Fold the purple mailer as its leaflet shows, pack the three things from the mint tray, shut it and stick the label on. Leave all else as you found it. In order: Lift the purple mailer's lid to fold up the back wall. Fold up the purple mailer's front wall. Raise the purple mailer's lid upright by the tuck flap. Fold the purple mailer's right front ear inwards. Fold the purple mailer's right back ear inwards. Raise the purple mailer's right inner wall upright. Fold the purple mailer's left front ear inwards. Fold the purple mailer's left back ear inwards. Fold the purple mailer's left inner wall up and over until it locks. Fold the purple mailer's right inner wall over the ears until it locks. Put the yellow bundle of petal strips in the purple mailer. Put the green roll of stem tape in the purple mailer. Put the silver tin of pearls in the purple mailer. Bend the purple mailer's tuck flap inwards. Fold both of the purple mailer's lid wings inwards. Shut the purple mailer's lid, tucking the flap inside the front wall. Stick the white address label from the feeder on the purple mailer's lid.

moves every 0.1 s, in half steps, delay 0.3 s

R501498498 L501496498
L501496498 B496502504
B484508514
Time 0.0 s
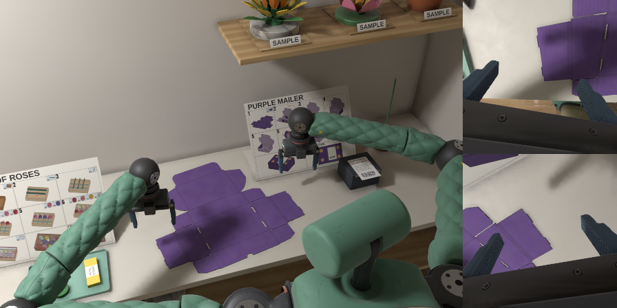C539 R550786578500600500600500508110e670748543 L429781512500600500600500508110e367748405

B470515527
B459521537
R498488489 B454523541
B454523541
B462519535
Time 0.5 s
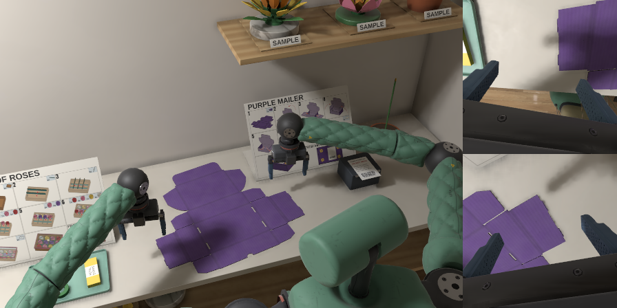C539 R532786566500600500599500515110e655748539 L417781491500600499599500515110e362748379

B476512523
hold
hold
hold
hold
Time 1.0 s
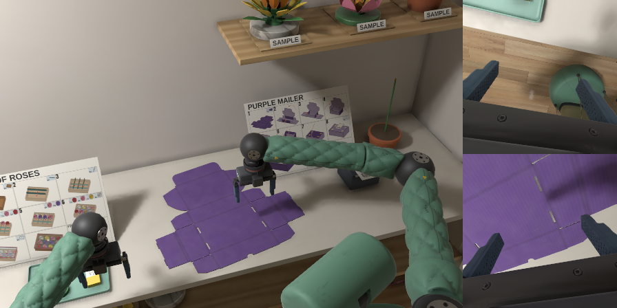C539 R509786544500600500597499525110e635749531 L402781459500600500597500525110e358747345

hold
hold
hold
hold
hold
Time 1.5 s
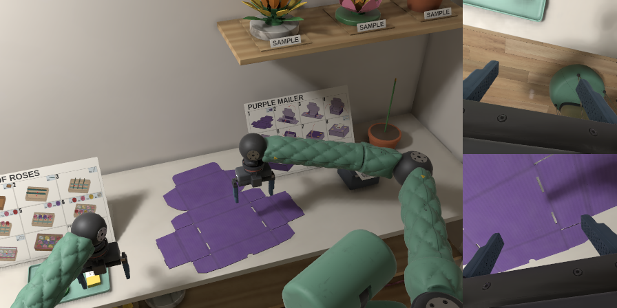C539 R509786544500600500597500525110e633748531 L401781459500600500597500525110e358748343

hold
hold
R501494498 L501494498
R503486500e492494501 L503486500e498486509
R503476500e493482502 L503474500e498474509
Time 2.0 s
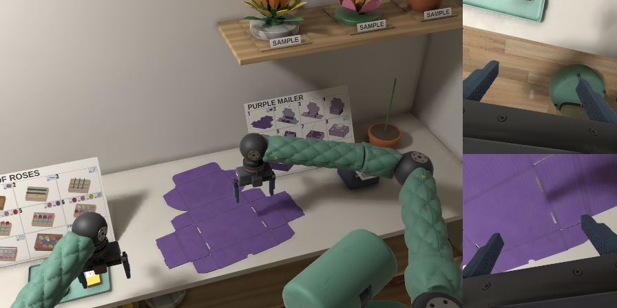C539 R509786545500600500597500525110e634748531 L402781459500600499597500525110e358748343

R504464498e492470501 L504464498e499462507
R503458497e490466502 L503456497e499456507
R501448498e490460502 L501448498e498452509
R501444498e490456502 L501442498e498450511
R501446498e490456502 L503446500e498452511
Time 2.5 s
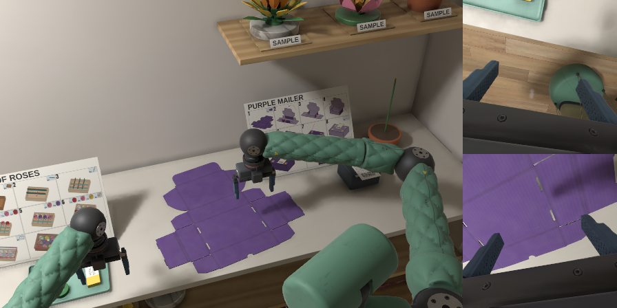C539 R509779545500600500597500525110e634742531 L402774459500600500597500525110e358741343

R501450498e490460502 L504450498e499454510
R504458498e490466502 L503458497e499456507
R504458498e492464501 L501458498e499456507
R501454498e490462502 L503454500e498454509
R501456498e490462502 L504454498e499454510
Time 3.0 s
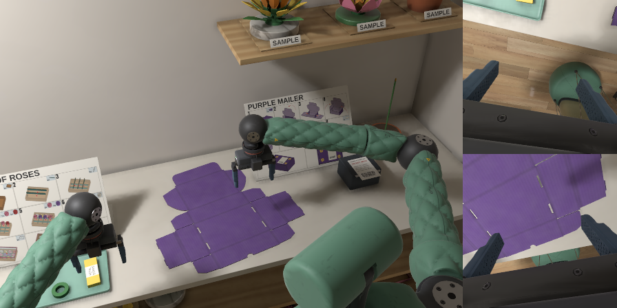C539 R509768545500600500597500525110e634732531 L402762459500600500597500525110e358732344

R503456497e490464502 L503454497e498454509
R504456498e492462501 L501456498e498454509
R503454500e490462502 L501454498e498454509
R503458500e490464502 L504458498e498456509
R501456498e490464502 L504456498e499456510
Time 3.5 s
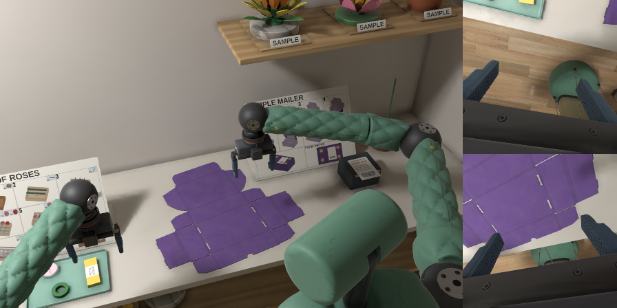C539 R509756545500600500597500525110e634721531 L402751459500600499597500525110e358721344

R503454497e490462502 L503454500e499454510
R503454497e490462502 L501454498e498454509
R503458497e490464502 L503458497e498454509
R503456500e490462502 L503454497e498452509
R503454500e490460502 L504452498e499452510
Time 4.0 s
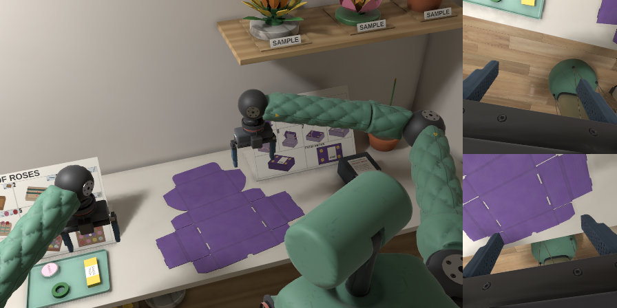C539 R509745545500600500597500525110e634710531 L402740460500600500597500525110e358710344

R503452500e490460502 L503452500e498452511
R503456497e490462502 L503454500e499454510
R503462497e490468502 L501462498e498456509
R503472497e490474502 L503470497e499460507
R501482498e490484502 L503482497e499474507
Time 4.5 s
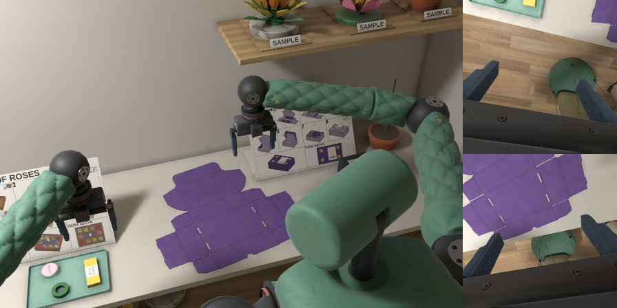C539 R509734545500600500597500525110e634698531 L402729460500600499597500525110e358698343

hold
hold
hold
hold
hold
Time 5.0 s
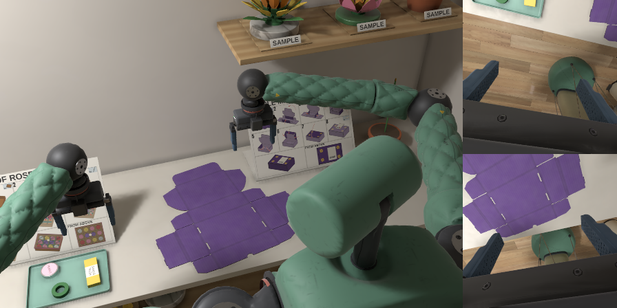C539 R509730545500600500597500525110e634692531 L402725459500600499597500525110e358691343

hold
R504498495499502502500
R504498490496504505500e500502500
R503500484493508508500e500498500
R503500479489512509500e508496499 Le498494511
R501500472484516512500e514496496 Le497500513
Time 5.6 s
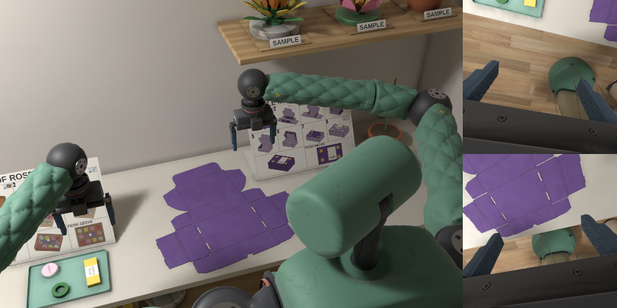C539 R509730545500600499597501524110e634692531 L402724459500600500597500525110e358691343

R501500466481520515500e520500496
R499494459477524517500e524492494
R502494452470530519500e538490490
R501490448466536521500e539492489
R499482446460540521500e540490487
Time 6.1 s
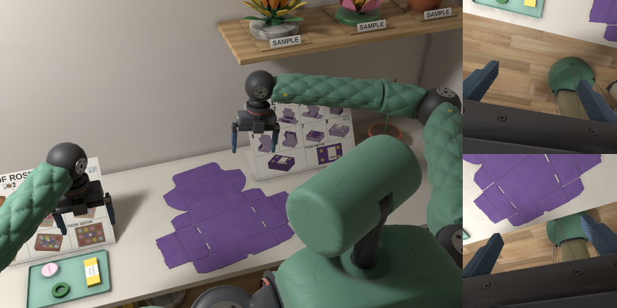C539 R509730538488598487599513510110e640690530 L402724460500600500597500525110e358691343

R499474443455544521500e549488484
R501468448449550519500e554488481
R501458450443556517500e552490479
R501450456436560516500e555490476
R504444469433562516500e562488472
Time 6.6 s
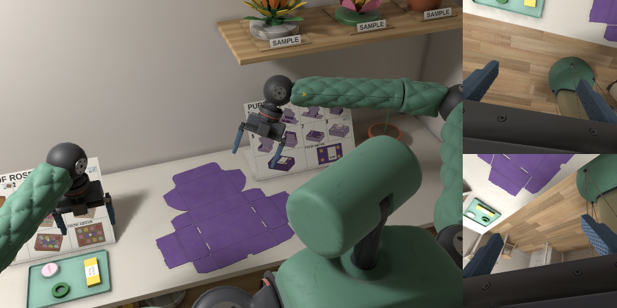C539 R508726523459583462589526462110e656685525 L402724459500600500597500525110e358692343

R506440481427566513500e565492469
R510436495423568509500e563496467
R515440510416570508500e563498465
R522444527413570509500e563498462
R528452541411568507500e564500460
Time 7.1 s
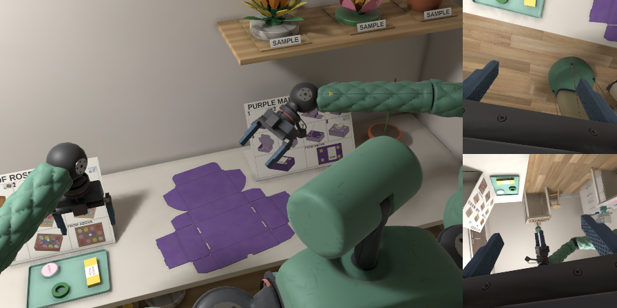C539 R508714516428552454553498415110e670681518 L402724459500600500597500525110e358692343

R539462553410568506500e560502459
R549474562407570506500e564502455
R558492564410568506500e554504457
R567508566410566506500e551508457
R577520564411564507500
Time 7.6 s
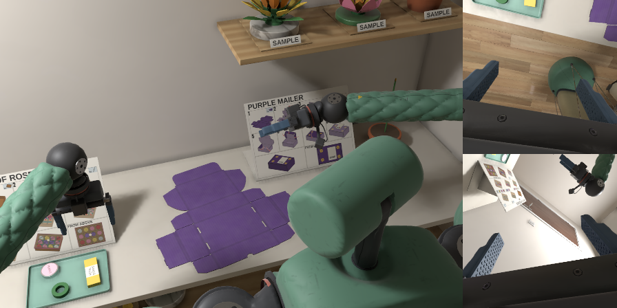C539 R515702526403518483500429429110e689679506 L402724459500600500597500525110e358691343

R585534558414564507500
R587546547420560507500e543506457
R587554537425556506500e537512461
R590560525428554506500e537510461
R587560513434552506500e529506464
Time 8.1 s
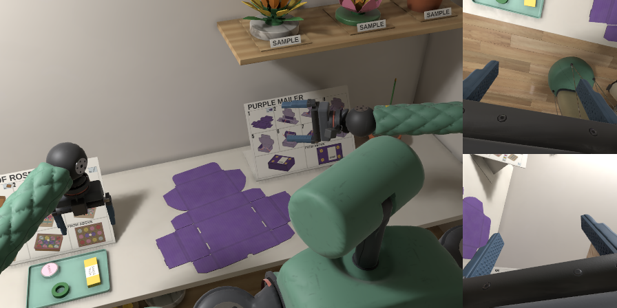C539 R537709544407519533487403518110e707679490 L402724459500600500597500525110e358691343

R582562503441548504500e526506467
R573560495448542502500e521506473
R566552489453536502500e518502476
R556546485459532501500e513500482
R549538484467526501500e510504485
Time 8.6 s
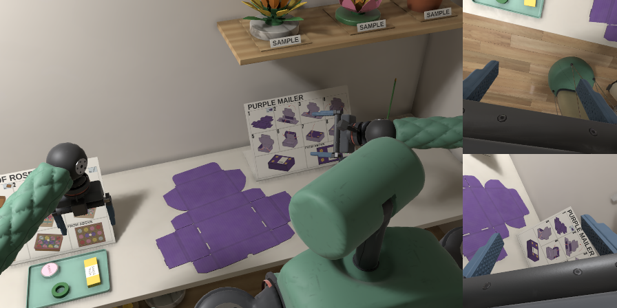C539 R557724548425539553510427567110e716682480 L402724459500600500597500525110e358692343

R539530483476520500500e508504488
R527522487482516500500
R516514490489510501500
R508502497494504500500
hold
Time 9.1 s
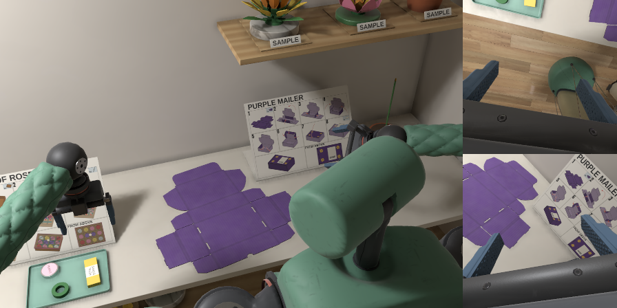C539 R569735544438555556530451582110e721683473 L402724459500600499597500525110e358691343

hold
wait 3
R503496497
R504496495
hold
R503496497
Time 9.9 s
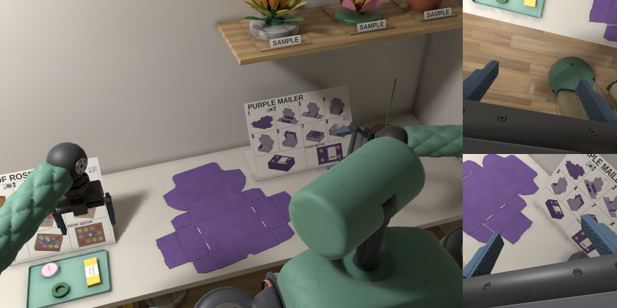C539 R571736543439557555532454583110e722683472 L402724459500600499597500525110e358691343

hold
R501498498500500500491
R484512497502498494500 L514506515500506500500
R460530491505496488477 L532518539500512500494
R434550490509494484500 L548532563500520500500
R416566490510494479486e407496613 L561540582500526500495e493456611
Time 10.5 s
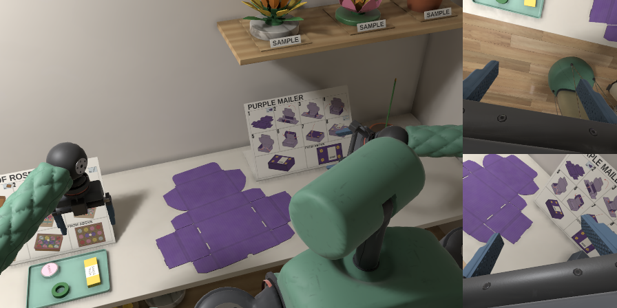C539 R571736543440557555532454583107e722683472 L402724460500600500597500525110e358691343

R406574486511492478500e386498621 L568546592501530498500e497454622
R403574484513492476486 L570544590501530498497e503458627
R404574479513492476500 L572544587501530498500
R404572480513490476486 L574544591503530500496
R405570484514490478500e354524591 L573544590503530500500
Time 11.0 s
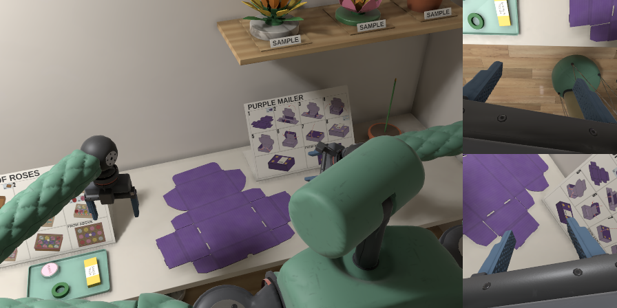C539 R550752541447563557518443580063e703682495 L416735480501600499600499503097e356683365

R403574484515492476485e346524585 L573546590501530498497e527486636
R403576484515492476500e341530576 L573546593501530498500e535490637
R403574484514492478487e341532563 L573546596501532498496e542496638
R405574484514492478500e343536549 L569546595501532498500e547506632
R407572482514492478492e345538537 L566544595501530498496e551512624
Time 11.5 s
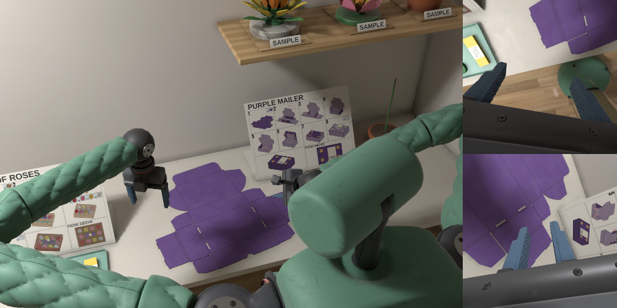C539 R523773537456566561498431572029e667688520 L434748504501600499597499476090e361677398

R411566483516492479500e354538527 L559544602503530500500e559520626
R424558487513492482493e375536515 L547544607503530500497e560524616
R438546489512494486500e398532507 L533542614501530498500e566530613
R455534490508496491500e425524504 L521540616501530498496e563530601
R474518493504498495500 L509538617503530500500
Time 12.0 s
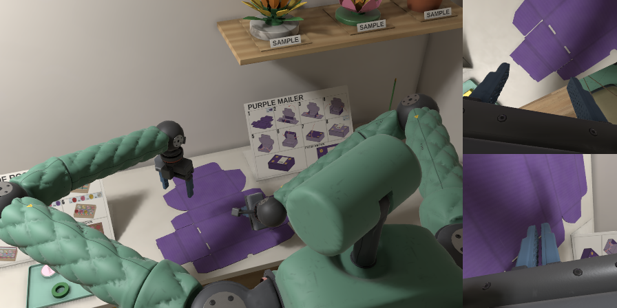C539 R498792534464565567478425562000e627696532 L450762530502600498587498450079e372677430

L502536619503530500496
L499534619500530500500e575542590
L498534621500530500497e586544593
L497536619502530501500e591550590
R501498498e497504500 L495540618503530500496e598558588
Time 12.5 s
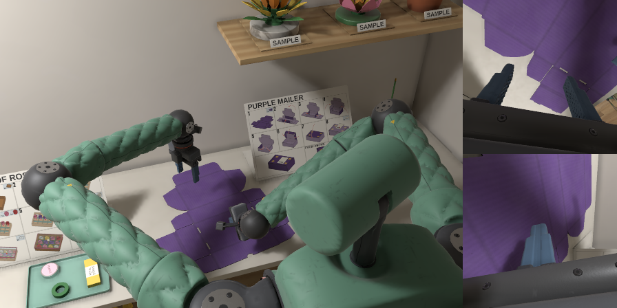C539 R490799532467564569472423558000e610701533 L454774565503600497567496426071e392686459

Re497504500 L495546615503528500500e609566588
L496556608503524500497e619576586
L498560594502516501500e624578577
L496558574e622576567
L497548556e613564553
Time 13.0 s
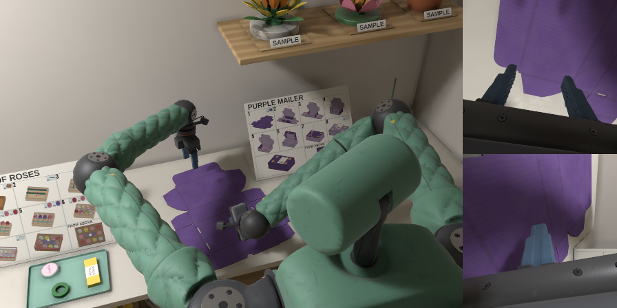C539 R490799532467564569472423558000e610701533 L453786593502600496548495412061e410695476

L498540538
L497520521
L498508506
hold
hold
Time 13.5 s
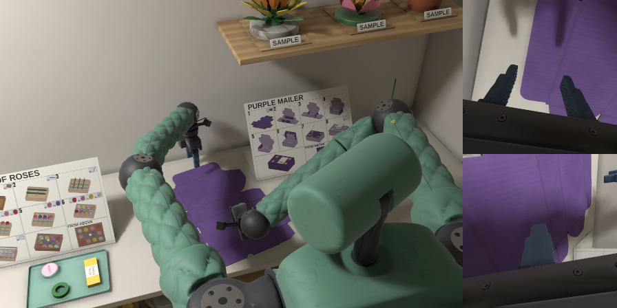C539 R490799532466564569472423558000e610700533 L453800610502600496544495410061e433708489

R506518487 L506508487502502501519
R513536476 L514522478502502501539
R515546471 L517530472502502501500
R512544474e493538496 L517528475
R507536483 L510524482
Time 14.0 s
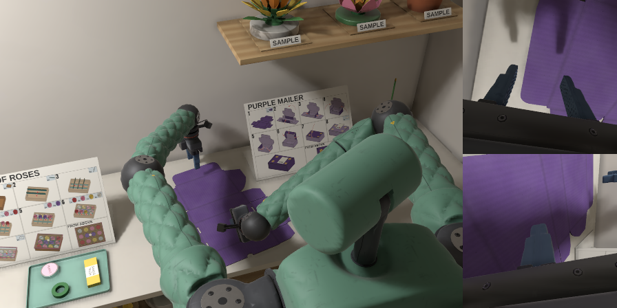C539 R491802531467564569472423558000e610702533 L453802609501600497543496410061e434710489

R502524494 L506518490
R502514501 L502516494
R502514501 L501514496
R500520503 L502514494
R499524504 L504514495
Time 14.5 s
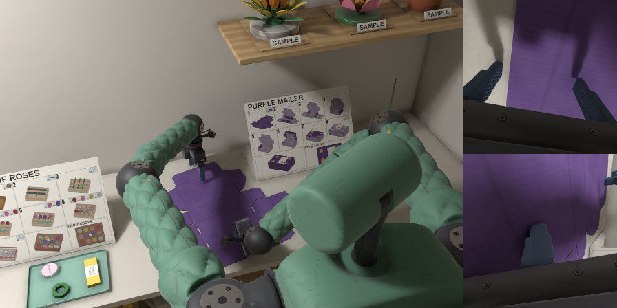C539 R492811527466564569473423557000e609710532 L456810605501600497543497410100e431714487

hold
R499522504497500497500
L498500499
hold
hold
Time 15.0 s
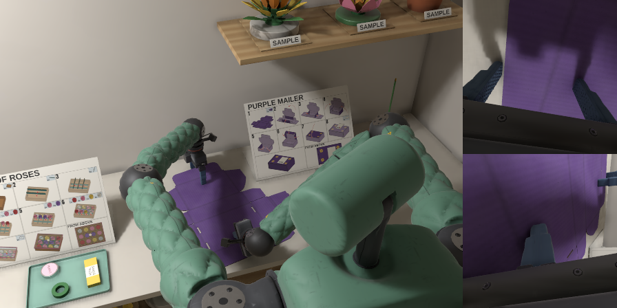C539 R492811527466563570473422557000e609711532 L456813604501600497543497410100e432716487

L500498494
L502496491
L503498487
L505498486
L505498486
L506498484
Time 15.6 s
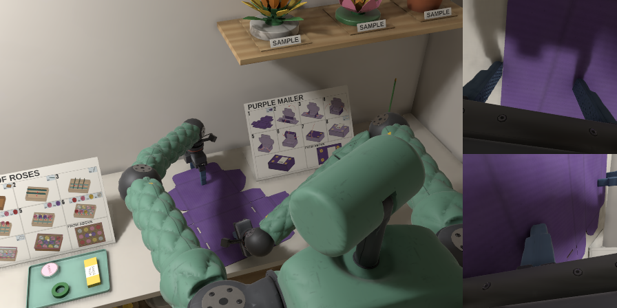C539 R492811527466563570473422557000e609711532 L457813603501600498543497410101e431716487

L506496484500500500500
L508492485502500501500
L506490487506500502506e500496500
L505488486509500505500e494488498
L506484484516500509500
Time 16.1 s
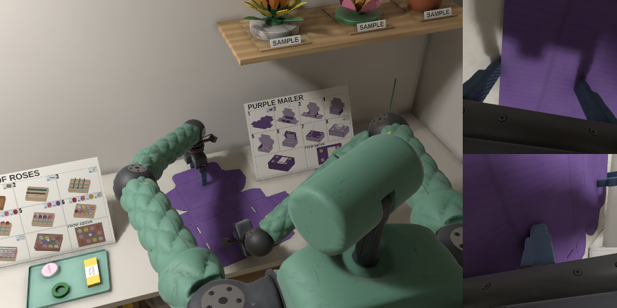C539 R492811527466563570473422557000e609711532 L457812603500600500543500410104e429715486

L507484483522500511500
L510480479522500511500
L511482478519502509500
L505488491513502506500
L496500507
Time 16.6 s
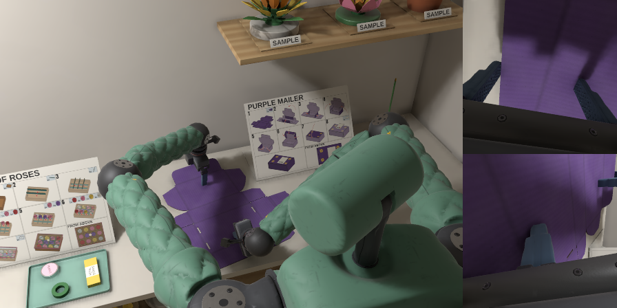C539 R492811527466563570473422557000e609711532 L457809602492598518542519411104e420707482

L491514519483500493500
L489524522460498481500
L497524513457500479500
L503516497471500485500
L505506488484500494500e551526524
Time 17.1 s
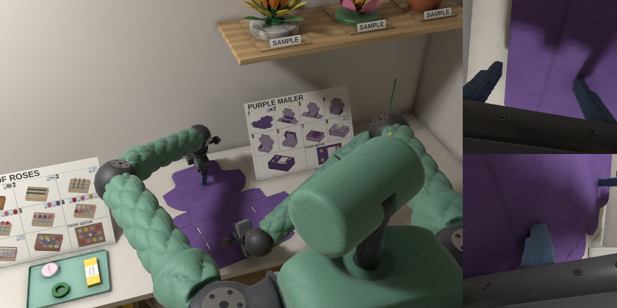C539 R492811527466563570473422556000e609711532 L456809603492598517541519411100e419706481

L505500486494500498500
L505494488
L502494489502500501500
R499522504 L502492489510500506500
L505488488519500511500
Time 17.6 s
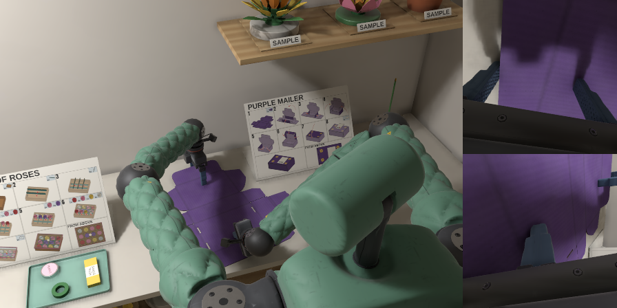C539 R492811527466563570473422557000e609711532 L457812603502600498542497409102e430714487

L505484486525500514500
L507482483526500512500
L510476479517500507500e478476489
L511470475504500501486e490480496
L514462472482500493500
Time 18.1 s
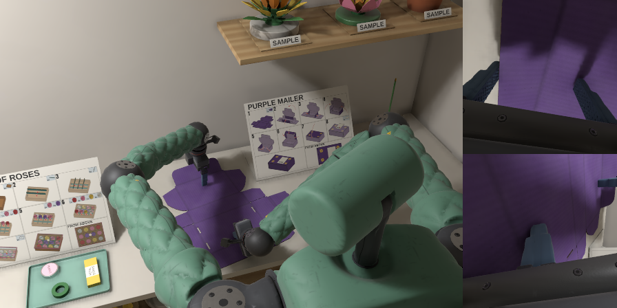C539 R492811527466563570473422557000e609711532 L458809601493598516542517411102e420707482

L514460469462500483460
L513464476453500478460
L508480485457500479460
L503500497475500489473
L498514506498500499472
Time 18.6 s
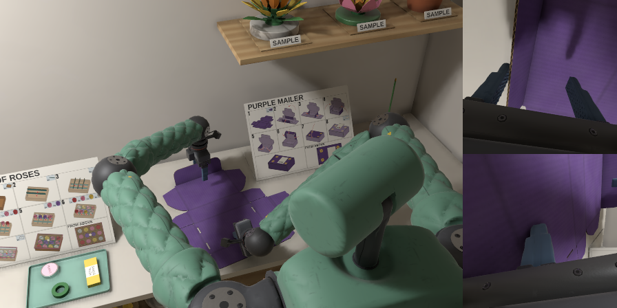C539 R492811527466563570473422557000e609711532 L460800596499600502542502409068e418703481

L492518515513500506500e517512507
L486514522516500509486e521510510
L489508522512500508500e526510512
L495508509e523516510
hold
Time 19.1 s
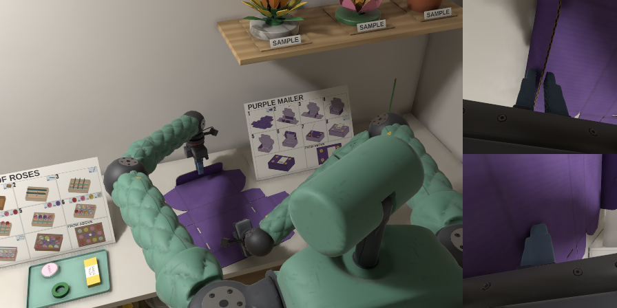C539 R492811527466563570473422557000e609711532 L459801597504600493542493410008e424707484

hold
L502508494
L502502494
L502496494498502499516
hold
L502494494
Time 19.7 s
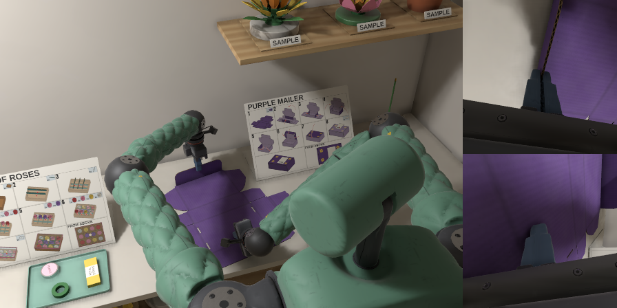C539 R492811527466563570473422557000e609711532 L458801600501600498543498410002e425706485

hold
L501496496496500499500
L504496490483500493500
L508496485469500486500
L508500488475500489500
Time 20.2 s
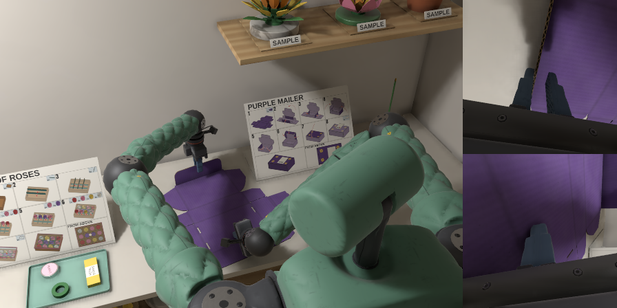C539 R492811527466563570473422557000e609711532 L458801600502600497542496409018e425706485

L505508491
L502510494498500499500
L498510496502500501493
L496506505516500509500
L494504510531500514481e474484490
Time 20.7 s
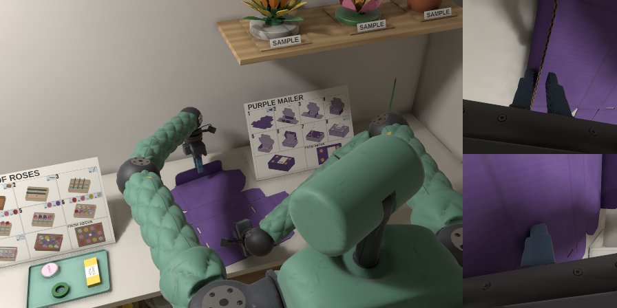C539 R492811527466563570473422557000e609711532 L459801598509598482541480411019e431710488

L495500509525500511500e484486491
hold
hold
hold
hold
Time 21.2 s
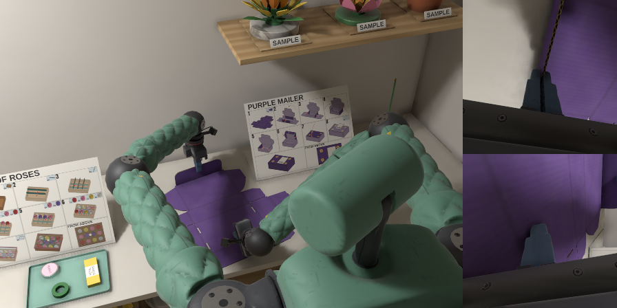C539 R492811527466563570473422557000e609711532 L458803600501600498543498410002e425706485

L501480493502502501500
L502460491506502502500
L505434486509500505500
L508420478513500506500e469452484
Re497516497 L515402465517502507500e459434474
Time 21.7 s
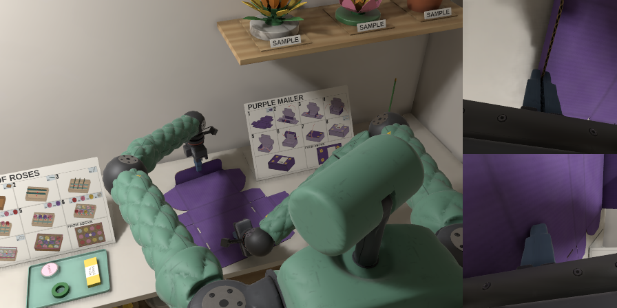C539 R492811527466563570473422557000e609711532 L458799600500600501543501410002e422703484

L520396453519502509500e452426466
L524396442522502511500
L530404433523502510500
L535412424522502508500
L539422419519502509500e466442460
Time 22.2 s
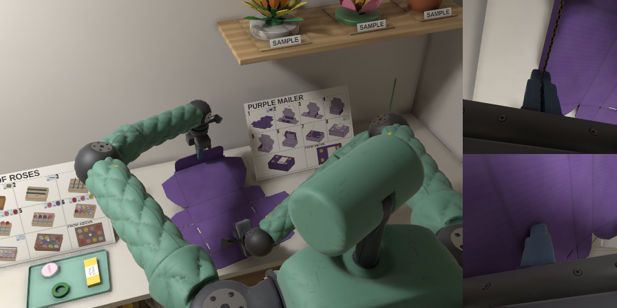C539 R492811527466563570473422557000e609712532 L461778593492598516542517411002e412688477

L544430411516502506500e472448465
L545440406509502502500e475460468
L545452403500502500500e480470472
L546464402493502496500e484482478
L547476400490502494500e486490483
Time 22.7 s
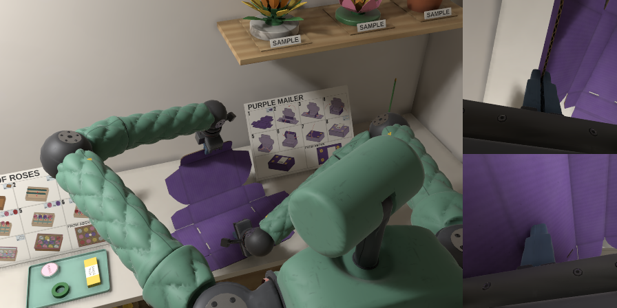C539 R492811527466563570473422556000e609711532 L472756570483593534540538417002e398667463

L547488398485502492500e485496484
L547502398487502494500e492500491
L546514399488502495500e494506495
L543528402491502495500e496512499
L540538405
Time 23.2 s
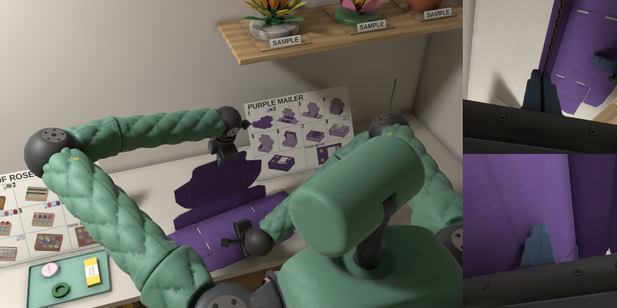C539 R492811527466563570473422556000e609712532 L485750544487595527541530414002e395662457

L537548413498502499500
L532554421502502501500
L528558429502502501500
L522556442502502501500e508530518
L514548457502502501500
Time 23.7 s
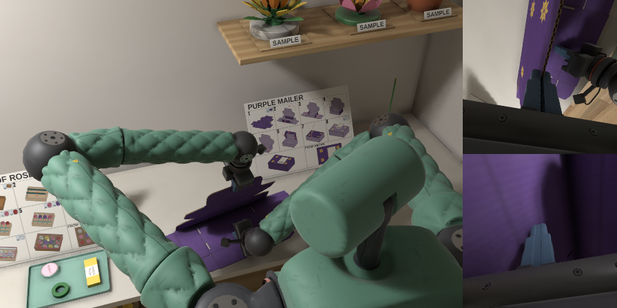C539 R492811527466563570473422556000e609712532 L496760522488596526542529414002e394666458

L506536468502502501500
L500520482
L495508490499502502500
L494502495
hold
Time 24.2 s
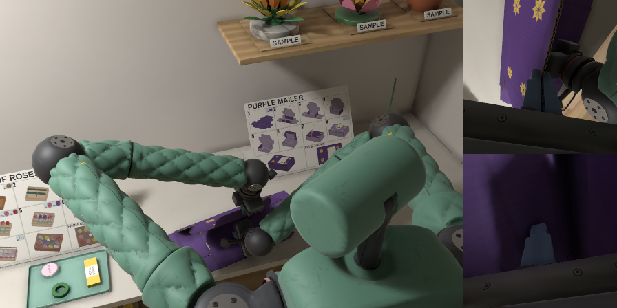C539 R492811527466563570473422556000e609712532 L500770512487595529541532415002e396670461

hold
hold
hold
hold
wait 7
L493498499
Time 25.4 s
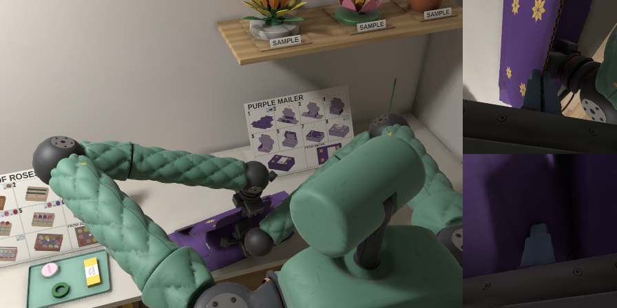C539 R492811527466563570473422557000e609712532 L500770512487595530541532414002e396671461

L483476520494500500500
L473450543
L461434569493500499500e490468481
L452434585491500498500e493470483
L447442597491500498500e497484492
L443452607491500498500e502496501
L443468607491500498500e511502512
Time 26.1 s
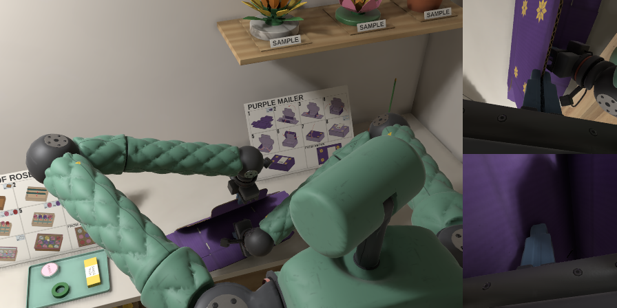C539 R492811527466563570473422556000e609712532 L495759522489596525541527413002e394664457

L445480609491500498500
L451496595493500499500
L459504581493502499528
L474506551
Le511510515
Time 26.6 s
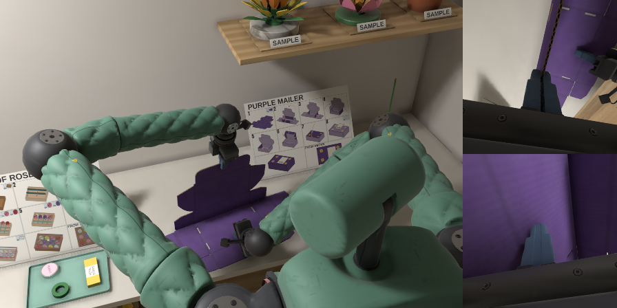C539 R492811527466563570473422556000e609712532 L482749549493598517542519411002e395665459

L499500502
L500492500
L501462498500500500500
R500518503494498498510 L505432491e505474497
R504500498482500490509e500476503 L513436464e498466485
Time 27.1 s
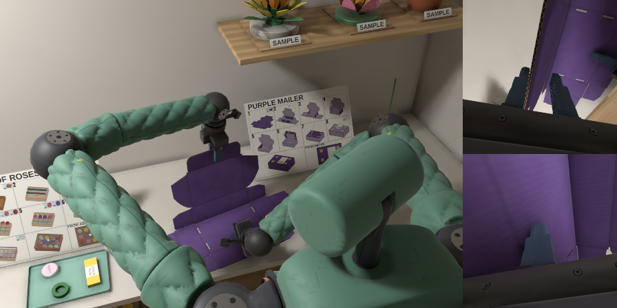C539 R492811527466563570473422557000e609712532 L477750558493599515542516411030e397666460

R509480492469500484535 L520466435
R520474480459500480500e516436506 L519508418501500496500
R526472470456500480540e517434505 L517546419502500489503
R530480465456500480534 L514582448503502479500
R530486468456500480540 L507604480505502470500e464590484
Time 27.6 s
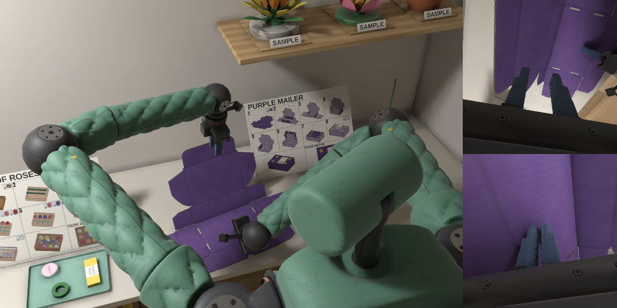C539 R493809526471574560467433567017e610703533 L480740549494599515542516411030e393660454

R533492471455500479527 L501620498505502467500e465598483
R532496472457500479518 L502618501505502467500e470600482
R529506473459500480500 L506620500505504467500e476608485
R523512477460500481500e500518500 L509616502506502466500e481604486
R513510485475500489500e497526500 L514614505506502466500
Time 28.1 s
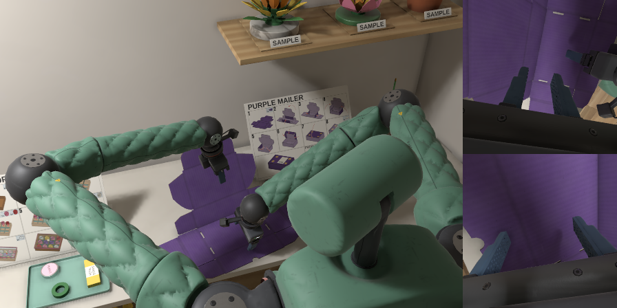C539 R500805519486594529459467585089e614692533 L482761540513597518543511411033e384675448

R507506492490500496500 L520614507505502470500
L521592510504502480500
L519584506e521564521
L517564505e523542525
L513546503e521530524
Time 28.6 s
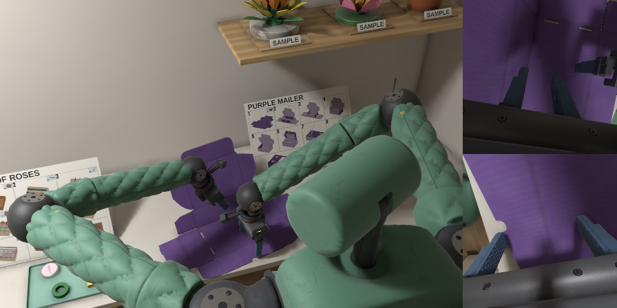C539 R504807514498600504456496590100e615692533 L484792542542588521543501410033e379700443

L507524501
L503508500
L501498498
hold
hold
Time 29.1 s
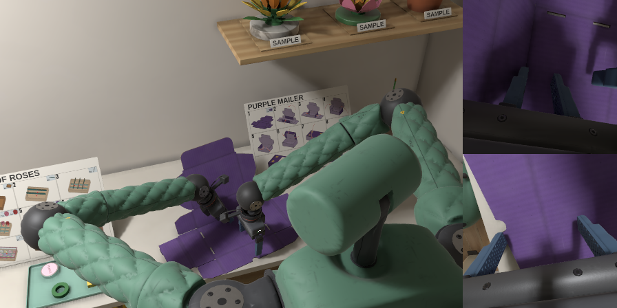C539 R505807514498600504456496590100e615692533 L487808543545587522543500410033e382710446

hold
R503500500 L504496498
R504500501 L505496497
hold
L503496497
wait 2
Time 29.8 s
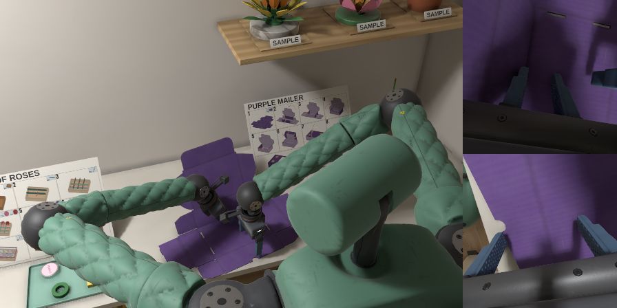C539 R505808515498600504456496590100e615692533 L488808543545587522543501410033e383710447

R513510482498498499500 L503514500
R522522472498496499500 L503530500
R518524479 L506536500
R505516497 L506534500500500500503
R499510507 L505530497
R496504510
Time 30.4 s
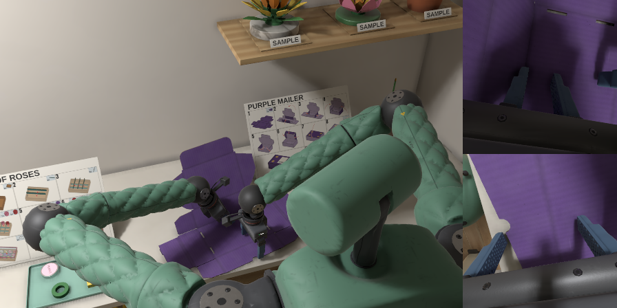C539 R507811511498600503455497589100e616695533 L488810543545586522543501410033e383712447

R496502510
R495504512500500500500 L507528495
R497504513
R498502511
R498498511
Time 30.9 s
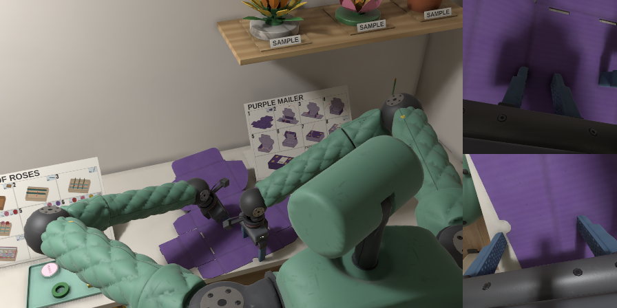C539 R507812512499600502455497589099e615696533 L488811543546586523543501410034e383713447

R498494509
R498486509
R498478509
R496468510e496480502
R495462514
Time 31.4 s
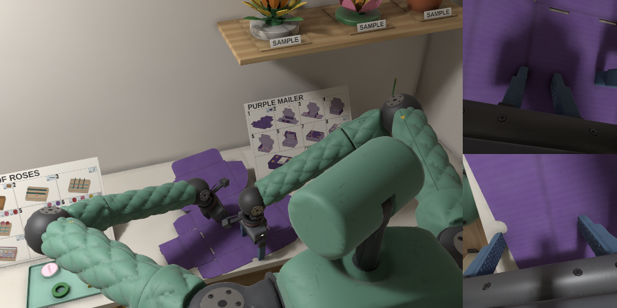C539 R506812513499600502455498589103e615696533 L488811543546586523543501410034e384713447

R491458519 L507528495
R493460520
R499472507506500502500
R508492491507500504500
R514524475507500504500
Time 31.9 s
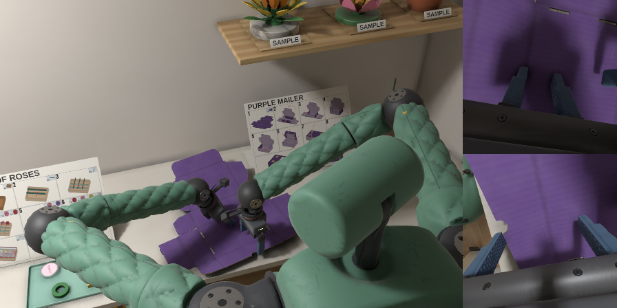C539 R506805515500600501454499589103e616690533 L488811544546586522543501410034e384713447

R515546473e495532503
R509544484506500502500e487526502
R501526498
R496510507
R496502510502500501500
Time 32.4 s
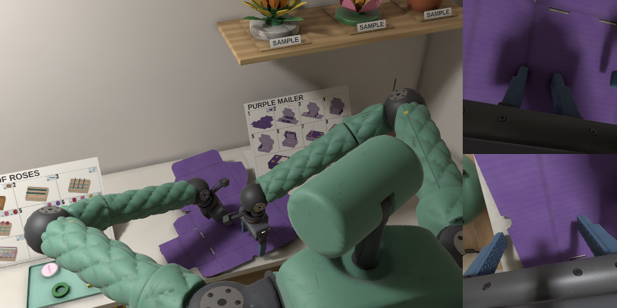C539 R507808512498600505455494589100e617692533 L488811544546586522543501410034e383713447

R498494509505500504500
R498488509507500504500
R498476509512500505500
R496464510516502509500
R497456513516500509500
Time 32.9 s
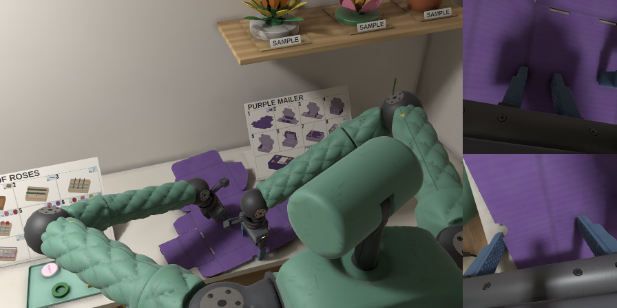C539 R506811513496600509455491589100e616694533 L488811544546586522543501410034e383713447

R494454516515500508500
R492454522515500508500e501476498
R489456525515500508500e498476499
R485460532513500506500e500476500
R484468534509500505479
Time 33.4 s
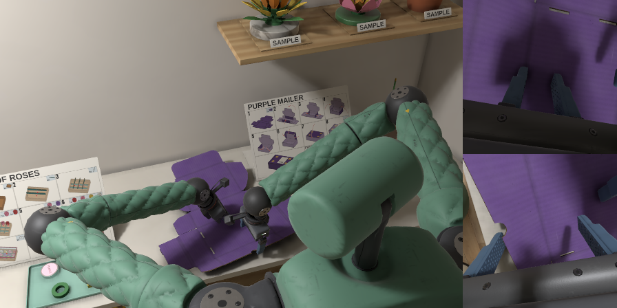C539 R505803515490598520456478587101e618689533 L488811544546586522543501410034e383713447

R485482532507500504500
R488496526507500504460
R490506523507500504473
R492510522509500505479
R493514517512500505500
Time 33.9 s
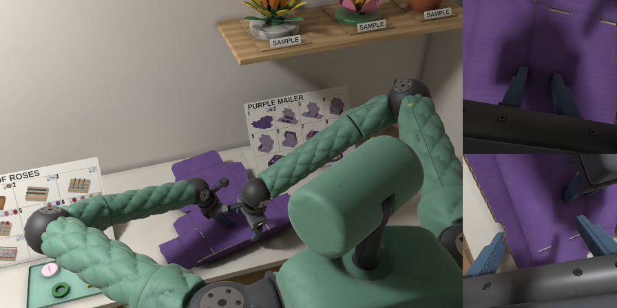C539 R502795522486595529457468584087e618684533 L488811544546586522543501410034e384713447

R494516516513500506495
R494518513513500506500
R495516512510500506500
R496510507
hold
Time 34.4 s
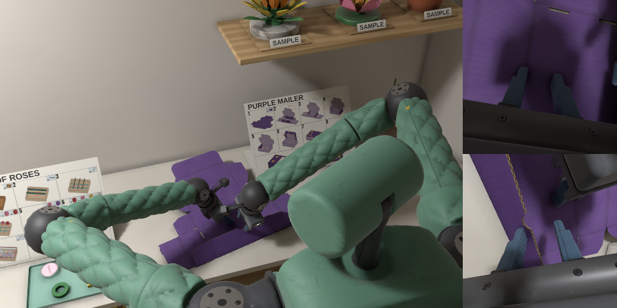C539 R499798527482592536458460582040e617688533 L488811544546586522543501410034e383713447

hold
hold
hold
hold
hold
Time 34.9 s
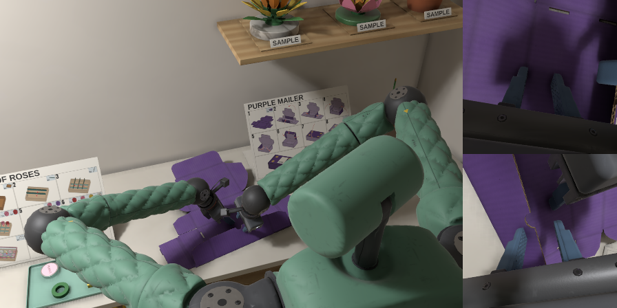C539 R498800529480589540459455580040e617690533 L488811544546586522543501410034e383713447

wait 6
R501498498
R506490490494500498500
R513480479485500492500e496478499
R518474470476500487500e496464499
R522470466472500486500
R538464472477500493500 L507524495
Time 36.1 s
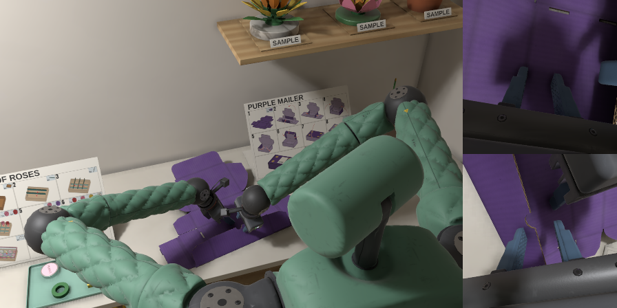C539 R499800528480590539459457580040e617689533 L488811544546586522543501410034e383713447

R559462485482500503518e572476491 L505520494
R584466507477498514500e618474481 L507516495
R600474526469496521539e651494470 L505512494
R609484539462494525500e669524459
R608498544459494525515
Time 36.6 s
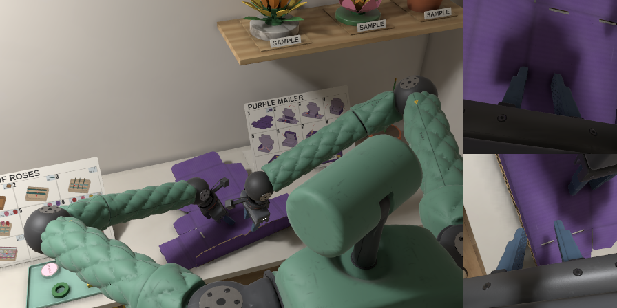C539 R507792522487597520457476587040e625681532 L488811544546586522543501410034e383713447

R582528540465496522500
R546560527471496517500
R516570512482496511500e511574496
R502556504e488548505
R496530499e479524508
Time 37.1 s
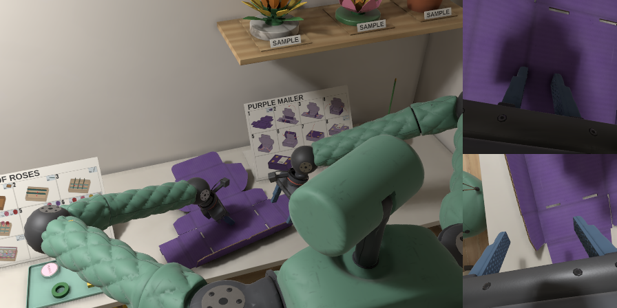C539 R532791532467594488456495590090e664686521 L488811543545586523543501410035e383713447

hold
R500500497
hold
hold
R501498498
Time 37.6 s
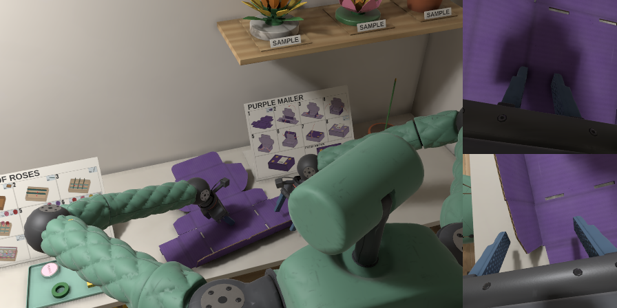C539 R534803533463591481454500589090e666696521 L488811543545586523543501410035e383712447

hold
R498496499
hold
R500498497
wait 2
L502502494
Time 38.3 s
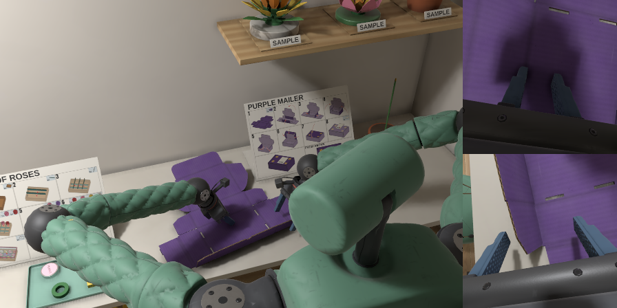C539 R534803533463591481454500589090e665696521 L488811543545586523543501410035e383712447

L501494493
L505486488
L510482482
L514484478
L513490476
L513494476e503500505
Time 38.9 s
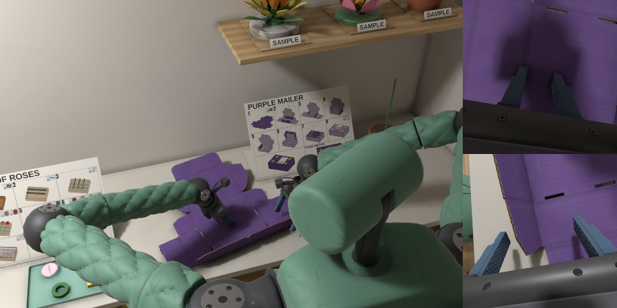C539 R534804533463591481454500589090e666696521 L489809542545586522543501410036e382711446

L513494476e503500505
L508496485e505502507
hold
hold
hold
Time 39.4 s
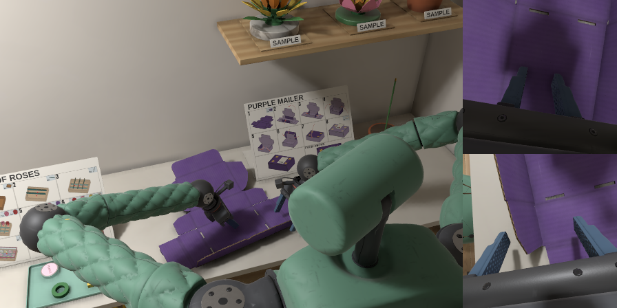C539 R534804533463591481454500589090e666697521 L491808537545586522543501410036e382710445

hold
L500498497
hold
L500498497
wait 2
R526494512500500500491 L496474507
R549492529499500502464 L489450519499500502500
R542494552496502507500e529520485 L480432538496500507500
R510502562495502512465e497530500 L471432554494498513503
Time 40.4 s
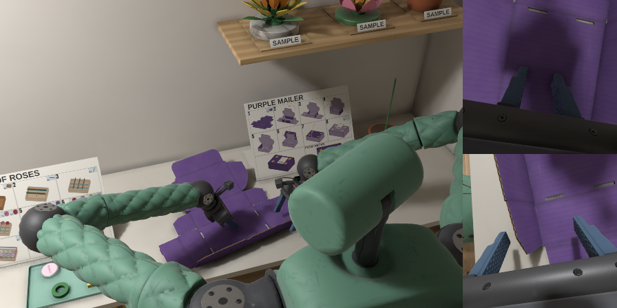C539 R534803533463591481454500589090e666696521 L491808537545587522543500410036e381710445

R473512549494500513500 L460440576493498517500e535458552
R449522525495500512500 L450452587490498521513
R448528499496500507500 L448458590489498522500
R462526488499500504500e461530514 L448456587489498522511e555474564
R481522486e471526509 L449460586490500523500e563474568
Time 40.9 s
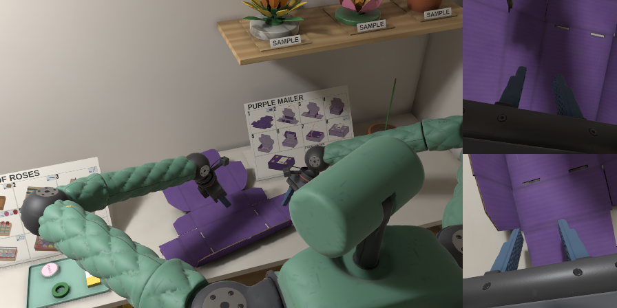C539 R537805546455586477455501589050e670701518 L483793551536592518543501410048e384700450

R494516492e482520505 L451460587492500522511e567480569
R500514494e485520505 L449464588490498523500e573488572
R498510499e485516505 L449468591489498522510e583494575
R496510505e482518505 L448482593489498522500e593504576
R492510512e478520507 L451500587490498521504e596520573
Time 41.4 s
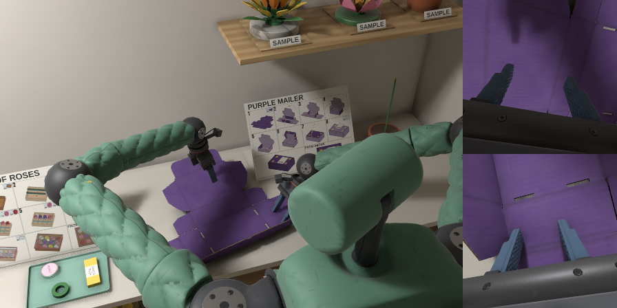C539 R530811545453585476455500589050e664707521 L470783575518598508544500410071e396691464

R487510521e474522509 L457516577494498516500e588532566
R483510528e470520511 L465524565498498511500
R483510525e465518512 L473524546500500506500
R487512518e470516511 L479520530
R492516509 L487510515
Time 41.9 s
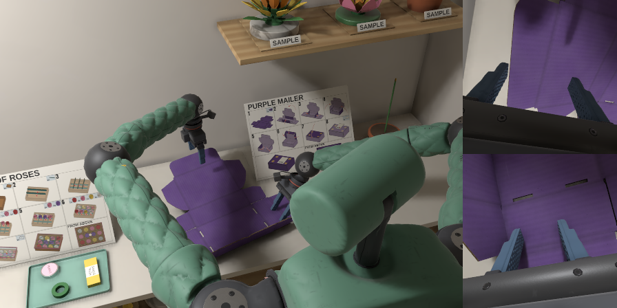C539 R529811548453585476454500589049e662708521 L458781597502600500546499411085e416691480

R496520502 L496502505
hold
hold
hold
hold
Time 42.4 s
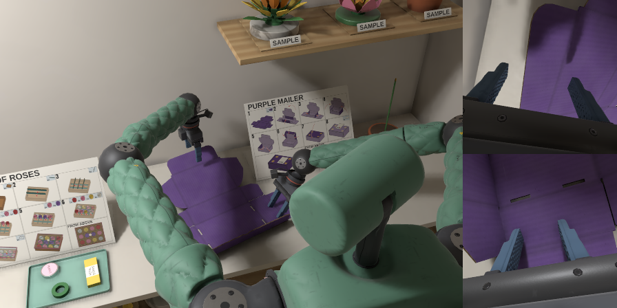C539 R527811551453585476454500589050e660709522 L455785604500600500545500411085e423695485

L497498497
L494498498
hold
hold
hold
L498510490
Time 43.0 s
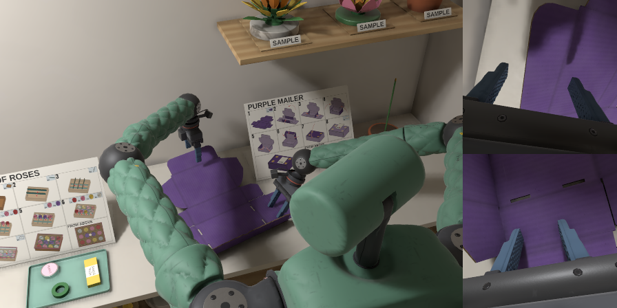C539 R527811551452584475454500589050e659709522 L454785604500600500545500411085e423695485

L497524482
L496532478
L498528477
L502516480500496500500
L504500480500492500500
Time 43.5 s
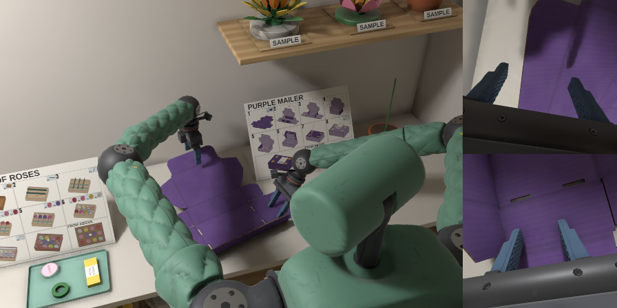C539 R527811551452584475454500589050e659709523 L454789602500600500546500411085e421697483

L510480479
L513464476e495484496
L515456471e493476496
L516458466498500499488e493480496
L518460468e492486493
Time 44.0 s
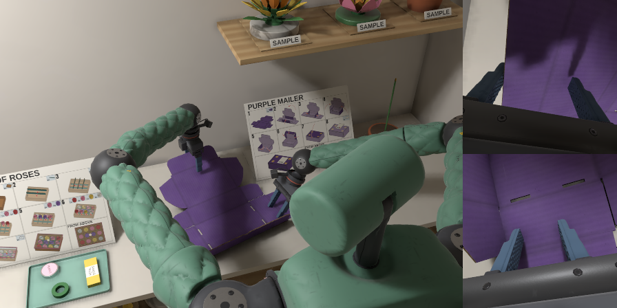C539 R527811551453585475454500589050e659709522 L455789597500600500549500413086e416695480

L518462468498500499468e492486493
L517460472
L514462475498500499466
L511462478502500501500
L509466481505502504478
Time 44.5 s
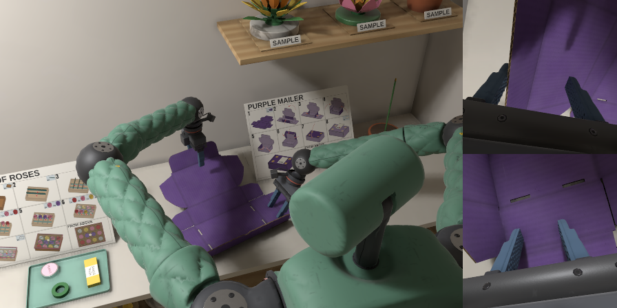C539 R527811551453585475454500589050e659709523 L458779590500600501549501413066e412688477

L505468488510502506500
L504474493513500506500e498478496
L501482496509500505500e503488500
hold
hold
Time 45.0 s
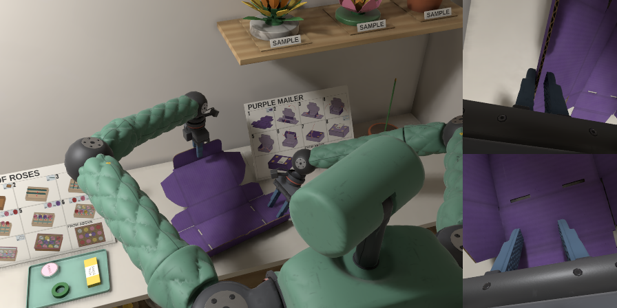C539 R527811551453585475454500589050e659709523 L461769586496600506549507413013e407679472

L497496500500500500493
L497496500500500500493
L498496499502500501493
L497494500502500501495
hold
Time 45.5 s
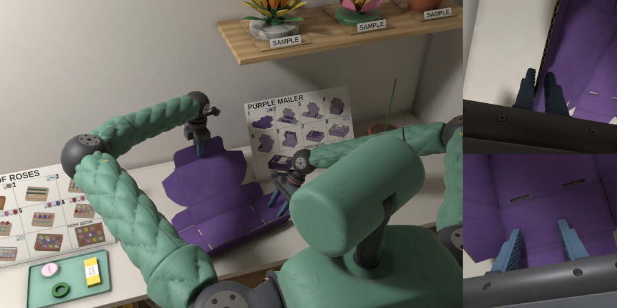C539 R527811551453585475454500589050e659709523 L461768585495600508549510413015e407679472

hold
hold
L494492500
hold
L494492500504500501500
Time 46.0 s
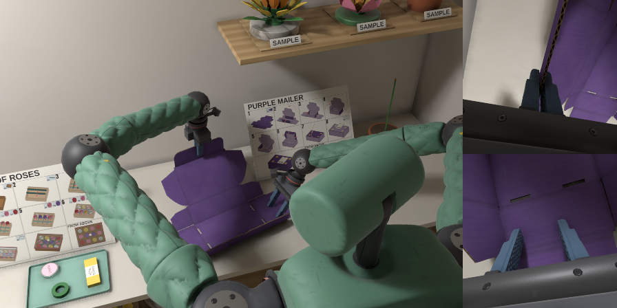C539 R527811551452584476455500589050e659709523 L462769585496600507549509413004e407679472

hold
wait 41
L505484486509500505500
L516474466518502510500
L526460449524502513500e480462477
R500520494 L534454434525500514500e480452472
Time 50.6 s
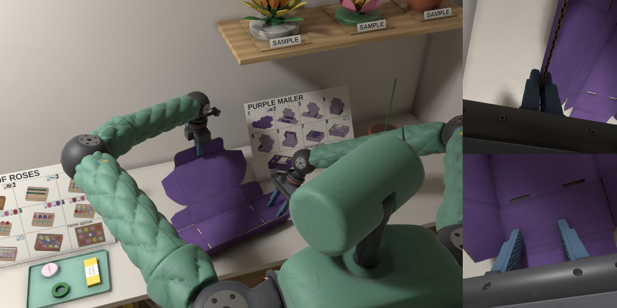C539 R527811551452584476455500589050e659709523 L462769585495600508549509413004e407679472

L539456425522500511500e483458474
L543460418518500510500e486464477
L543468418e489474482
L544476416e492484488
L545484412494502498500e492494491
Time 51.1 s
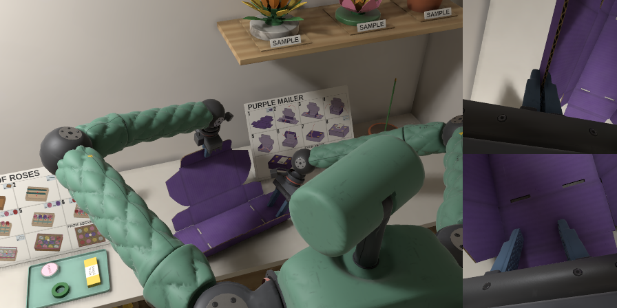C539 R527811551452585476455500589050e659709523 L472757567484594529546533418003e399665463

L546492410490502494500e495498493
L546504408490500494500e495504496
L546514408491500495500e499510502
L546526408493500496500e502514507
L545536412e504520511
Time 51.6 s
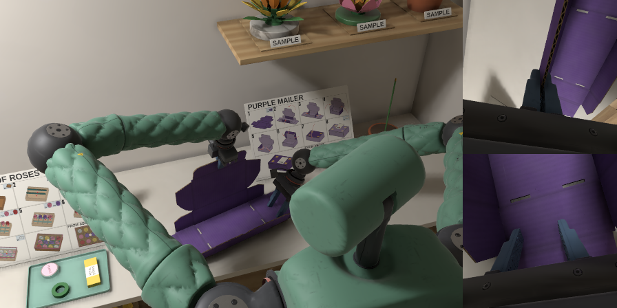C539 R527811551452584476455500589050e659709523 L483754548486595526546530417003e397661459

L541546416500500500500e510522516
L537552424e511528521
L532556433502502501500e516532524
L526556443503502503500
L520548456
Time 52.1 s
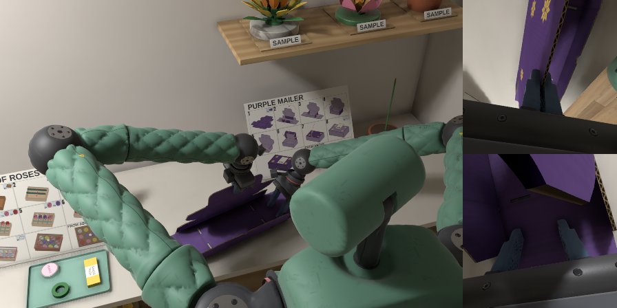C539 R527811551452584476455500589050e659709523 L496764524487596525547528416003e397663460

L512534471500500503500
L505518483
hold
hold
hold
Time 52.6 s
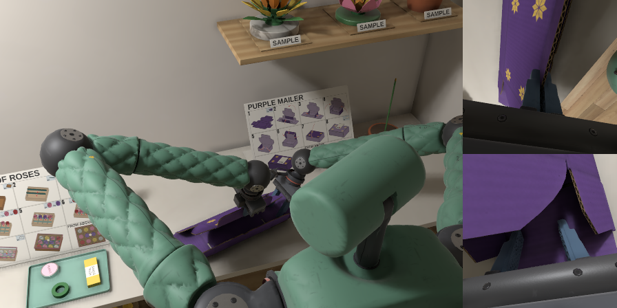C539 R527811551452584476455500589050e659709523 L501774515485595528546531417003e400668464

hold
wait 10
L494496500
L486474519
L473450540494500498500
L460434566491500495500e486472477
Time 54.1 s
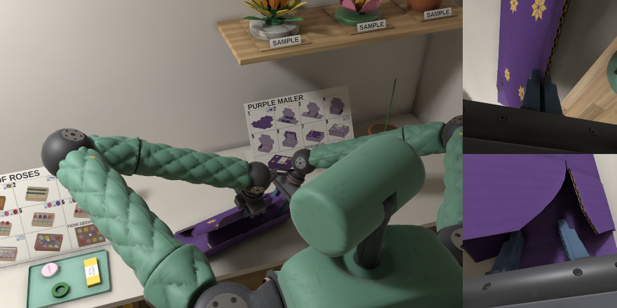C539 R527811551452584476455500589050e659709523 L501774514485595527546531417003e400669465

L450430584490500494500e487474478
L444438597487500491500e489488485
L440452602484500491500e497504497
L442466603484500491500e504520511
L442480603484500491500e511528521
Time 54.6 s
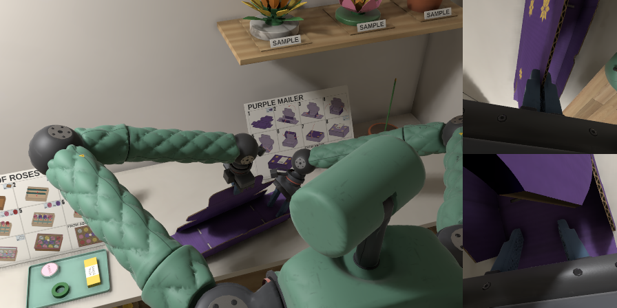C539 R527811551452585476455500589050e659710523 L493760529488597521547524415003e397662459

L445492596484500491500e519532530
L454502582484500491500e524536534
L461508569487500491500e525538535
L468512557490500494537e526536534
L482508532495500496500e520526526
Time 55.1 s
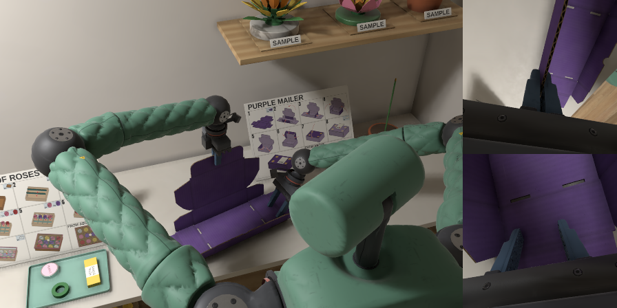C539 R527811551452585476455500589050e659709523 L477754557497600504548504413003e398666462

L494502510498500499500
hold
L500492497
L497468500
L498442499
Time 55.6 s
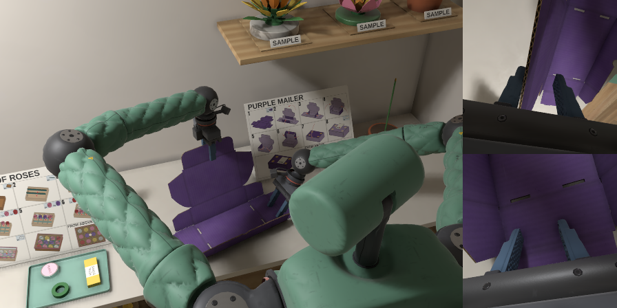C539 R527811551452585476455500589050e659709523 L473756565501600498548498413040e401670465

L507432477e499472492
R501518496 L521436446e490468481
R503510497 L534462413e480482474
R507498498 L542494391501500496497e470498468
R523480507 L536538398508500485500e456528462
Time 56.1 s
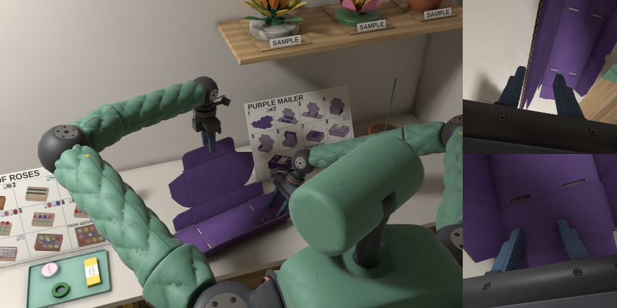C539 R527811551452585476455500589050e659709523 L474745562501600498549498413040e400665463

R541462514503500497511 L529572419514500475500e448560460
R550458509502498494500 L517602451517500472500e451588468
R553470494505498491539 L506620481516500469500e462602477
R551480475505498491500 L501634496516500469500e469612481
R535486457505498491500 L503634500519500469500e476608482
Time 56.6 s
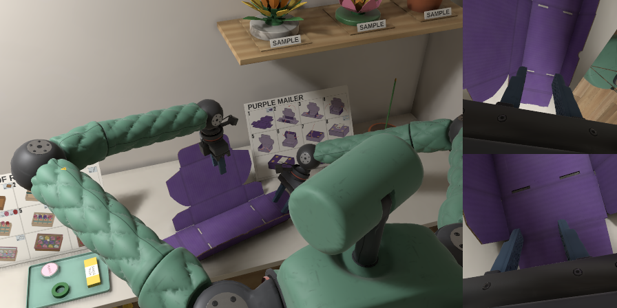C539 R533806554453585477455500589053e663706521 L483752540512599506548499412037e388666451

R499492449504496490500 L510630504519500469500e483608486
R466500451504496490500 L514626505517500472500e492606491
R449504461 L517618507511500481500e509598508
R451500473 L518596510e521572524
R472502483 L519580506503500497500e526552531
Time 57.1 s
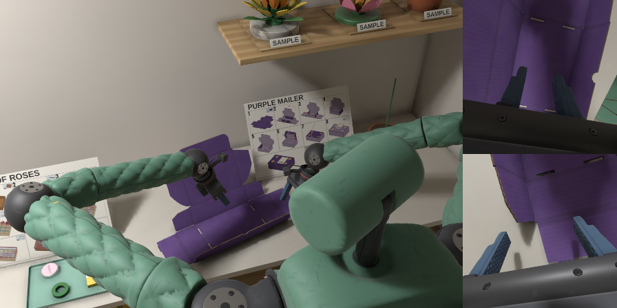C539 R538803544462590479452500588089e667698520 L485790539540589521548499412037e379697443

L516558503
R501494498 L509524502
L504510498
hold
hold
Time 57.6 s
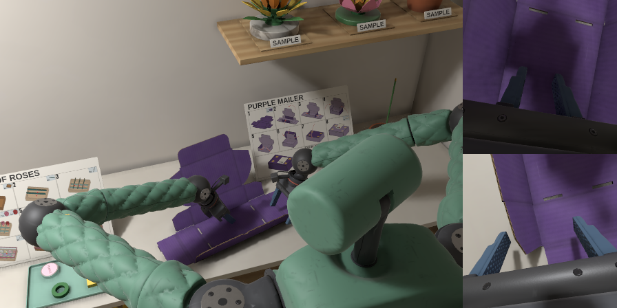C539 R531803541463591479452500588089e662697522 L488807541544587524548499412037e382706446

hold
hold
L503496497
L504496498
hold
hold
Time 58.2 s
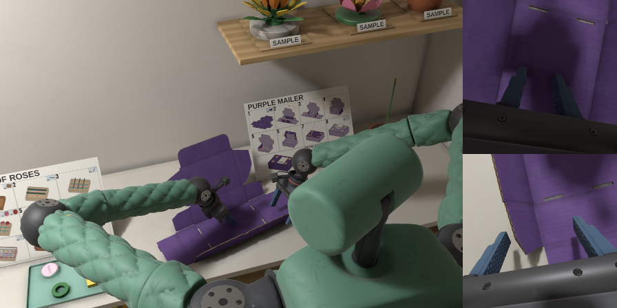C539 R531803540463591479452500588089e662697522 L488808541544587524548500412037e382707447

hold
L501510496
R499498502 L501520496
R489502528 L501520498
R475502556 L502514501
R463494558e449516519 L503510500
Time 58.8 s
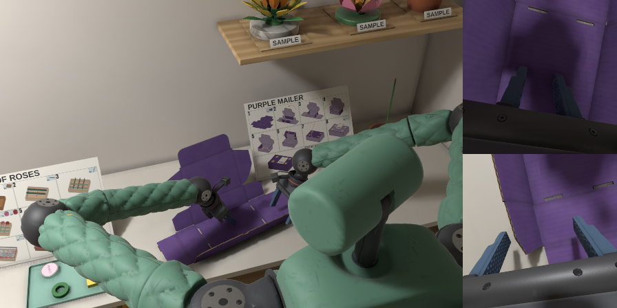C539 R531803540463591479452500588089e662697522 L489809541544587524548500412037e383708447

R455484543503500500491e442506521 L503514500
R445480521e443502519
R436480503502500501485e438502520
R441486483e443506517
R448492468e451506513
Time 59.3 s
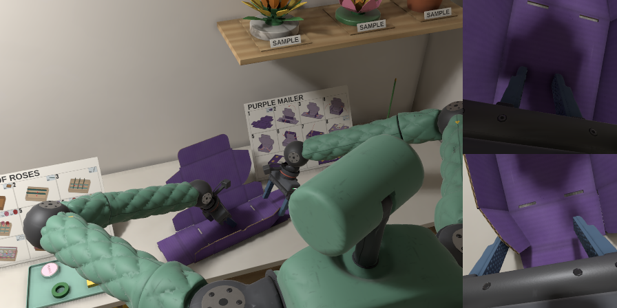C539 R524803551463591479452500588084e654699526 L489811541544587524548500412037e383710447

R461500463 L504514498
R471502467
R484502478
R501500493500500500511
R528496514
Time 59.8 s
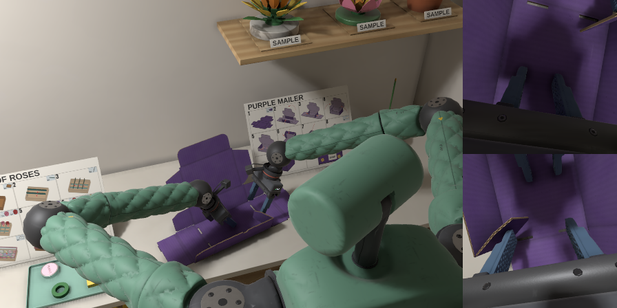C539 R509801546463591480452500588069e641698529 L489811541544586524548500412037e383710448

R555496532500502500527e535512491
R580498549e550512485
R592500565500500500516e551514484
R578504581e530522489
R553510591e501530498
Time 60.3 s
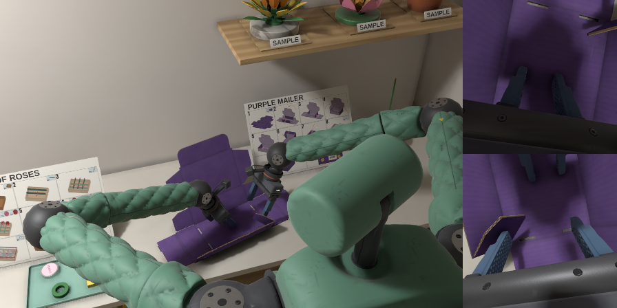C539 R513801548463591480452500588094e645698528 L489811541544586524548500412037e383710448

R498512578e461532511
R451512553e426530520
R431512514e423526521
R444508482e446516513
R484504451e486506504
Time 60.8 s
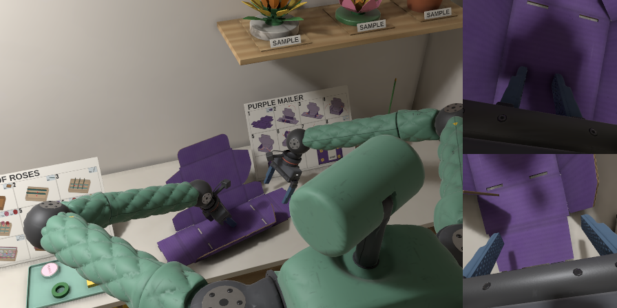C539 R528803568463591480452500588110e651702526 L489811541544587524548500412037e383710447

R520490438e528492492
R531480434e535490491
R518476436500500500485e521488494
R488472444e496490502
R464478450500500500470e474492509
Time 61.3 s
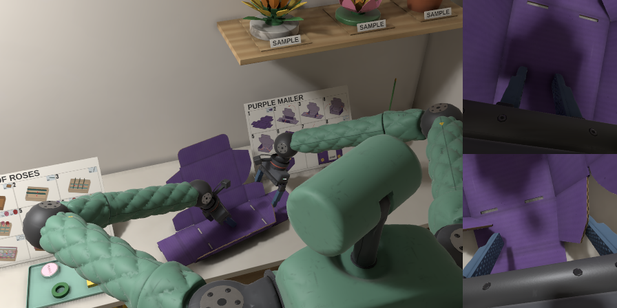C539 R519805563463591480452500588110e646702528 L489811542544586524548500412037e383710448

R448484462e457502513
R443492477e444508515
R448500484e446516514
R461504490e457518510
R477502493e471518506
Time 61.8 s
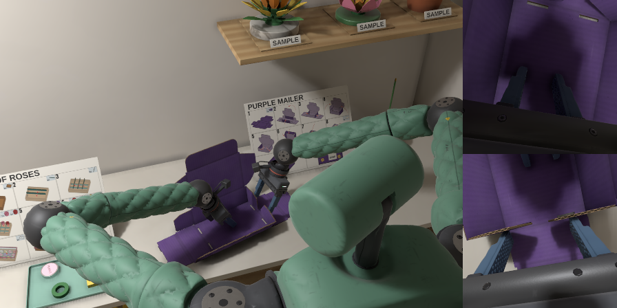C539 R515800550463591481452499588080e646697528 L489811542544586524548500412037e383710448

R496498502e487512502
R528494511e514510496
R555492522500504500503e533504492
R573492529501526493500e540482490
R570492529503550487505e528460492
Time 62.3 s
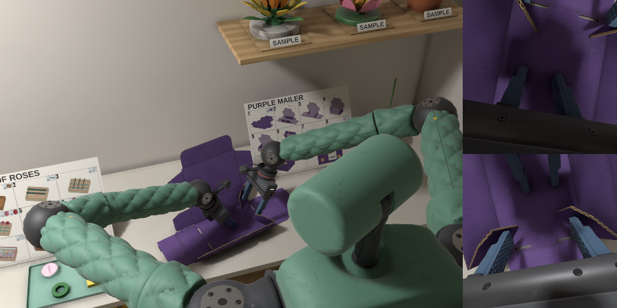C539 R506800548463591480452500588080e639698530 L489811542544586524548500412037e383709448

R561490527503568481500e508444497
R549496519500574479503e492446501
R547500522497582476500e475454504
R550502525494590473500e471468506
R551512526488596474500e476492506
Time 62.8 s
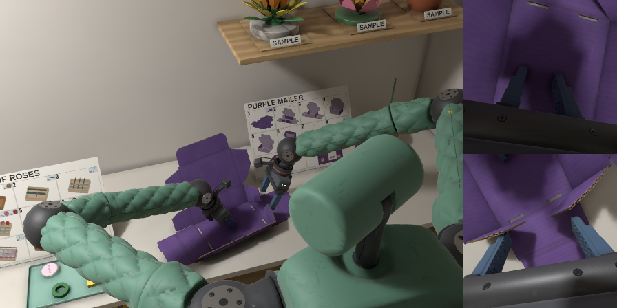C539 R523799555468595495488501599088e648685527 L489811542544586524548500412037e383710447

R548522524486596477500
R537532519483592480500
R521536510482582484503e478554510
R510530504487558491500e485562508
R506516500494526498500
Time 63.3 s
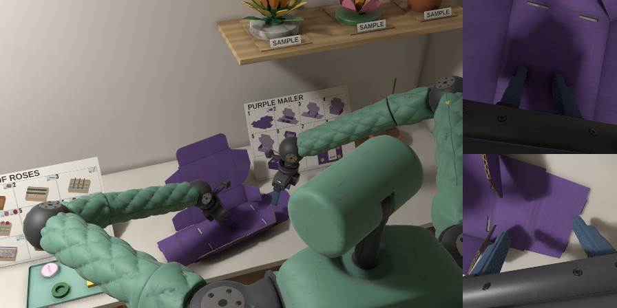C539 R535802561489599504560504580088e645681528 L489811542544586524548500412037e383710448

R501500498500506500500
hold
hold
hold
R500512500 L504518498
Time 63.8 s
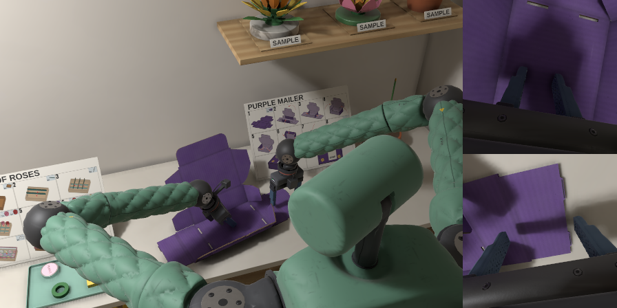C539 R537808563496600498588504548091e643688529 L489811542544586524548500412037e383710447

R497524500500498500500 L504520498
R494524498 L504524498
R493514496 L504526498
R494508495
R494504495
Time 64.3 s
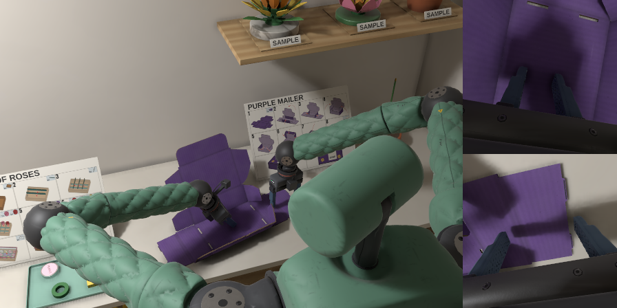C539 R537810563497600498587504548091e642690529 L489811542544586524548500412037e383710448

R491504495
R488506492500500500497
R487504491 L506526500
R485502490
R485498490
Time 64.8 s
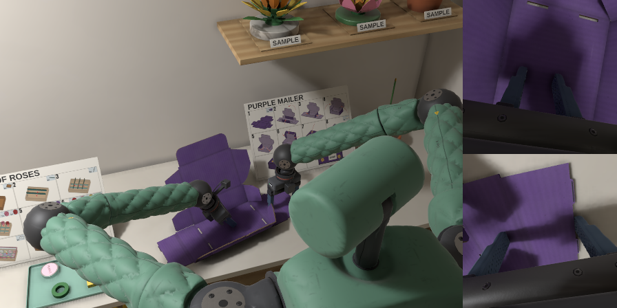C539 R535812562497600498587503549093e640691530 L489811542544586524548500412037e383710448

R485494490497500503508
R485488490
R484480488
R482470490e490492502
R479464487
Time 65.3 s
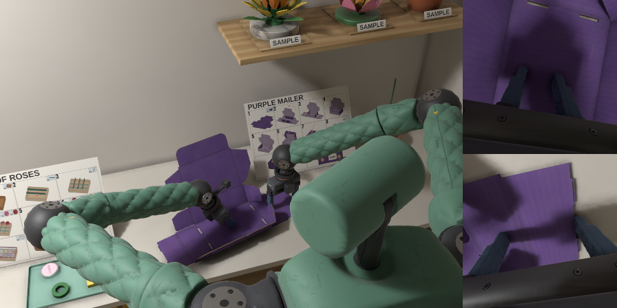C539 R535812562499600499588502548093e639691530 L489811542544587524548500412037e383710448

R475458483
R475462483
R488480492
R506498502498500509500
R518528510496500510500
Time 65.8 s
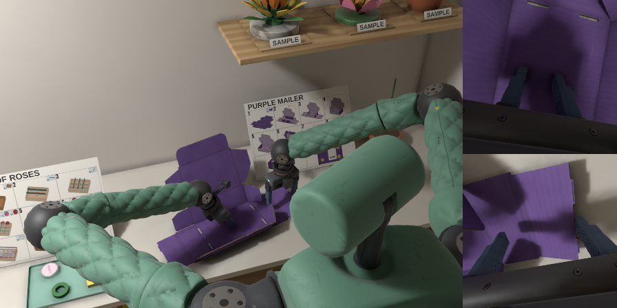C539 R534805561499600499588501548094e639686530 L489811542544587524548500412037e383710448

R524550513496500507500e511546499
R514548505498500506500e499542502
R501528498499500504500e495528503
R492512493e489518504
R490500494499500502500e486510504
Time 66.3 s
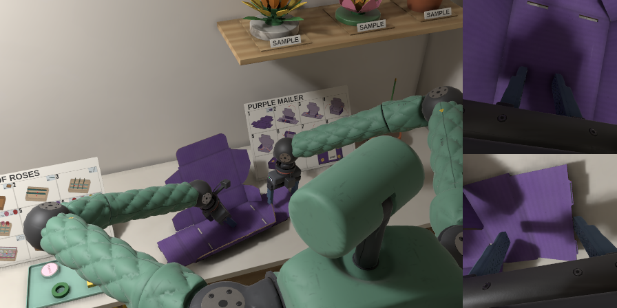C539 R535808562495600497587506549090e642690529 L489811542544586524548500412037e383710448

R488496492498500506500e493512502
R488490492495500509500
R487476491492500515500
R485462490491500516500
R482456487490500518507
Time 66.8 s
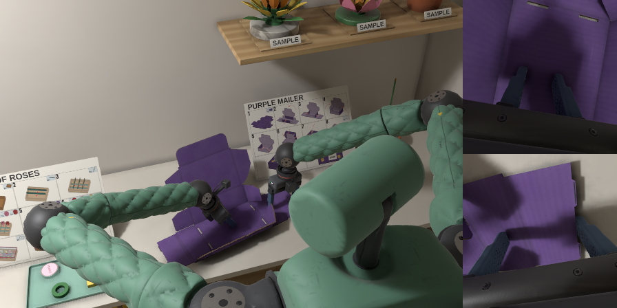C539 R535811562491600495587510548093e643692529 L489811542544586524548500412037e383710448

R478458486491500516500
R473460485491498516500e510508498
R473460485491500516490
R473462485492500515500
R475470483495500512500
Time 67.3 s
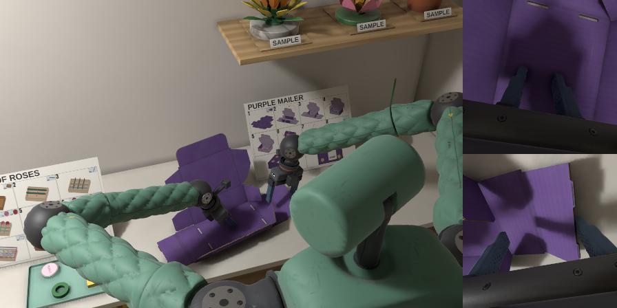C539 R532803561481598489585522547091e649693527 L489811542544587524548500412037e383710448

R482492487503500497467
R491516492510500479460
R500526497515500471462
R510524504516500469470e429472517
R519516509517500472500e441470512
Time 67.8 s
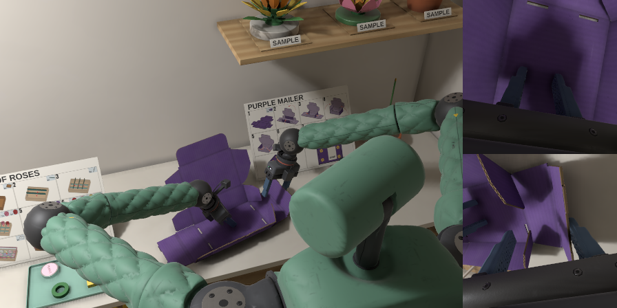C539 R526796557473595485583530546062e650692527 L489811542544586524548500412037e383710447

R521508510514500478500e455478509
R517504507509500487500
hold
hold
R501498498500500500488
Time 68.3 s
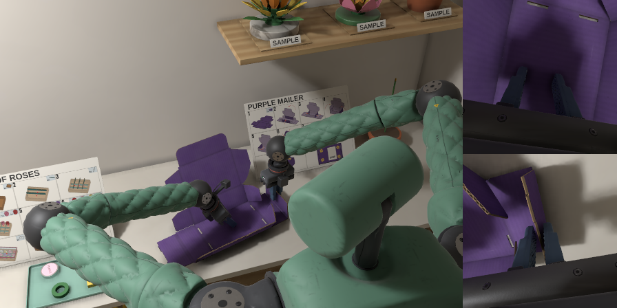C539 R529801559498600499587503549012e637684530 L489811542544586524548500412037e383710448

hold
hold
hold
hold
hold
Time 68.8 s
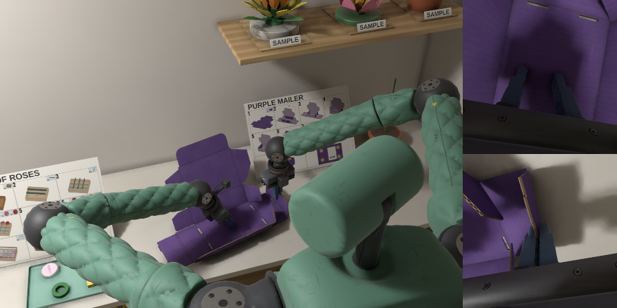C539 R530801559500600500587500549002e636683530 L489811542544586524548500412037e383710448

R497488497500500497500
R494476495501500496500
R487460491504500493500
R479450487505500488500
R469446481506500487500e444460504
R459450477506500487500
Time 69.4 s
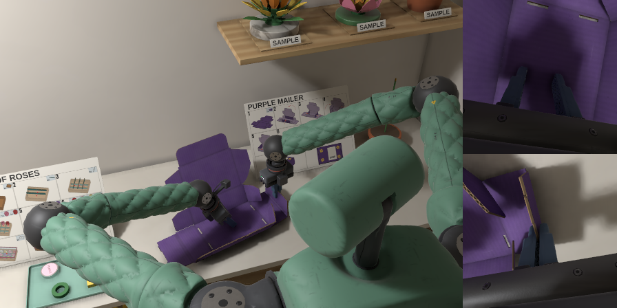C539 R529797559504600502587495549002e634679530 L489811542544586524548500412037e383710448

R450454472508500485500
R445464468508500485500
R447474470506500487500
R454482473506500490500e425490501
R468488482504500493500e442494500
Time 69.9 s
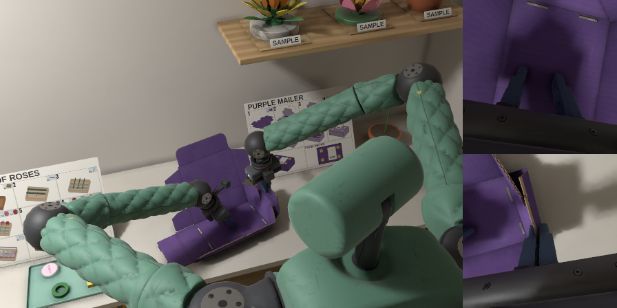C539 R519786553516598509586482548002e622671531 L489811542545586524548500412037e383710448

R479488487504500495500
hold
hold
hold
R497488497
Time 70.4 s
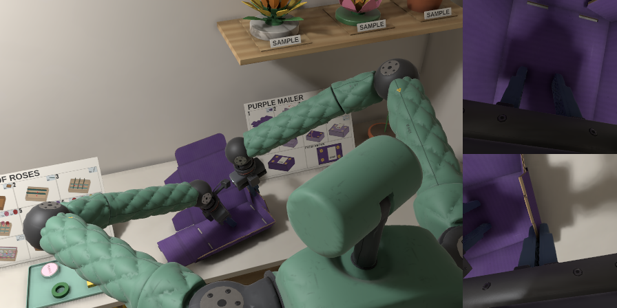C539 R511785548524596513584473547002e606667531 L489811542544586524548500412037e383710448

hold
R500488500
R517488507498502506500
R535490517495502509500
R547498525494500513500
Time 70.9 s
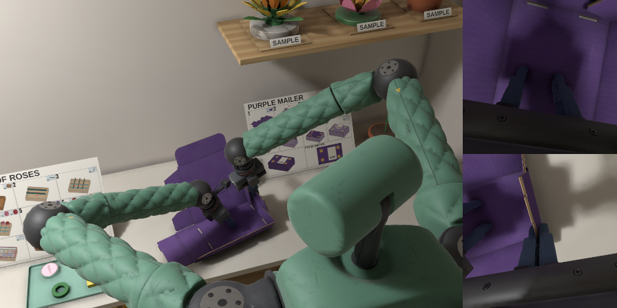C539 R510785548524596513584473547002e606667531 L489811542544586524548500412037e383710448

R548504524494500513500e557524502
R540508521495502509500e543518500
R528508514498502506516
R517506507
R512498505500500500500
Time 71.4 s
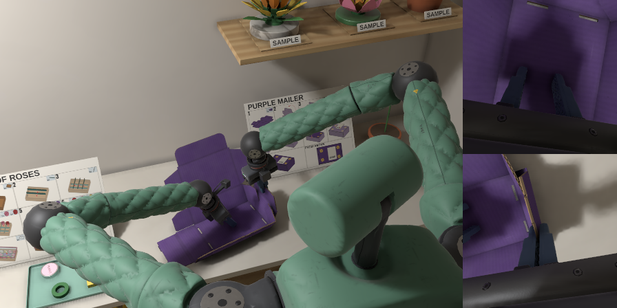C539 R519786553514599508586484549002e619670531 L489811542544586524548500412037e383710448

R512466505500500500500
R509438502500498500500 L504522498
R482440487500484503500e494476498 L501498496e506500511
R450464469503466505503e470488501 L498466493e500482500
R428482458504438511500e466504505 L494422492500500503500e490462494
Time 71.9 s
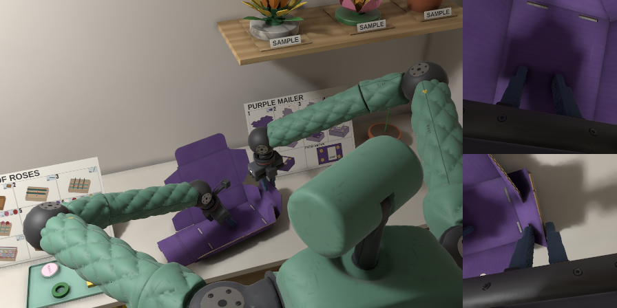C539 R523783556512599507586486549018e626670530 L489811542545586524548500412037e383710448

R425492453505418515500e476520506 L486392485499500504514e485448481
R424500450503406518500e481536510 L478390465499500504500e475448468
R429514454500406518504e484552512 L468410443499500504527e466458451
R441540464495406517500e488572514 L455450421498500506500e459476435
R454562473493408517500e494590513 L446484407496500505513e455492424
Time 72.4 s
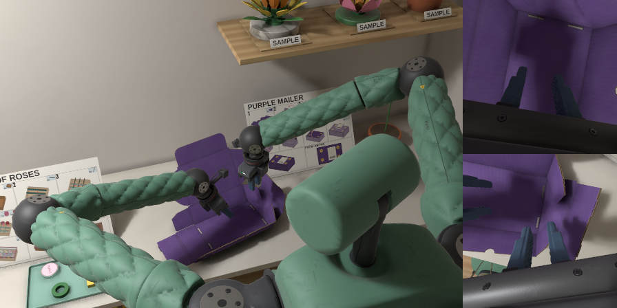C539 R505777546496599512546491589021e622667530 L485793538542588523548500412050e378699442

R473572485491412516500e501600511 L445500404497500503500e456502419
R490574494490418515504e505604507 L448502407497500503512e465502419
R498578496492438509500e493596505 L451510407496500505500e468504421
R501582496495462506500e482584503 L450522406496500505500e469514417
R500570494497484503500 L460544428e481520443
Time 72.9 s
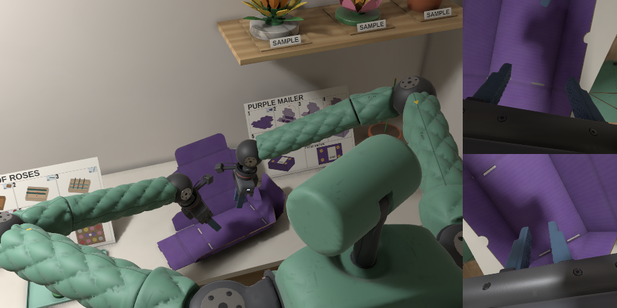C539 R495792540478597494467499594029e622686532 L472787515539589522549501413089e366694419

R500556497 L476566460499500502500e496526486
R500534500 L494568489
L502556501
L503532503
hold
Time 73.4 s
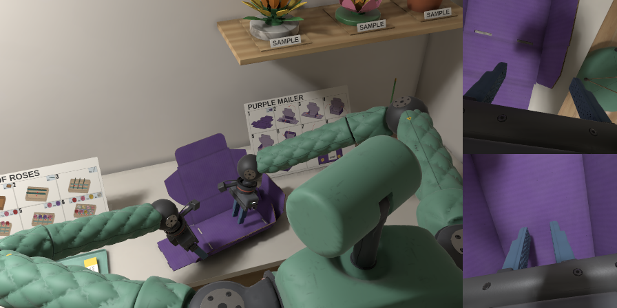C539 R494809539478597487452501587029e620700533 L463799501537590521549500413089e362698407

hold
hold
L501498498
hold
R503498500
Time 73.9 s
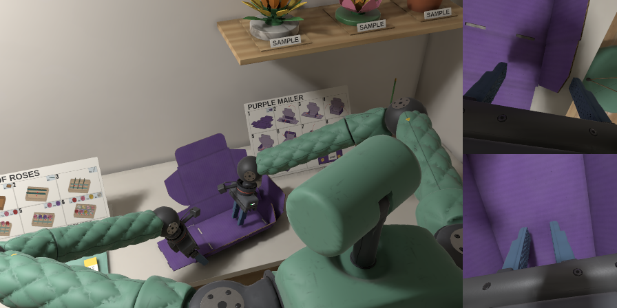C539 R494809539477597487452500587029e620700533 L463803501537591521549500413089e362700408

R506498500 L503498500
hold
hold
hold
R501508498
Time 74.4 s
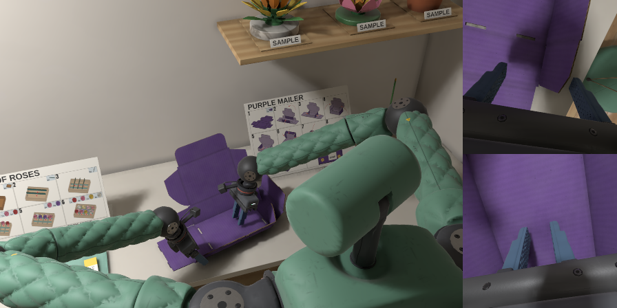C539 R495809540477597487452500588029e620700533 L463804501537591521549500413089e362700408

R501518498 L500498503
R501518498 L486502528
R501512498 L472504553502500501500
R501512498 L476492564e514496542
R501516498 L489476562502498501491e517490547
L514470557
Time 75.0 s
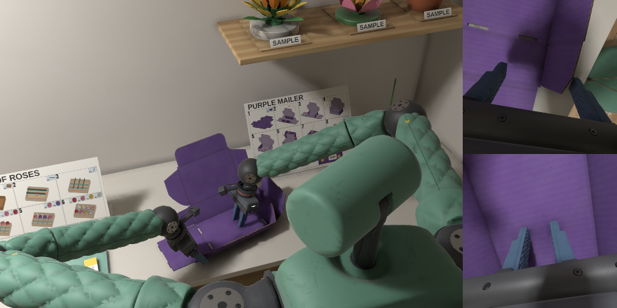C539 R494811540477597487452500588029e620702533 L461804505537591521549500413089e363701410

L533474553500500500481
L549484541
L556492527
L556500515e526502555
L547502507e523504544
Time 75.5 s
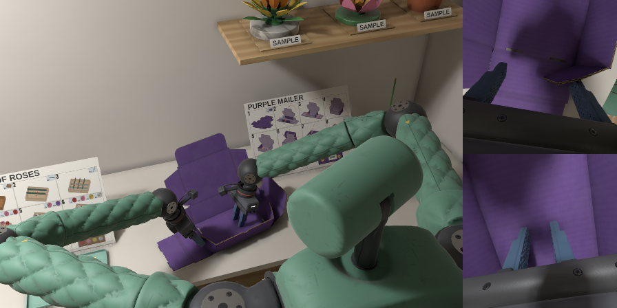C539 R494812540478597487452500588029e620702533 L461800519537591521549501413089e366698420

L527502502
R500516497 L508500497500498500510
L475500486
L443500477500500500526
L413502466
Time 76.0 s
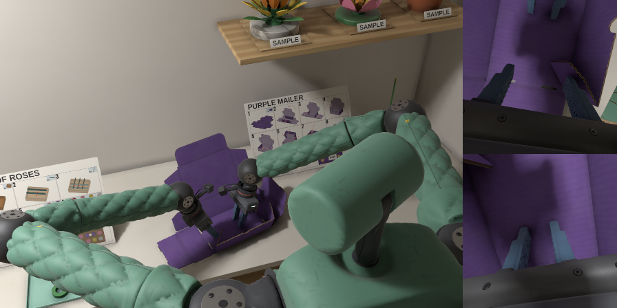C539 R494812540478597487452500588029e619701533 L473800524537591521549501413070e371699430

L393504465500500500514e468500424
L383506482e474496435
L394506511
L432510550
L477514575
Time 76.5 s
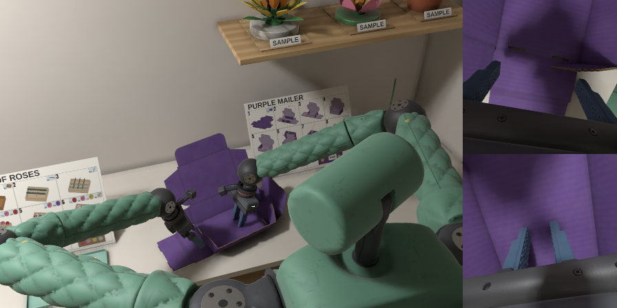C539 R494812540478597487452500588029e619702533 L453802517537591521549500413110e363699412

L523512568
L547510538e527506566
L552502487
L546492447
L541480438
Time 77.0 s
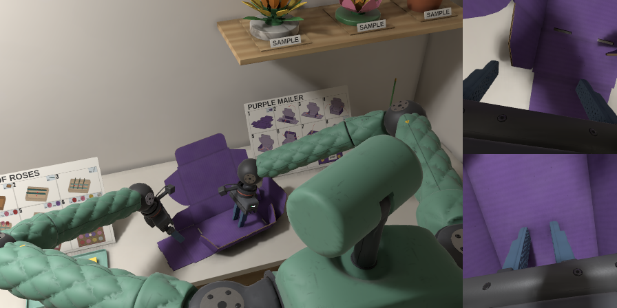C539 R494812540478597487452500588029e619702533 L443805530537591521549500413110e367701420

L547472453500500500485
L556470482
L564472506500502500470e519492546
L560482526e527496561
L552490538e528502562
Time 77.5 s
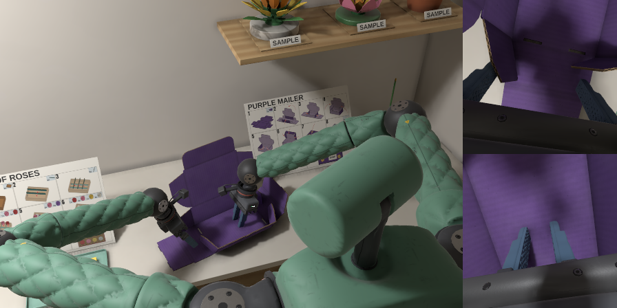C539 R494812540478597488452500588029e619702533 L455801520536591521549501413101e366699418

L539500537e528510556
L529504531e526508549
L518502516e518510531
L505498504
L479496482
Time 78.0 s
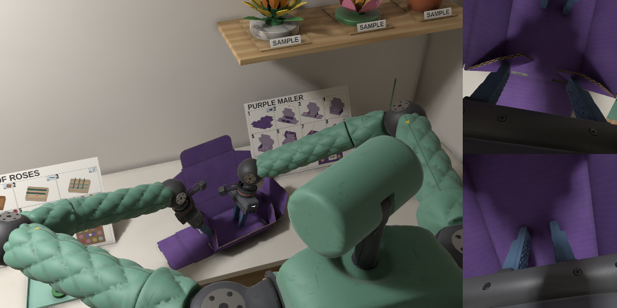C539 R494812540478597487452500588029e619702533 L467799527537591521549500413080e371698429

L456494462499496502503
L442492451495474506500
L443492453491450511505
L446496458485428514500e483510461
L454500465481418513503e493520481
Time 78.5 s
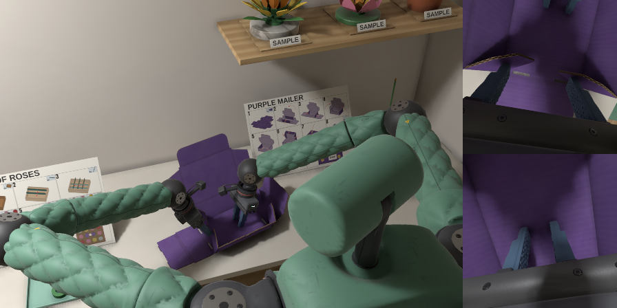C539 R494812540478597487452500588029e619702533 L465799525536591521550500413080e369698426

L455502469475412510500e502512501
L454504470472406508500e502504507
L454514473473404503500e503510508
L457522476474404499500e507512514
L470532479476412495500
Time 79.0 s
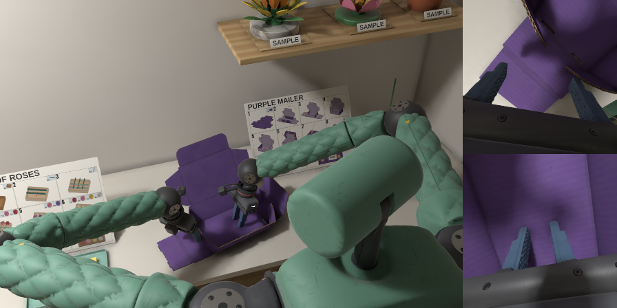C539 R494812540478597487452500588029e619702533 L451799515512597522591498459088e365699416

L482538487477420493503
L494526495486448495500
L500512497494478498500
hold
hold
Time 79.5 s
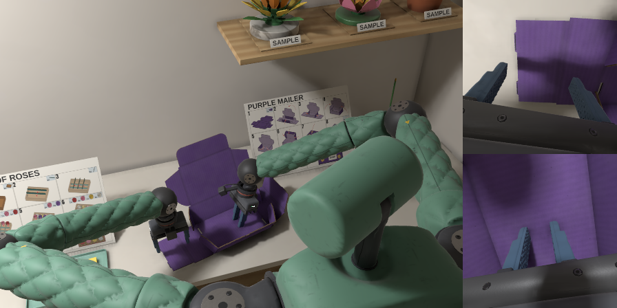C539 R494812540478597487452500588029e619702533 L441807509503600502589496545090e366703418

hold
hold
R500518497 L505510504
R500522497 L508522507
R500524497 L509522505
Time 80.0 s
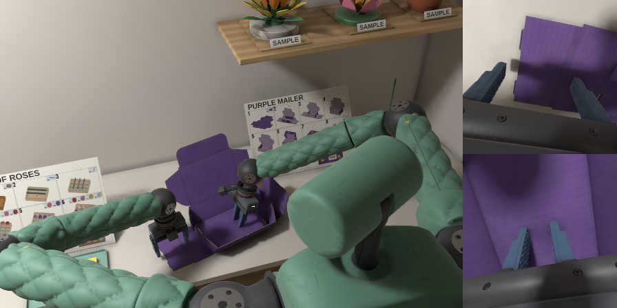C539 R494812540478597487452500588029e619702533 L441808509503600502587496549091e366704417

R500528497 L509516502
L510508504502500501500
L509502505e510500522
L510500506
L512502508
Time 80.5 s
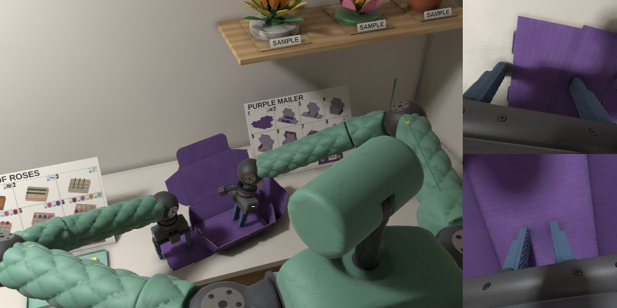C539 R494812540478597487452500588029e619702533 L442812510503600502587496549091e367706420

L512502505
L512500505501500498497
L510496504
L510492504
L510484504
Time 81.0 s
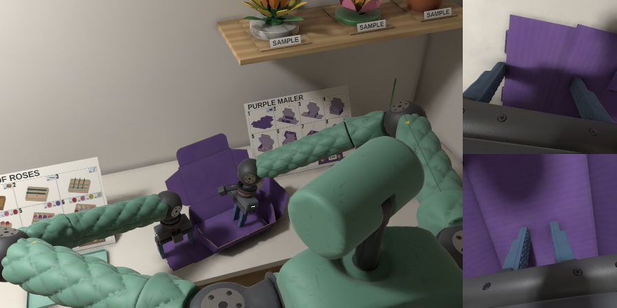C539 R494812540478597488452500588029e619702533 L444813511502600502587497549092e368705423

L512476505
L514468505
L516464506
L521460510
L521462510
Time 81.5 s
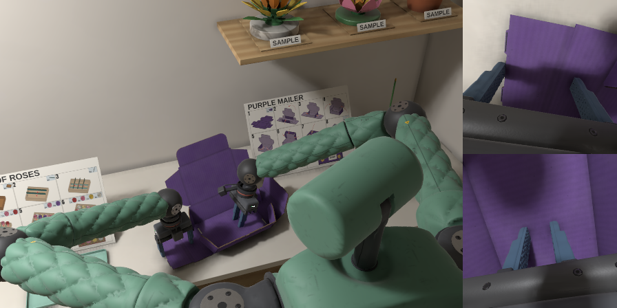C539 R494812540478597488452500588029e619702533 L444809512502600501587498549092e368704423

L509476502
L492496493504500493500
L479526487504500493500e490512475
L476548485504500493500e495520482
L487546491e500522494
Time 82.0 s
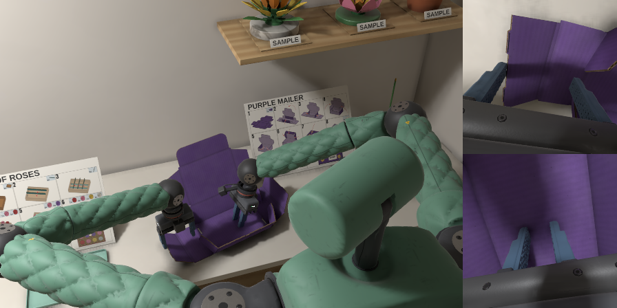C539 R494812540478597487452500588029e619702533 L445802512503600502587496549090e367702421

L500530497503500497500e503520503
L512512505e505508512
L513500506501500498500
L513492506504500495500
L510488504505500491500
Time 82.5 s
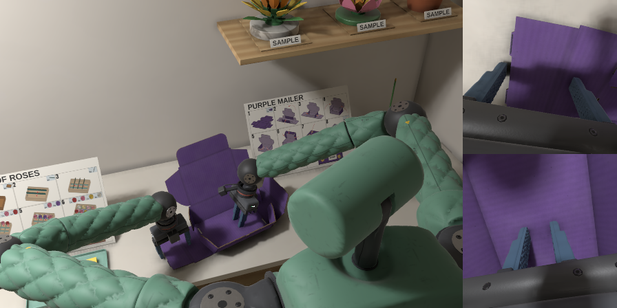C539 R494812540478597487452500588029e619702533 L443812511507600504587492549089e366706419

L512474505508500488500
L514462505508500485500
L517456507509502484500
L522456508509502484500
L526456512510500485500
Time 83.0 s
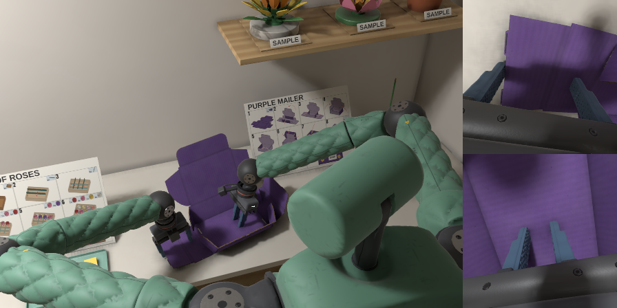C539 R494812540478597488452500588029e619702533 L444807512514599508586484549091e365705415

L529458515508500485492
L531462516508500485500e500494503
L529470515508500488460
L521492510500500503500
L510516501489502519460
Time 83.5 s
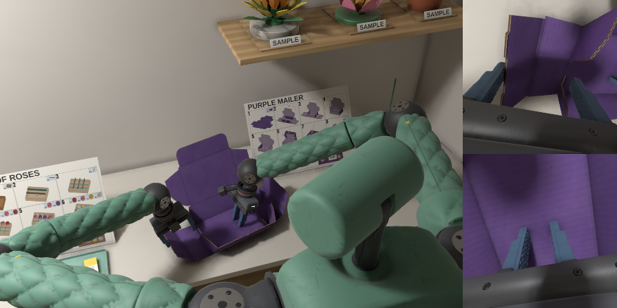C539 R494812540478597487452500588029e619702533 L449798515525596514584472547090e364704412

L500526497482502530500
L492526493482500532460
L485516490485500529460
L482508487487500524470
L487502491
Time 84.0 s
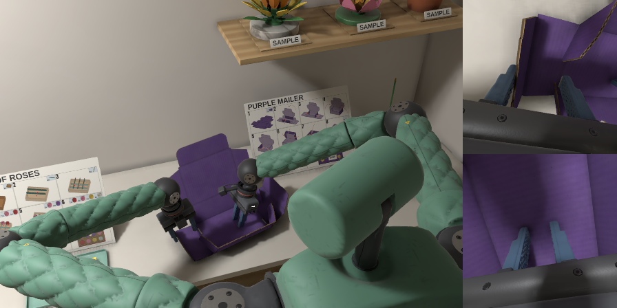C539 R494812540478597487452500588029e619702533 L451799516513599508586485548050e367702419

L495500496496500505500
hold
L503500500499500502488
hold
hold
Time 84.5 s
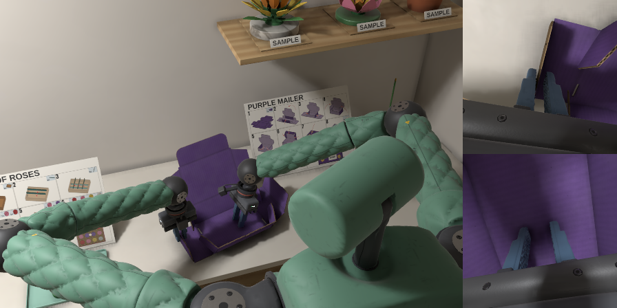C539 R494812540478597488452500588029e619702533 L448801514500600500587500549012e369701426

hold
L501488498499500504500e505492512
L504476501496500507500e508484521
L512460505495500512500e518476537
L521450510492500515500
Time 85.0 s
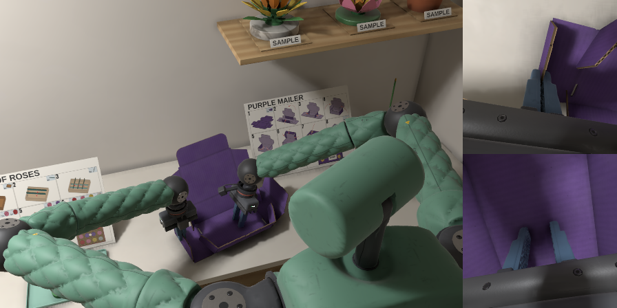C539 R494812540478597487452500588029e619702533 L449800514500600500587500549002e370701426

L532448515492502515500
L543448521492502515500
L551454526491500516500
L557464529492500515500
L557476529494502513500e558484580
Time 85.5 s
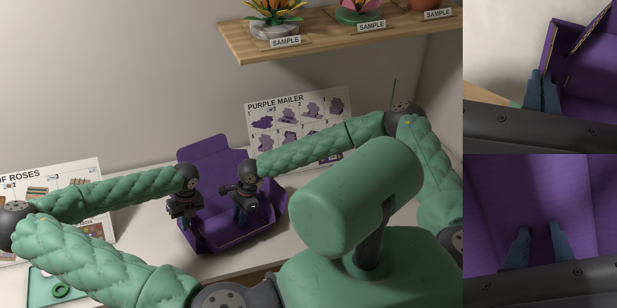C539 R494812540478597487452500588029e619702533 L453790517490599494587511549002e373695434

L550486525495502512500
L535494518
L523498510499502504500
L513498503
hold
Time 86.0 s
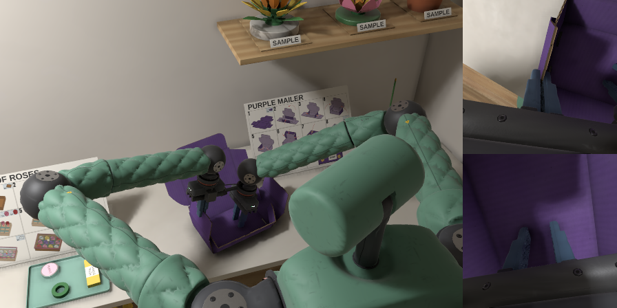C539 R494812540478597487452500588029e619702533 L466784524477597487584526547002e386690453

hold
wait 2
L501498498503500497500
L486500488505500494500
L466502478506502490500
L456508472508502488500
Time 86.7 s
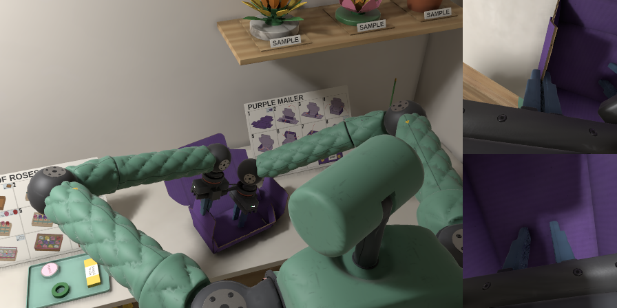C539 R494812540478597487452500588029e619702533 L468784525476596486584528547002e389690456

R500522497 L456512472508500488500
R504496498 L466514478505500491500
R509460502500500500514e504482501 L476512485504500493500e480510474
R513418506501498496500e504450501 L491504492e494504495
R520392507504498490540e504434501 Le502504504
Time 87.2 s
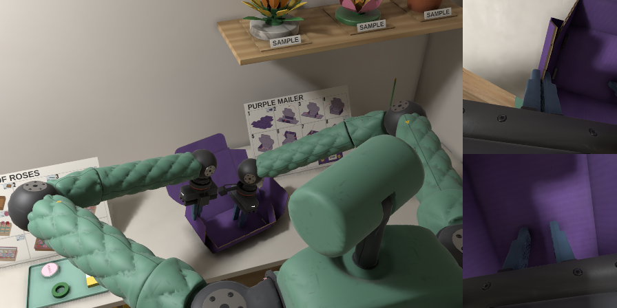C539 R494812540478597487452500588029e619702533 L460785520484598491586519548002e380692445

R535412520505498488535e507450498
R551444536505500488540e515470498 Le506508508
R563468552502500489500e521488497
R566482558502498489516e521490497
R558504546501498490500
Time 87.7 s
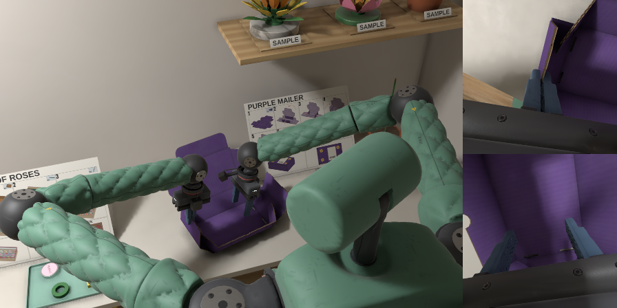C539 R499794543483598489451501587072e623688533 L456787519487599493586515549002e377693439

R540506533502500491500
R521504516
hold
hold
hold
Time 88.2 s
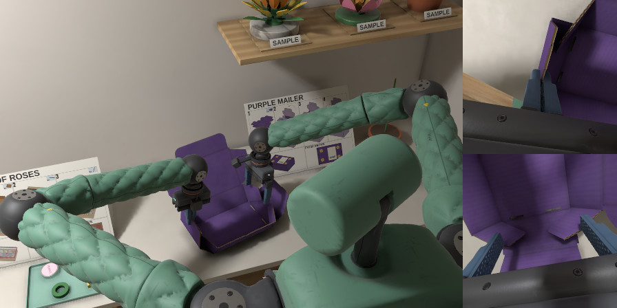C539 R513791555493599491450504587108e630685531 L456787519487599493586515548002e377692439

hold
hold
R502506501497502500500
R499512502493504499500
R500514500493504496500
R503512497494500498500
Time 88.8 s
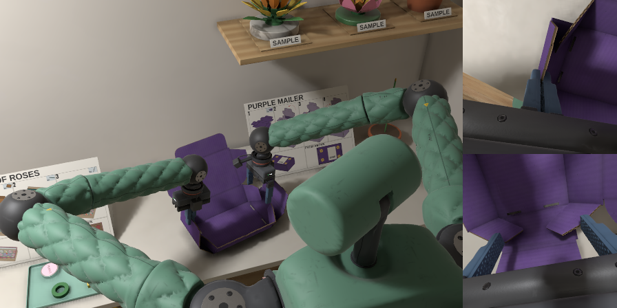C539 R514791556494599491451504587108e630685531 L456787519487599493586515548002e377692439

R506514484494494498500
R510514474494486498500e487514502 L501498498
R512516462491484495500e485514502
R511520460488484492500
R512524462488486492500
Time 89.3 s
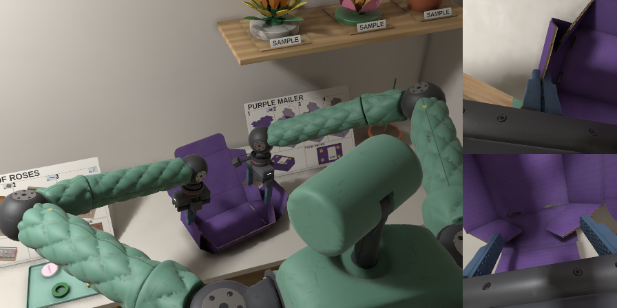C539 R513792556494599488451507587108e629686532 L456787519487599493586515549002e377692440

R512528468491488495500
R510530479499492502500
R506528490503496505497
R501524496502502504500
R496518499500508500483
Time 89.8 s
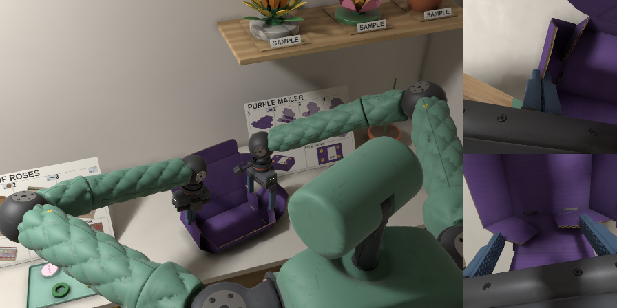C539 R515793548498599485442511581106e629686531 L456787518487599493586515549002e377693439

R489520501500512500500
R485522502502514501473
R485524502506514505500
R487526499509512508495e490516502 L503496497500502500516
R492528501509508508500 L498498496
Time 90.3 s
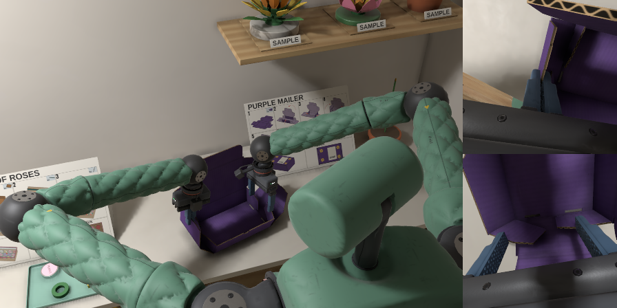C539 R514795548496599489444507583089e630687531 L456787519487599493586515549002e377693439

R496528499506506505500 L493496496503504497518
L488472495510504482500e474500456
R501528498 L485448492519502466512e456494419
L473454485527500451500e442502381
L460476476530500444500e439524354
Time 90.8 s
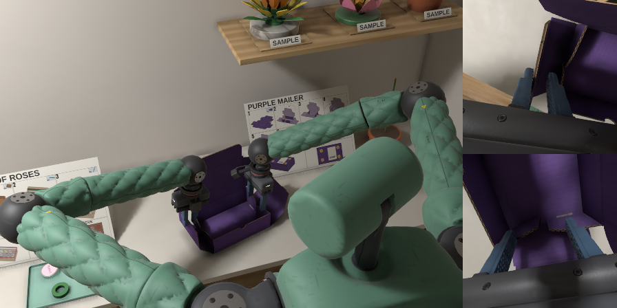C539 R511796549491599496452500588069e628686532 L455787518489599495587512548020e374693434

L453490472530500444508e446536346
L450494475527500451500
L459498480520500465500
L478500489510500482500
hold
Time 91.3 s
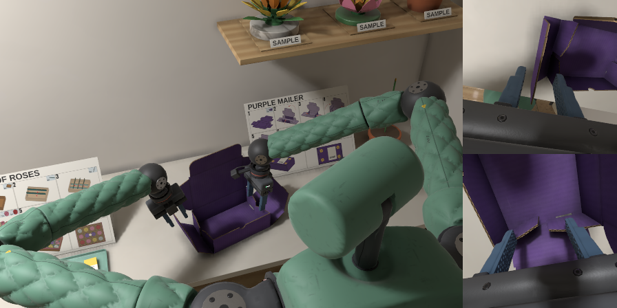C539 R511796549491600496452499588069e628686532 L447779513529594516583467545040e361696405

L504498501500500500500
hold
hold
L501538493504498490500
L502574489507496483504
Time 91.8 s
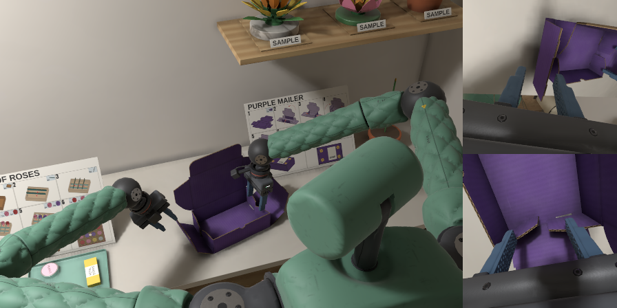C539 R511796549490599496452499588069e628686532 L441779511543587524576450541040e358699391

L504578493511496481500
L513554503510498482516
R504528498 L538532520509500484500e508526531
L562518533510500482510e512528547
L563510534510500482500e511532542
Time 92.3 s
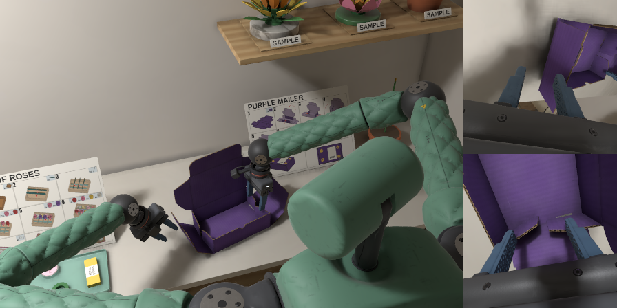C539 R511796549491599496452499588069e628686532 L442791510551581529570441540040e358705388

L551508526510498482496e511534530
L541498523510498485500
L540490521506500490489
L541484520
L541478520501500498486
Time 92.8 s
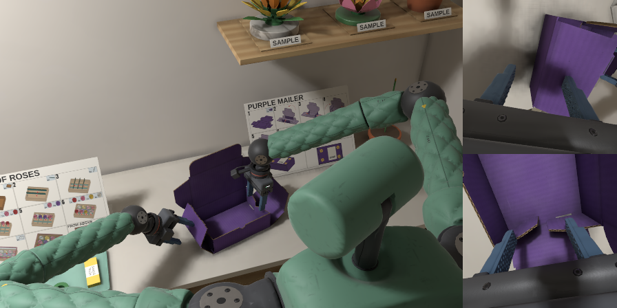C539 R511796549490599496452499588069e628686532 L454797517563568536559427535066e360712395

L537478519
L532482518499500502496
L529490515496502507500e512484547
L526496512492502515504
L516506512491500529500
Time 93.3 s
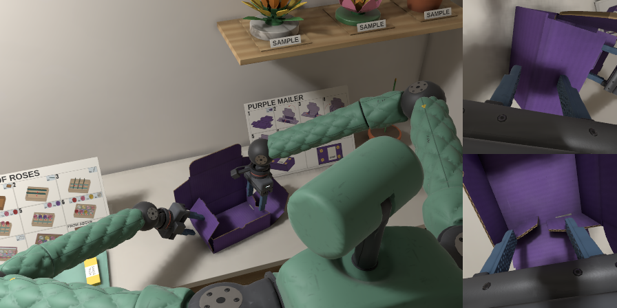C539 R510796549490599496452499588069e628686532 L464793522567564538555423533052e362713404

L509514514489498543500
L504518514492496552500
L499522513494496553500
L496524510495494551500e535474578
L494524513496492550496e541476584
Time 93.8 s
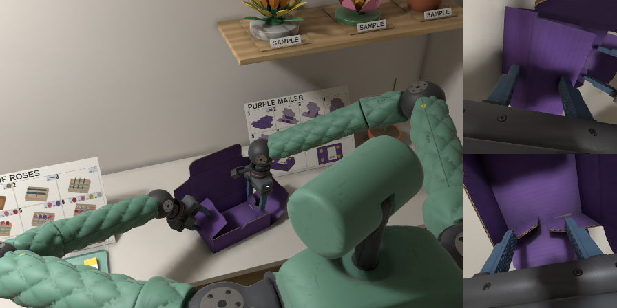C539 R510796549490599496452499588069e628686532 L468794526553578534569437537056e365705416

L492524515496490547500e542486579
L492524512496490544495e545494576
L491524511500490540500
L492524509502492537497
L489520504506492529500
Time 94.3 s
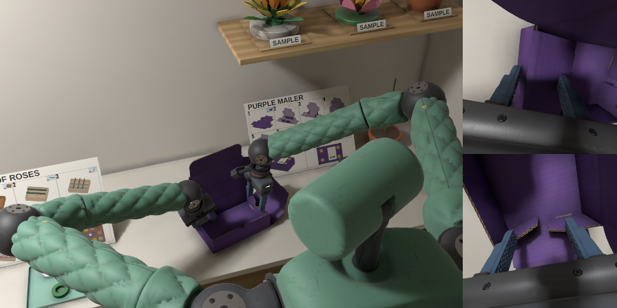C539 R510796549490599496452499588069e628686532 L467800530508595532587478544049e376697439

L488514495509494524488
L487508491511496518500
L488502492515498513486
L488500492516500512500e500508500
L491498492515500510490e502508501
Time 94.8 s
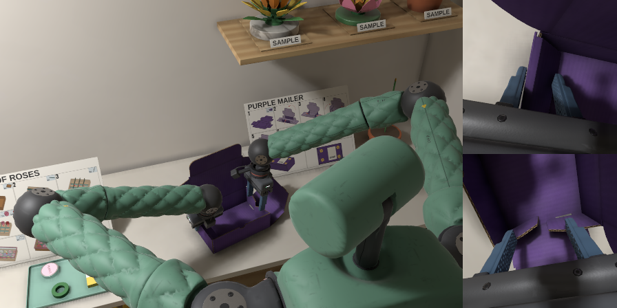C539 R510796549490599496452499588069e628686532 L464805531482592535587498550035e382698447

L491498492515500510500e503508503
L494498495514500512490
L495500496508500509490
L497500497502500504491
L497500497
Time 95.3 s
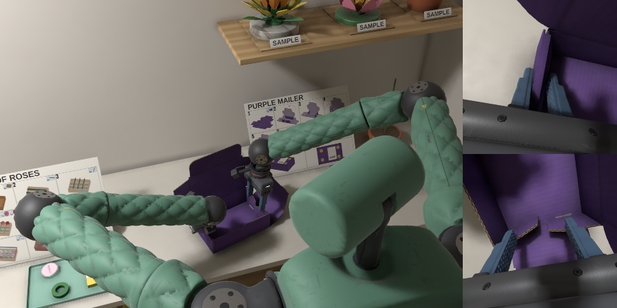C539 R510796549490599496452499588069e628686532 L462805530474584548587498550019e381700446

L497500497497500503500
L497508497
L495516496497500503496
L495528496
L495538496
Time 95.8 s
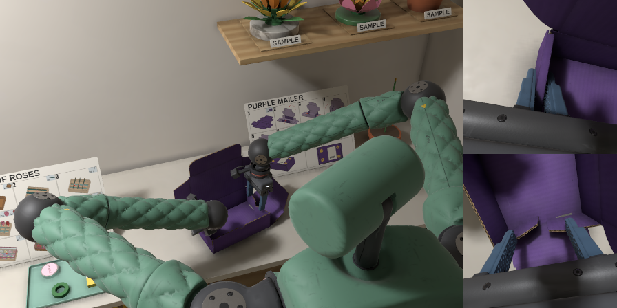C539 R510796549490599496452499588069e628686532 L462805530472581552586498550012e381701446

L495540496
L497538497e509518511
L498534499e508514509
L498534499
L496534499
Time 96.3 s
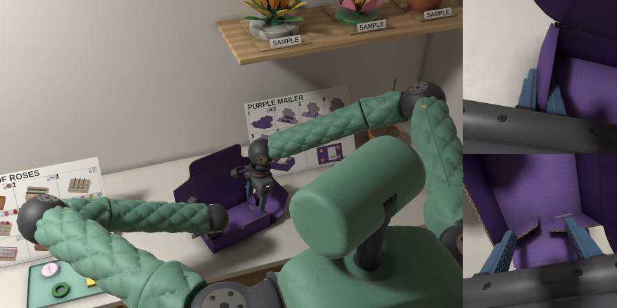C539 R510796549490599496452499588069e628686532 L461809529470580552586500551010e382703447

L494534500503502503503
hold
L493532502
L493532502509502505500
hold
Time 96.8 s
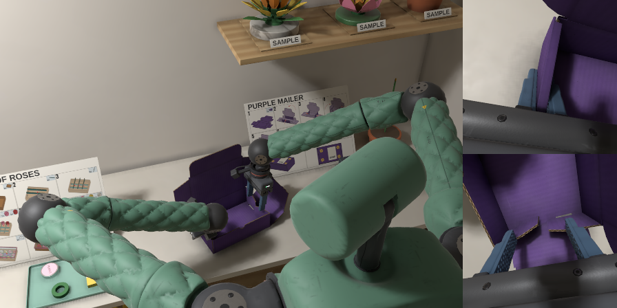C539 R510796549490599496452499588069e627686532 L462810529472583548586500551010e383703448

hold
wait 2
L492520503512502508504
R505526497 L492508503512502508509
R505514497 L492498503
R505498497 L496492502506500505522e502496504
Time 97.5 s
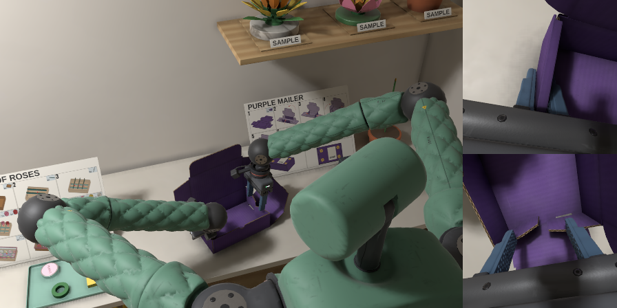C539 R510796549490599496452499588069e627686532 L462811529473584547586499550013e382703447

R508474494 L507494498487500494500e508482512
R509448487498506499500 L521500494466500484516
R512428484491534495500 L530498489453500478500
R516430488481562491491e503472497 L535498488450500475516
R527450502474576490500 L535500491450498475500
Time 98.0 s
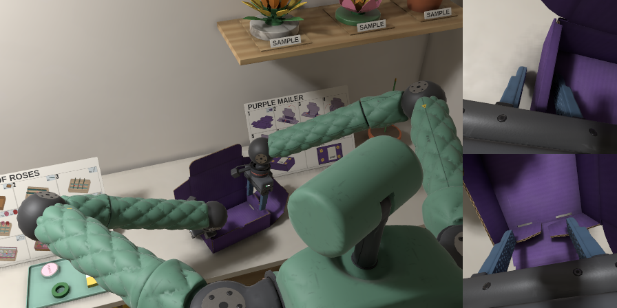C539 R511795549491599495452500588072e629685531 L462810529473586544586501551038e382701448

R540464521471582491485 L532506491452498476500
R550486533470582495500e542524494 L522510496468500485500
R552500538472580502493e549530492 L510514498
R554506539473578506500e557536489 L503514497498500499500
R553504536474578509494e567538484 L500516497
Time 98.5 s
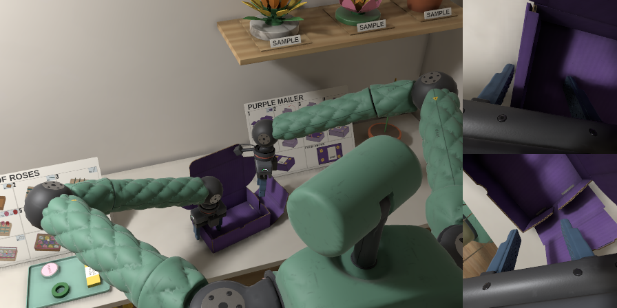C539 R516780549492598483504518598057e635678530 L469811527493600503586505550070e387699453

R554506539475580513500e578542478 L500518497
R552506540478576516496e578542475
R546508535485550511500e554532481
R535504530493524508500
R517502515497508503500 L498516496
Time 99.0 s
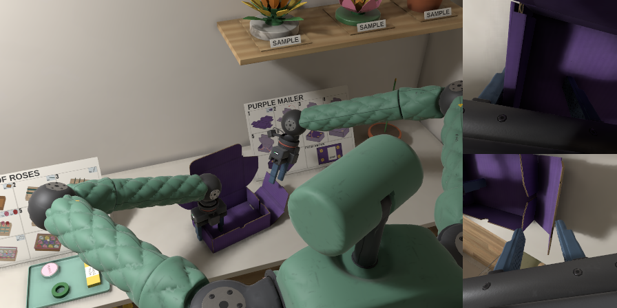C539 R530780559468591473565542564044e655684525 L471812527497600498587503550069e387700454

R506500502500502500500
hold
hold
hold
R500498500
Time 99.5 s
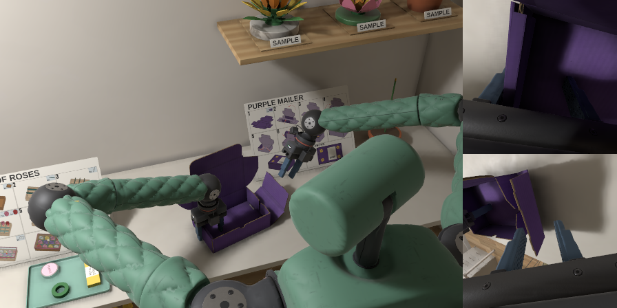C539 R537782565457587475575550543040e664687521 L471812527498600498587503550069e387700453

R498516499498500506500
R497550497492500512500
R495568496490500518504e492578503
R494558495489500519500
R473534485490500518516
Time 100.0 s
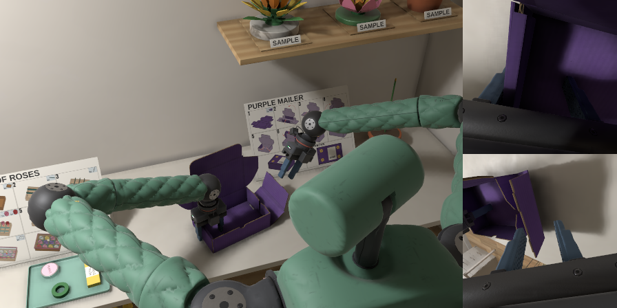C539 R537784565455585474574552543040e665689521 L471812527498600498587503550069e387700453

R445520465491500516500
R429508459491502519510e468554509
R438506464490502521500e475556505
R456504472491500516496e475552505
R460496476494500513500e473538506
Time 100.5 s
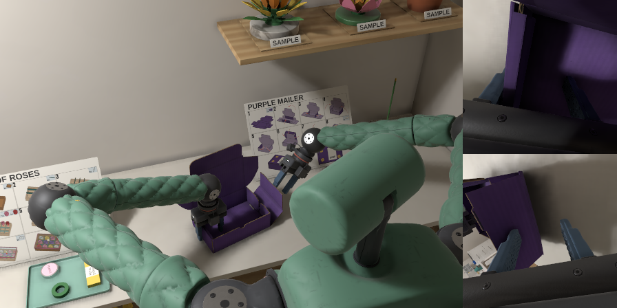C539 R527796560440573466563569536066e663707521 L471812527498600498587503550069e387700453

R462488477496500507488
R464480477
R466480478500500500497
R466480478
R469486481503500497503
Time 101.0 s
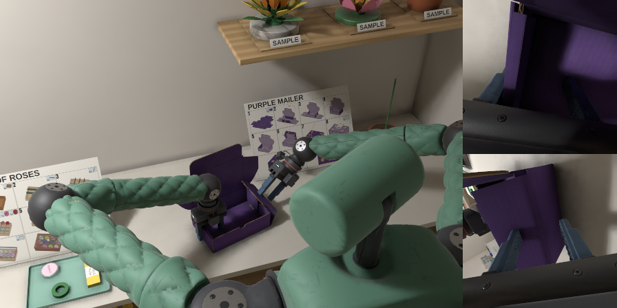C539 R517795554434565462556576532054e659713522 L471812527498600498587503550069e387700453

R476492485505500491500e460474518
R479500490514500481504
R481510497525500471500
R483516501536502468500
R483520504540504469500
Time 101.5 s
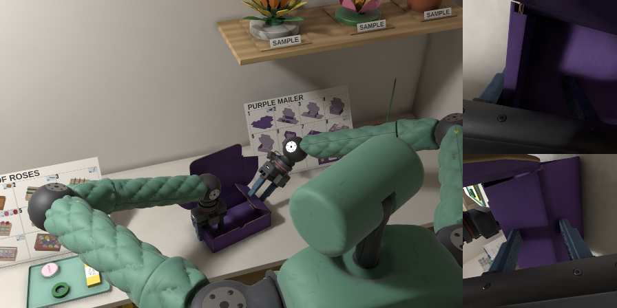C539 R510792550437568464559573534056e655709524 L471812527498600498587503550069e387700453

R486524507543504472500
R486526509542506473500e409432513
R489528509538508475496e427482511
R492530512535508478500e447516509
R494528513534508479493e457538510
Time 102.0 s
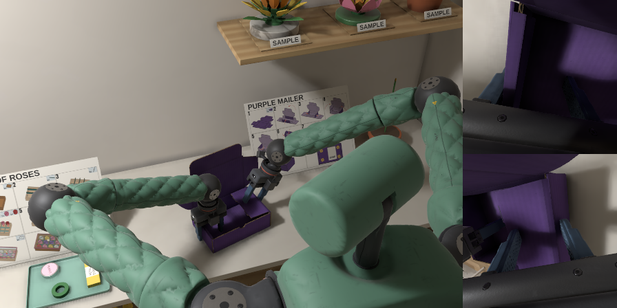C539 R507797551459591493577539551056e636681530 L471812527498600498587503550069e387700453

R495526514533510484500e465550509
R495524512530510489496e472548508
R502522510527506497500e480536504
R508516507523504501490
R515508508519502506490
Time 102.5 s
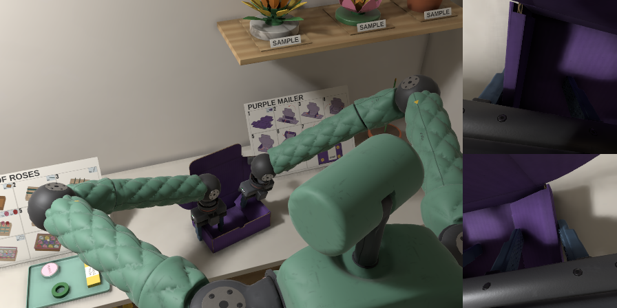C539 R505803555479595525586506551047e623681532 L471812527498600498587503550069e387700454

R514504505516500509490
R514500505516500512485
R510498501516500512485
R506498500516502509500e511530499
R504500498514502505490 Le518506521
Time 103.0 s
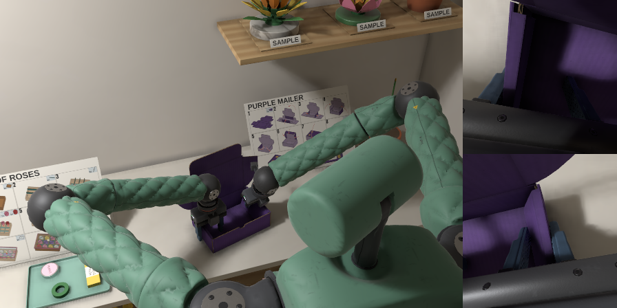C539 R507805557475587543586500550025e626687532 L471812527498600498587502550069e387701453

R504500498509502502490
R504500498503500500490
R503500497501500498491
R504504498500500497491
R504512498
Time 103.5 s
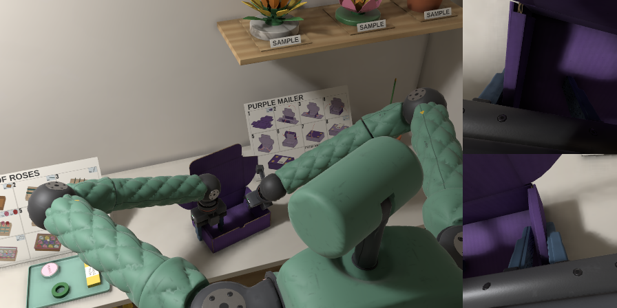C539 R508805558470581551587501550018e630691532 L471812527498600498587503550069e387700454

R504522498
R504532498e480522504
R504542498e476530503
R504550498e476534503
R504550498e479530503 Le512514513
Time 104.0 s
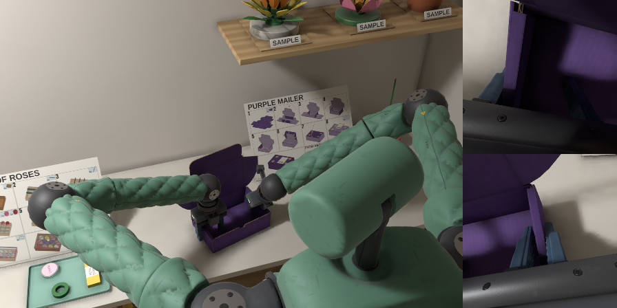C539 R508805558470580551587501550016e631692531 L471812527498600499587503550069e387700454

R501540498
R501540498500502500497
R502538501
R502538501
R502538501
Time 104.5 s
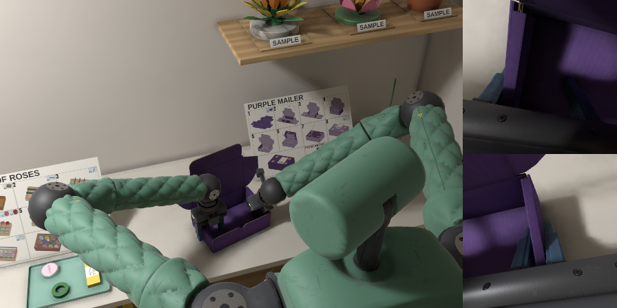C539 R509809558471581550587500550014e629693532 L471812527498600499587503550069e387700454

R500536503506500502500
hold
hold
R499512504
R499490504
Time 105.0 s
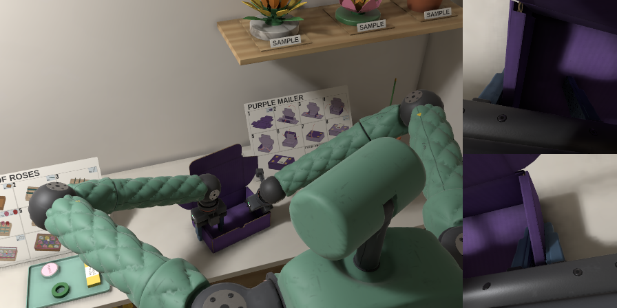C539 R509810557472583548587500550014e628693532 L471812527498600499587503550069e387700454

R497478503509500505510e507506501
R497472503507500504493e503496500
R497476500e497498500 Le514516515
R504488498
hold
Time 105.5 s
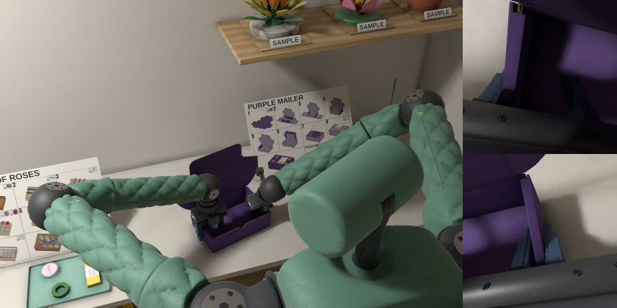C539 R508808558472583549587500550023e629692532 L471812527498600498587502550069e387700454

hold
R498496496
hold
R498500496
R498508496
R498518496
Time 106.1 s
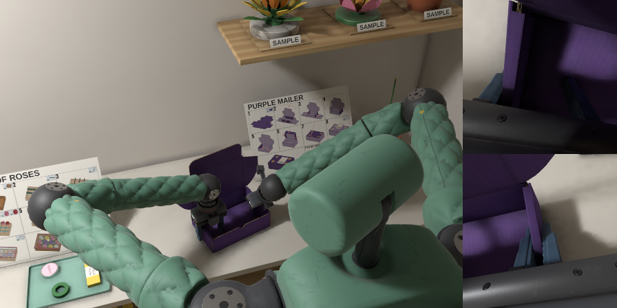C539 R509806558471581551587500550009e630691532 L471812527498600498587503550069e387700453

R498528496
R500536497e485528502
R500536497
R498532499
R498534499502500501495
R498534499
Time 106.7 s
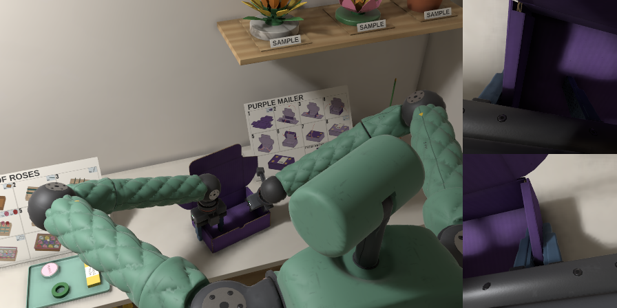C539 R509809558471581551587499550010e629693532 L471812527498600499587503550069e387700454

R497534500
R497534500
hold
R497536500
hold
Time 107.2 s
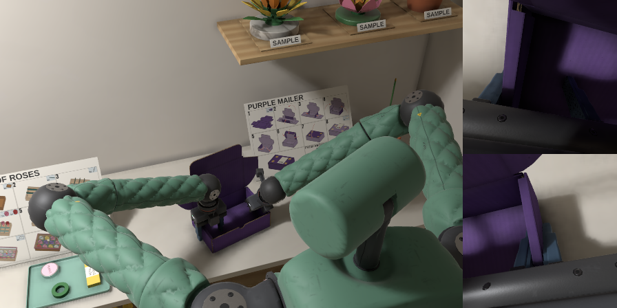C539 R509810558473583549587499550009e628693532 L471812527498600499587503550069e387700454

hold
hold
hold
R497534500506500505510
R499534502506500505503
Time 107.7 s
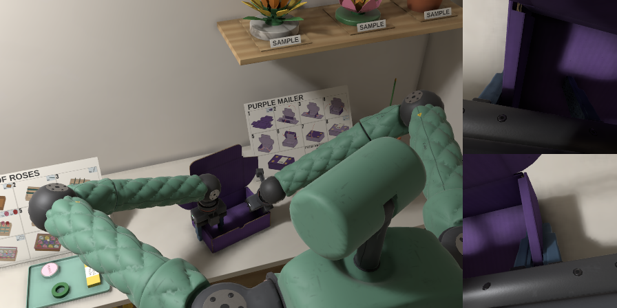C539 R509810557473583549587499550009e628693532 L471812527498600499587503550069e387701454

hold
hold
hold
hold
hold
hold
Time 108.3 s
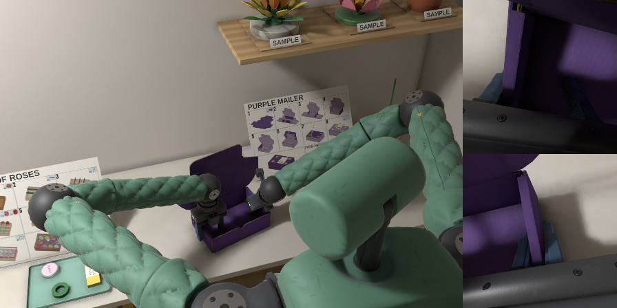C539 R509810557472584547587501550012e628693532 L471812527498600498587503550069e387701454

R499518504512502505505
R499504504512502505510 L498514496
R499492504e500514500 L497500495
R500478503 L495480493
R506458490 L492452491
R517438472504500501500 L492422488e491460492
R524418457503494500500e528450492 L494396476e485448484
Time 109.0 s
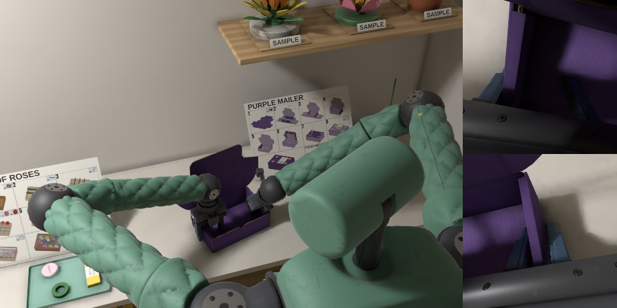C539 R509809558472583549587500550022e629692532 L470812527498600498587503550070e387699453

R528414456498484499503e530434489 L491388465e478450467
R527422466494462495500e539416483 L460414449500502500500e459464443
R530442478489442491504e530398478 L423454433500504500497e446484416
R531456492488436489500 L407484437500506500500e447498411
R531464501489440488500 L409498449500506500500e455506418
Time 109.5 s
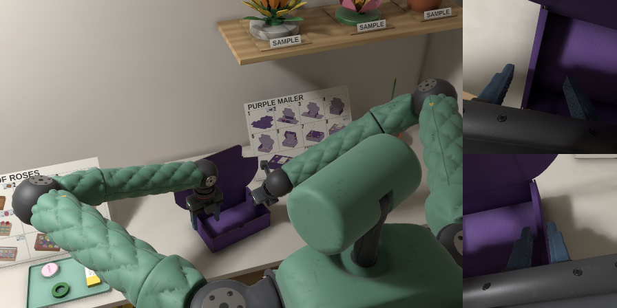C539 R513793551469582549584500554023e637681530 L468792523496600498587504550070e382688447

R530468505492448491500 L417504464498506499500e467512434
R530472508494456492500e462414480 L426502478e477510448
R529474509497462492500e491460489 L434500490500504500500e485506460
R527480508498466493500e527516500 L441500494502504501500e487506470
R530480505498462490500e561562506 L433500495500504500496e488506465
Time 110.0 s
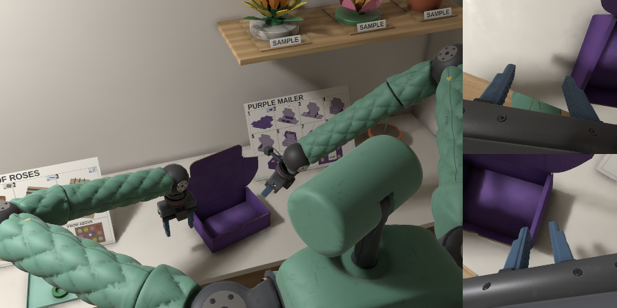C539 R520782548458588522547500589027e639651523 L446786509497600498589504546067e368686423

R536478505496452489500e585598506 L417502494500506500500e482508457
R539470507498446487503e587612504 L405502494501506498495e484510451
R543466508501438487500e560586502 L392502493501508498500e485510450
R547462510503432484500 L378502491501508498500e487508451
R543464509505436486500 L373502490501508498500e488510453
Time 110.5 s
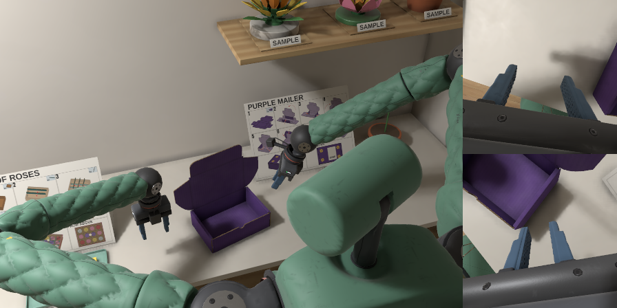C539 R528776551461592505512500599027e651654520 L427787507498600498591503542063e363687409

R537468509505442488500 L372502489501508498496e490510457
R529480507502460491500 L379502474500508500500e491512455
R513490503 L398500453502508501500e490510441
L425516437502506501500e492514437
L464534432e495516454
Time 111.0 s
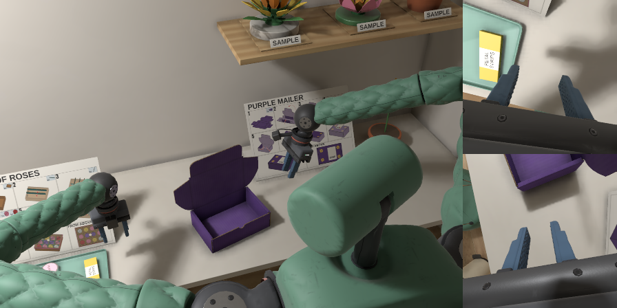C539 R539767553475596488457500590030e662663519 L395788505500600500594500535057e358689391

L491546450
R503498500 L500546476
L502532494
hold
hold
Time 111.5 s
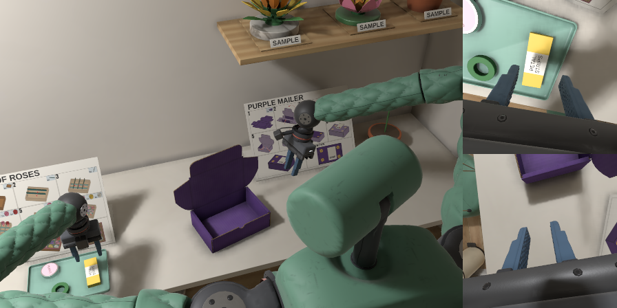C539 R540766554478597487451500587030e662663519 L378795491500600500595500531057e356692375

hold
hold
hold
hold
L503496500
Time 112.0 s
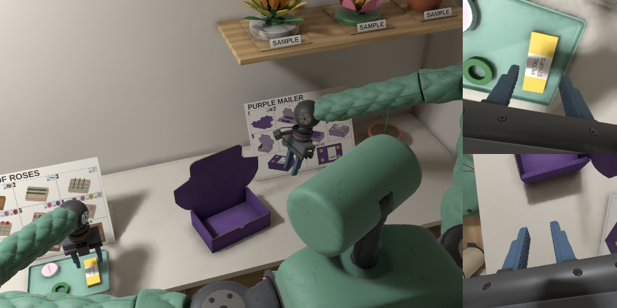C539 R540766554478597487451500587030e662663519 L378800490500600500595500531057e356693375

hold
hold
L502520494500502500497
L504544493
L504554493
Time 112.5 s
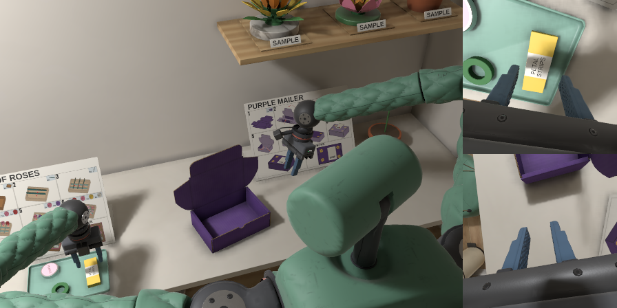C539 R540766554478597487451500587030e662663519 L378799490500600500595500531057e356693376

L503546497500500500496e502506537
L503526497e503506530
L501508498500500500496e502502523
hold
L503496500500500500496
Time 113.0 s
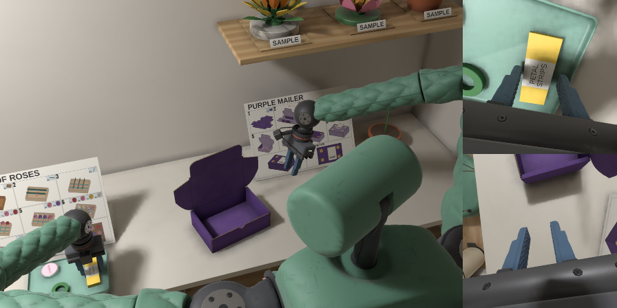C539 R540766554478597487451500587030e662663519 L379810489500600500595500530050e356695379

hold
L501498498500500500496
hold
L501496498502500501496
hold
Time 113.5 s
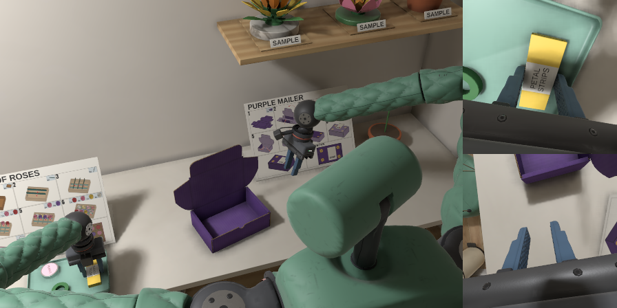C539 R540766554478597487451500587030e662663519 L379811490500600500595500530042e356695380

L501496498500500500500
L501490498
L501480498
L503464497
L504454498
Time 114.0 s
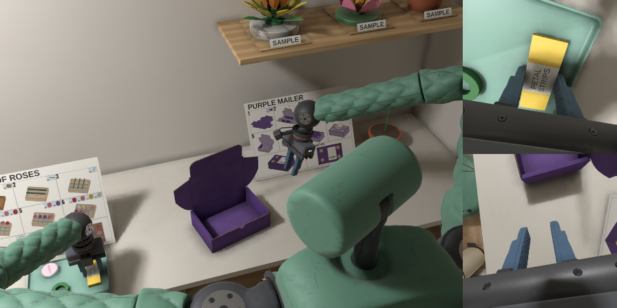C539 R540766554478597487451500587030e662663519 L378811490500600500595500530039e356695379

L503464500
hold
hold
hold
hold
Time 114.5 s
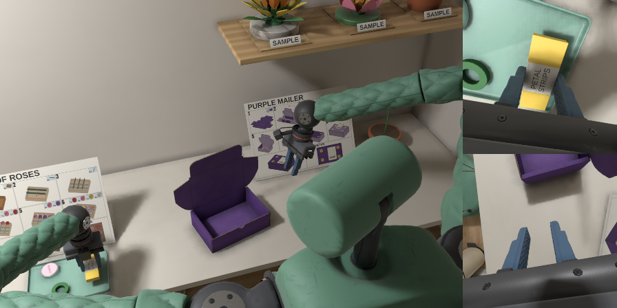C539 R540766554478597487451500587030e662663519 L379804490500600500595500530039e356694376

hold
L503494497
hold
L503496497
hold
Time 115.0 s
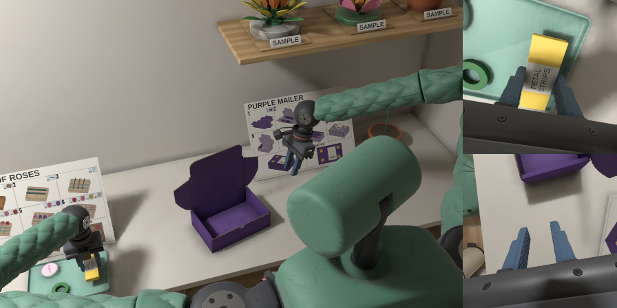C539 R540766554478597487451500587030e662663519 L378804490500600500595500530039e356694377

hold
hold
L502464501
L505434510
L513428546e505480549
L529442579500498500500e509478590
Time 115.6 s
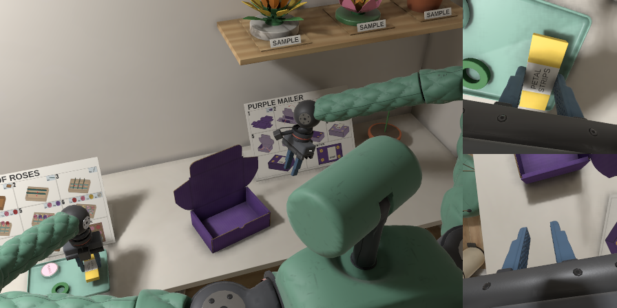C539 R540766554478597487451500587030e662663519 L379804489500600500595500530039e356694376

L564462582500494500500e513482604
L598480559500492500500e515490593
L620484536502492501500e515492583
L630484518502494501500e516496575
L632484504500494500500e518492574
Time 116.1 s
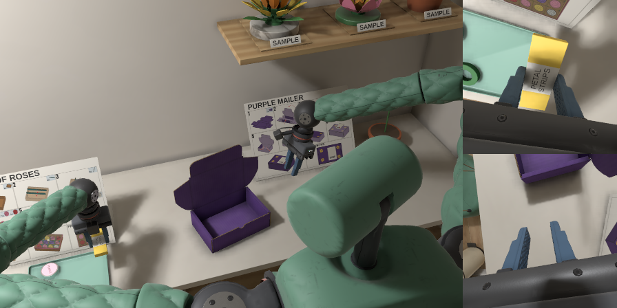C539 R540766554478597487451500587030e662663519 L388790504501600500594499533039e357690387

L633486500500494500500e521492577
L632488501501492498500e524498579
L633492500498492499500e527500585
L632490504498494499500e533498593
L628492511500494500500e539500598
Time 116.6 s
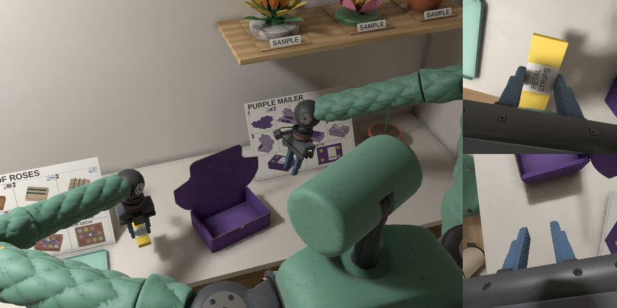C539 R540766554478597487451500587030e662663519 L421787508499600501592500539039e361687404

L627492531501492498500e552500614
Re491510508 L620492552501492498500e561502622
L615494569500494500500e572504630
L607502572500494500500e576514620
L609494579501494498500e583508618
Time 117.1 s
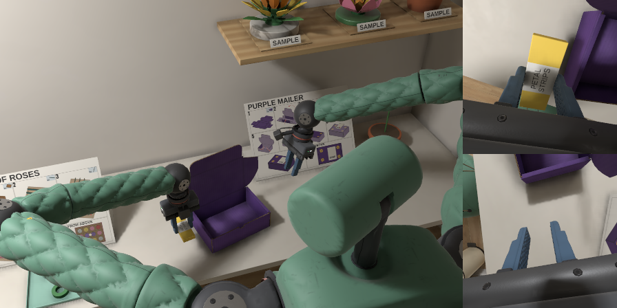C539 R540766554478597487451500587030e662663519 L455785513500600500589500545039e369686426

Re492516506 L606498574e587514608
L606492577e593510606
L601506570e594524596
Re489508506 L586526562
L565562547
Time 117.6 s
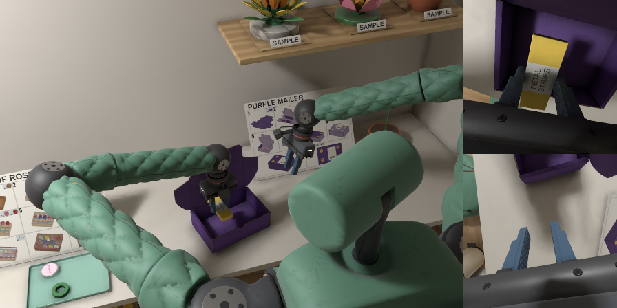C539 R540766554478597487451500587030e662664519 L486786535500600499587500549039e394687461

L533580526
L507592504
L495576496
L497554495
L498532496502500501500
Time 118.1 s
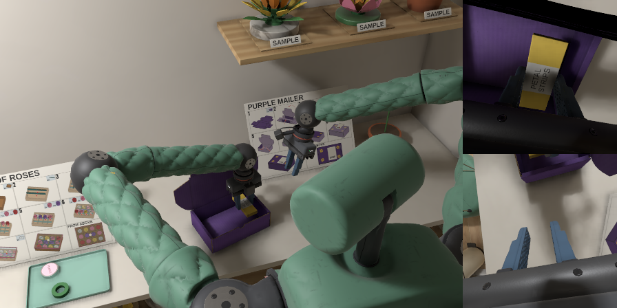C539 R540766554477597487451500587030e662663519 L501802546500600500587500549039e408697474

L500516497502500501515
L498504499
hold
hold
hold
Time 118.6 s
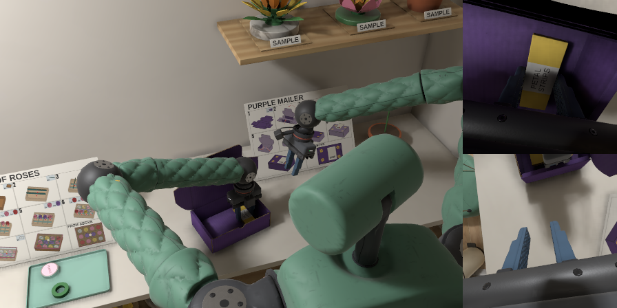C539 R540766554477597487451500587030e662663518 L501811546500600501587500549051e410702475

hold
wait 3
L497498497
L494498498
hold
hold
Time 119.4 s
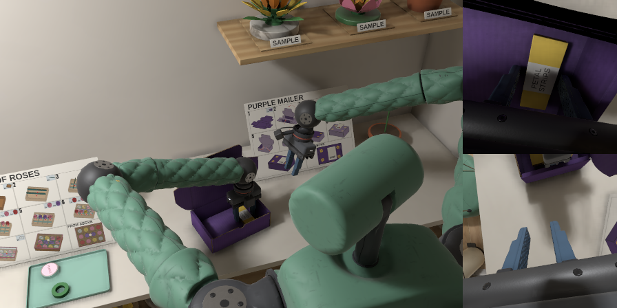C539 R540766554477597487451500587030e662663519 L501811546500600501587500549054e410702475

hold
Le507520504
Le501544496
L500498497e495564488
Le496572486
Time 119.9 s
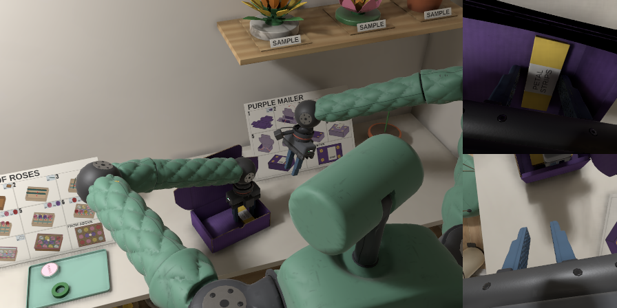C539 R540766554477597487451500587030e662663519 L500811546500600501587500549054e409703475

Le498574485
Le499566486
L500498497500500500500e502566486
L500498497e505558488
Le507534495
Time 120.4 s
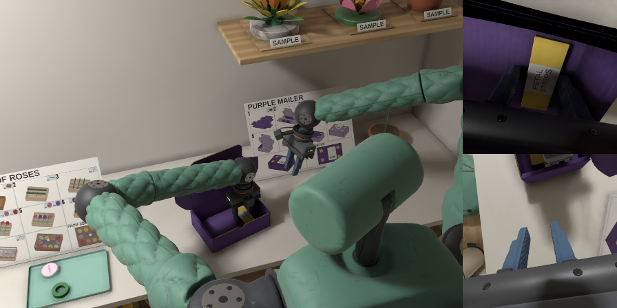C539 R540766554477597487451500587030e662663519 L500811546500600500587500549054e406715471

hold
hold
L500464497
L502428494500498500500
L506398484
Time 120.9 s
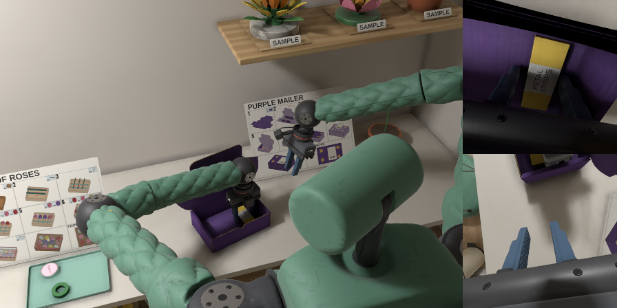C539 R540766554477597487451500587030e662663519 L500811546500600500587500549054e405725468

L499390470e484456497
L465410448e457458470
L426446433e432470441
L396476425498506499500
L390490428498510499503
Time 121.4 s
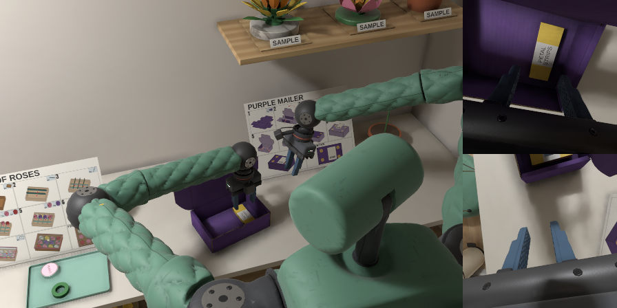C539 R540766554477597487451500587030e662663519 L500790542500600501587500550054e402716466

L386498427498514499500e426494403
L387500428500514500500e429490398
L390498431499514502500e437488399
L387500428499514502500e442488396
L389498435500516500500e451488398
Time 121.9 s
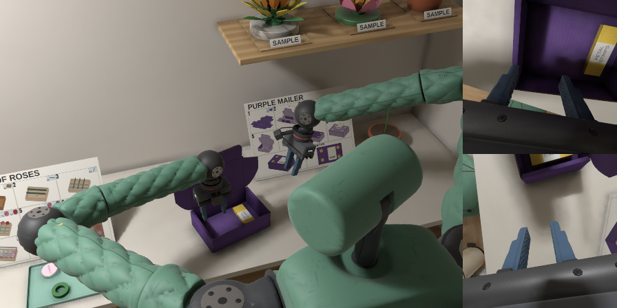C539 R540766554478597487451500587030e662663519 L473786523501600500590499543057e381711444

L382500437500516500503e455488394
L381500444499514502500e462492398
L378500449499514502500e469492401
L378500451500514500500e475490404
L381500454500514500503e480488411
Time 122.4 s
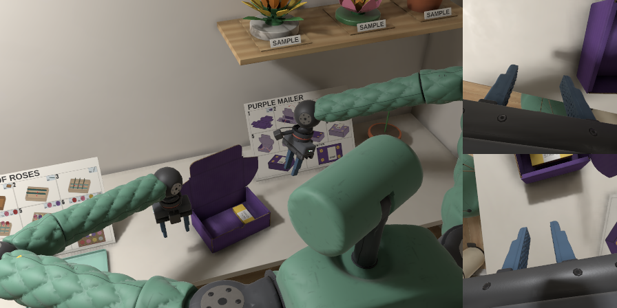C539 R540766554478597487451500587030e662663519 L440786505500600500596500529060e362706407

L379500453499514502500e484488415
L379500453500516503500e489490419
L379500453502516501500e494492425
L379500453500514500504e495490429
L381498454500514500500
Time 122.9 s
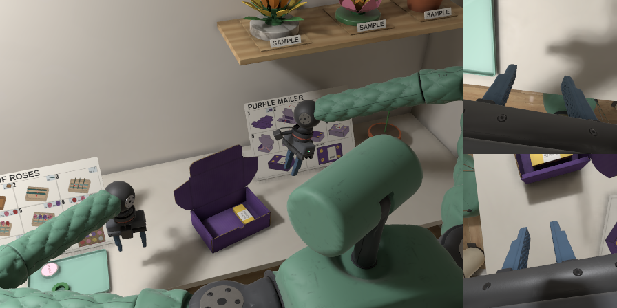C539 R540766554478597487451500587030e662663519 L410787493500600500599500517063e357702385

L381500454499514502500
L381502454499512502500
L384504454500510503500
L400520460502506501500
L424540468
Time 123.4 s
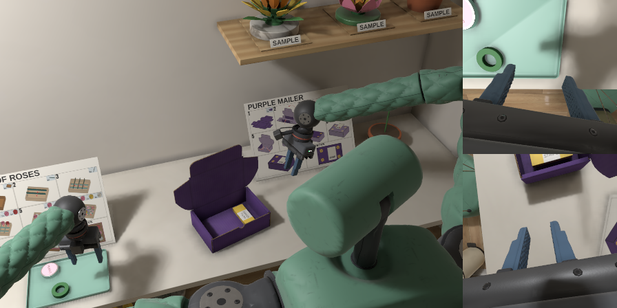C539 R540766554478597487451500587030e662663519 L378788481501600500600499504067e356699362

L455548482
L481544491
L497526497
hold
hold
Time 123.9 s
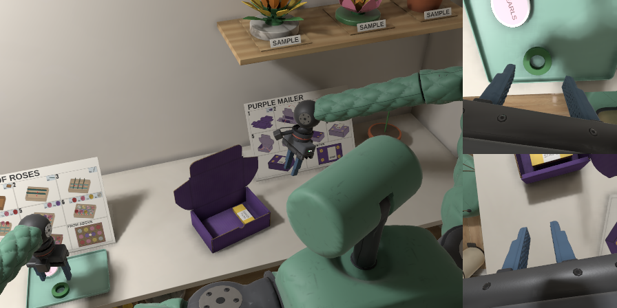C539 R540766554478597487451500587030e662664519 L357797474501600500600499500067e357699353

hold
hold
hold
L503496500
L504496501
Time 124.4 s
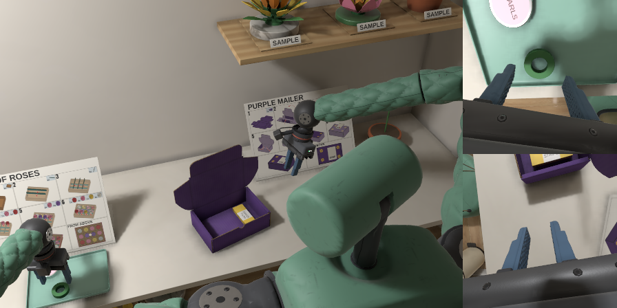C539 R540766554478597487451500587030e662664519 L357799473500600500600500500067e357700354

hold
hold
hold
L504520495499502502500
L504544495499502502497
L503552497
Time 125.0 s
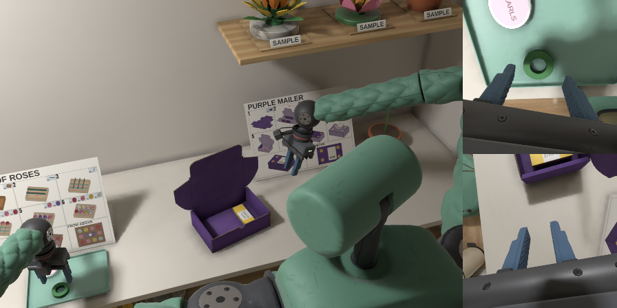C539 R540766554478597487451500587030e662664519 L357799474500600500600500500067e357700354

L501544498500500500496e498508530
L503526497500500500496
L503506500502500501496
L503500497500500500496
L503498497500500500496
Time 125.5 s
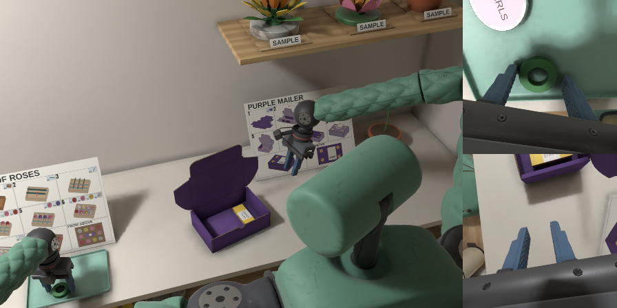C539 R540766554478597487451500587030e662664519 L357811473500600499600500499061e357702358

L501496498500500500496
L501496498500500500496
L501496498500500500496
L503496500500500500496
hold
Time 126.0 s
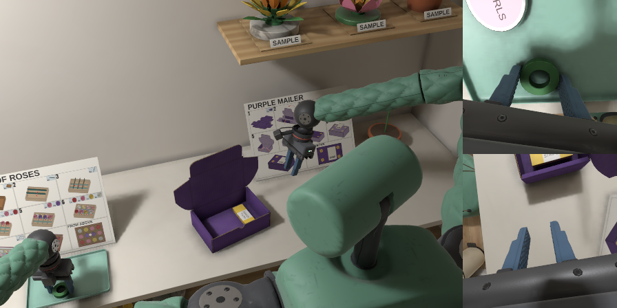C539 R540766554478597487451500587030e662664519 L357811473500600500600500499051e356702358

L501494498500500500496
L503488497
L503480497
L501466498
L501456498
L503464500
hold
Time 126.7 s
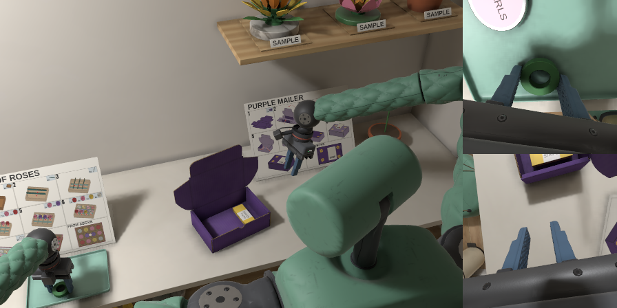C539 R540766554478597487451500587030e662664519 L357810473500600500600500499051e356701358

hold
hold
hold
hold
L501496496
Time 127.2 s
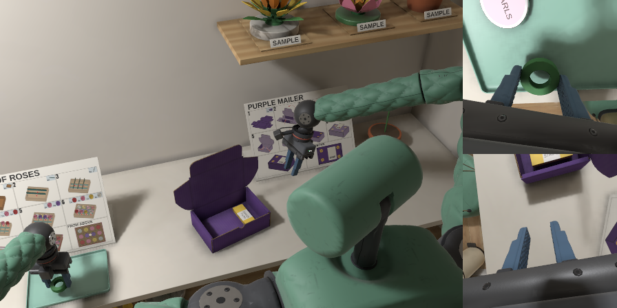C539 R540766554478597487451500587030e662664519 L357804473500600499600500499051e357700356

hold
hold
hold
L503464503
L506434511
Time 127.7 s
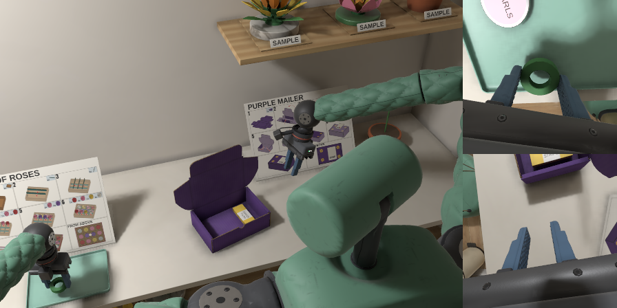C539 R540766554478597487451500587030e662664519 L357804473500600500600500499051e357700355

L520428541502506501500
L539442574500514500500
L565462586499524502500
L589480578499530502500e499510595
L609486558500532500500e501504581
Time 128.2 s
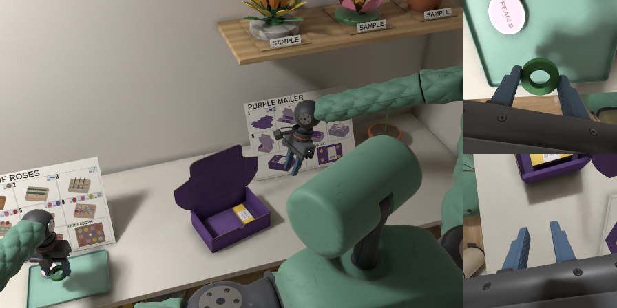C539 R540766554478597487451500587030e662664519 L361792482500600500600500494051e356700360

L618482542501534498500e503506572
L624482531503534500500e506510572
L625482530500534500500e506506575
L623482533500532500500
L624484537500534500500
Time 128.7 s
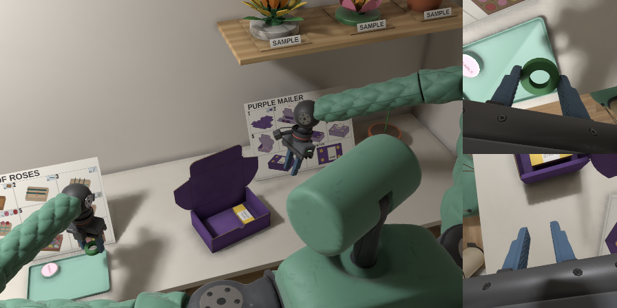C539 R540766554478597487451500587030e662663519 L385788496500600500595500468051e356701375

L626484536501534498500
L623484533501532498500e521504595
L625484530500532500500
L625488524500532500500
L627502513500534500500
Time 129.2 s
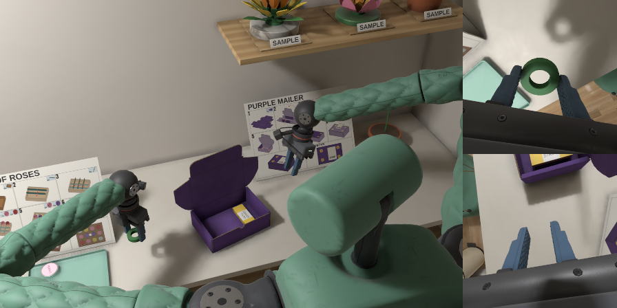C539 R540766554478597487451500587030e662663519 L418785505500600500581500441051e359703393

L628512508501534498500e538520597
L621512523501534498500e547514607
L616504543500530500500
L614500558500520500500
L612498563
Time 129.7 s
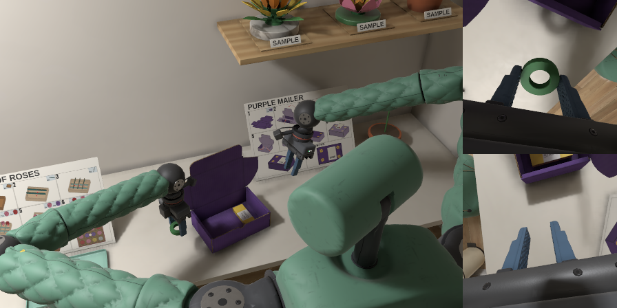C539 R540766554478597487451500587030e662663519 L450785511500600501559501420051e366705417

L611496565e577512615
L608502565e581510611
L585530558
L557566547
L525584530
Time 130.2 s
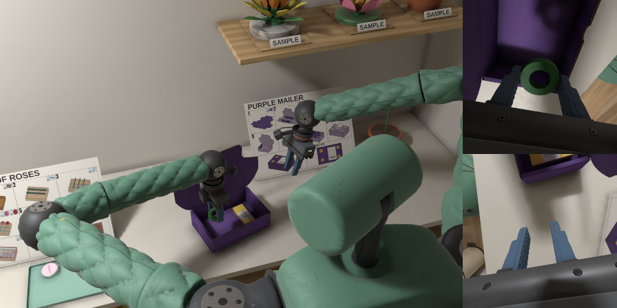C539 R540766554478597487451500587030e662663519 L480786527500600500549500413051e382708446

L504586514
L495572503
L496554499e516532506
L497530497e512518505
L498516496500500500515e510512506
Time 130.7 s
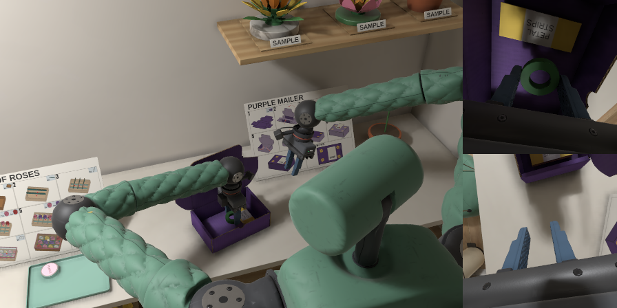C539 R540766554477597487451500587030e662663518 L490804536500600500549500413051e394717459

L500506497
hold
hold
hold
hold
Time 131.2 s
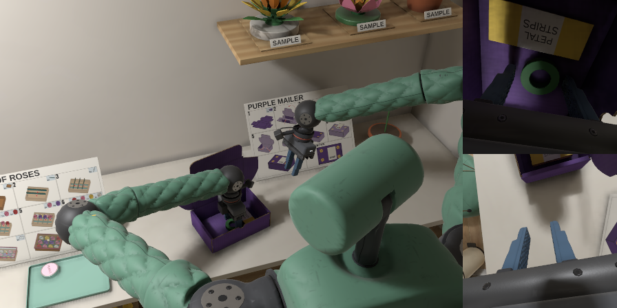C539 R540766554477597487451500587030e662663519 L490811536500600500549500413066e396721459

hold
hold
L497498497
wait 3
L500466497
L500430497
L501396493e492454503
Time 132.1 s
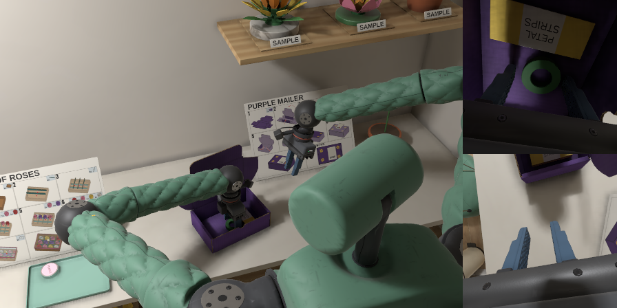C539 R540766554477597487451500587030e662663519 L490811536500600500549500413066e395721459

L495390482
L463410463
L425444443500498500500
L399474430500490500500e430484412
L392490429498480499500e434488408
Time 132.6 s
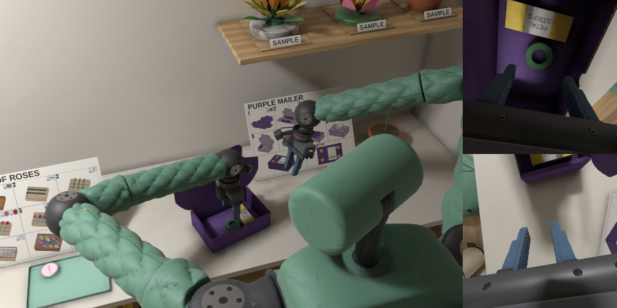C539 R540766554477597487451500587030e662663519 L487789533500600501549501413066e389710455

L393498431498474499500
L389500429499470502500
L390498438499470502500
L386500448500470500503e457492401
L381500460500470500500e464490407
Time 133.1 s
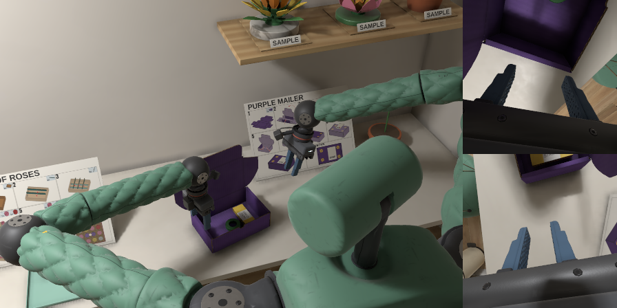C539 R540766554478597487451500587030e662664518 L459786515500600501564501423066e370706427

L376498471500470500500e472490417
L375500476499470502500e476492424
L374500480499470502500
L375500481500472500500
L377500480500472500500
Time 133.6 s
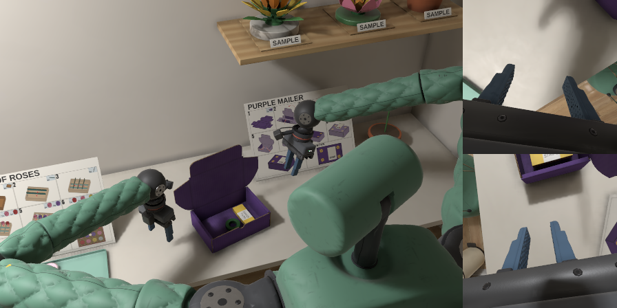C539 R540766554478597487451500587030e662663519 L431786505500600501581500441069e362704405

L375498479502470501500e492494451
L377500480500470503500e495492461
L374500480499470502500e495494461
L377500480500470500500e496498468
L378498481502470501500e498500475
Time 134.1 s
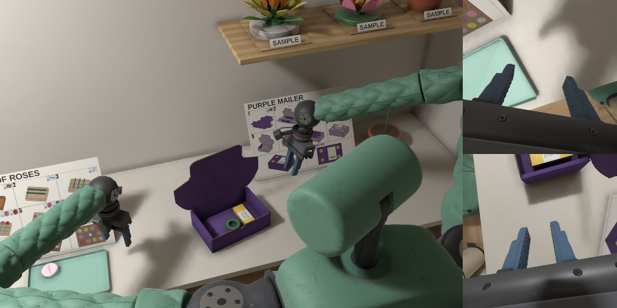C539 R540766554478597487451500587030e662663519 L393787500500600500595500468069e357701382

L377498480500472503500e499498483
L377500480499474502500
L381504481500478500500
L398522483502486501500
L425540488
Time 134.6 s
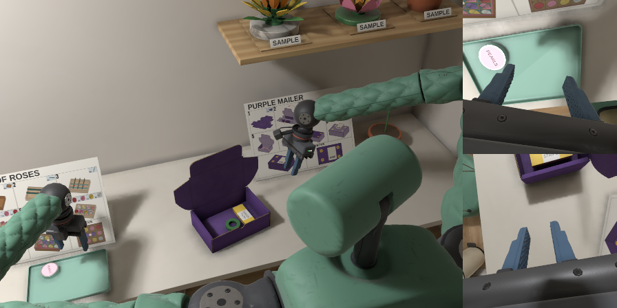C539 R540766554478597487451500587030e662663519 L364788495500600500600500491069e356700373

L457548492
L484540497
L498524499
hold
hold
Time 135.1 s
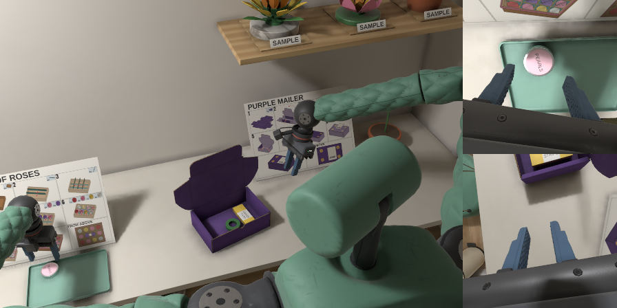C539 R540766554478597487451500587030e662664519 L343797492500600500600500500069e356702371

hold
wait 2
L503496500
L506496500
hold
hold
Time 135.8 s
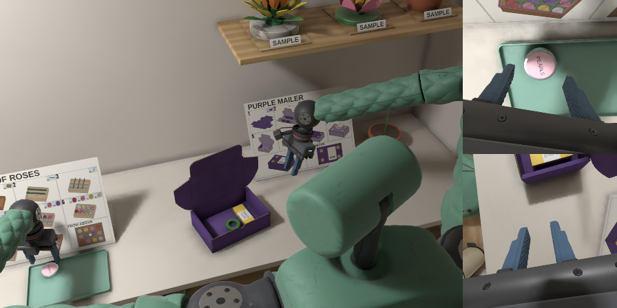C539 R540766554478597487451500587030e662664519 L343799492499600501600501500069e356703372

hold
L503520497498500499500
L504544498
L504554498e504516535
L503546500500500500496e504512532
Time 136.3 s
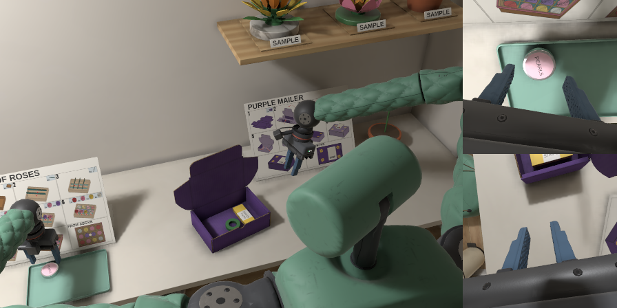C539 R540766554478597487451500587030e662664519 L343799492499600501600501500069e356703372

L504526498
L504508498
L503496497502500501496
hold
L501496498500500500496
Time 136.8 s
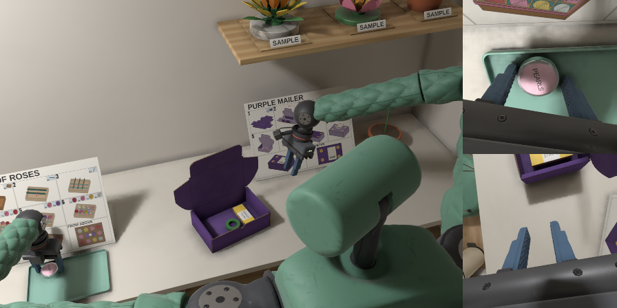C539 R540766554478597487451500587030e662664519 L343811492500600499600500500065e357706376

hold
L503496500500500500496
L501496498
L501496498500500500496
hold
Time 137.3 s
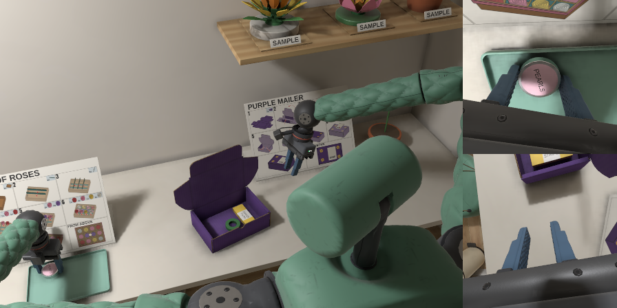C539 R540766554478597487451500587030e662664519 L343811492500600500600500499057e357706376

L503490497500500500496
L501480498
L501464498
L503454500
L503464500
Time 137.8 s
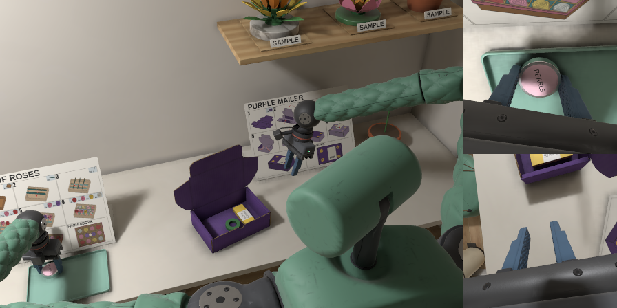C539 R540766554478597487451500587030e662664519 L343811492500600500600500500054e357705375

L503482500
hold
hold
L507466498
L516436500
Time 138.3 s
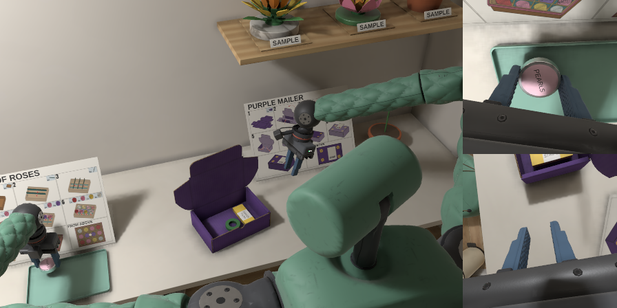C539 R540766554478597487451500587030e662664519 L343804492500600500600500500054e356704374

L549426505502508501500
L587442510500518500500
L614460515499528502500e501492530
L625482519499534502500
L627490518500536500500
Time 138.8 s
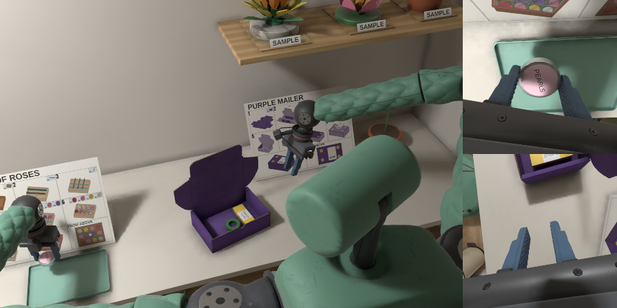C539 R540766554478597487451500587030e662664519 L347795493500600500600500498054e356702371

L629494517498536499500
L626490517500536500500
L629490517501536498500e507508562
L627490516501536498500e509502569
L629490517500536500500
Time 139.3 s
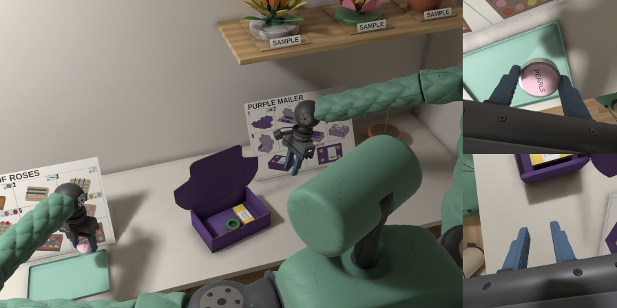C539 R540766554478597487451500587030e662664519 L379789498499600500595501469054e356701377

L630490518500536500500
L630490518500536500500
L626492517500536500500
L626492517500536500500e525510593
L626490520498536499500e529504600
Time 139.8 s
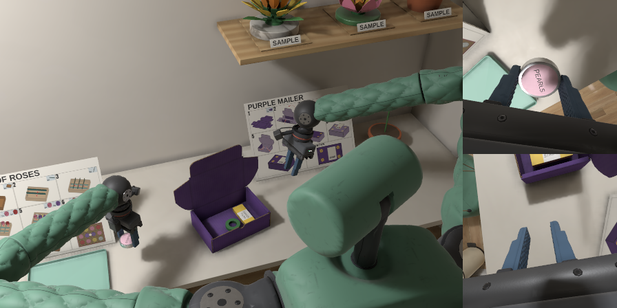C539 R540766554478597487451500587030e662663519 L416787503499600500577501437054e359703396

L626490526500534500500e537510607
L622492537500524500500e544516610
L620496552501516498500e555516620
L613498562e563518622
L605504562e567520615
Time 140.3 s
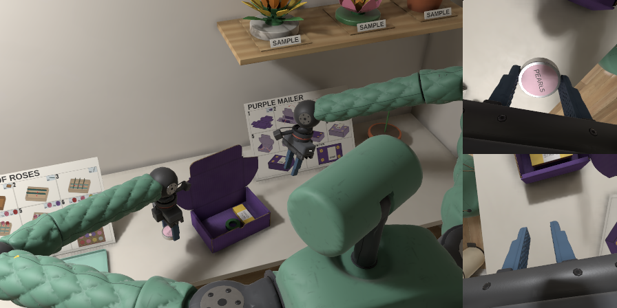C539 R540766554478597487451500587030e662663519 L445786508499600500556501417054e365705414

L585532558500500500500e565528599
L554564547
L525582530
L505584512
L496572502
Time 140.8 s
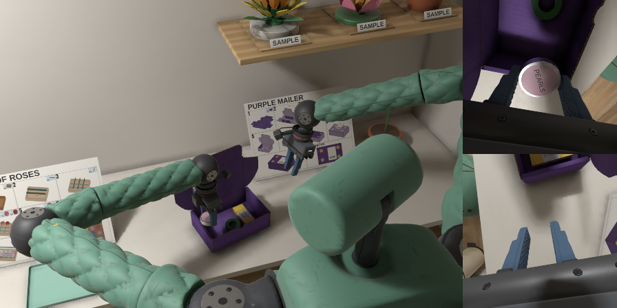C539 R540766554478597487451500587030e662663519 L473789524499600500550500413054e380709443

L496554499
L498532499e511516509
L500514497500500500515
L501502498
hold
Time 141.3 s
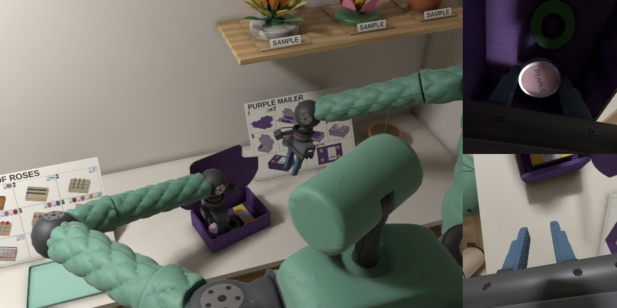C539 R540766554478597487451500587030e662663519 L476810528500600500550500413054e385720448

hold
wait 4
L498498496
hold
hold
hold
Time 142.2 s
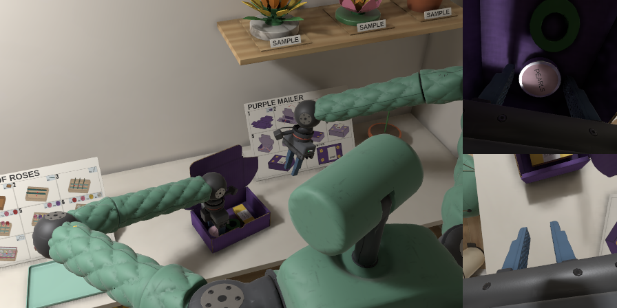C539 R540766554478597487451500587030e662663519 L476811528500600500550500413069e385720448

R475488510500498503500 L501468498500500500497
R448480526498498506500 L501434498502500501500
R423474542491500513500e437534533 L501404496506500502500
R413474554486500519500e436550534 L502390491507500504492
R420480558487500521500e437560533 L505378497510500506500
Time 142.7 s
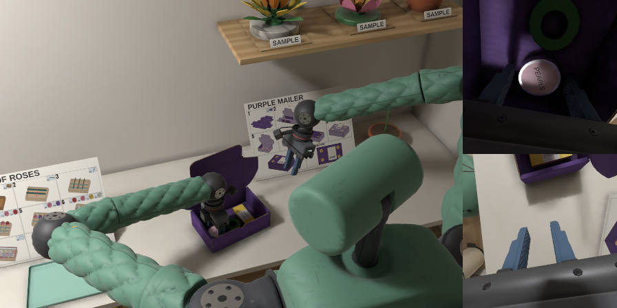C539 R538765555477596487450500587030e661664519 L476809528500600500550500413069e385719447

R433488558489500519500e444562528 L509372505516500509495
R452492549492500515500e448552523 L512374513518500510500
R470494537498500509500e456536517 L510378519516500509496
R484498518e465522512 L511378521515500510500
L509378524516500509496
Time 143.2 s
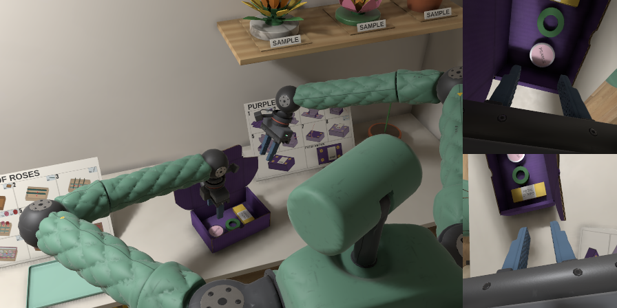C539 R518761569463590477450502587030e647673526 L477780528495599509549511414053e382705446

R501496498 L509380535518500510500e519444524
L506398545516500509497e523452528
L504430562512500508500e532468536
L501468575509500505500e534490540
L499494568
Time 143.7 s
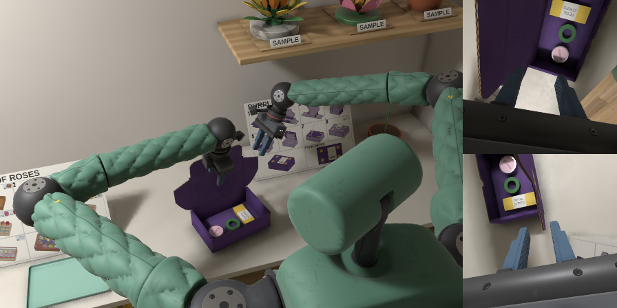C539 R514760574460588476450501586030e643676528 L479749535487596524548528417045e383689449

L496494553
L497502524
R501494496500500500500 L500496506502500501497
L501496496502500501497
R500496497 L501496496
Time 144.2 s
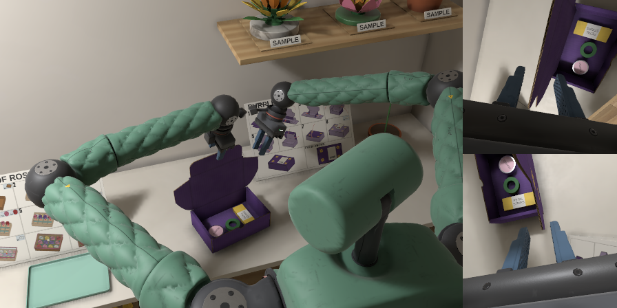C539 R514761575460588476450501586030e643676528 L479741552483594530546535419042e389685456

hold
hold
L501498498
hold
hold
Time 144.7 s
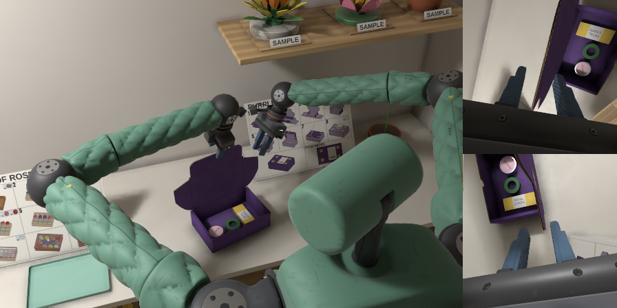C539 R514760574460588476450501586030e643676528 L479740553482593531546536419039e390685457

hold
hold
R500496497
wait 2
R500496497
hold
R500498497500500500496 L501500498498500499492
R494514492 L501520498491500495500
R486532488498500499492 L501540496482500490483
R482540487 L500552497479500487500
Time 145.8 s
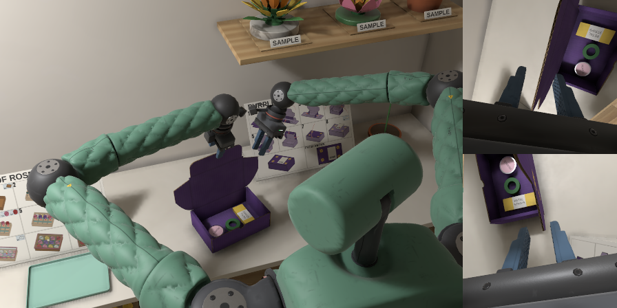C539 R514760574460588476450501586030e643676528 L479740553482594531546535419039e390685457

R484538488500502500492e470530511 L500550497479498487492
R488526489 L501534498
R494510492500500500486 L501514498496500499486
hold
hold
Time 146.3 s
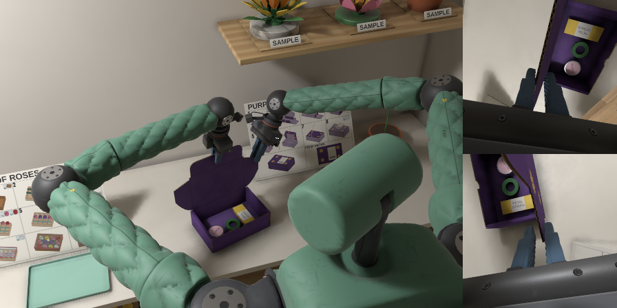C539 R510769572460588475450502587014e639680529 L479752553491598515550518415014e391692458

hold
R501498498 L501498498503500500500
R501500498 L501500496513500506500e503500505
L504502493527500515500
L505504488538500523500
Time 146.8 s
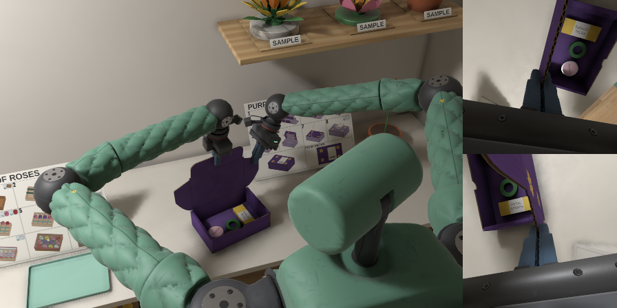C539 R509770571460588475450502587002e639680529 L479753553491598515549517415002e391692458

L506506487546500527500
Re483516504 L508508488550500528500e506506505
L508510488553500530500
L506512490553500530500
L505514491555500532500
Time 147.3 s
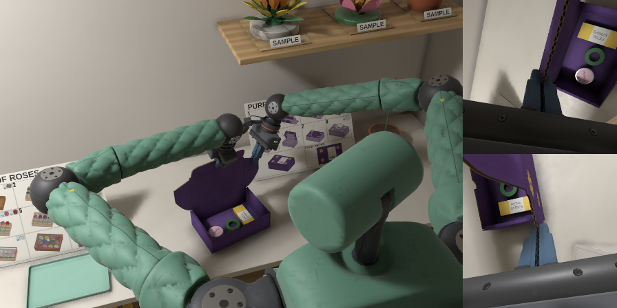C539 R509770571460588475450502587002e639680529 L480754551477589540544546423002e390691457

Re485516505 L505516491556500533500e527530529
Re488516505 L504516493556500533500e535532536
L502516494555498532500e541538538
L502516494553498530500e541536538
R503500497 L503516497552498532500
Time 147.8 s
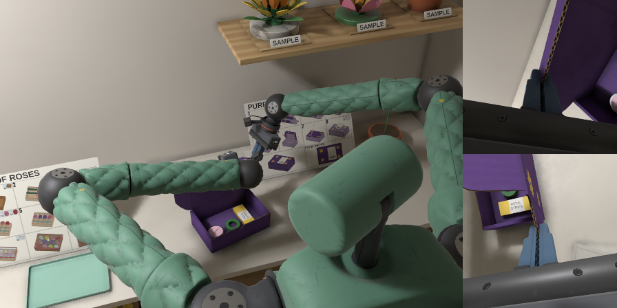C539 R509770571461588475450502587002e638680529 L481756549457548576524588459002e393695461

L500516500547498528500e539556529
L500514500543500524500e517576507
L498512499535500520500e508586494
L498508499525498514500e507572492
L498506499516498509500e505550494
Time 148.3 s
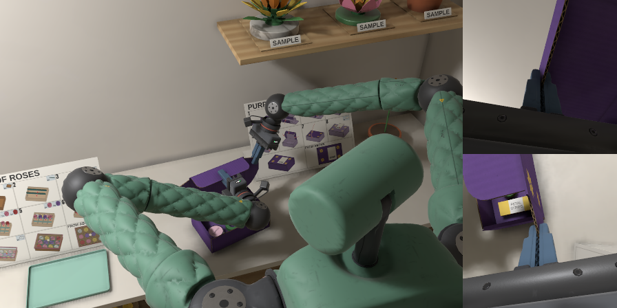C539 R509770572460589476450502587002e638680529 L482760548451492587496600507002e403704470

L500502497503498503500e498536490
L500500497490500494500e487532481
L501496496475500486500e473544463
L500492497465500480500
L498490499454498473500
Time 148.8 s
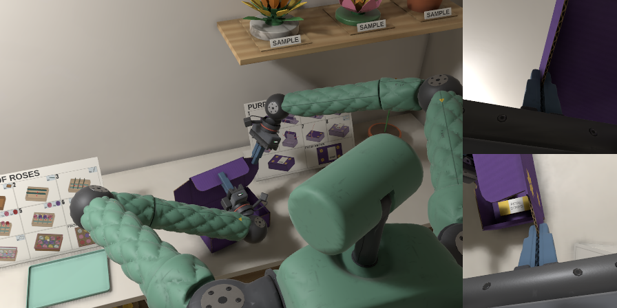C539 R509770571461589476450502587002e638680529 L482762548453467582484595528002e403717468

L498488499451498471500
L498488499448498471500
L497488500448500471500e480484483
L497488503448500471500e484468491
L497488503451500471500e486458495
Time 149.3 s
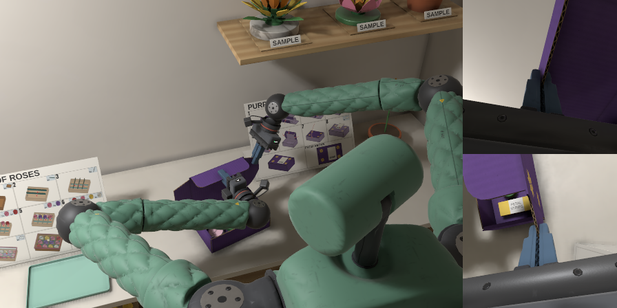C539 R509770571460588475451502587002e638680529 L482759548451505587503600495002e396721459

L497492503460498476500e491472498
L496494502469498481521
L497496500479498487500
L500494494487500491522
L507476474
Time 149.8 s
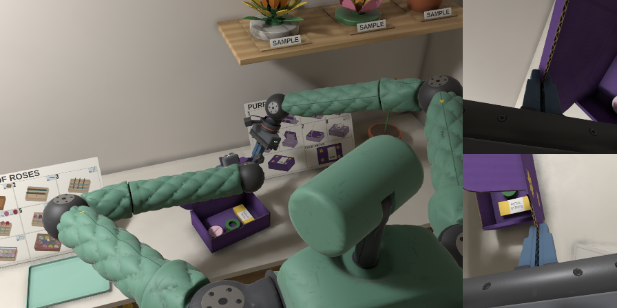C539 R509770571460588475450502587002e638680529 L481756549459555572527583452002e390712456

L509454450495500496500
L483456429489504479500
L445468420479510460503e413490384
L415484421474512451500e398488347
L403492428470514447500
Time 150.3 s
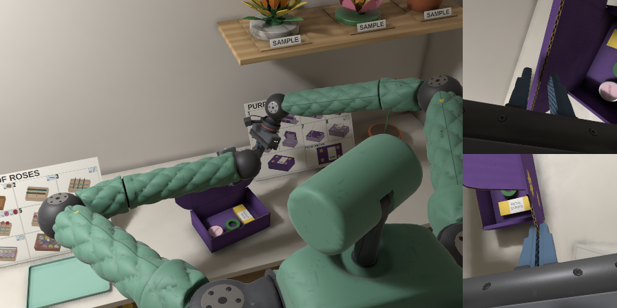C539 R509770572460588475450502587002e638680529 L482751544463564567532577444024e389710454

L400504441465514446500
L395514459464514444500
R503500500 L400528487464516444500
L424542526465514448503
L452548551470510461500
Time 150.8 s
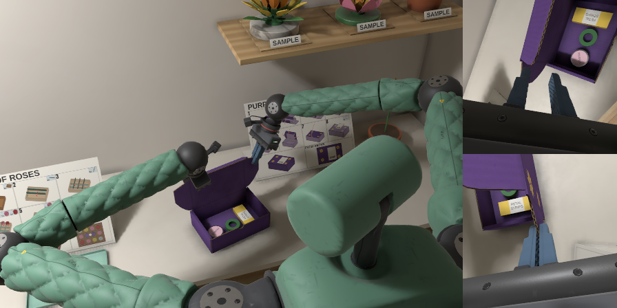C539 R509770571460588475450502587002e639680529 L462748526501587550550543425027e366707417

L471542552481506476500e517526544
L482526532491504489500
L494508510
L500500500500500500500
hold
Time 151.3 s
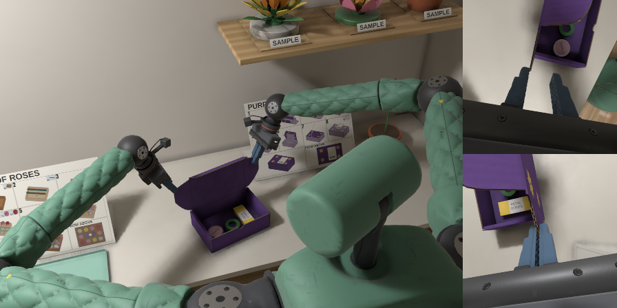C539 R509770572461588474450503587002e638680529 L444759532541588523550499414030e363711407

hold
hold
hold
hold
L503496497
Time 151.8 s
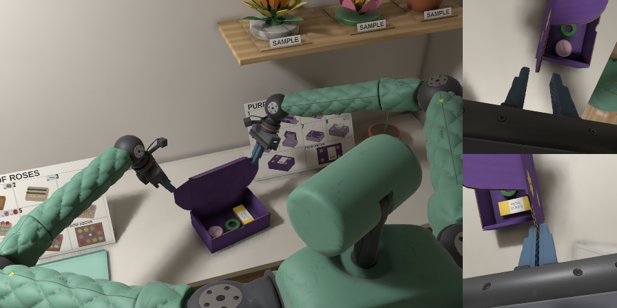C539 R509770571461588475450502587002e638680529 L442760533542588522550497413030e363712408

hold
L504496498
hold
L504496498
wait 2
L510514504500500500496
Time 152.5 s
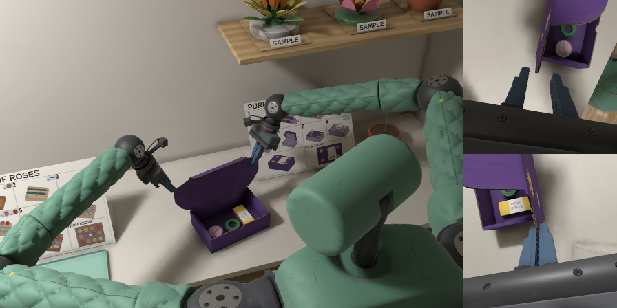C539 R509770571461588475450502587002e638680529 L443760533542588522550497413030e363712408

L517532507500502500492
L523542510
L519538511502502501492
L513526506
L510512501500500500486
hold
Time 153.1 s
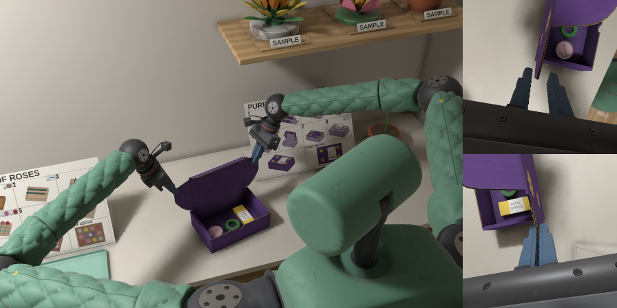C539 R509770571461588475450502587002e638680529 L445766535542588521549497413022e364714410

L504498498
hold
R503500497500504500500 L504498498502498501500
R505498488500522500500 L508498494502480501500
R508496478500542500500 L512498489499460502500e497496495
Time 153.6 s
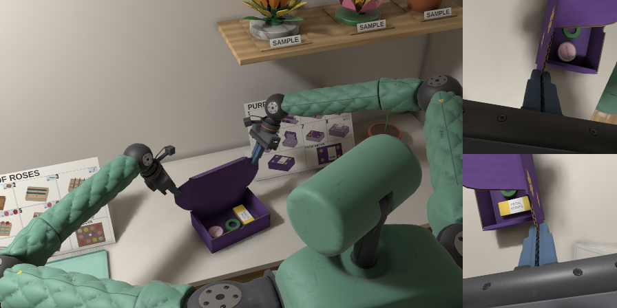C539 R509770571461588475450502587002e638680529 L447770536542588521549498413002e365716412

R509496471500558500500 L519498485499444502500e497494495
R507496471501568498500 L523498483499432502500e500506497
R501496472501570498500 L526498483499430502500e507536504
R497496473501562498500 L523498489499438502500e515560513
R494498476501558498500 L524498491500442500500e524576521
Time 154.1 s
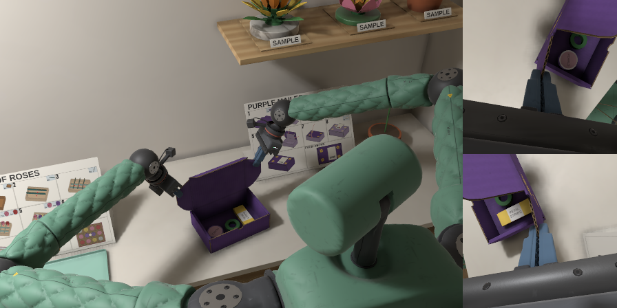C539 R511770568455589490481502598002e643674527 L449770533533589533573498432002e364715408

R494498479500552500500 L522498493500448500500e524568524
R496498480502544501500 L521498494503456500500
R497498482503536500500e413434485 L520498496503464500500
R499498483503536500500e436466492 L521498497503464500500
R497500482502536501500e475506505 L520498496504464501500
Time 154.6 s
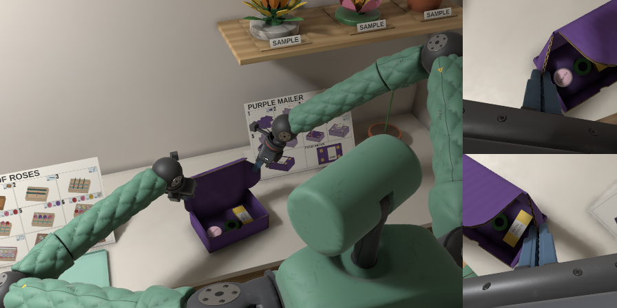C539 R510770562456589515535501594002e632645522 L454770531510589545598499480002e367727409

R498504477503540503500e519556524 L522500496506460502500
R495506475506548505500e545604539 L528502495510454504500
R495506475508552509500e542616540 L531504495513448503500
R495510472514552515500e532622536 L529508491520448504500
R496512468520546517500e511612530 L527510484526454507500
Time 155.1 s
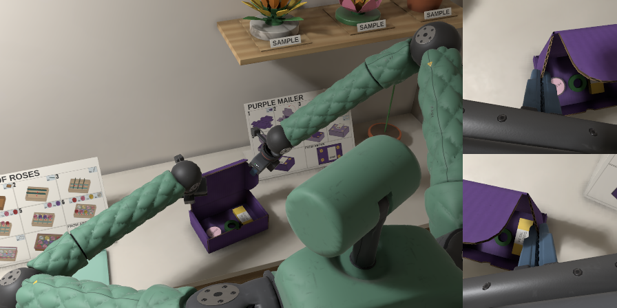C539 R509770558464587533565498576002e623638520 L458770530492587548599501515002e371732416

R502520464528534522500e514608526 L525518477535466512500
R509526465536516526500e515604519 L524522473541482517500
R516530466540504527500e525606514 L521526470543494521500
R518534468541500526500e522612511 L521530470543498524500
R515538473543500524500e508612509 L518534473544500525500
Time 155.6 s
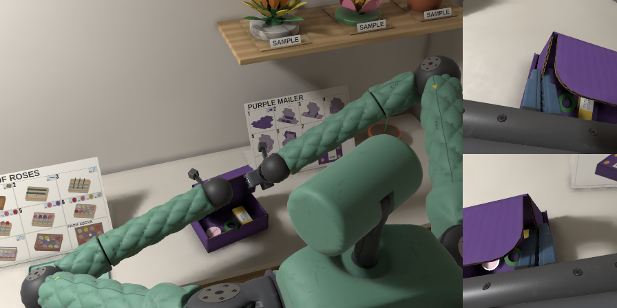C539 R508773551469573561589500545002e632665528 L464774526465573559586499552002e379743425

R514540475544500525500e499612507 L515538476544500525500
R511538481538498523500e503612500 L510534482538500523500e511528496
R509534484535498517500e517616493 L508530485533502521512e514530491
R508522488525498511500e519590490 L506516490524502515500e511524491
R507510492 L507508492
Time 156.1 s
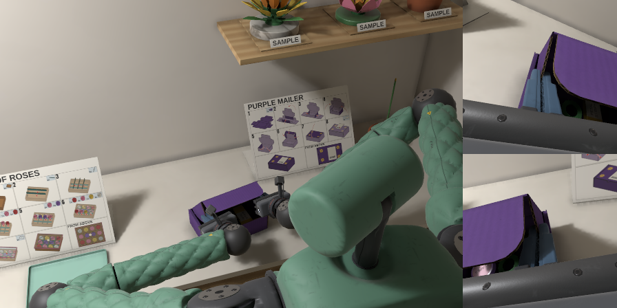C539 R512783544457536583589503545002e636691530 L469783519453536580585497552002e382754420

hold
L501496498
L508492485
L520488465
L514482451497508497500
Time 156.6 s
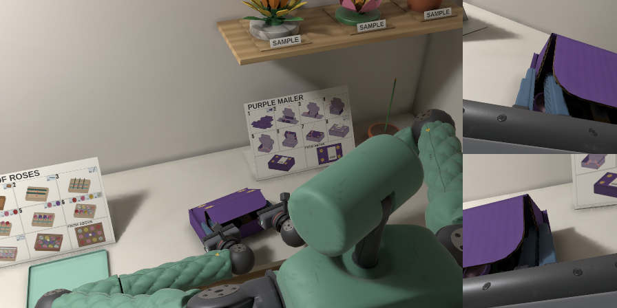C539 R513787542454521586589502546002e639708529 L469787518451521585586497551014e384758419

L490478454490518494500e451454452
L473466463478534486500
L476454473466548481503
L487446481460556481500
R503498497500500503500 L504444490461556484500e442370436
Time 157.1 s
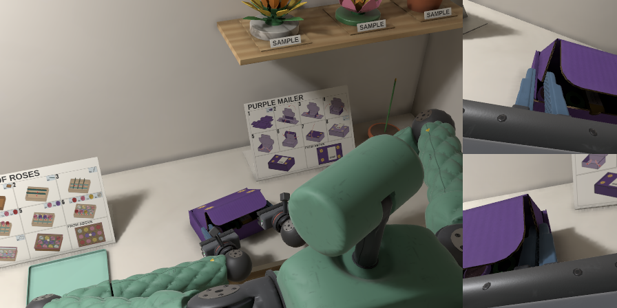C539 R513787542454521586588502547002e639708529 L469783509459527587590497543014e379755413

R504498498 L514444499461552487509
L520448507461550493500
R503498500 L522456511464546495510
L527464518464548498500
L533474526462550501500
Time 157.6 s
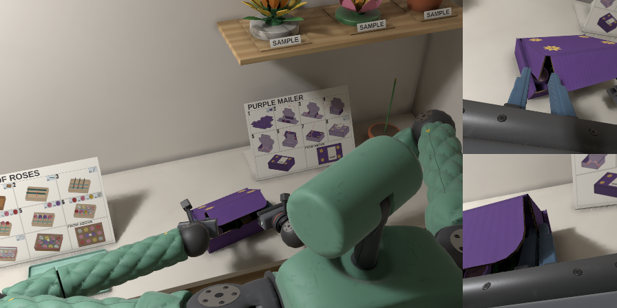C539 R513787542454521586589503546002e640708529 L469770506510563577599490495026e361719393

L540484533459552507509
L546492538458556511500
L551498539457560516510e546464639
L551502539459560523500
L551502536461560527509
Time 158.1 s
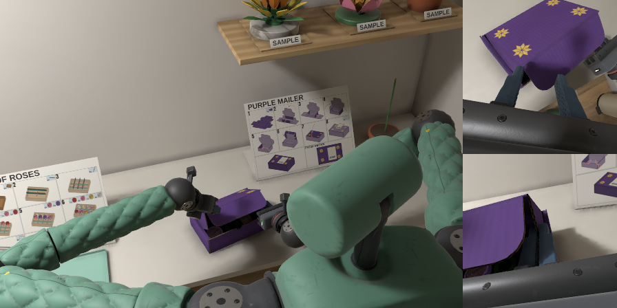C539 R513787542454521586589502546002e639708529 L477765513534585540588485456045e363706410

L551504536464560532500
L548504537470556532500
L546502535478546528500e592482623
L540504530487530521500e577486594
L524518515494514510500e547502552
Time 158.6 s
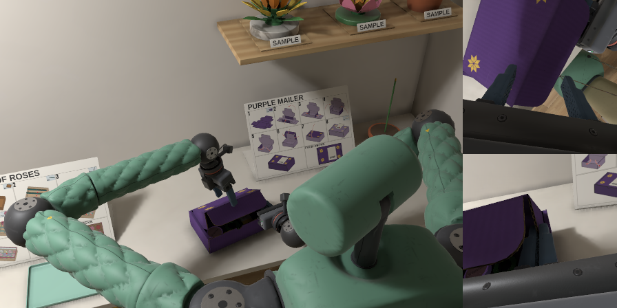C539 R513787542454521586589502546002e639708529 L489766523523597495561482423064e378699441

L507532504
L497530500
L498536496
L501520498
L501510498
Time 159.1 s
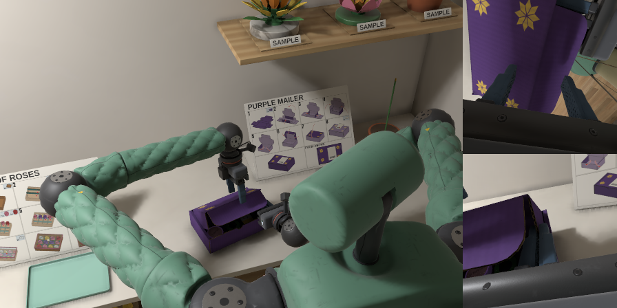C539 R513787542454521586589503546002e639707529 L495771529509598483548481414064e392697460

hold
hold
hold
hold
hold
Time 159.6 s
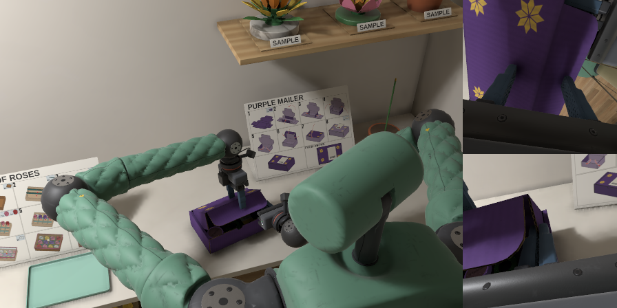C539 R513787542454521586589503546002e639708529 L495776529509598483548481414064e393700460

L501498498
hold
hold
R501498498500500500512
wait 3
R500496497
R510492479e521526492
R524486457e541542483
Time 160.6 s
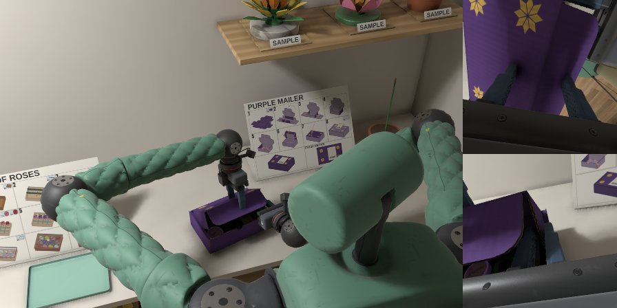C539 R513787542454521586589502546014e639708529 L495776529509598483548481414064e393700460

R534488461491500495500
R536488486476500487500
R533492505462500480500e540430497
R527494508450500472500e527412500
R523496510444500470500e511398502
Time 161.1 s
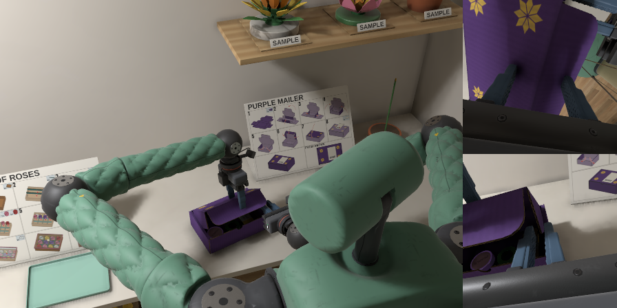C539 R518785536455526585589502546014e646712527 L495776529509598483548481414064e393700460

R521498510443500468500e499396502 Le508510507
R514498515443500468500e480396504
R503500518446500471511e475436505
R493500517447496470500e469460508
R490504515451488471521
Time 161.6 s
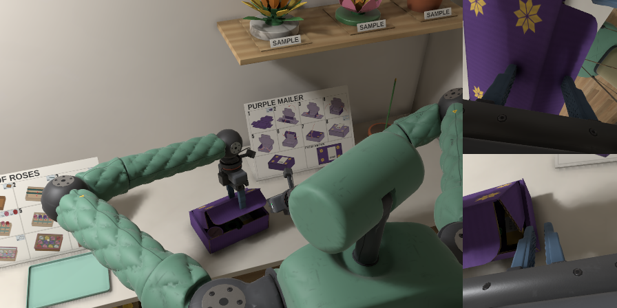C539 R525785540469575558589501546014e651684526 L495776529509598483548481414064e393700460

R484498515464466477500
R484502512484436488500e482482503 L500498497
R485504511494420498510e482464500
R489504509500422500500e476464500
R488500511502424501510e482488503
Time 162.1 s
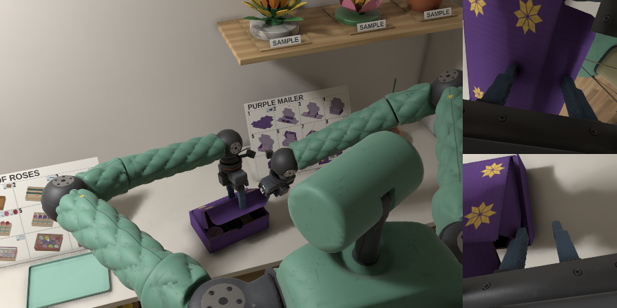C539 R522786544481595525579500561035e645675527 L495776529510598483548481414064e393700460

R488506508500426500500
R486508507500428500500e503554508
R488510505500426500511e516598509
R490510505500424500500e512598508
R493514502500424500500e486574509
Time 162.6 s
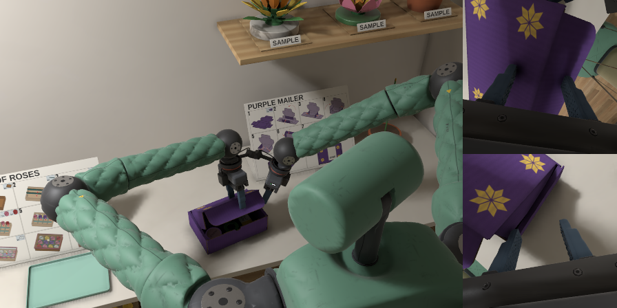C539 R518787547470595506522500598055e643669527 L495776529510598483548481414064e392700460

R487518499502434501504e472554510
R486524495502454501500
R487526494502474501500
R494518495
R500514497501498498500 L501500496509502505496
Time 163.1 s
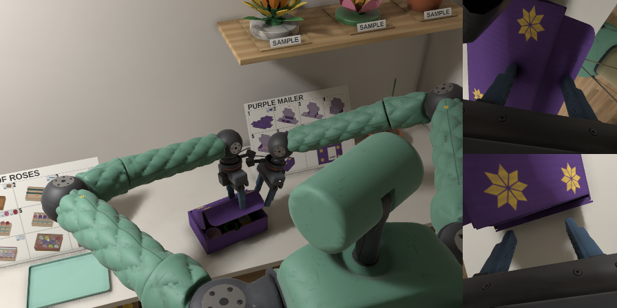C539 R515793549472595486457501590070e643688529 L495776529509598483548481414064e392701460

R501510498 L499506492524502513500
R501512498 L495510493537502522488e500486500
L494512500544502525500e500480503
R501510498498500499500 L495512506547500525492
L496516507550500528500
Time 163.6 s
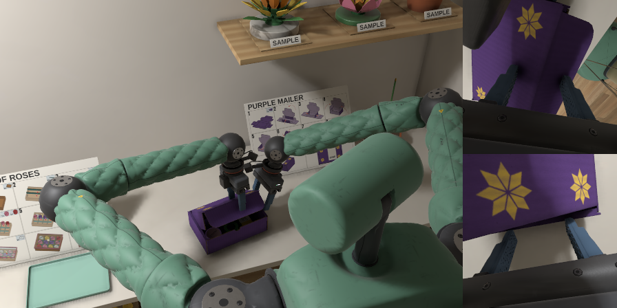C539 R514796548472595486453499588069e641690529 L495777528503600494548493413053e392700459

L496514507552500529494
L497518503550500528500
L500522497547500525497
R503510497 L502524494540500521500e523524523
L505526491534500519500
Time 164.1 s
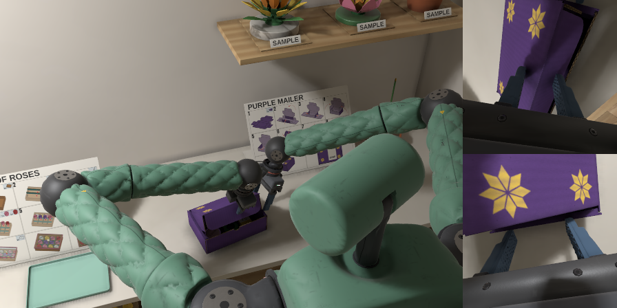C539 R514796548471595486452498588069e642691529 L494781529480591537543542420039e393697461

L505526491527500515500
L506528487506500502515
L509526481475498486500
L511524478454498476518e482500484
L510524479449500474500
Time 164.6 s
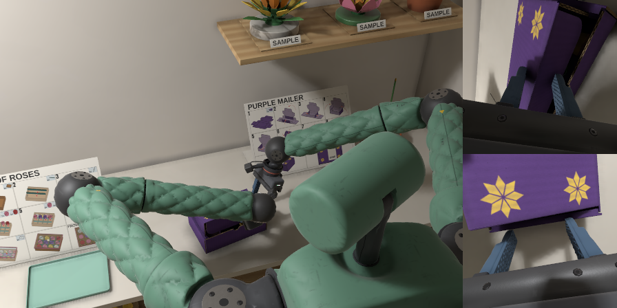C539 R514796548471595486452498588069e642691529 L495787527467571562534570437038e398702466

L507524483453500475500
L506524487459500477500
L504518493468500482500
L501514496475500486500
L501510498487500491500
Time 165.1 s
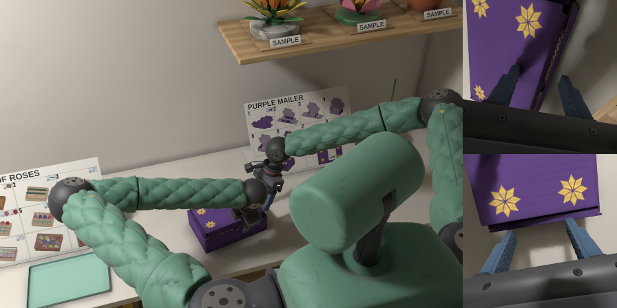C539 R514796548471595486452498588069e642691529 L497794523483594530545534417056e395704462

L501510498
L501508498498500499500
hold
hold
R513482503498500496497 L493474502e499482502
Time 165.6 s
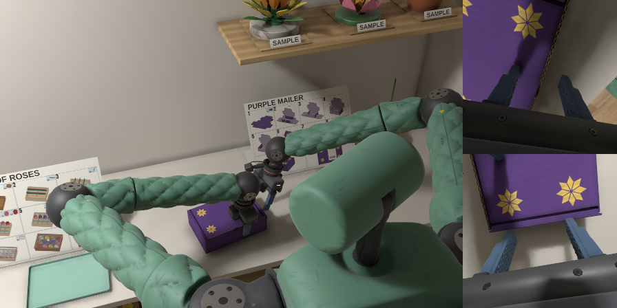C539 R514796548471595486452498588069e642691529 L497797522492598516547518413056e394707460

R529456515498502496493 L485446505497496500500e494470498
R558442534506504500500 L471434515498478499500e489474491
R583452551514506505495 L461446517497458497494e489488488
R601472564526508510500 L453460520495440496500e489498488
R604490570535510512495 L453474523494430495488e494506492
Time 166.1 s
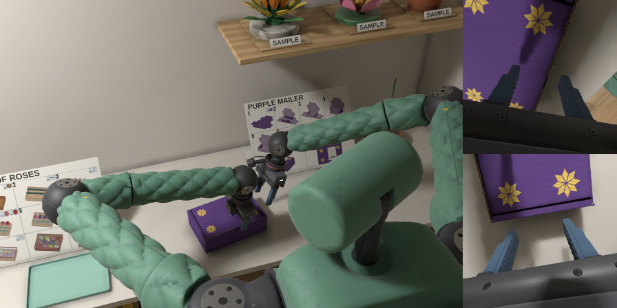C539 R520790552472595487453498588062e648687527 L494790524491599514552517416056e392701459

R606500574540512511500 L453482523494426492500e492508491
R604496575542514513495 L451480526495426493495
R606500567543514511500 L449480525497426492500
R610496556543514511496 L451480523498426490495
R616496532545512510500 L450480520499426492500e489508485
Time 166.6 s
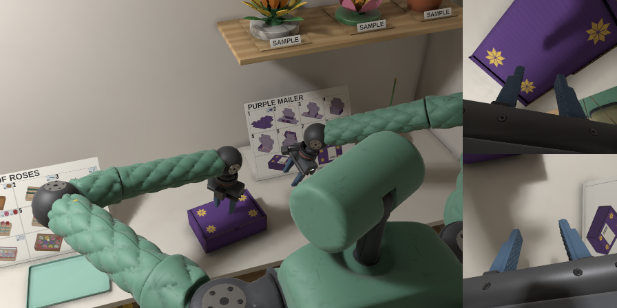C539 R547786571462591520464466587048e675684516 L481782531491600504592510462039e387700454

R621498502543512508495 L450480520501426493496e489504485
R617498475543512508500 L457480521502434494500e489508485
R613498458543512506495 L461486517502444494500e492512488
R612500451544514504500 L475492510501464496500e497510495
R609498452544514504495 Le505502507
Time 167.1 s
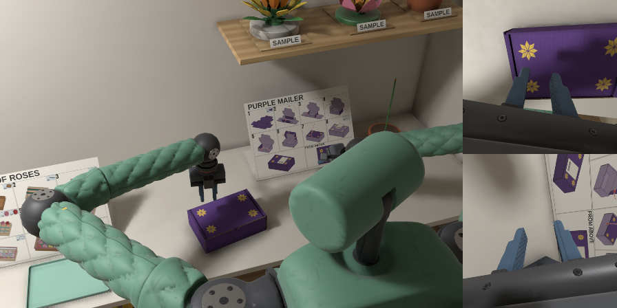C539 R575786578460574553476435572039e698692500 L470778537497600499597503522030e383701449

R612498451543512503500
R610496453543512503497
R602486454533508502500 L498496499
R582476461518504500500
R549486487
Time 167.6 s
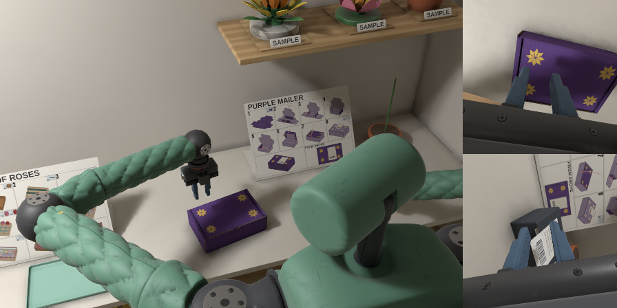C539 R605786566465547581486412545026e723706470 L466777539500600500590500543030e381702446

R512506516
R496512523
R496506510502500501497
hold
hold
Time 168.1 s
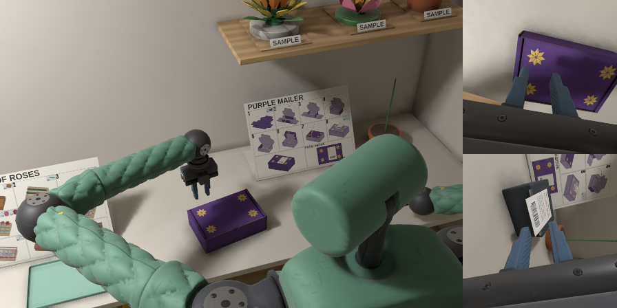C539 R619785563467536587488407534026e731705454 L466776538500600500591500542030e381702446

hold
hold
hold
hold
R498496499
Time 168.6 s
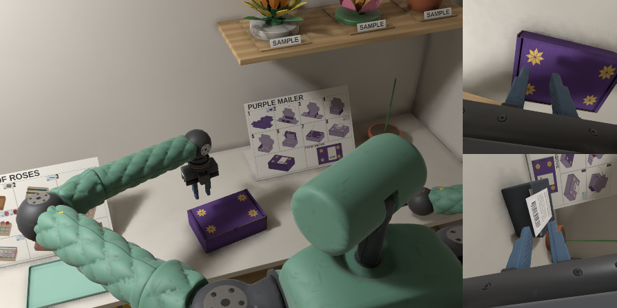C539 R619785563467535588488407533023e731705455 L466776539500600500591500542030e382701446

hold
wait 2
R497496497 L497498497
Re492500515
hold
hold
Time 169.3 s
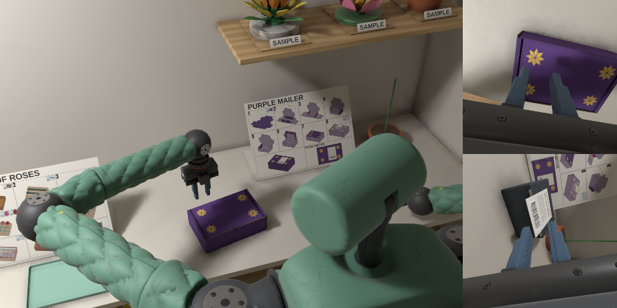C539 R619785563467536587488407534023e731705455 L466777539500600500591500542030e382702446

L498498496
R499502502
R499516513501498498500
R499530526
R495532533501498498500
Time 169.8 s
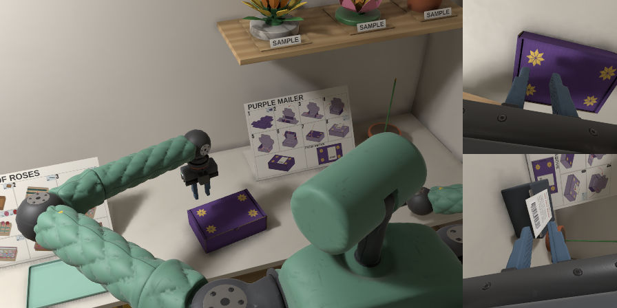C539 R619785563467536587488407534023e731705456 L466777538500600500591500542030e381701446

R491524535
R487514536
R486502531502500501493
R491492519
R495490506
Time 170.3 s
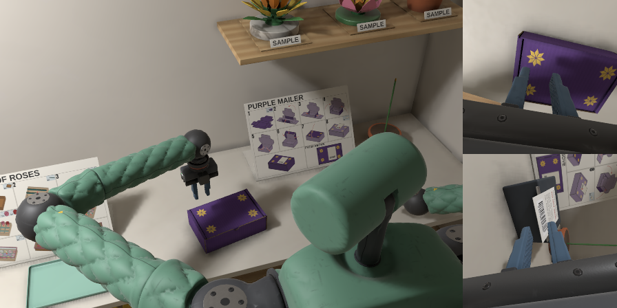C539 R618793571466535587487406533023e726709463 L466777539500600500591500542030e381701446

R497492500
R498496499
hold
R498496499500500500484
hold
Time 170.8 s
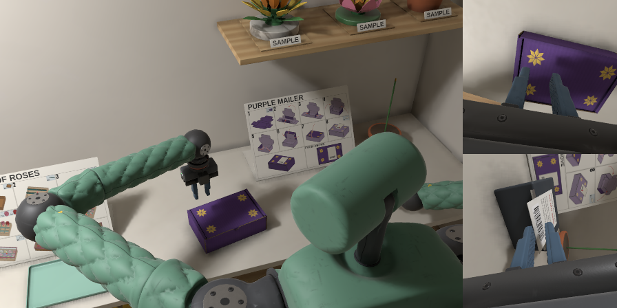C539 R616792575466534588487406532016e725710465 L466777538500600500591500542030e381701446

R500496497
hold
hold
hold
R501494493503500497500
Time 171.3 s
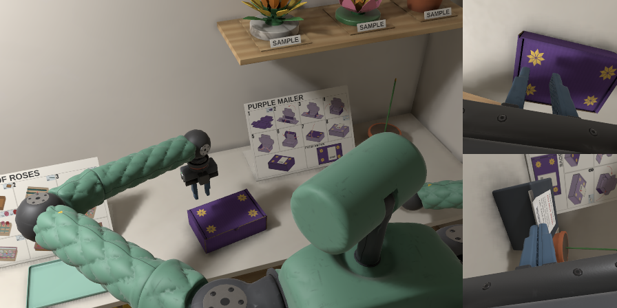C539 R616792576466534588488406532000e725710465 L466777538500600500591500542030e381701446

R502486489506500500500
R503476484507498501500
R502468486509498502500e503494497
R501460487511500502500e501494498
R502454489514500505500e505494494
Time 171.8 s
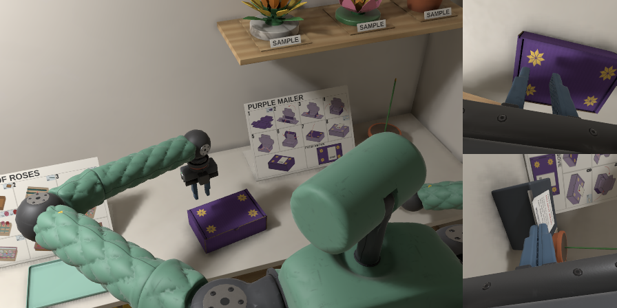C539 R617791575466531589489405529000e726710463 L466777539500600500591500542030e381701446

R502454489514500505500 L498498499
R499456492512500505500
R498470496509500502500
R500488497504500501500
hold
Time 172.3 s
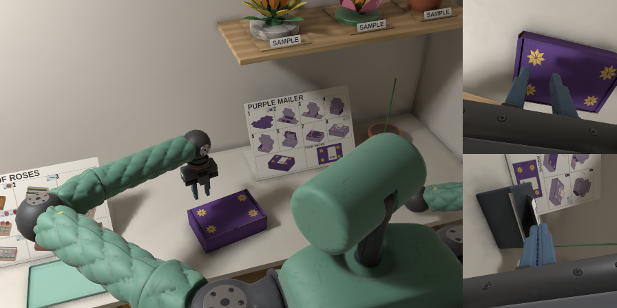C539 R617782572465522591492402520000e728707460 L466777538500600500591500542030e381702446

hold
hold
R473478503
R445464508500498500500
R413462496500496500500
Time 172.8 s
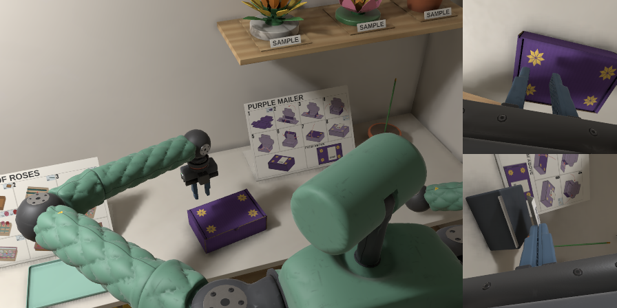C539 R617778572464518592493402516000e729707459 L466777539500600500591500542030e381701446

R394470479500496500500
R383480464500496500500e448524574
R381486454e443528578
R379490450500496500500e440530578
R385492452500496500500e433534577
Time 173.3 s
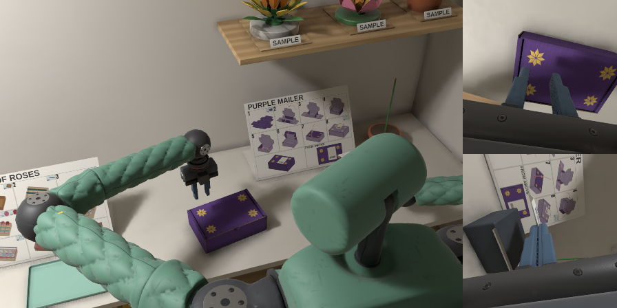C539 R601772571462518591493402517000e724710467 L466777539500600500591500542030e381701446

R381490451502496501500e426532581
R383492451502496501500
R383494451501496498500
R381500451500496500500e404544576
R385510452500496500500e400544572
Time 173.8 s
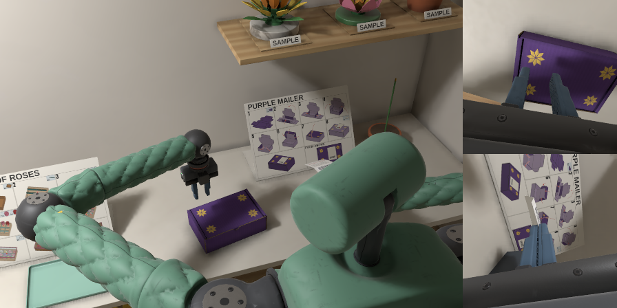C539 R570770559459518590493402516000e709717486 L466777539500600500591500542030e381701446

R383522451500496500500e391552567
R386528454500496500500e389558557
R385528452500496500500e386556552 L503498500
R386524451500496500500e384554545 L525502508
R389518448500496500500e382550538 L549506519
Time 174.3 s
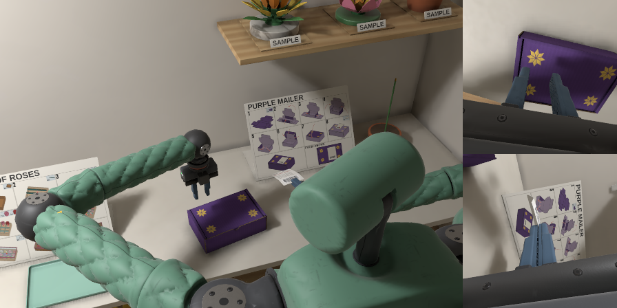C539 R536773546456518588492402516000e679732507 L466777539500600500591500542030e381701446

R390514449500496500500e384546532 L572512531
R393512449500496500500e384544526 L580518536
R415528458500496500500e407544512 L570532529501500498500
R438544467e432542502 L549546519
R467550479500498500500e460534494 L527546508
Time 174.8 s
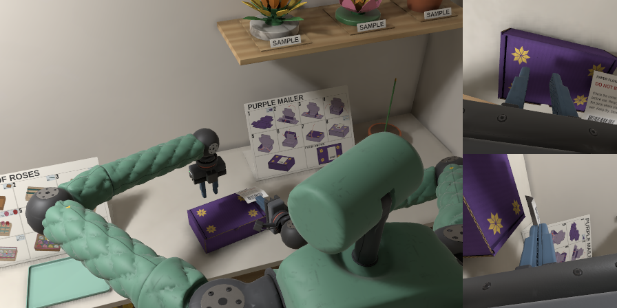C539 R509779534453518587491402516000e654742515 L474778543500600500591500542030e387702454

R488544489500498500500e485524492 L510536501
R498530496 L501520498
R501516498 L501506498
hold
hold
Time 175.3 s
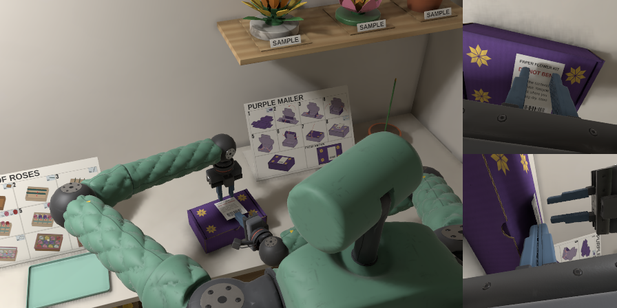C539 R494790528451518586491402516000e638752516 L485789548501600500591500542030e395708462

hold
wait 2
R503498500 L504498498
hold
R504498498
hold
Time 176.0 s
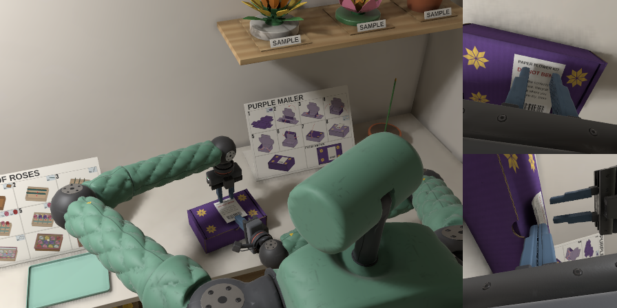C539 R495792528451518585491402516000e638753515 L485790548501600500591499542030e395709462

L501496498
hold
R505498497 L501504498
R509498492 L501512498
R508496494 L501516498
L501516498
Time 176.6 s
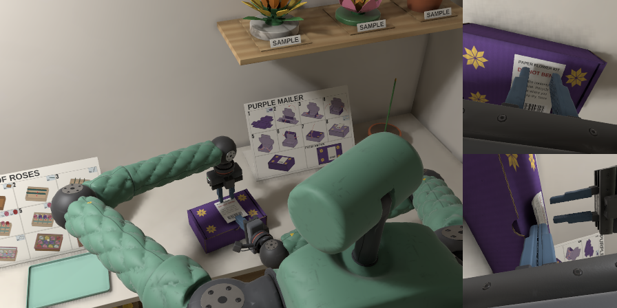C539 R495792528451518585491402516000e639753515 L485791548501600500591499542030e396709462

L501516498
R501498498500500500513 L501514498
R501494498
R504490495 L501506498
R509490481
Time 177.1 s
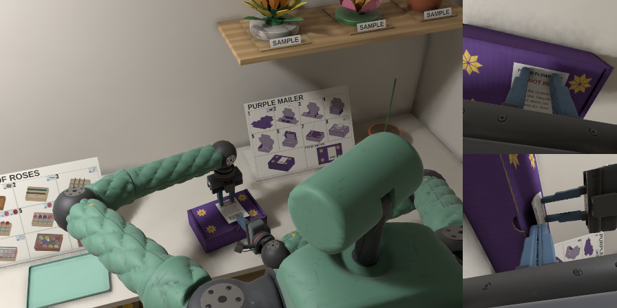C539 R496792527451518585491402516000e640753515 L485795548501600500591499542030e396712462

R518494465e505502497
R523496456
R519502460
R510528477
R502548494e495520490
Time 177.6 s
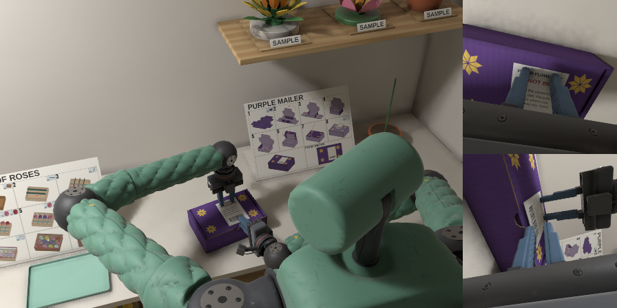C539 R498791522451518585491402516013e641753514 L485795548500600500591500542030e396712462

R498542506
R496520510 L501506496
R498506506 L507506483
L515506468
L521506457
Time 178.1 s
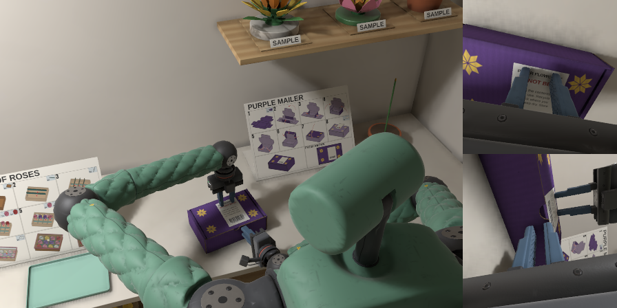C539 R499799520451518585491402516013e641758512 L485795548500600500591500542030e397712462

L524508454
L522508453
L522508453
L521508455e500510497
L522508453e500510497
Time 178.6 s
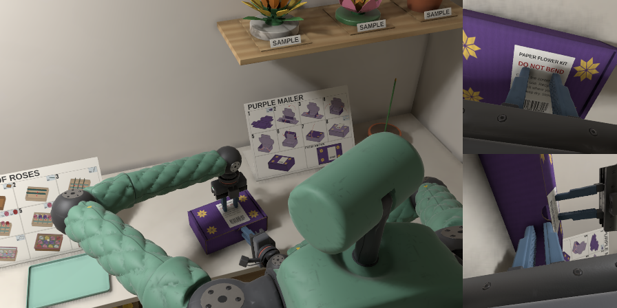C539 R500800520451518585491402516013e641758512 L489795540500600501591500542030e395713461

L521508455e500512497
L521508455
L515506468
L509506484
hold
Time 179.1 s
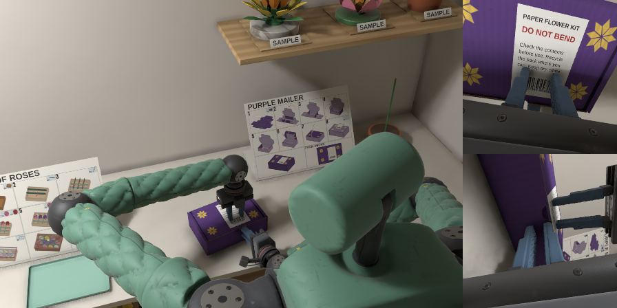C539 R500800520451518585491402516013e641758512 L493796531499600501591500542030e393713459

hold
L509506484
L513506476
L511502478
R503494503 L508492485
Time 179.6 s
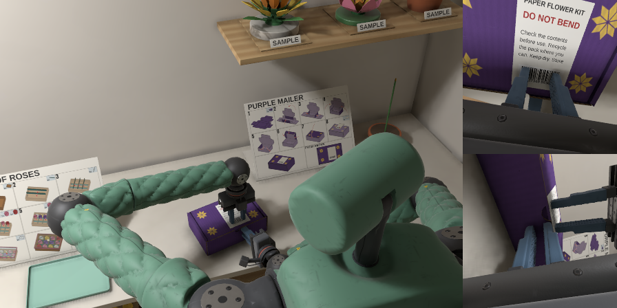C539 R500800520451518585491402516012e641758512 L495796528500600501591500542030e393713458

R527480500491500495500 L501466490
R555464498479502487503 L494438492498498499503
R573454514463504478500e582460492 L476428479e476464479
R577452533450504472500e592474477 L456436462
R577452543446504471529e586484472 L440448450500500500516
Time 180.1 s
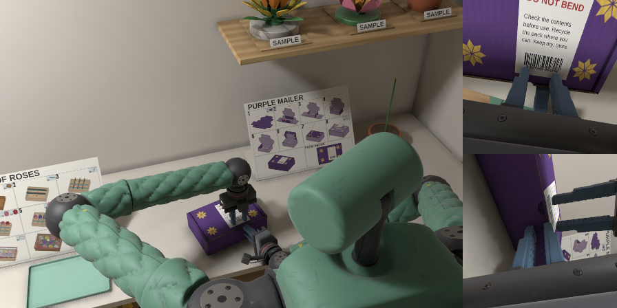C539 R503797520452523585488403520013e643757512 L496792525500600500591500542030e392713458

R574452543444506470500e565490477 L431462445
R571454546443506471531e543490484 L425472443500500500515
R571456546443506471500e530466502 L417472437
R572456545444504473514 L413470432500500500511
R559460536453504478500 L419472434
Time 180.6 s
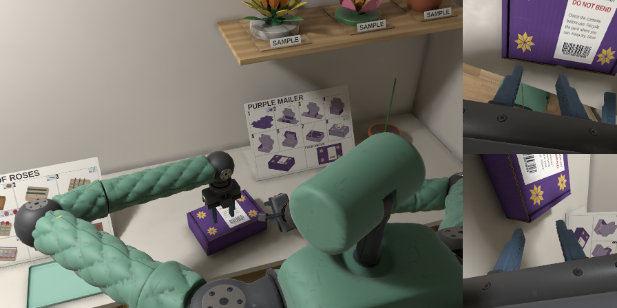C539 R523785530467569565468427561055e664750507 L482778514500600500590499543058e380704444

R546470527465504482500 L429476441499500502506
R525484514481502491500 L447480457
L464484468e483490459
L482490484
hold
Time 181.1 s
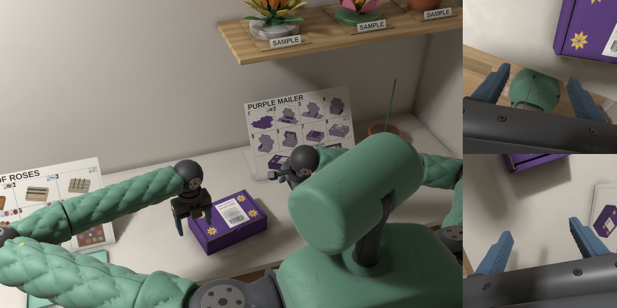C539 R538776540485594532460465584079e671738509 L461772498500600501591499543080e366700419

L501498498
hold
hold
R503496497
hold
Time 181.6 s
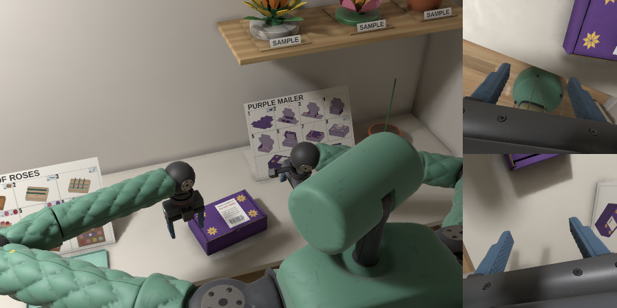C539 R538776540486594531460466585079e671737510 L457771495500600500590500543080e364698412

hold
hold
hold
hold
hold
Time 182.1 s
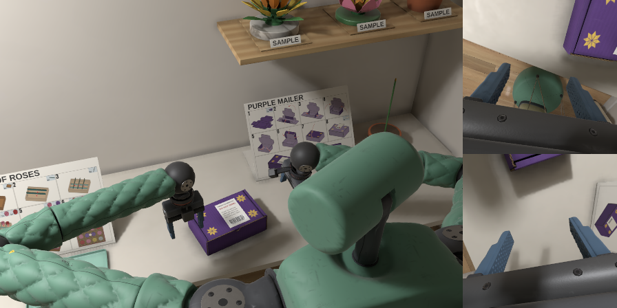C539 R538776540486594531460466585079e671737510 L457771495500600500590500543080e363698412

hold
hold
hold
hold
hold
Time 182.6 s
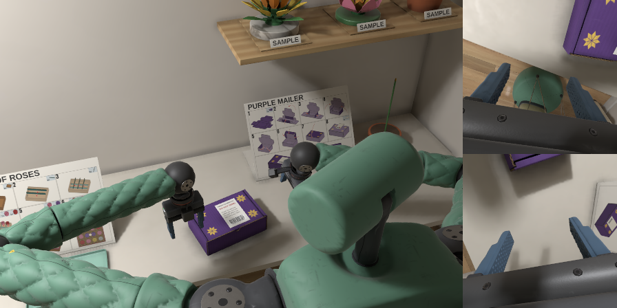C539 R538776540486594531460466585079e671737510 L457771495500600500590500543080e363698412

done
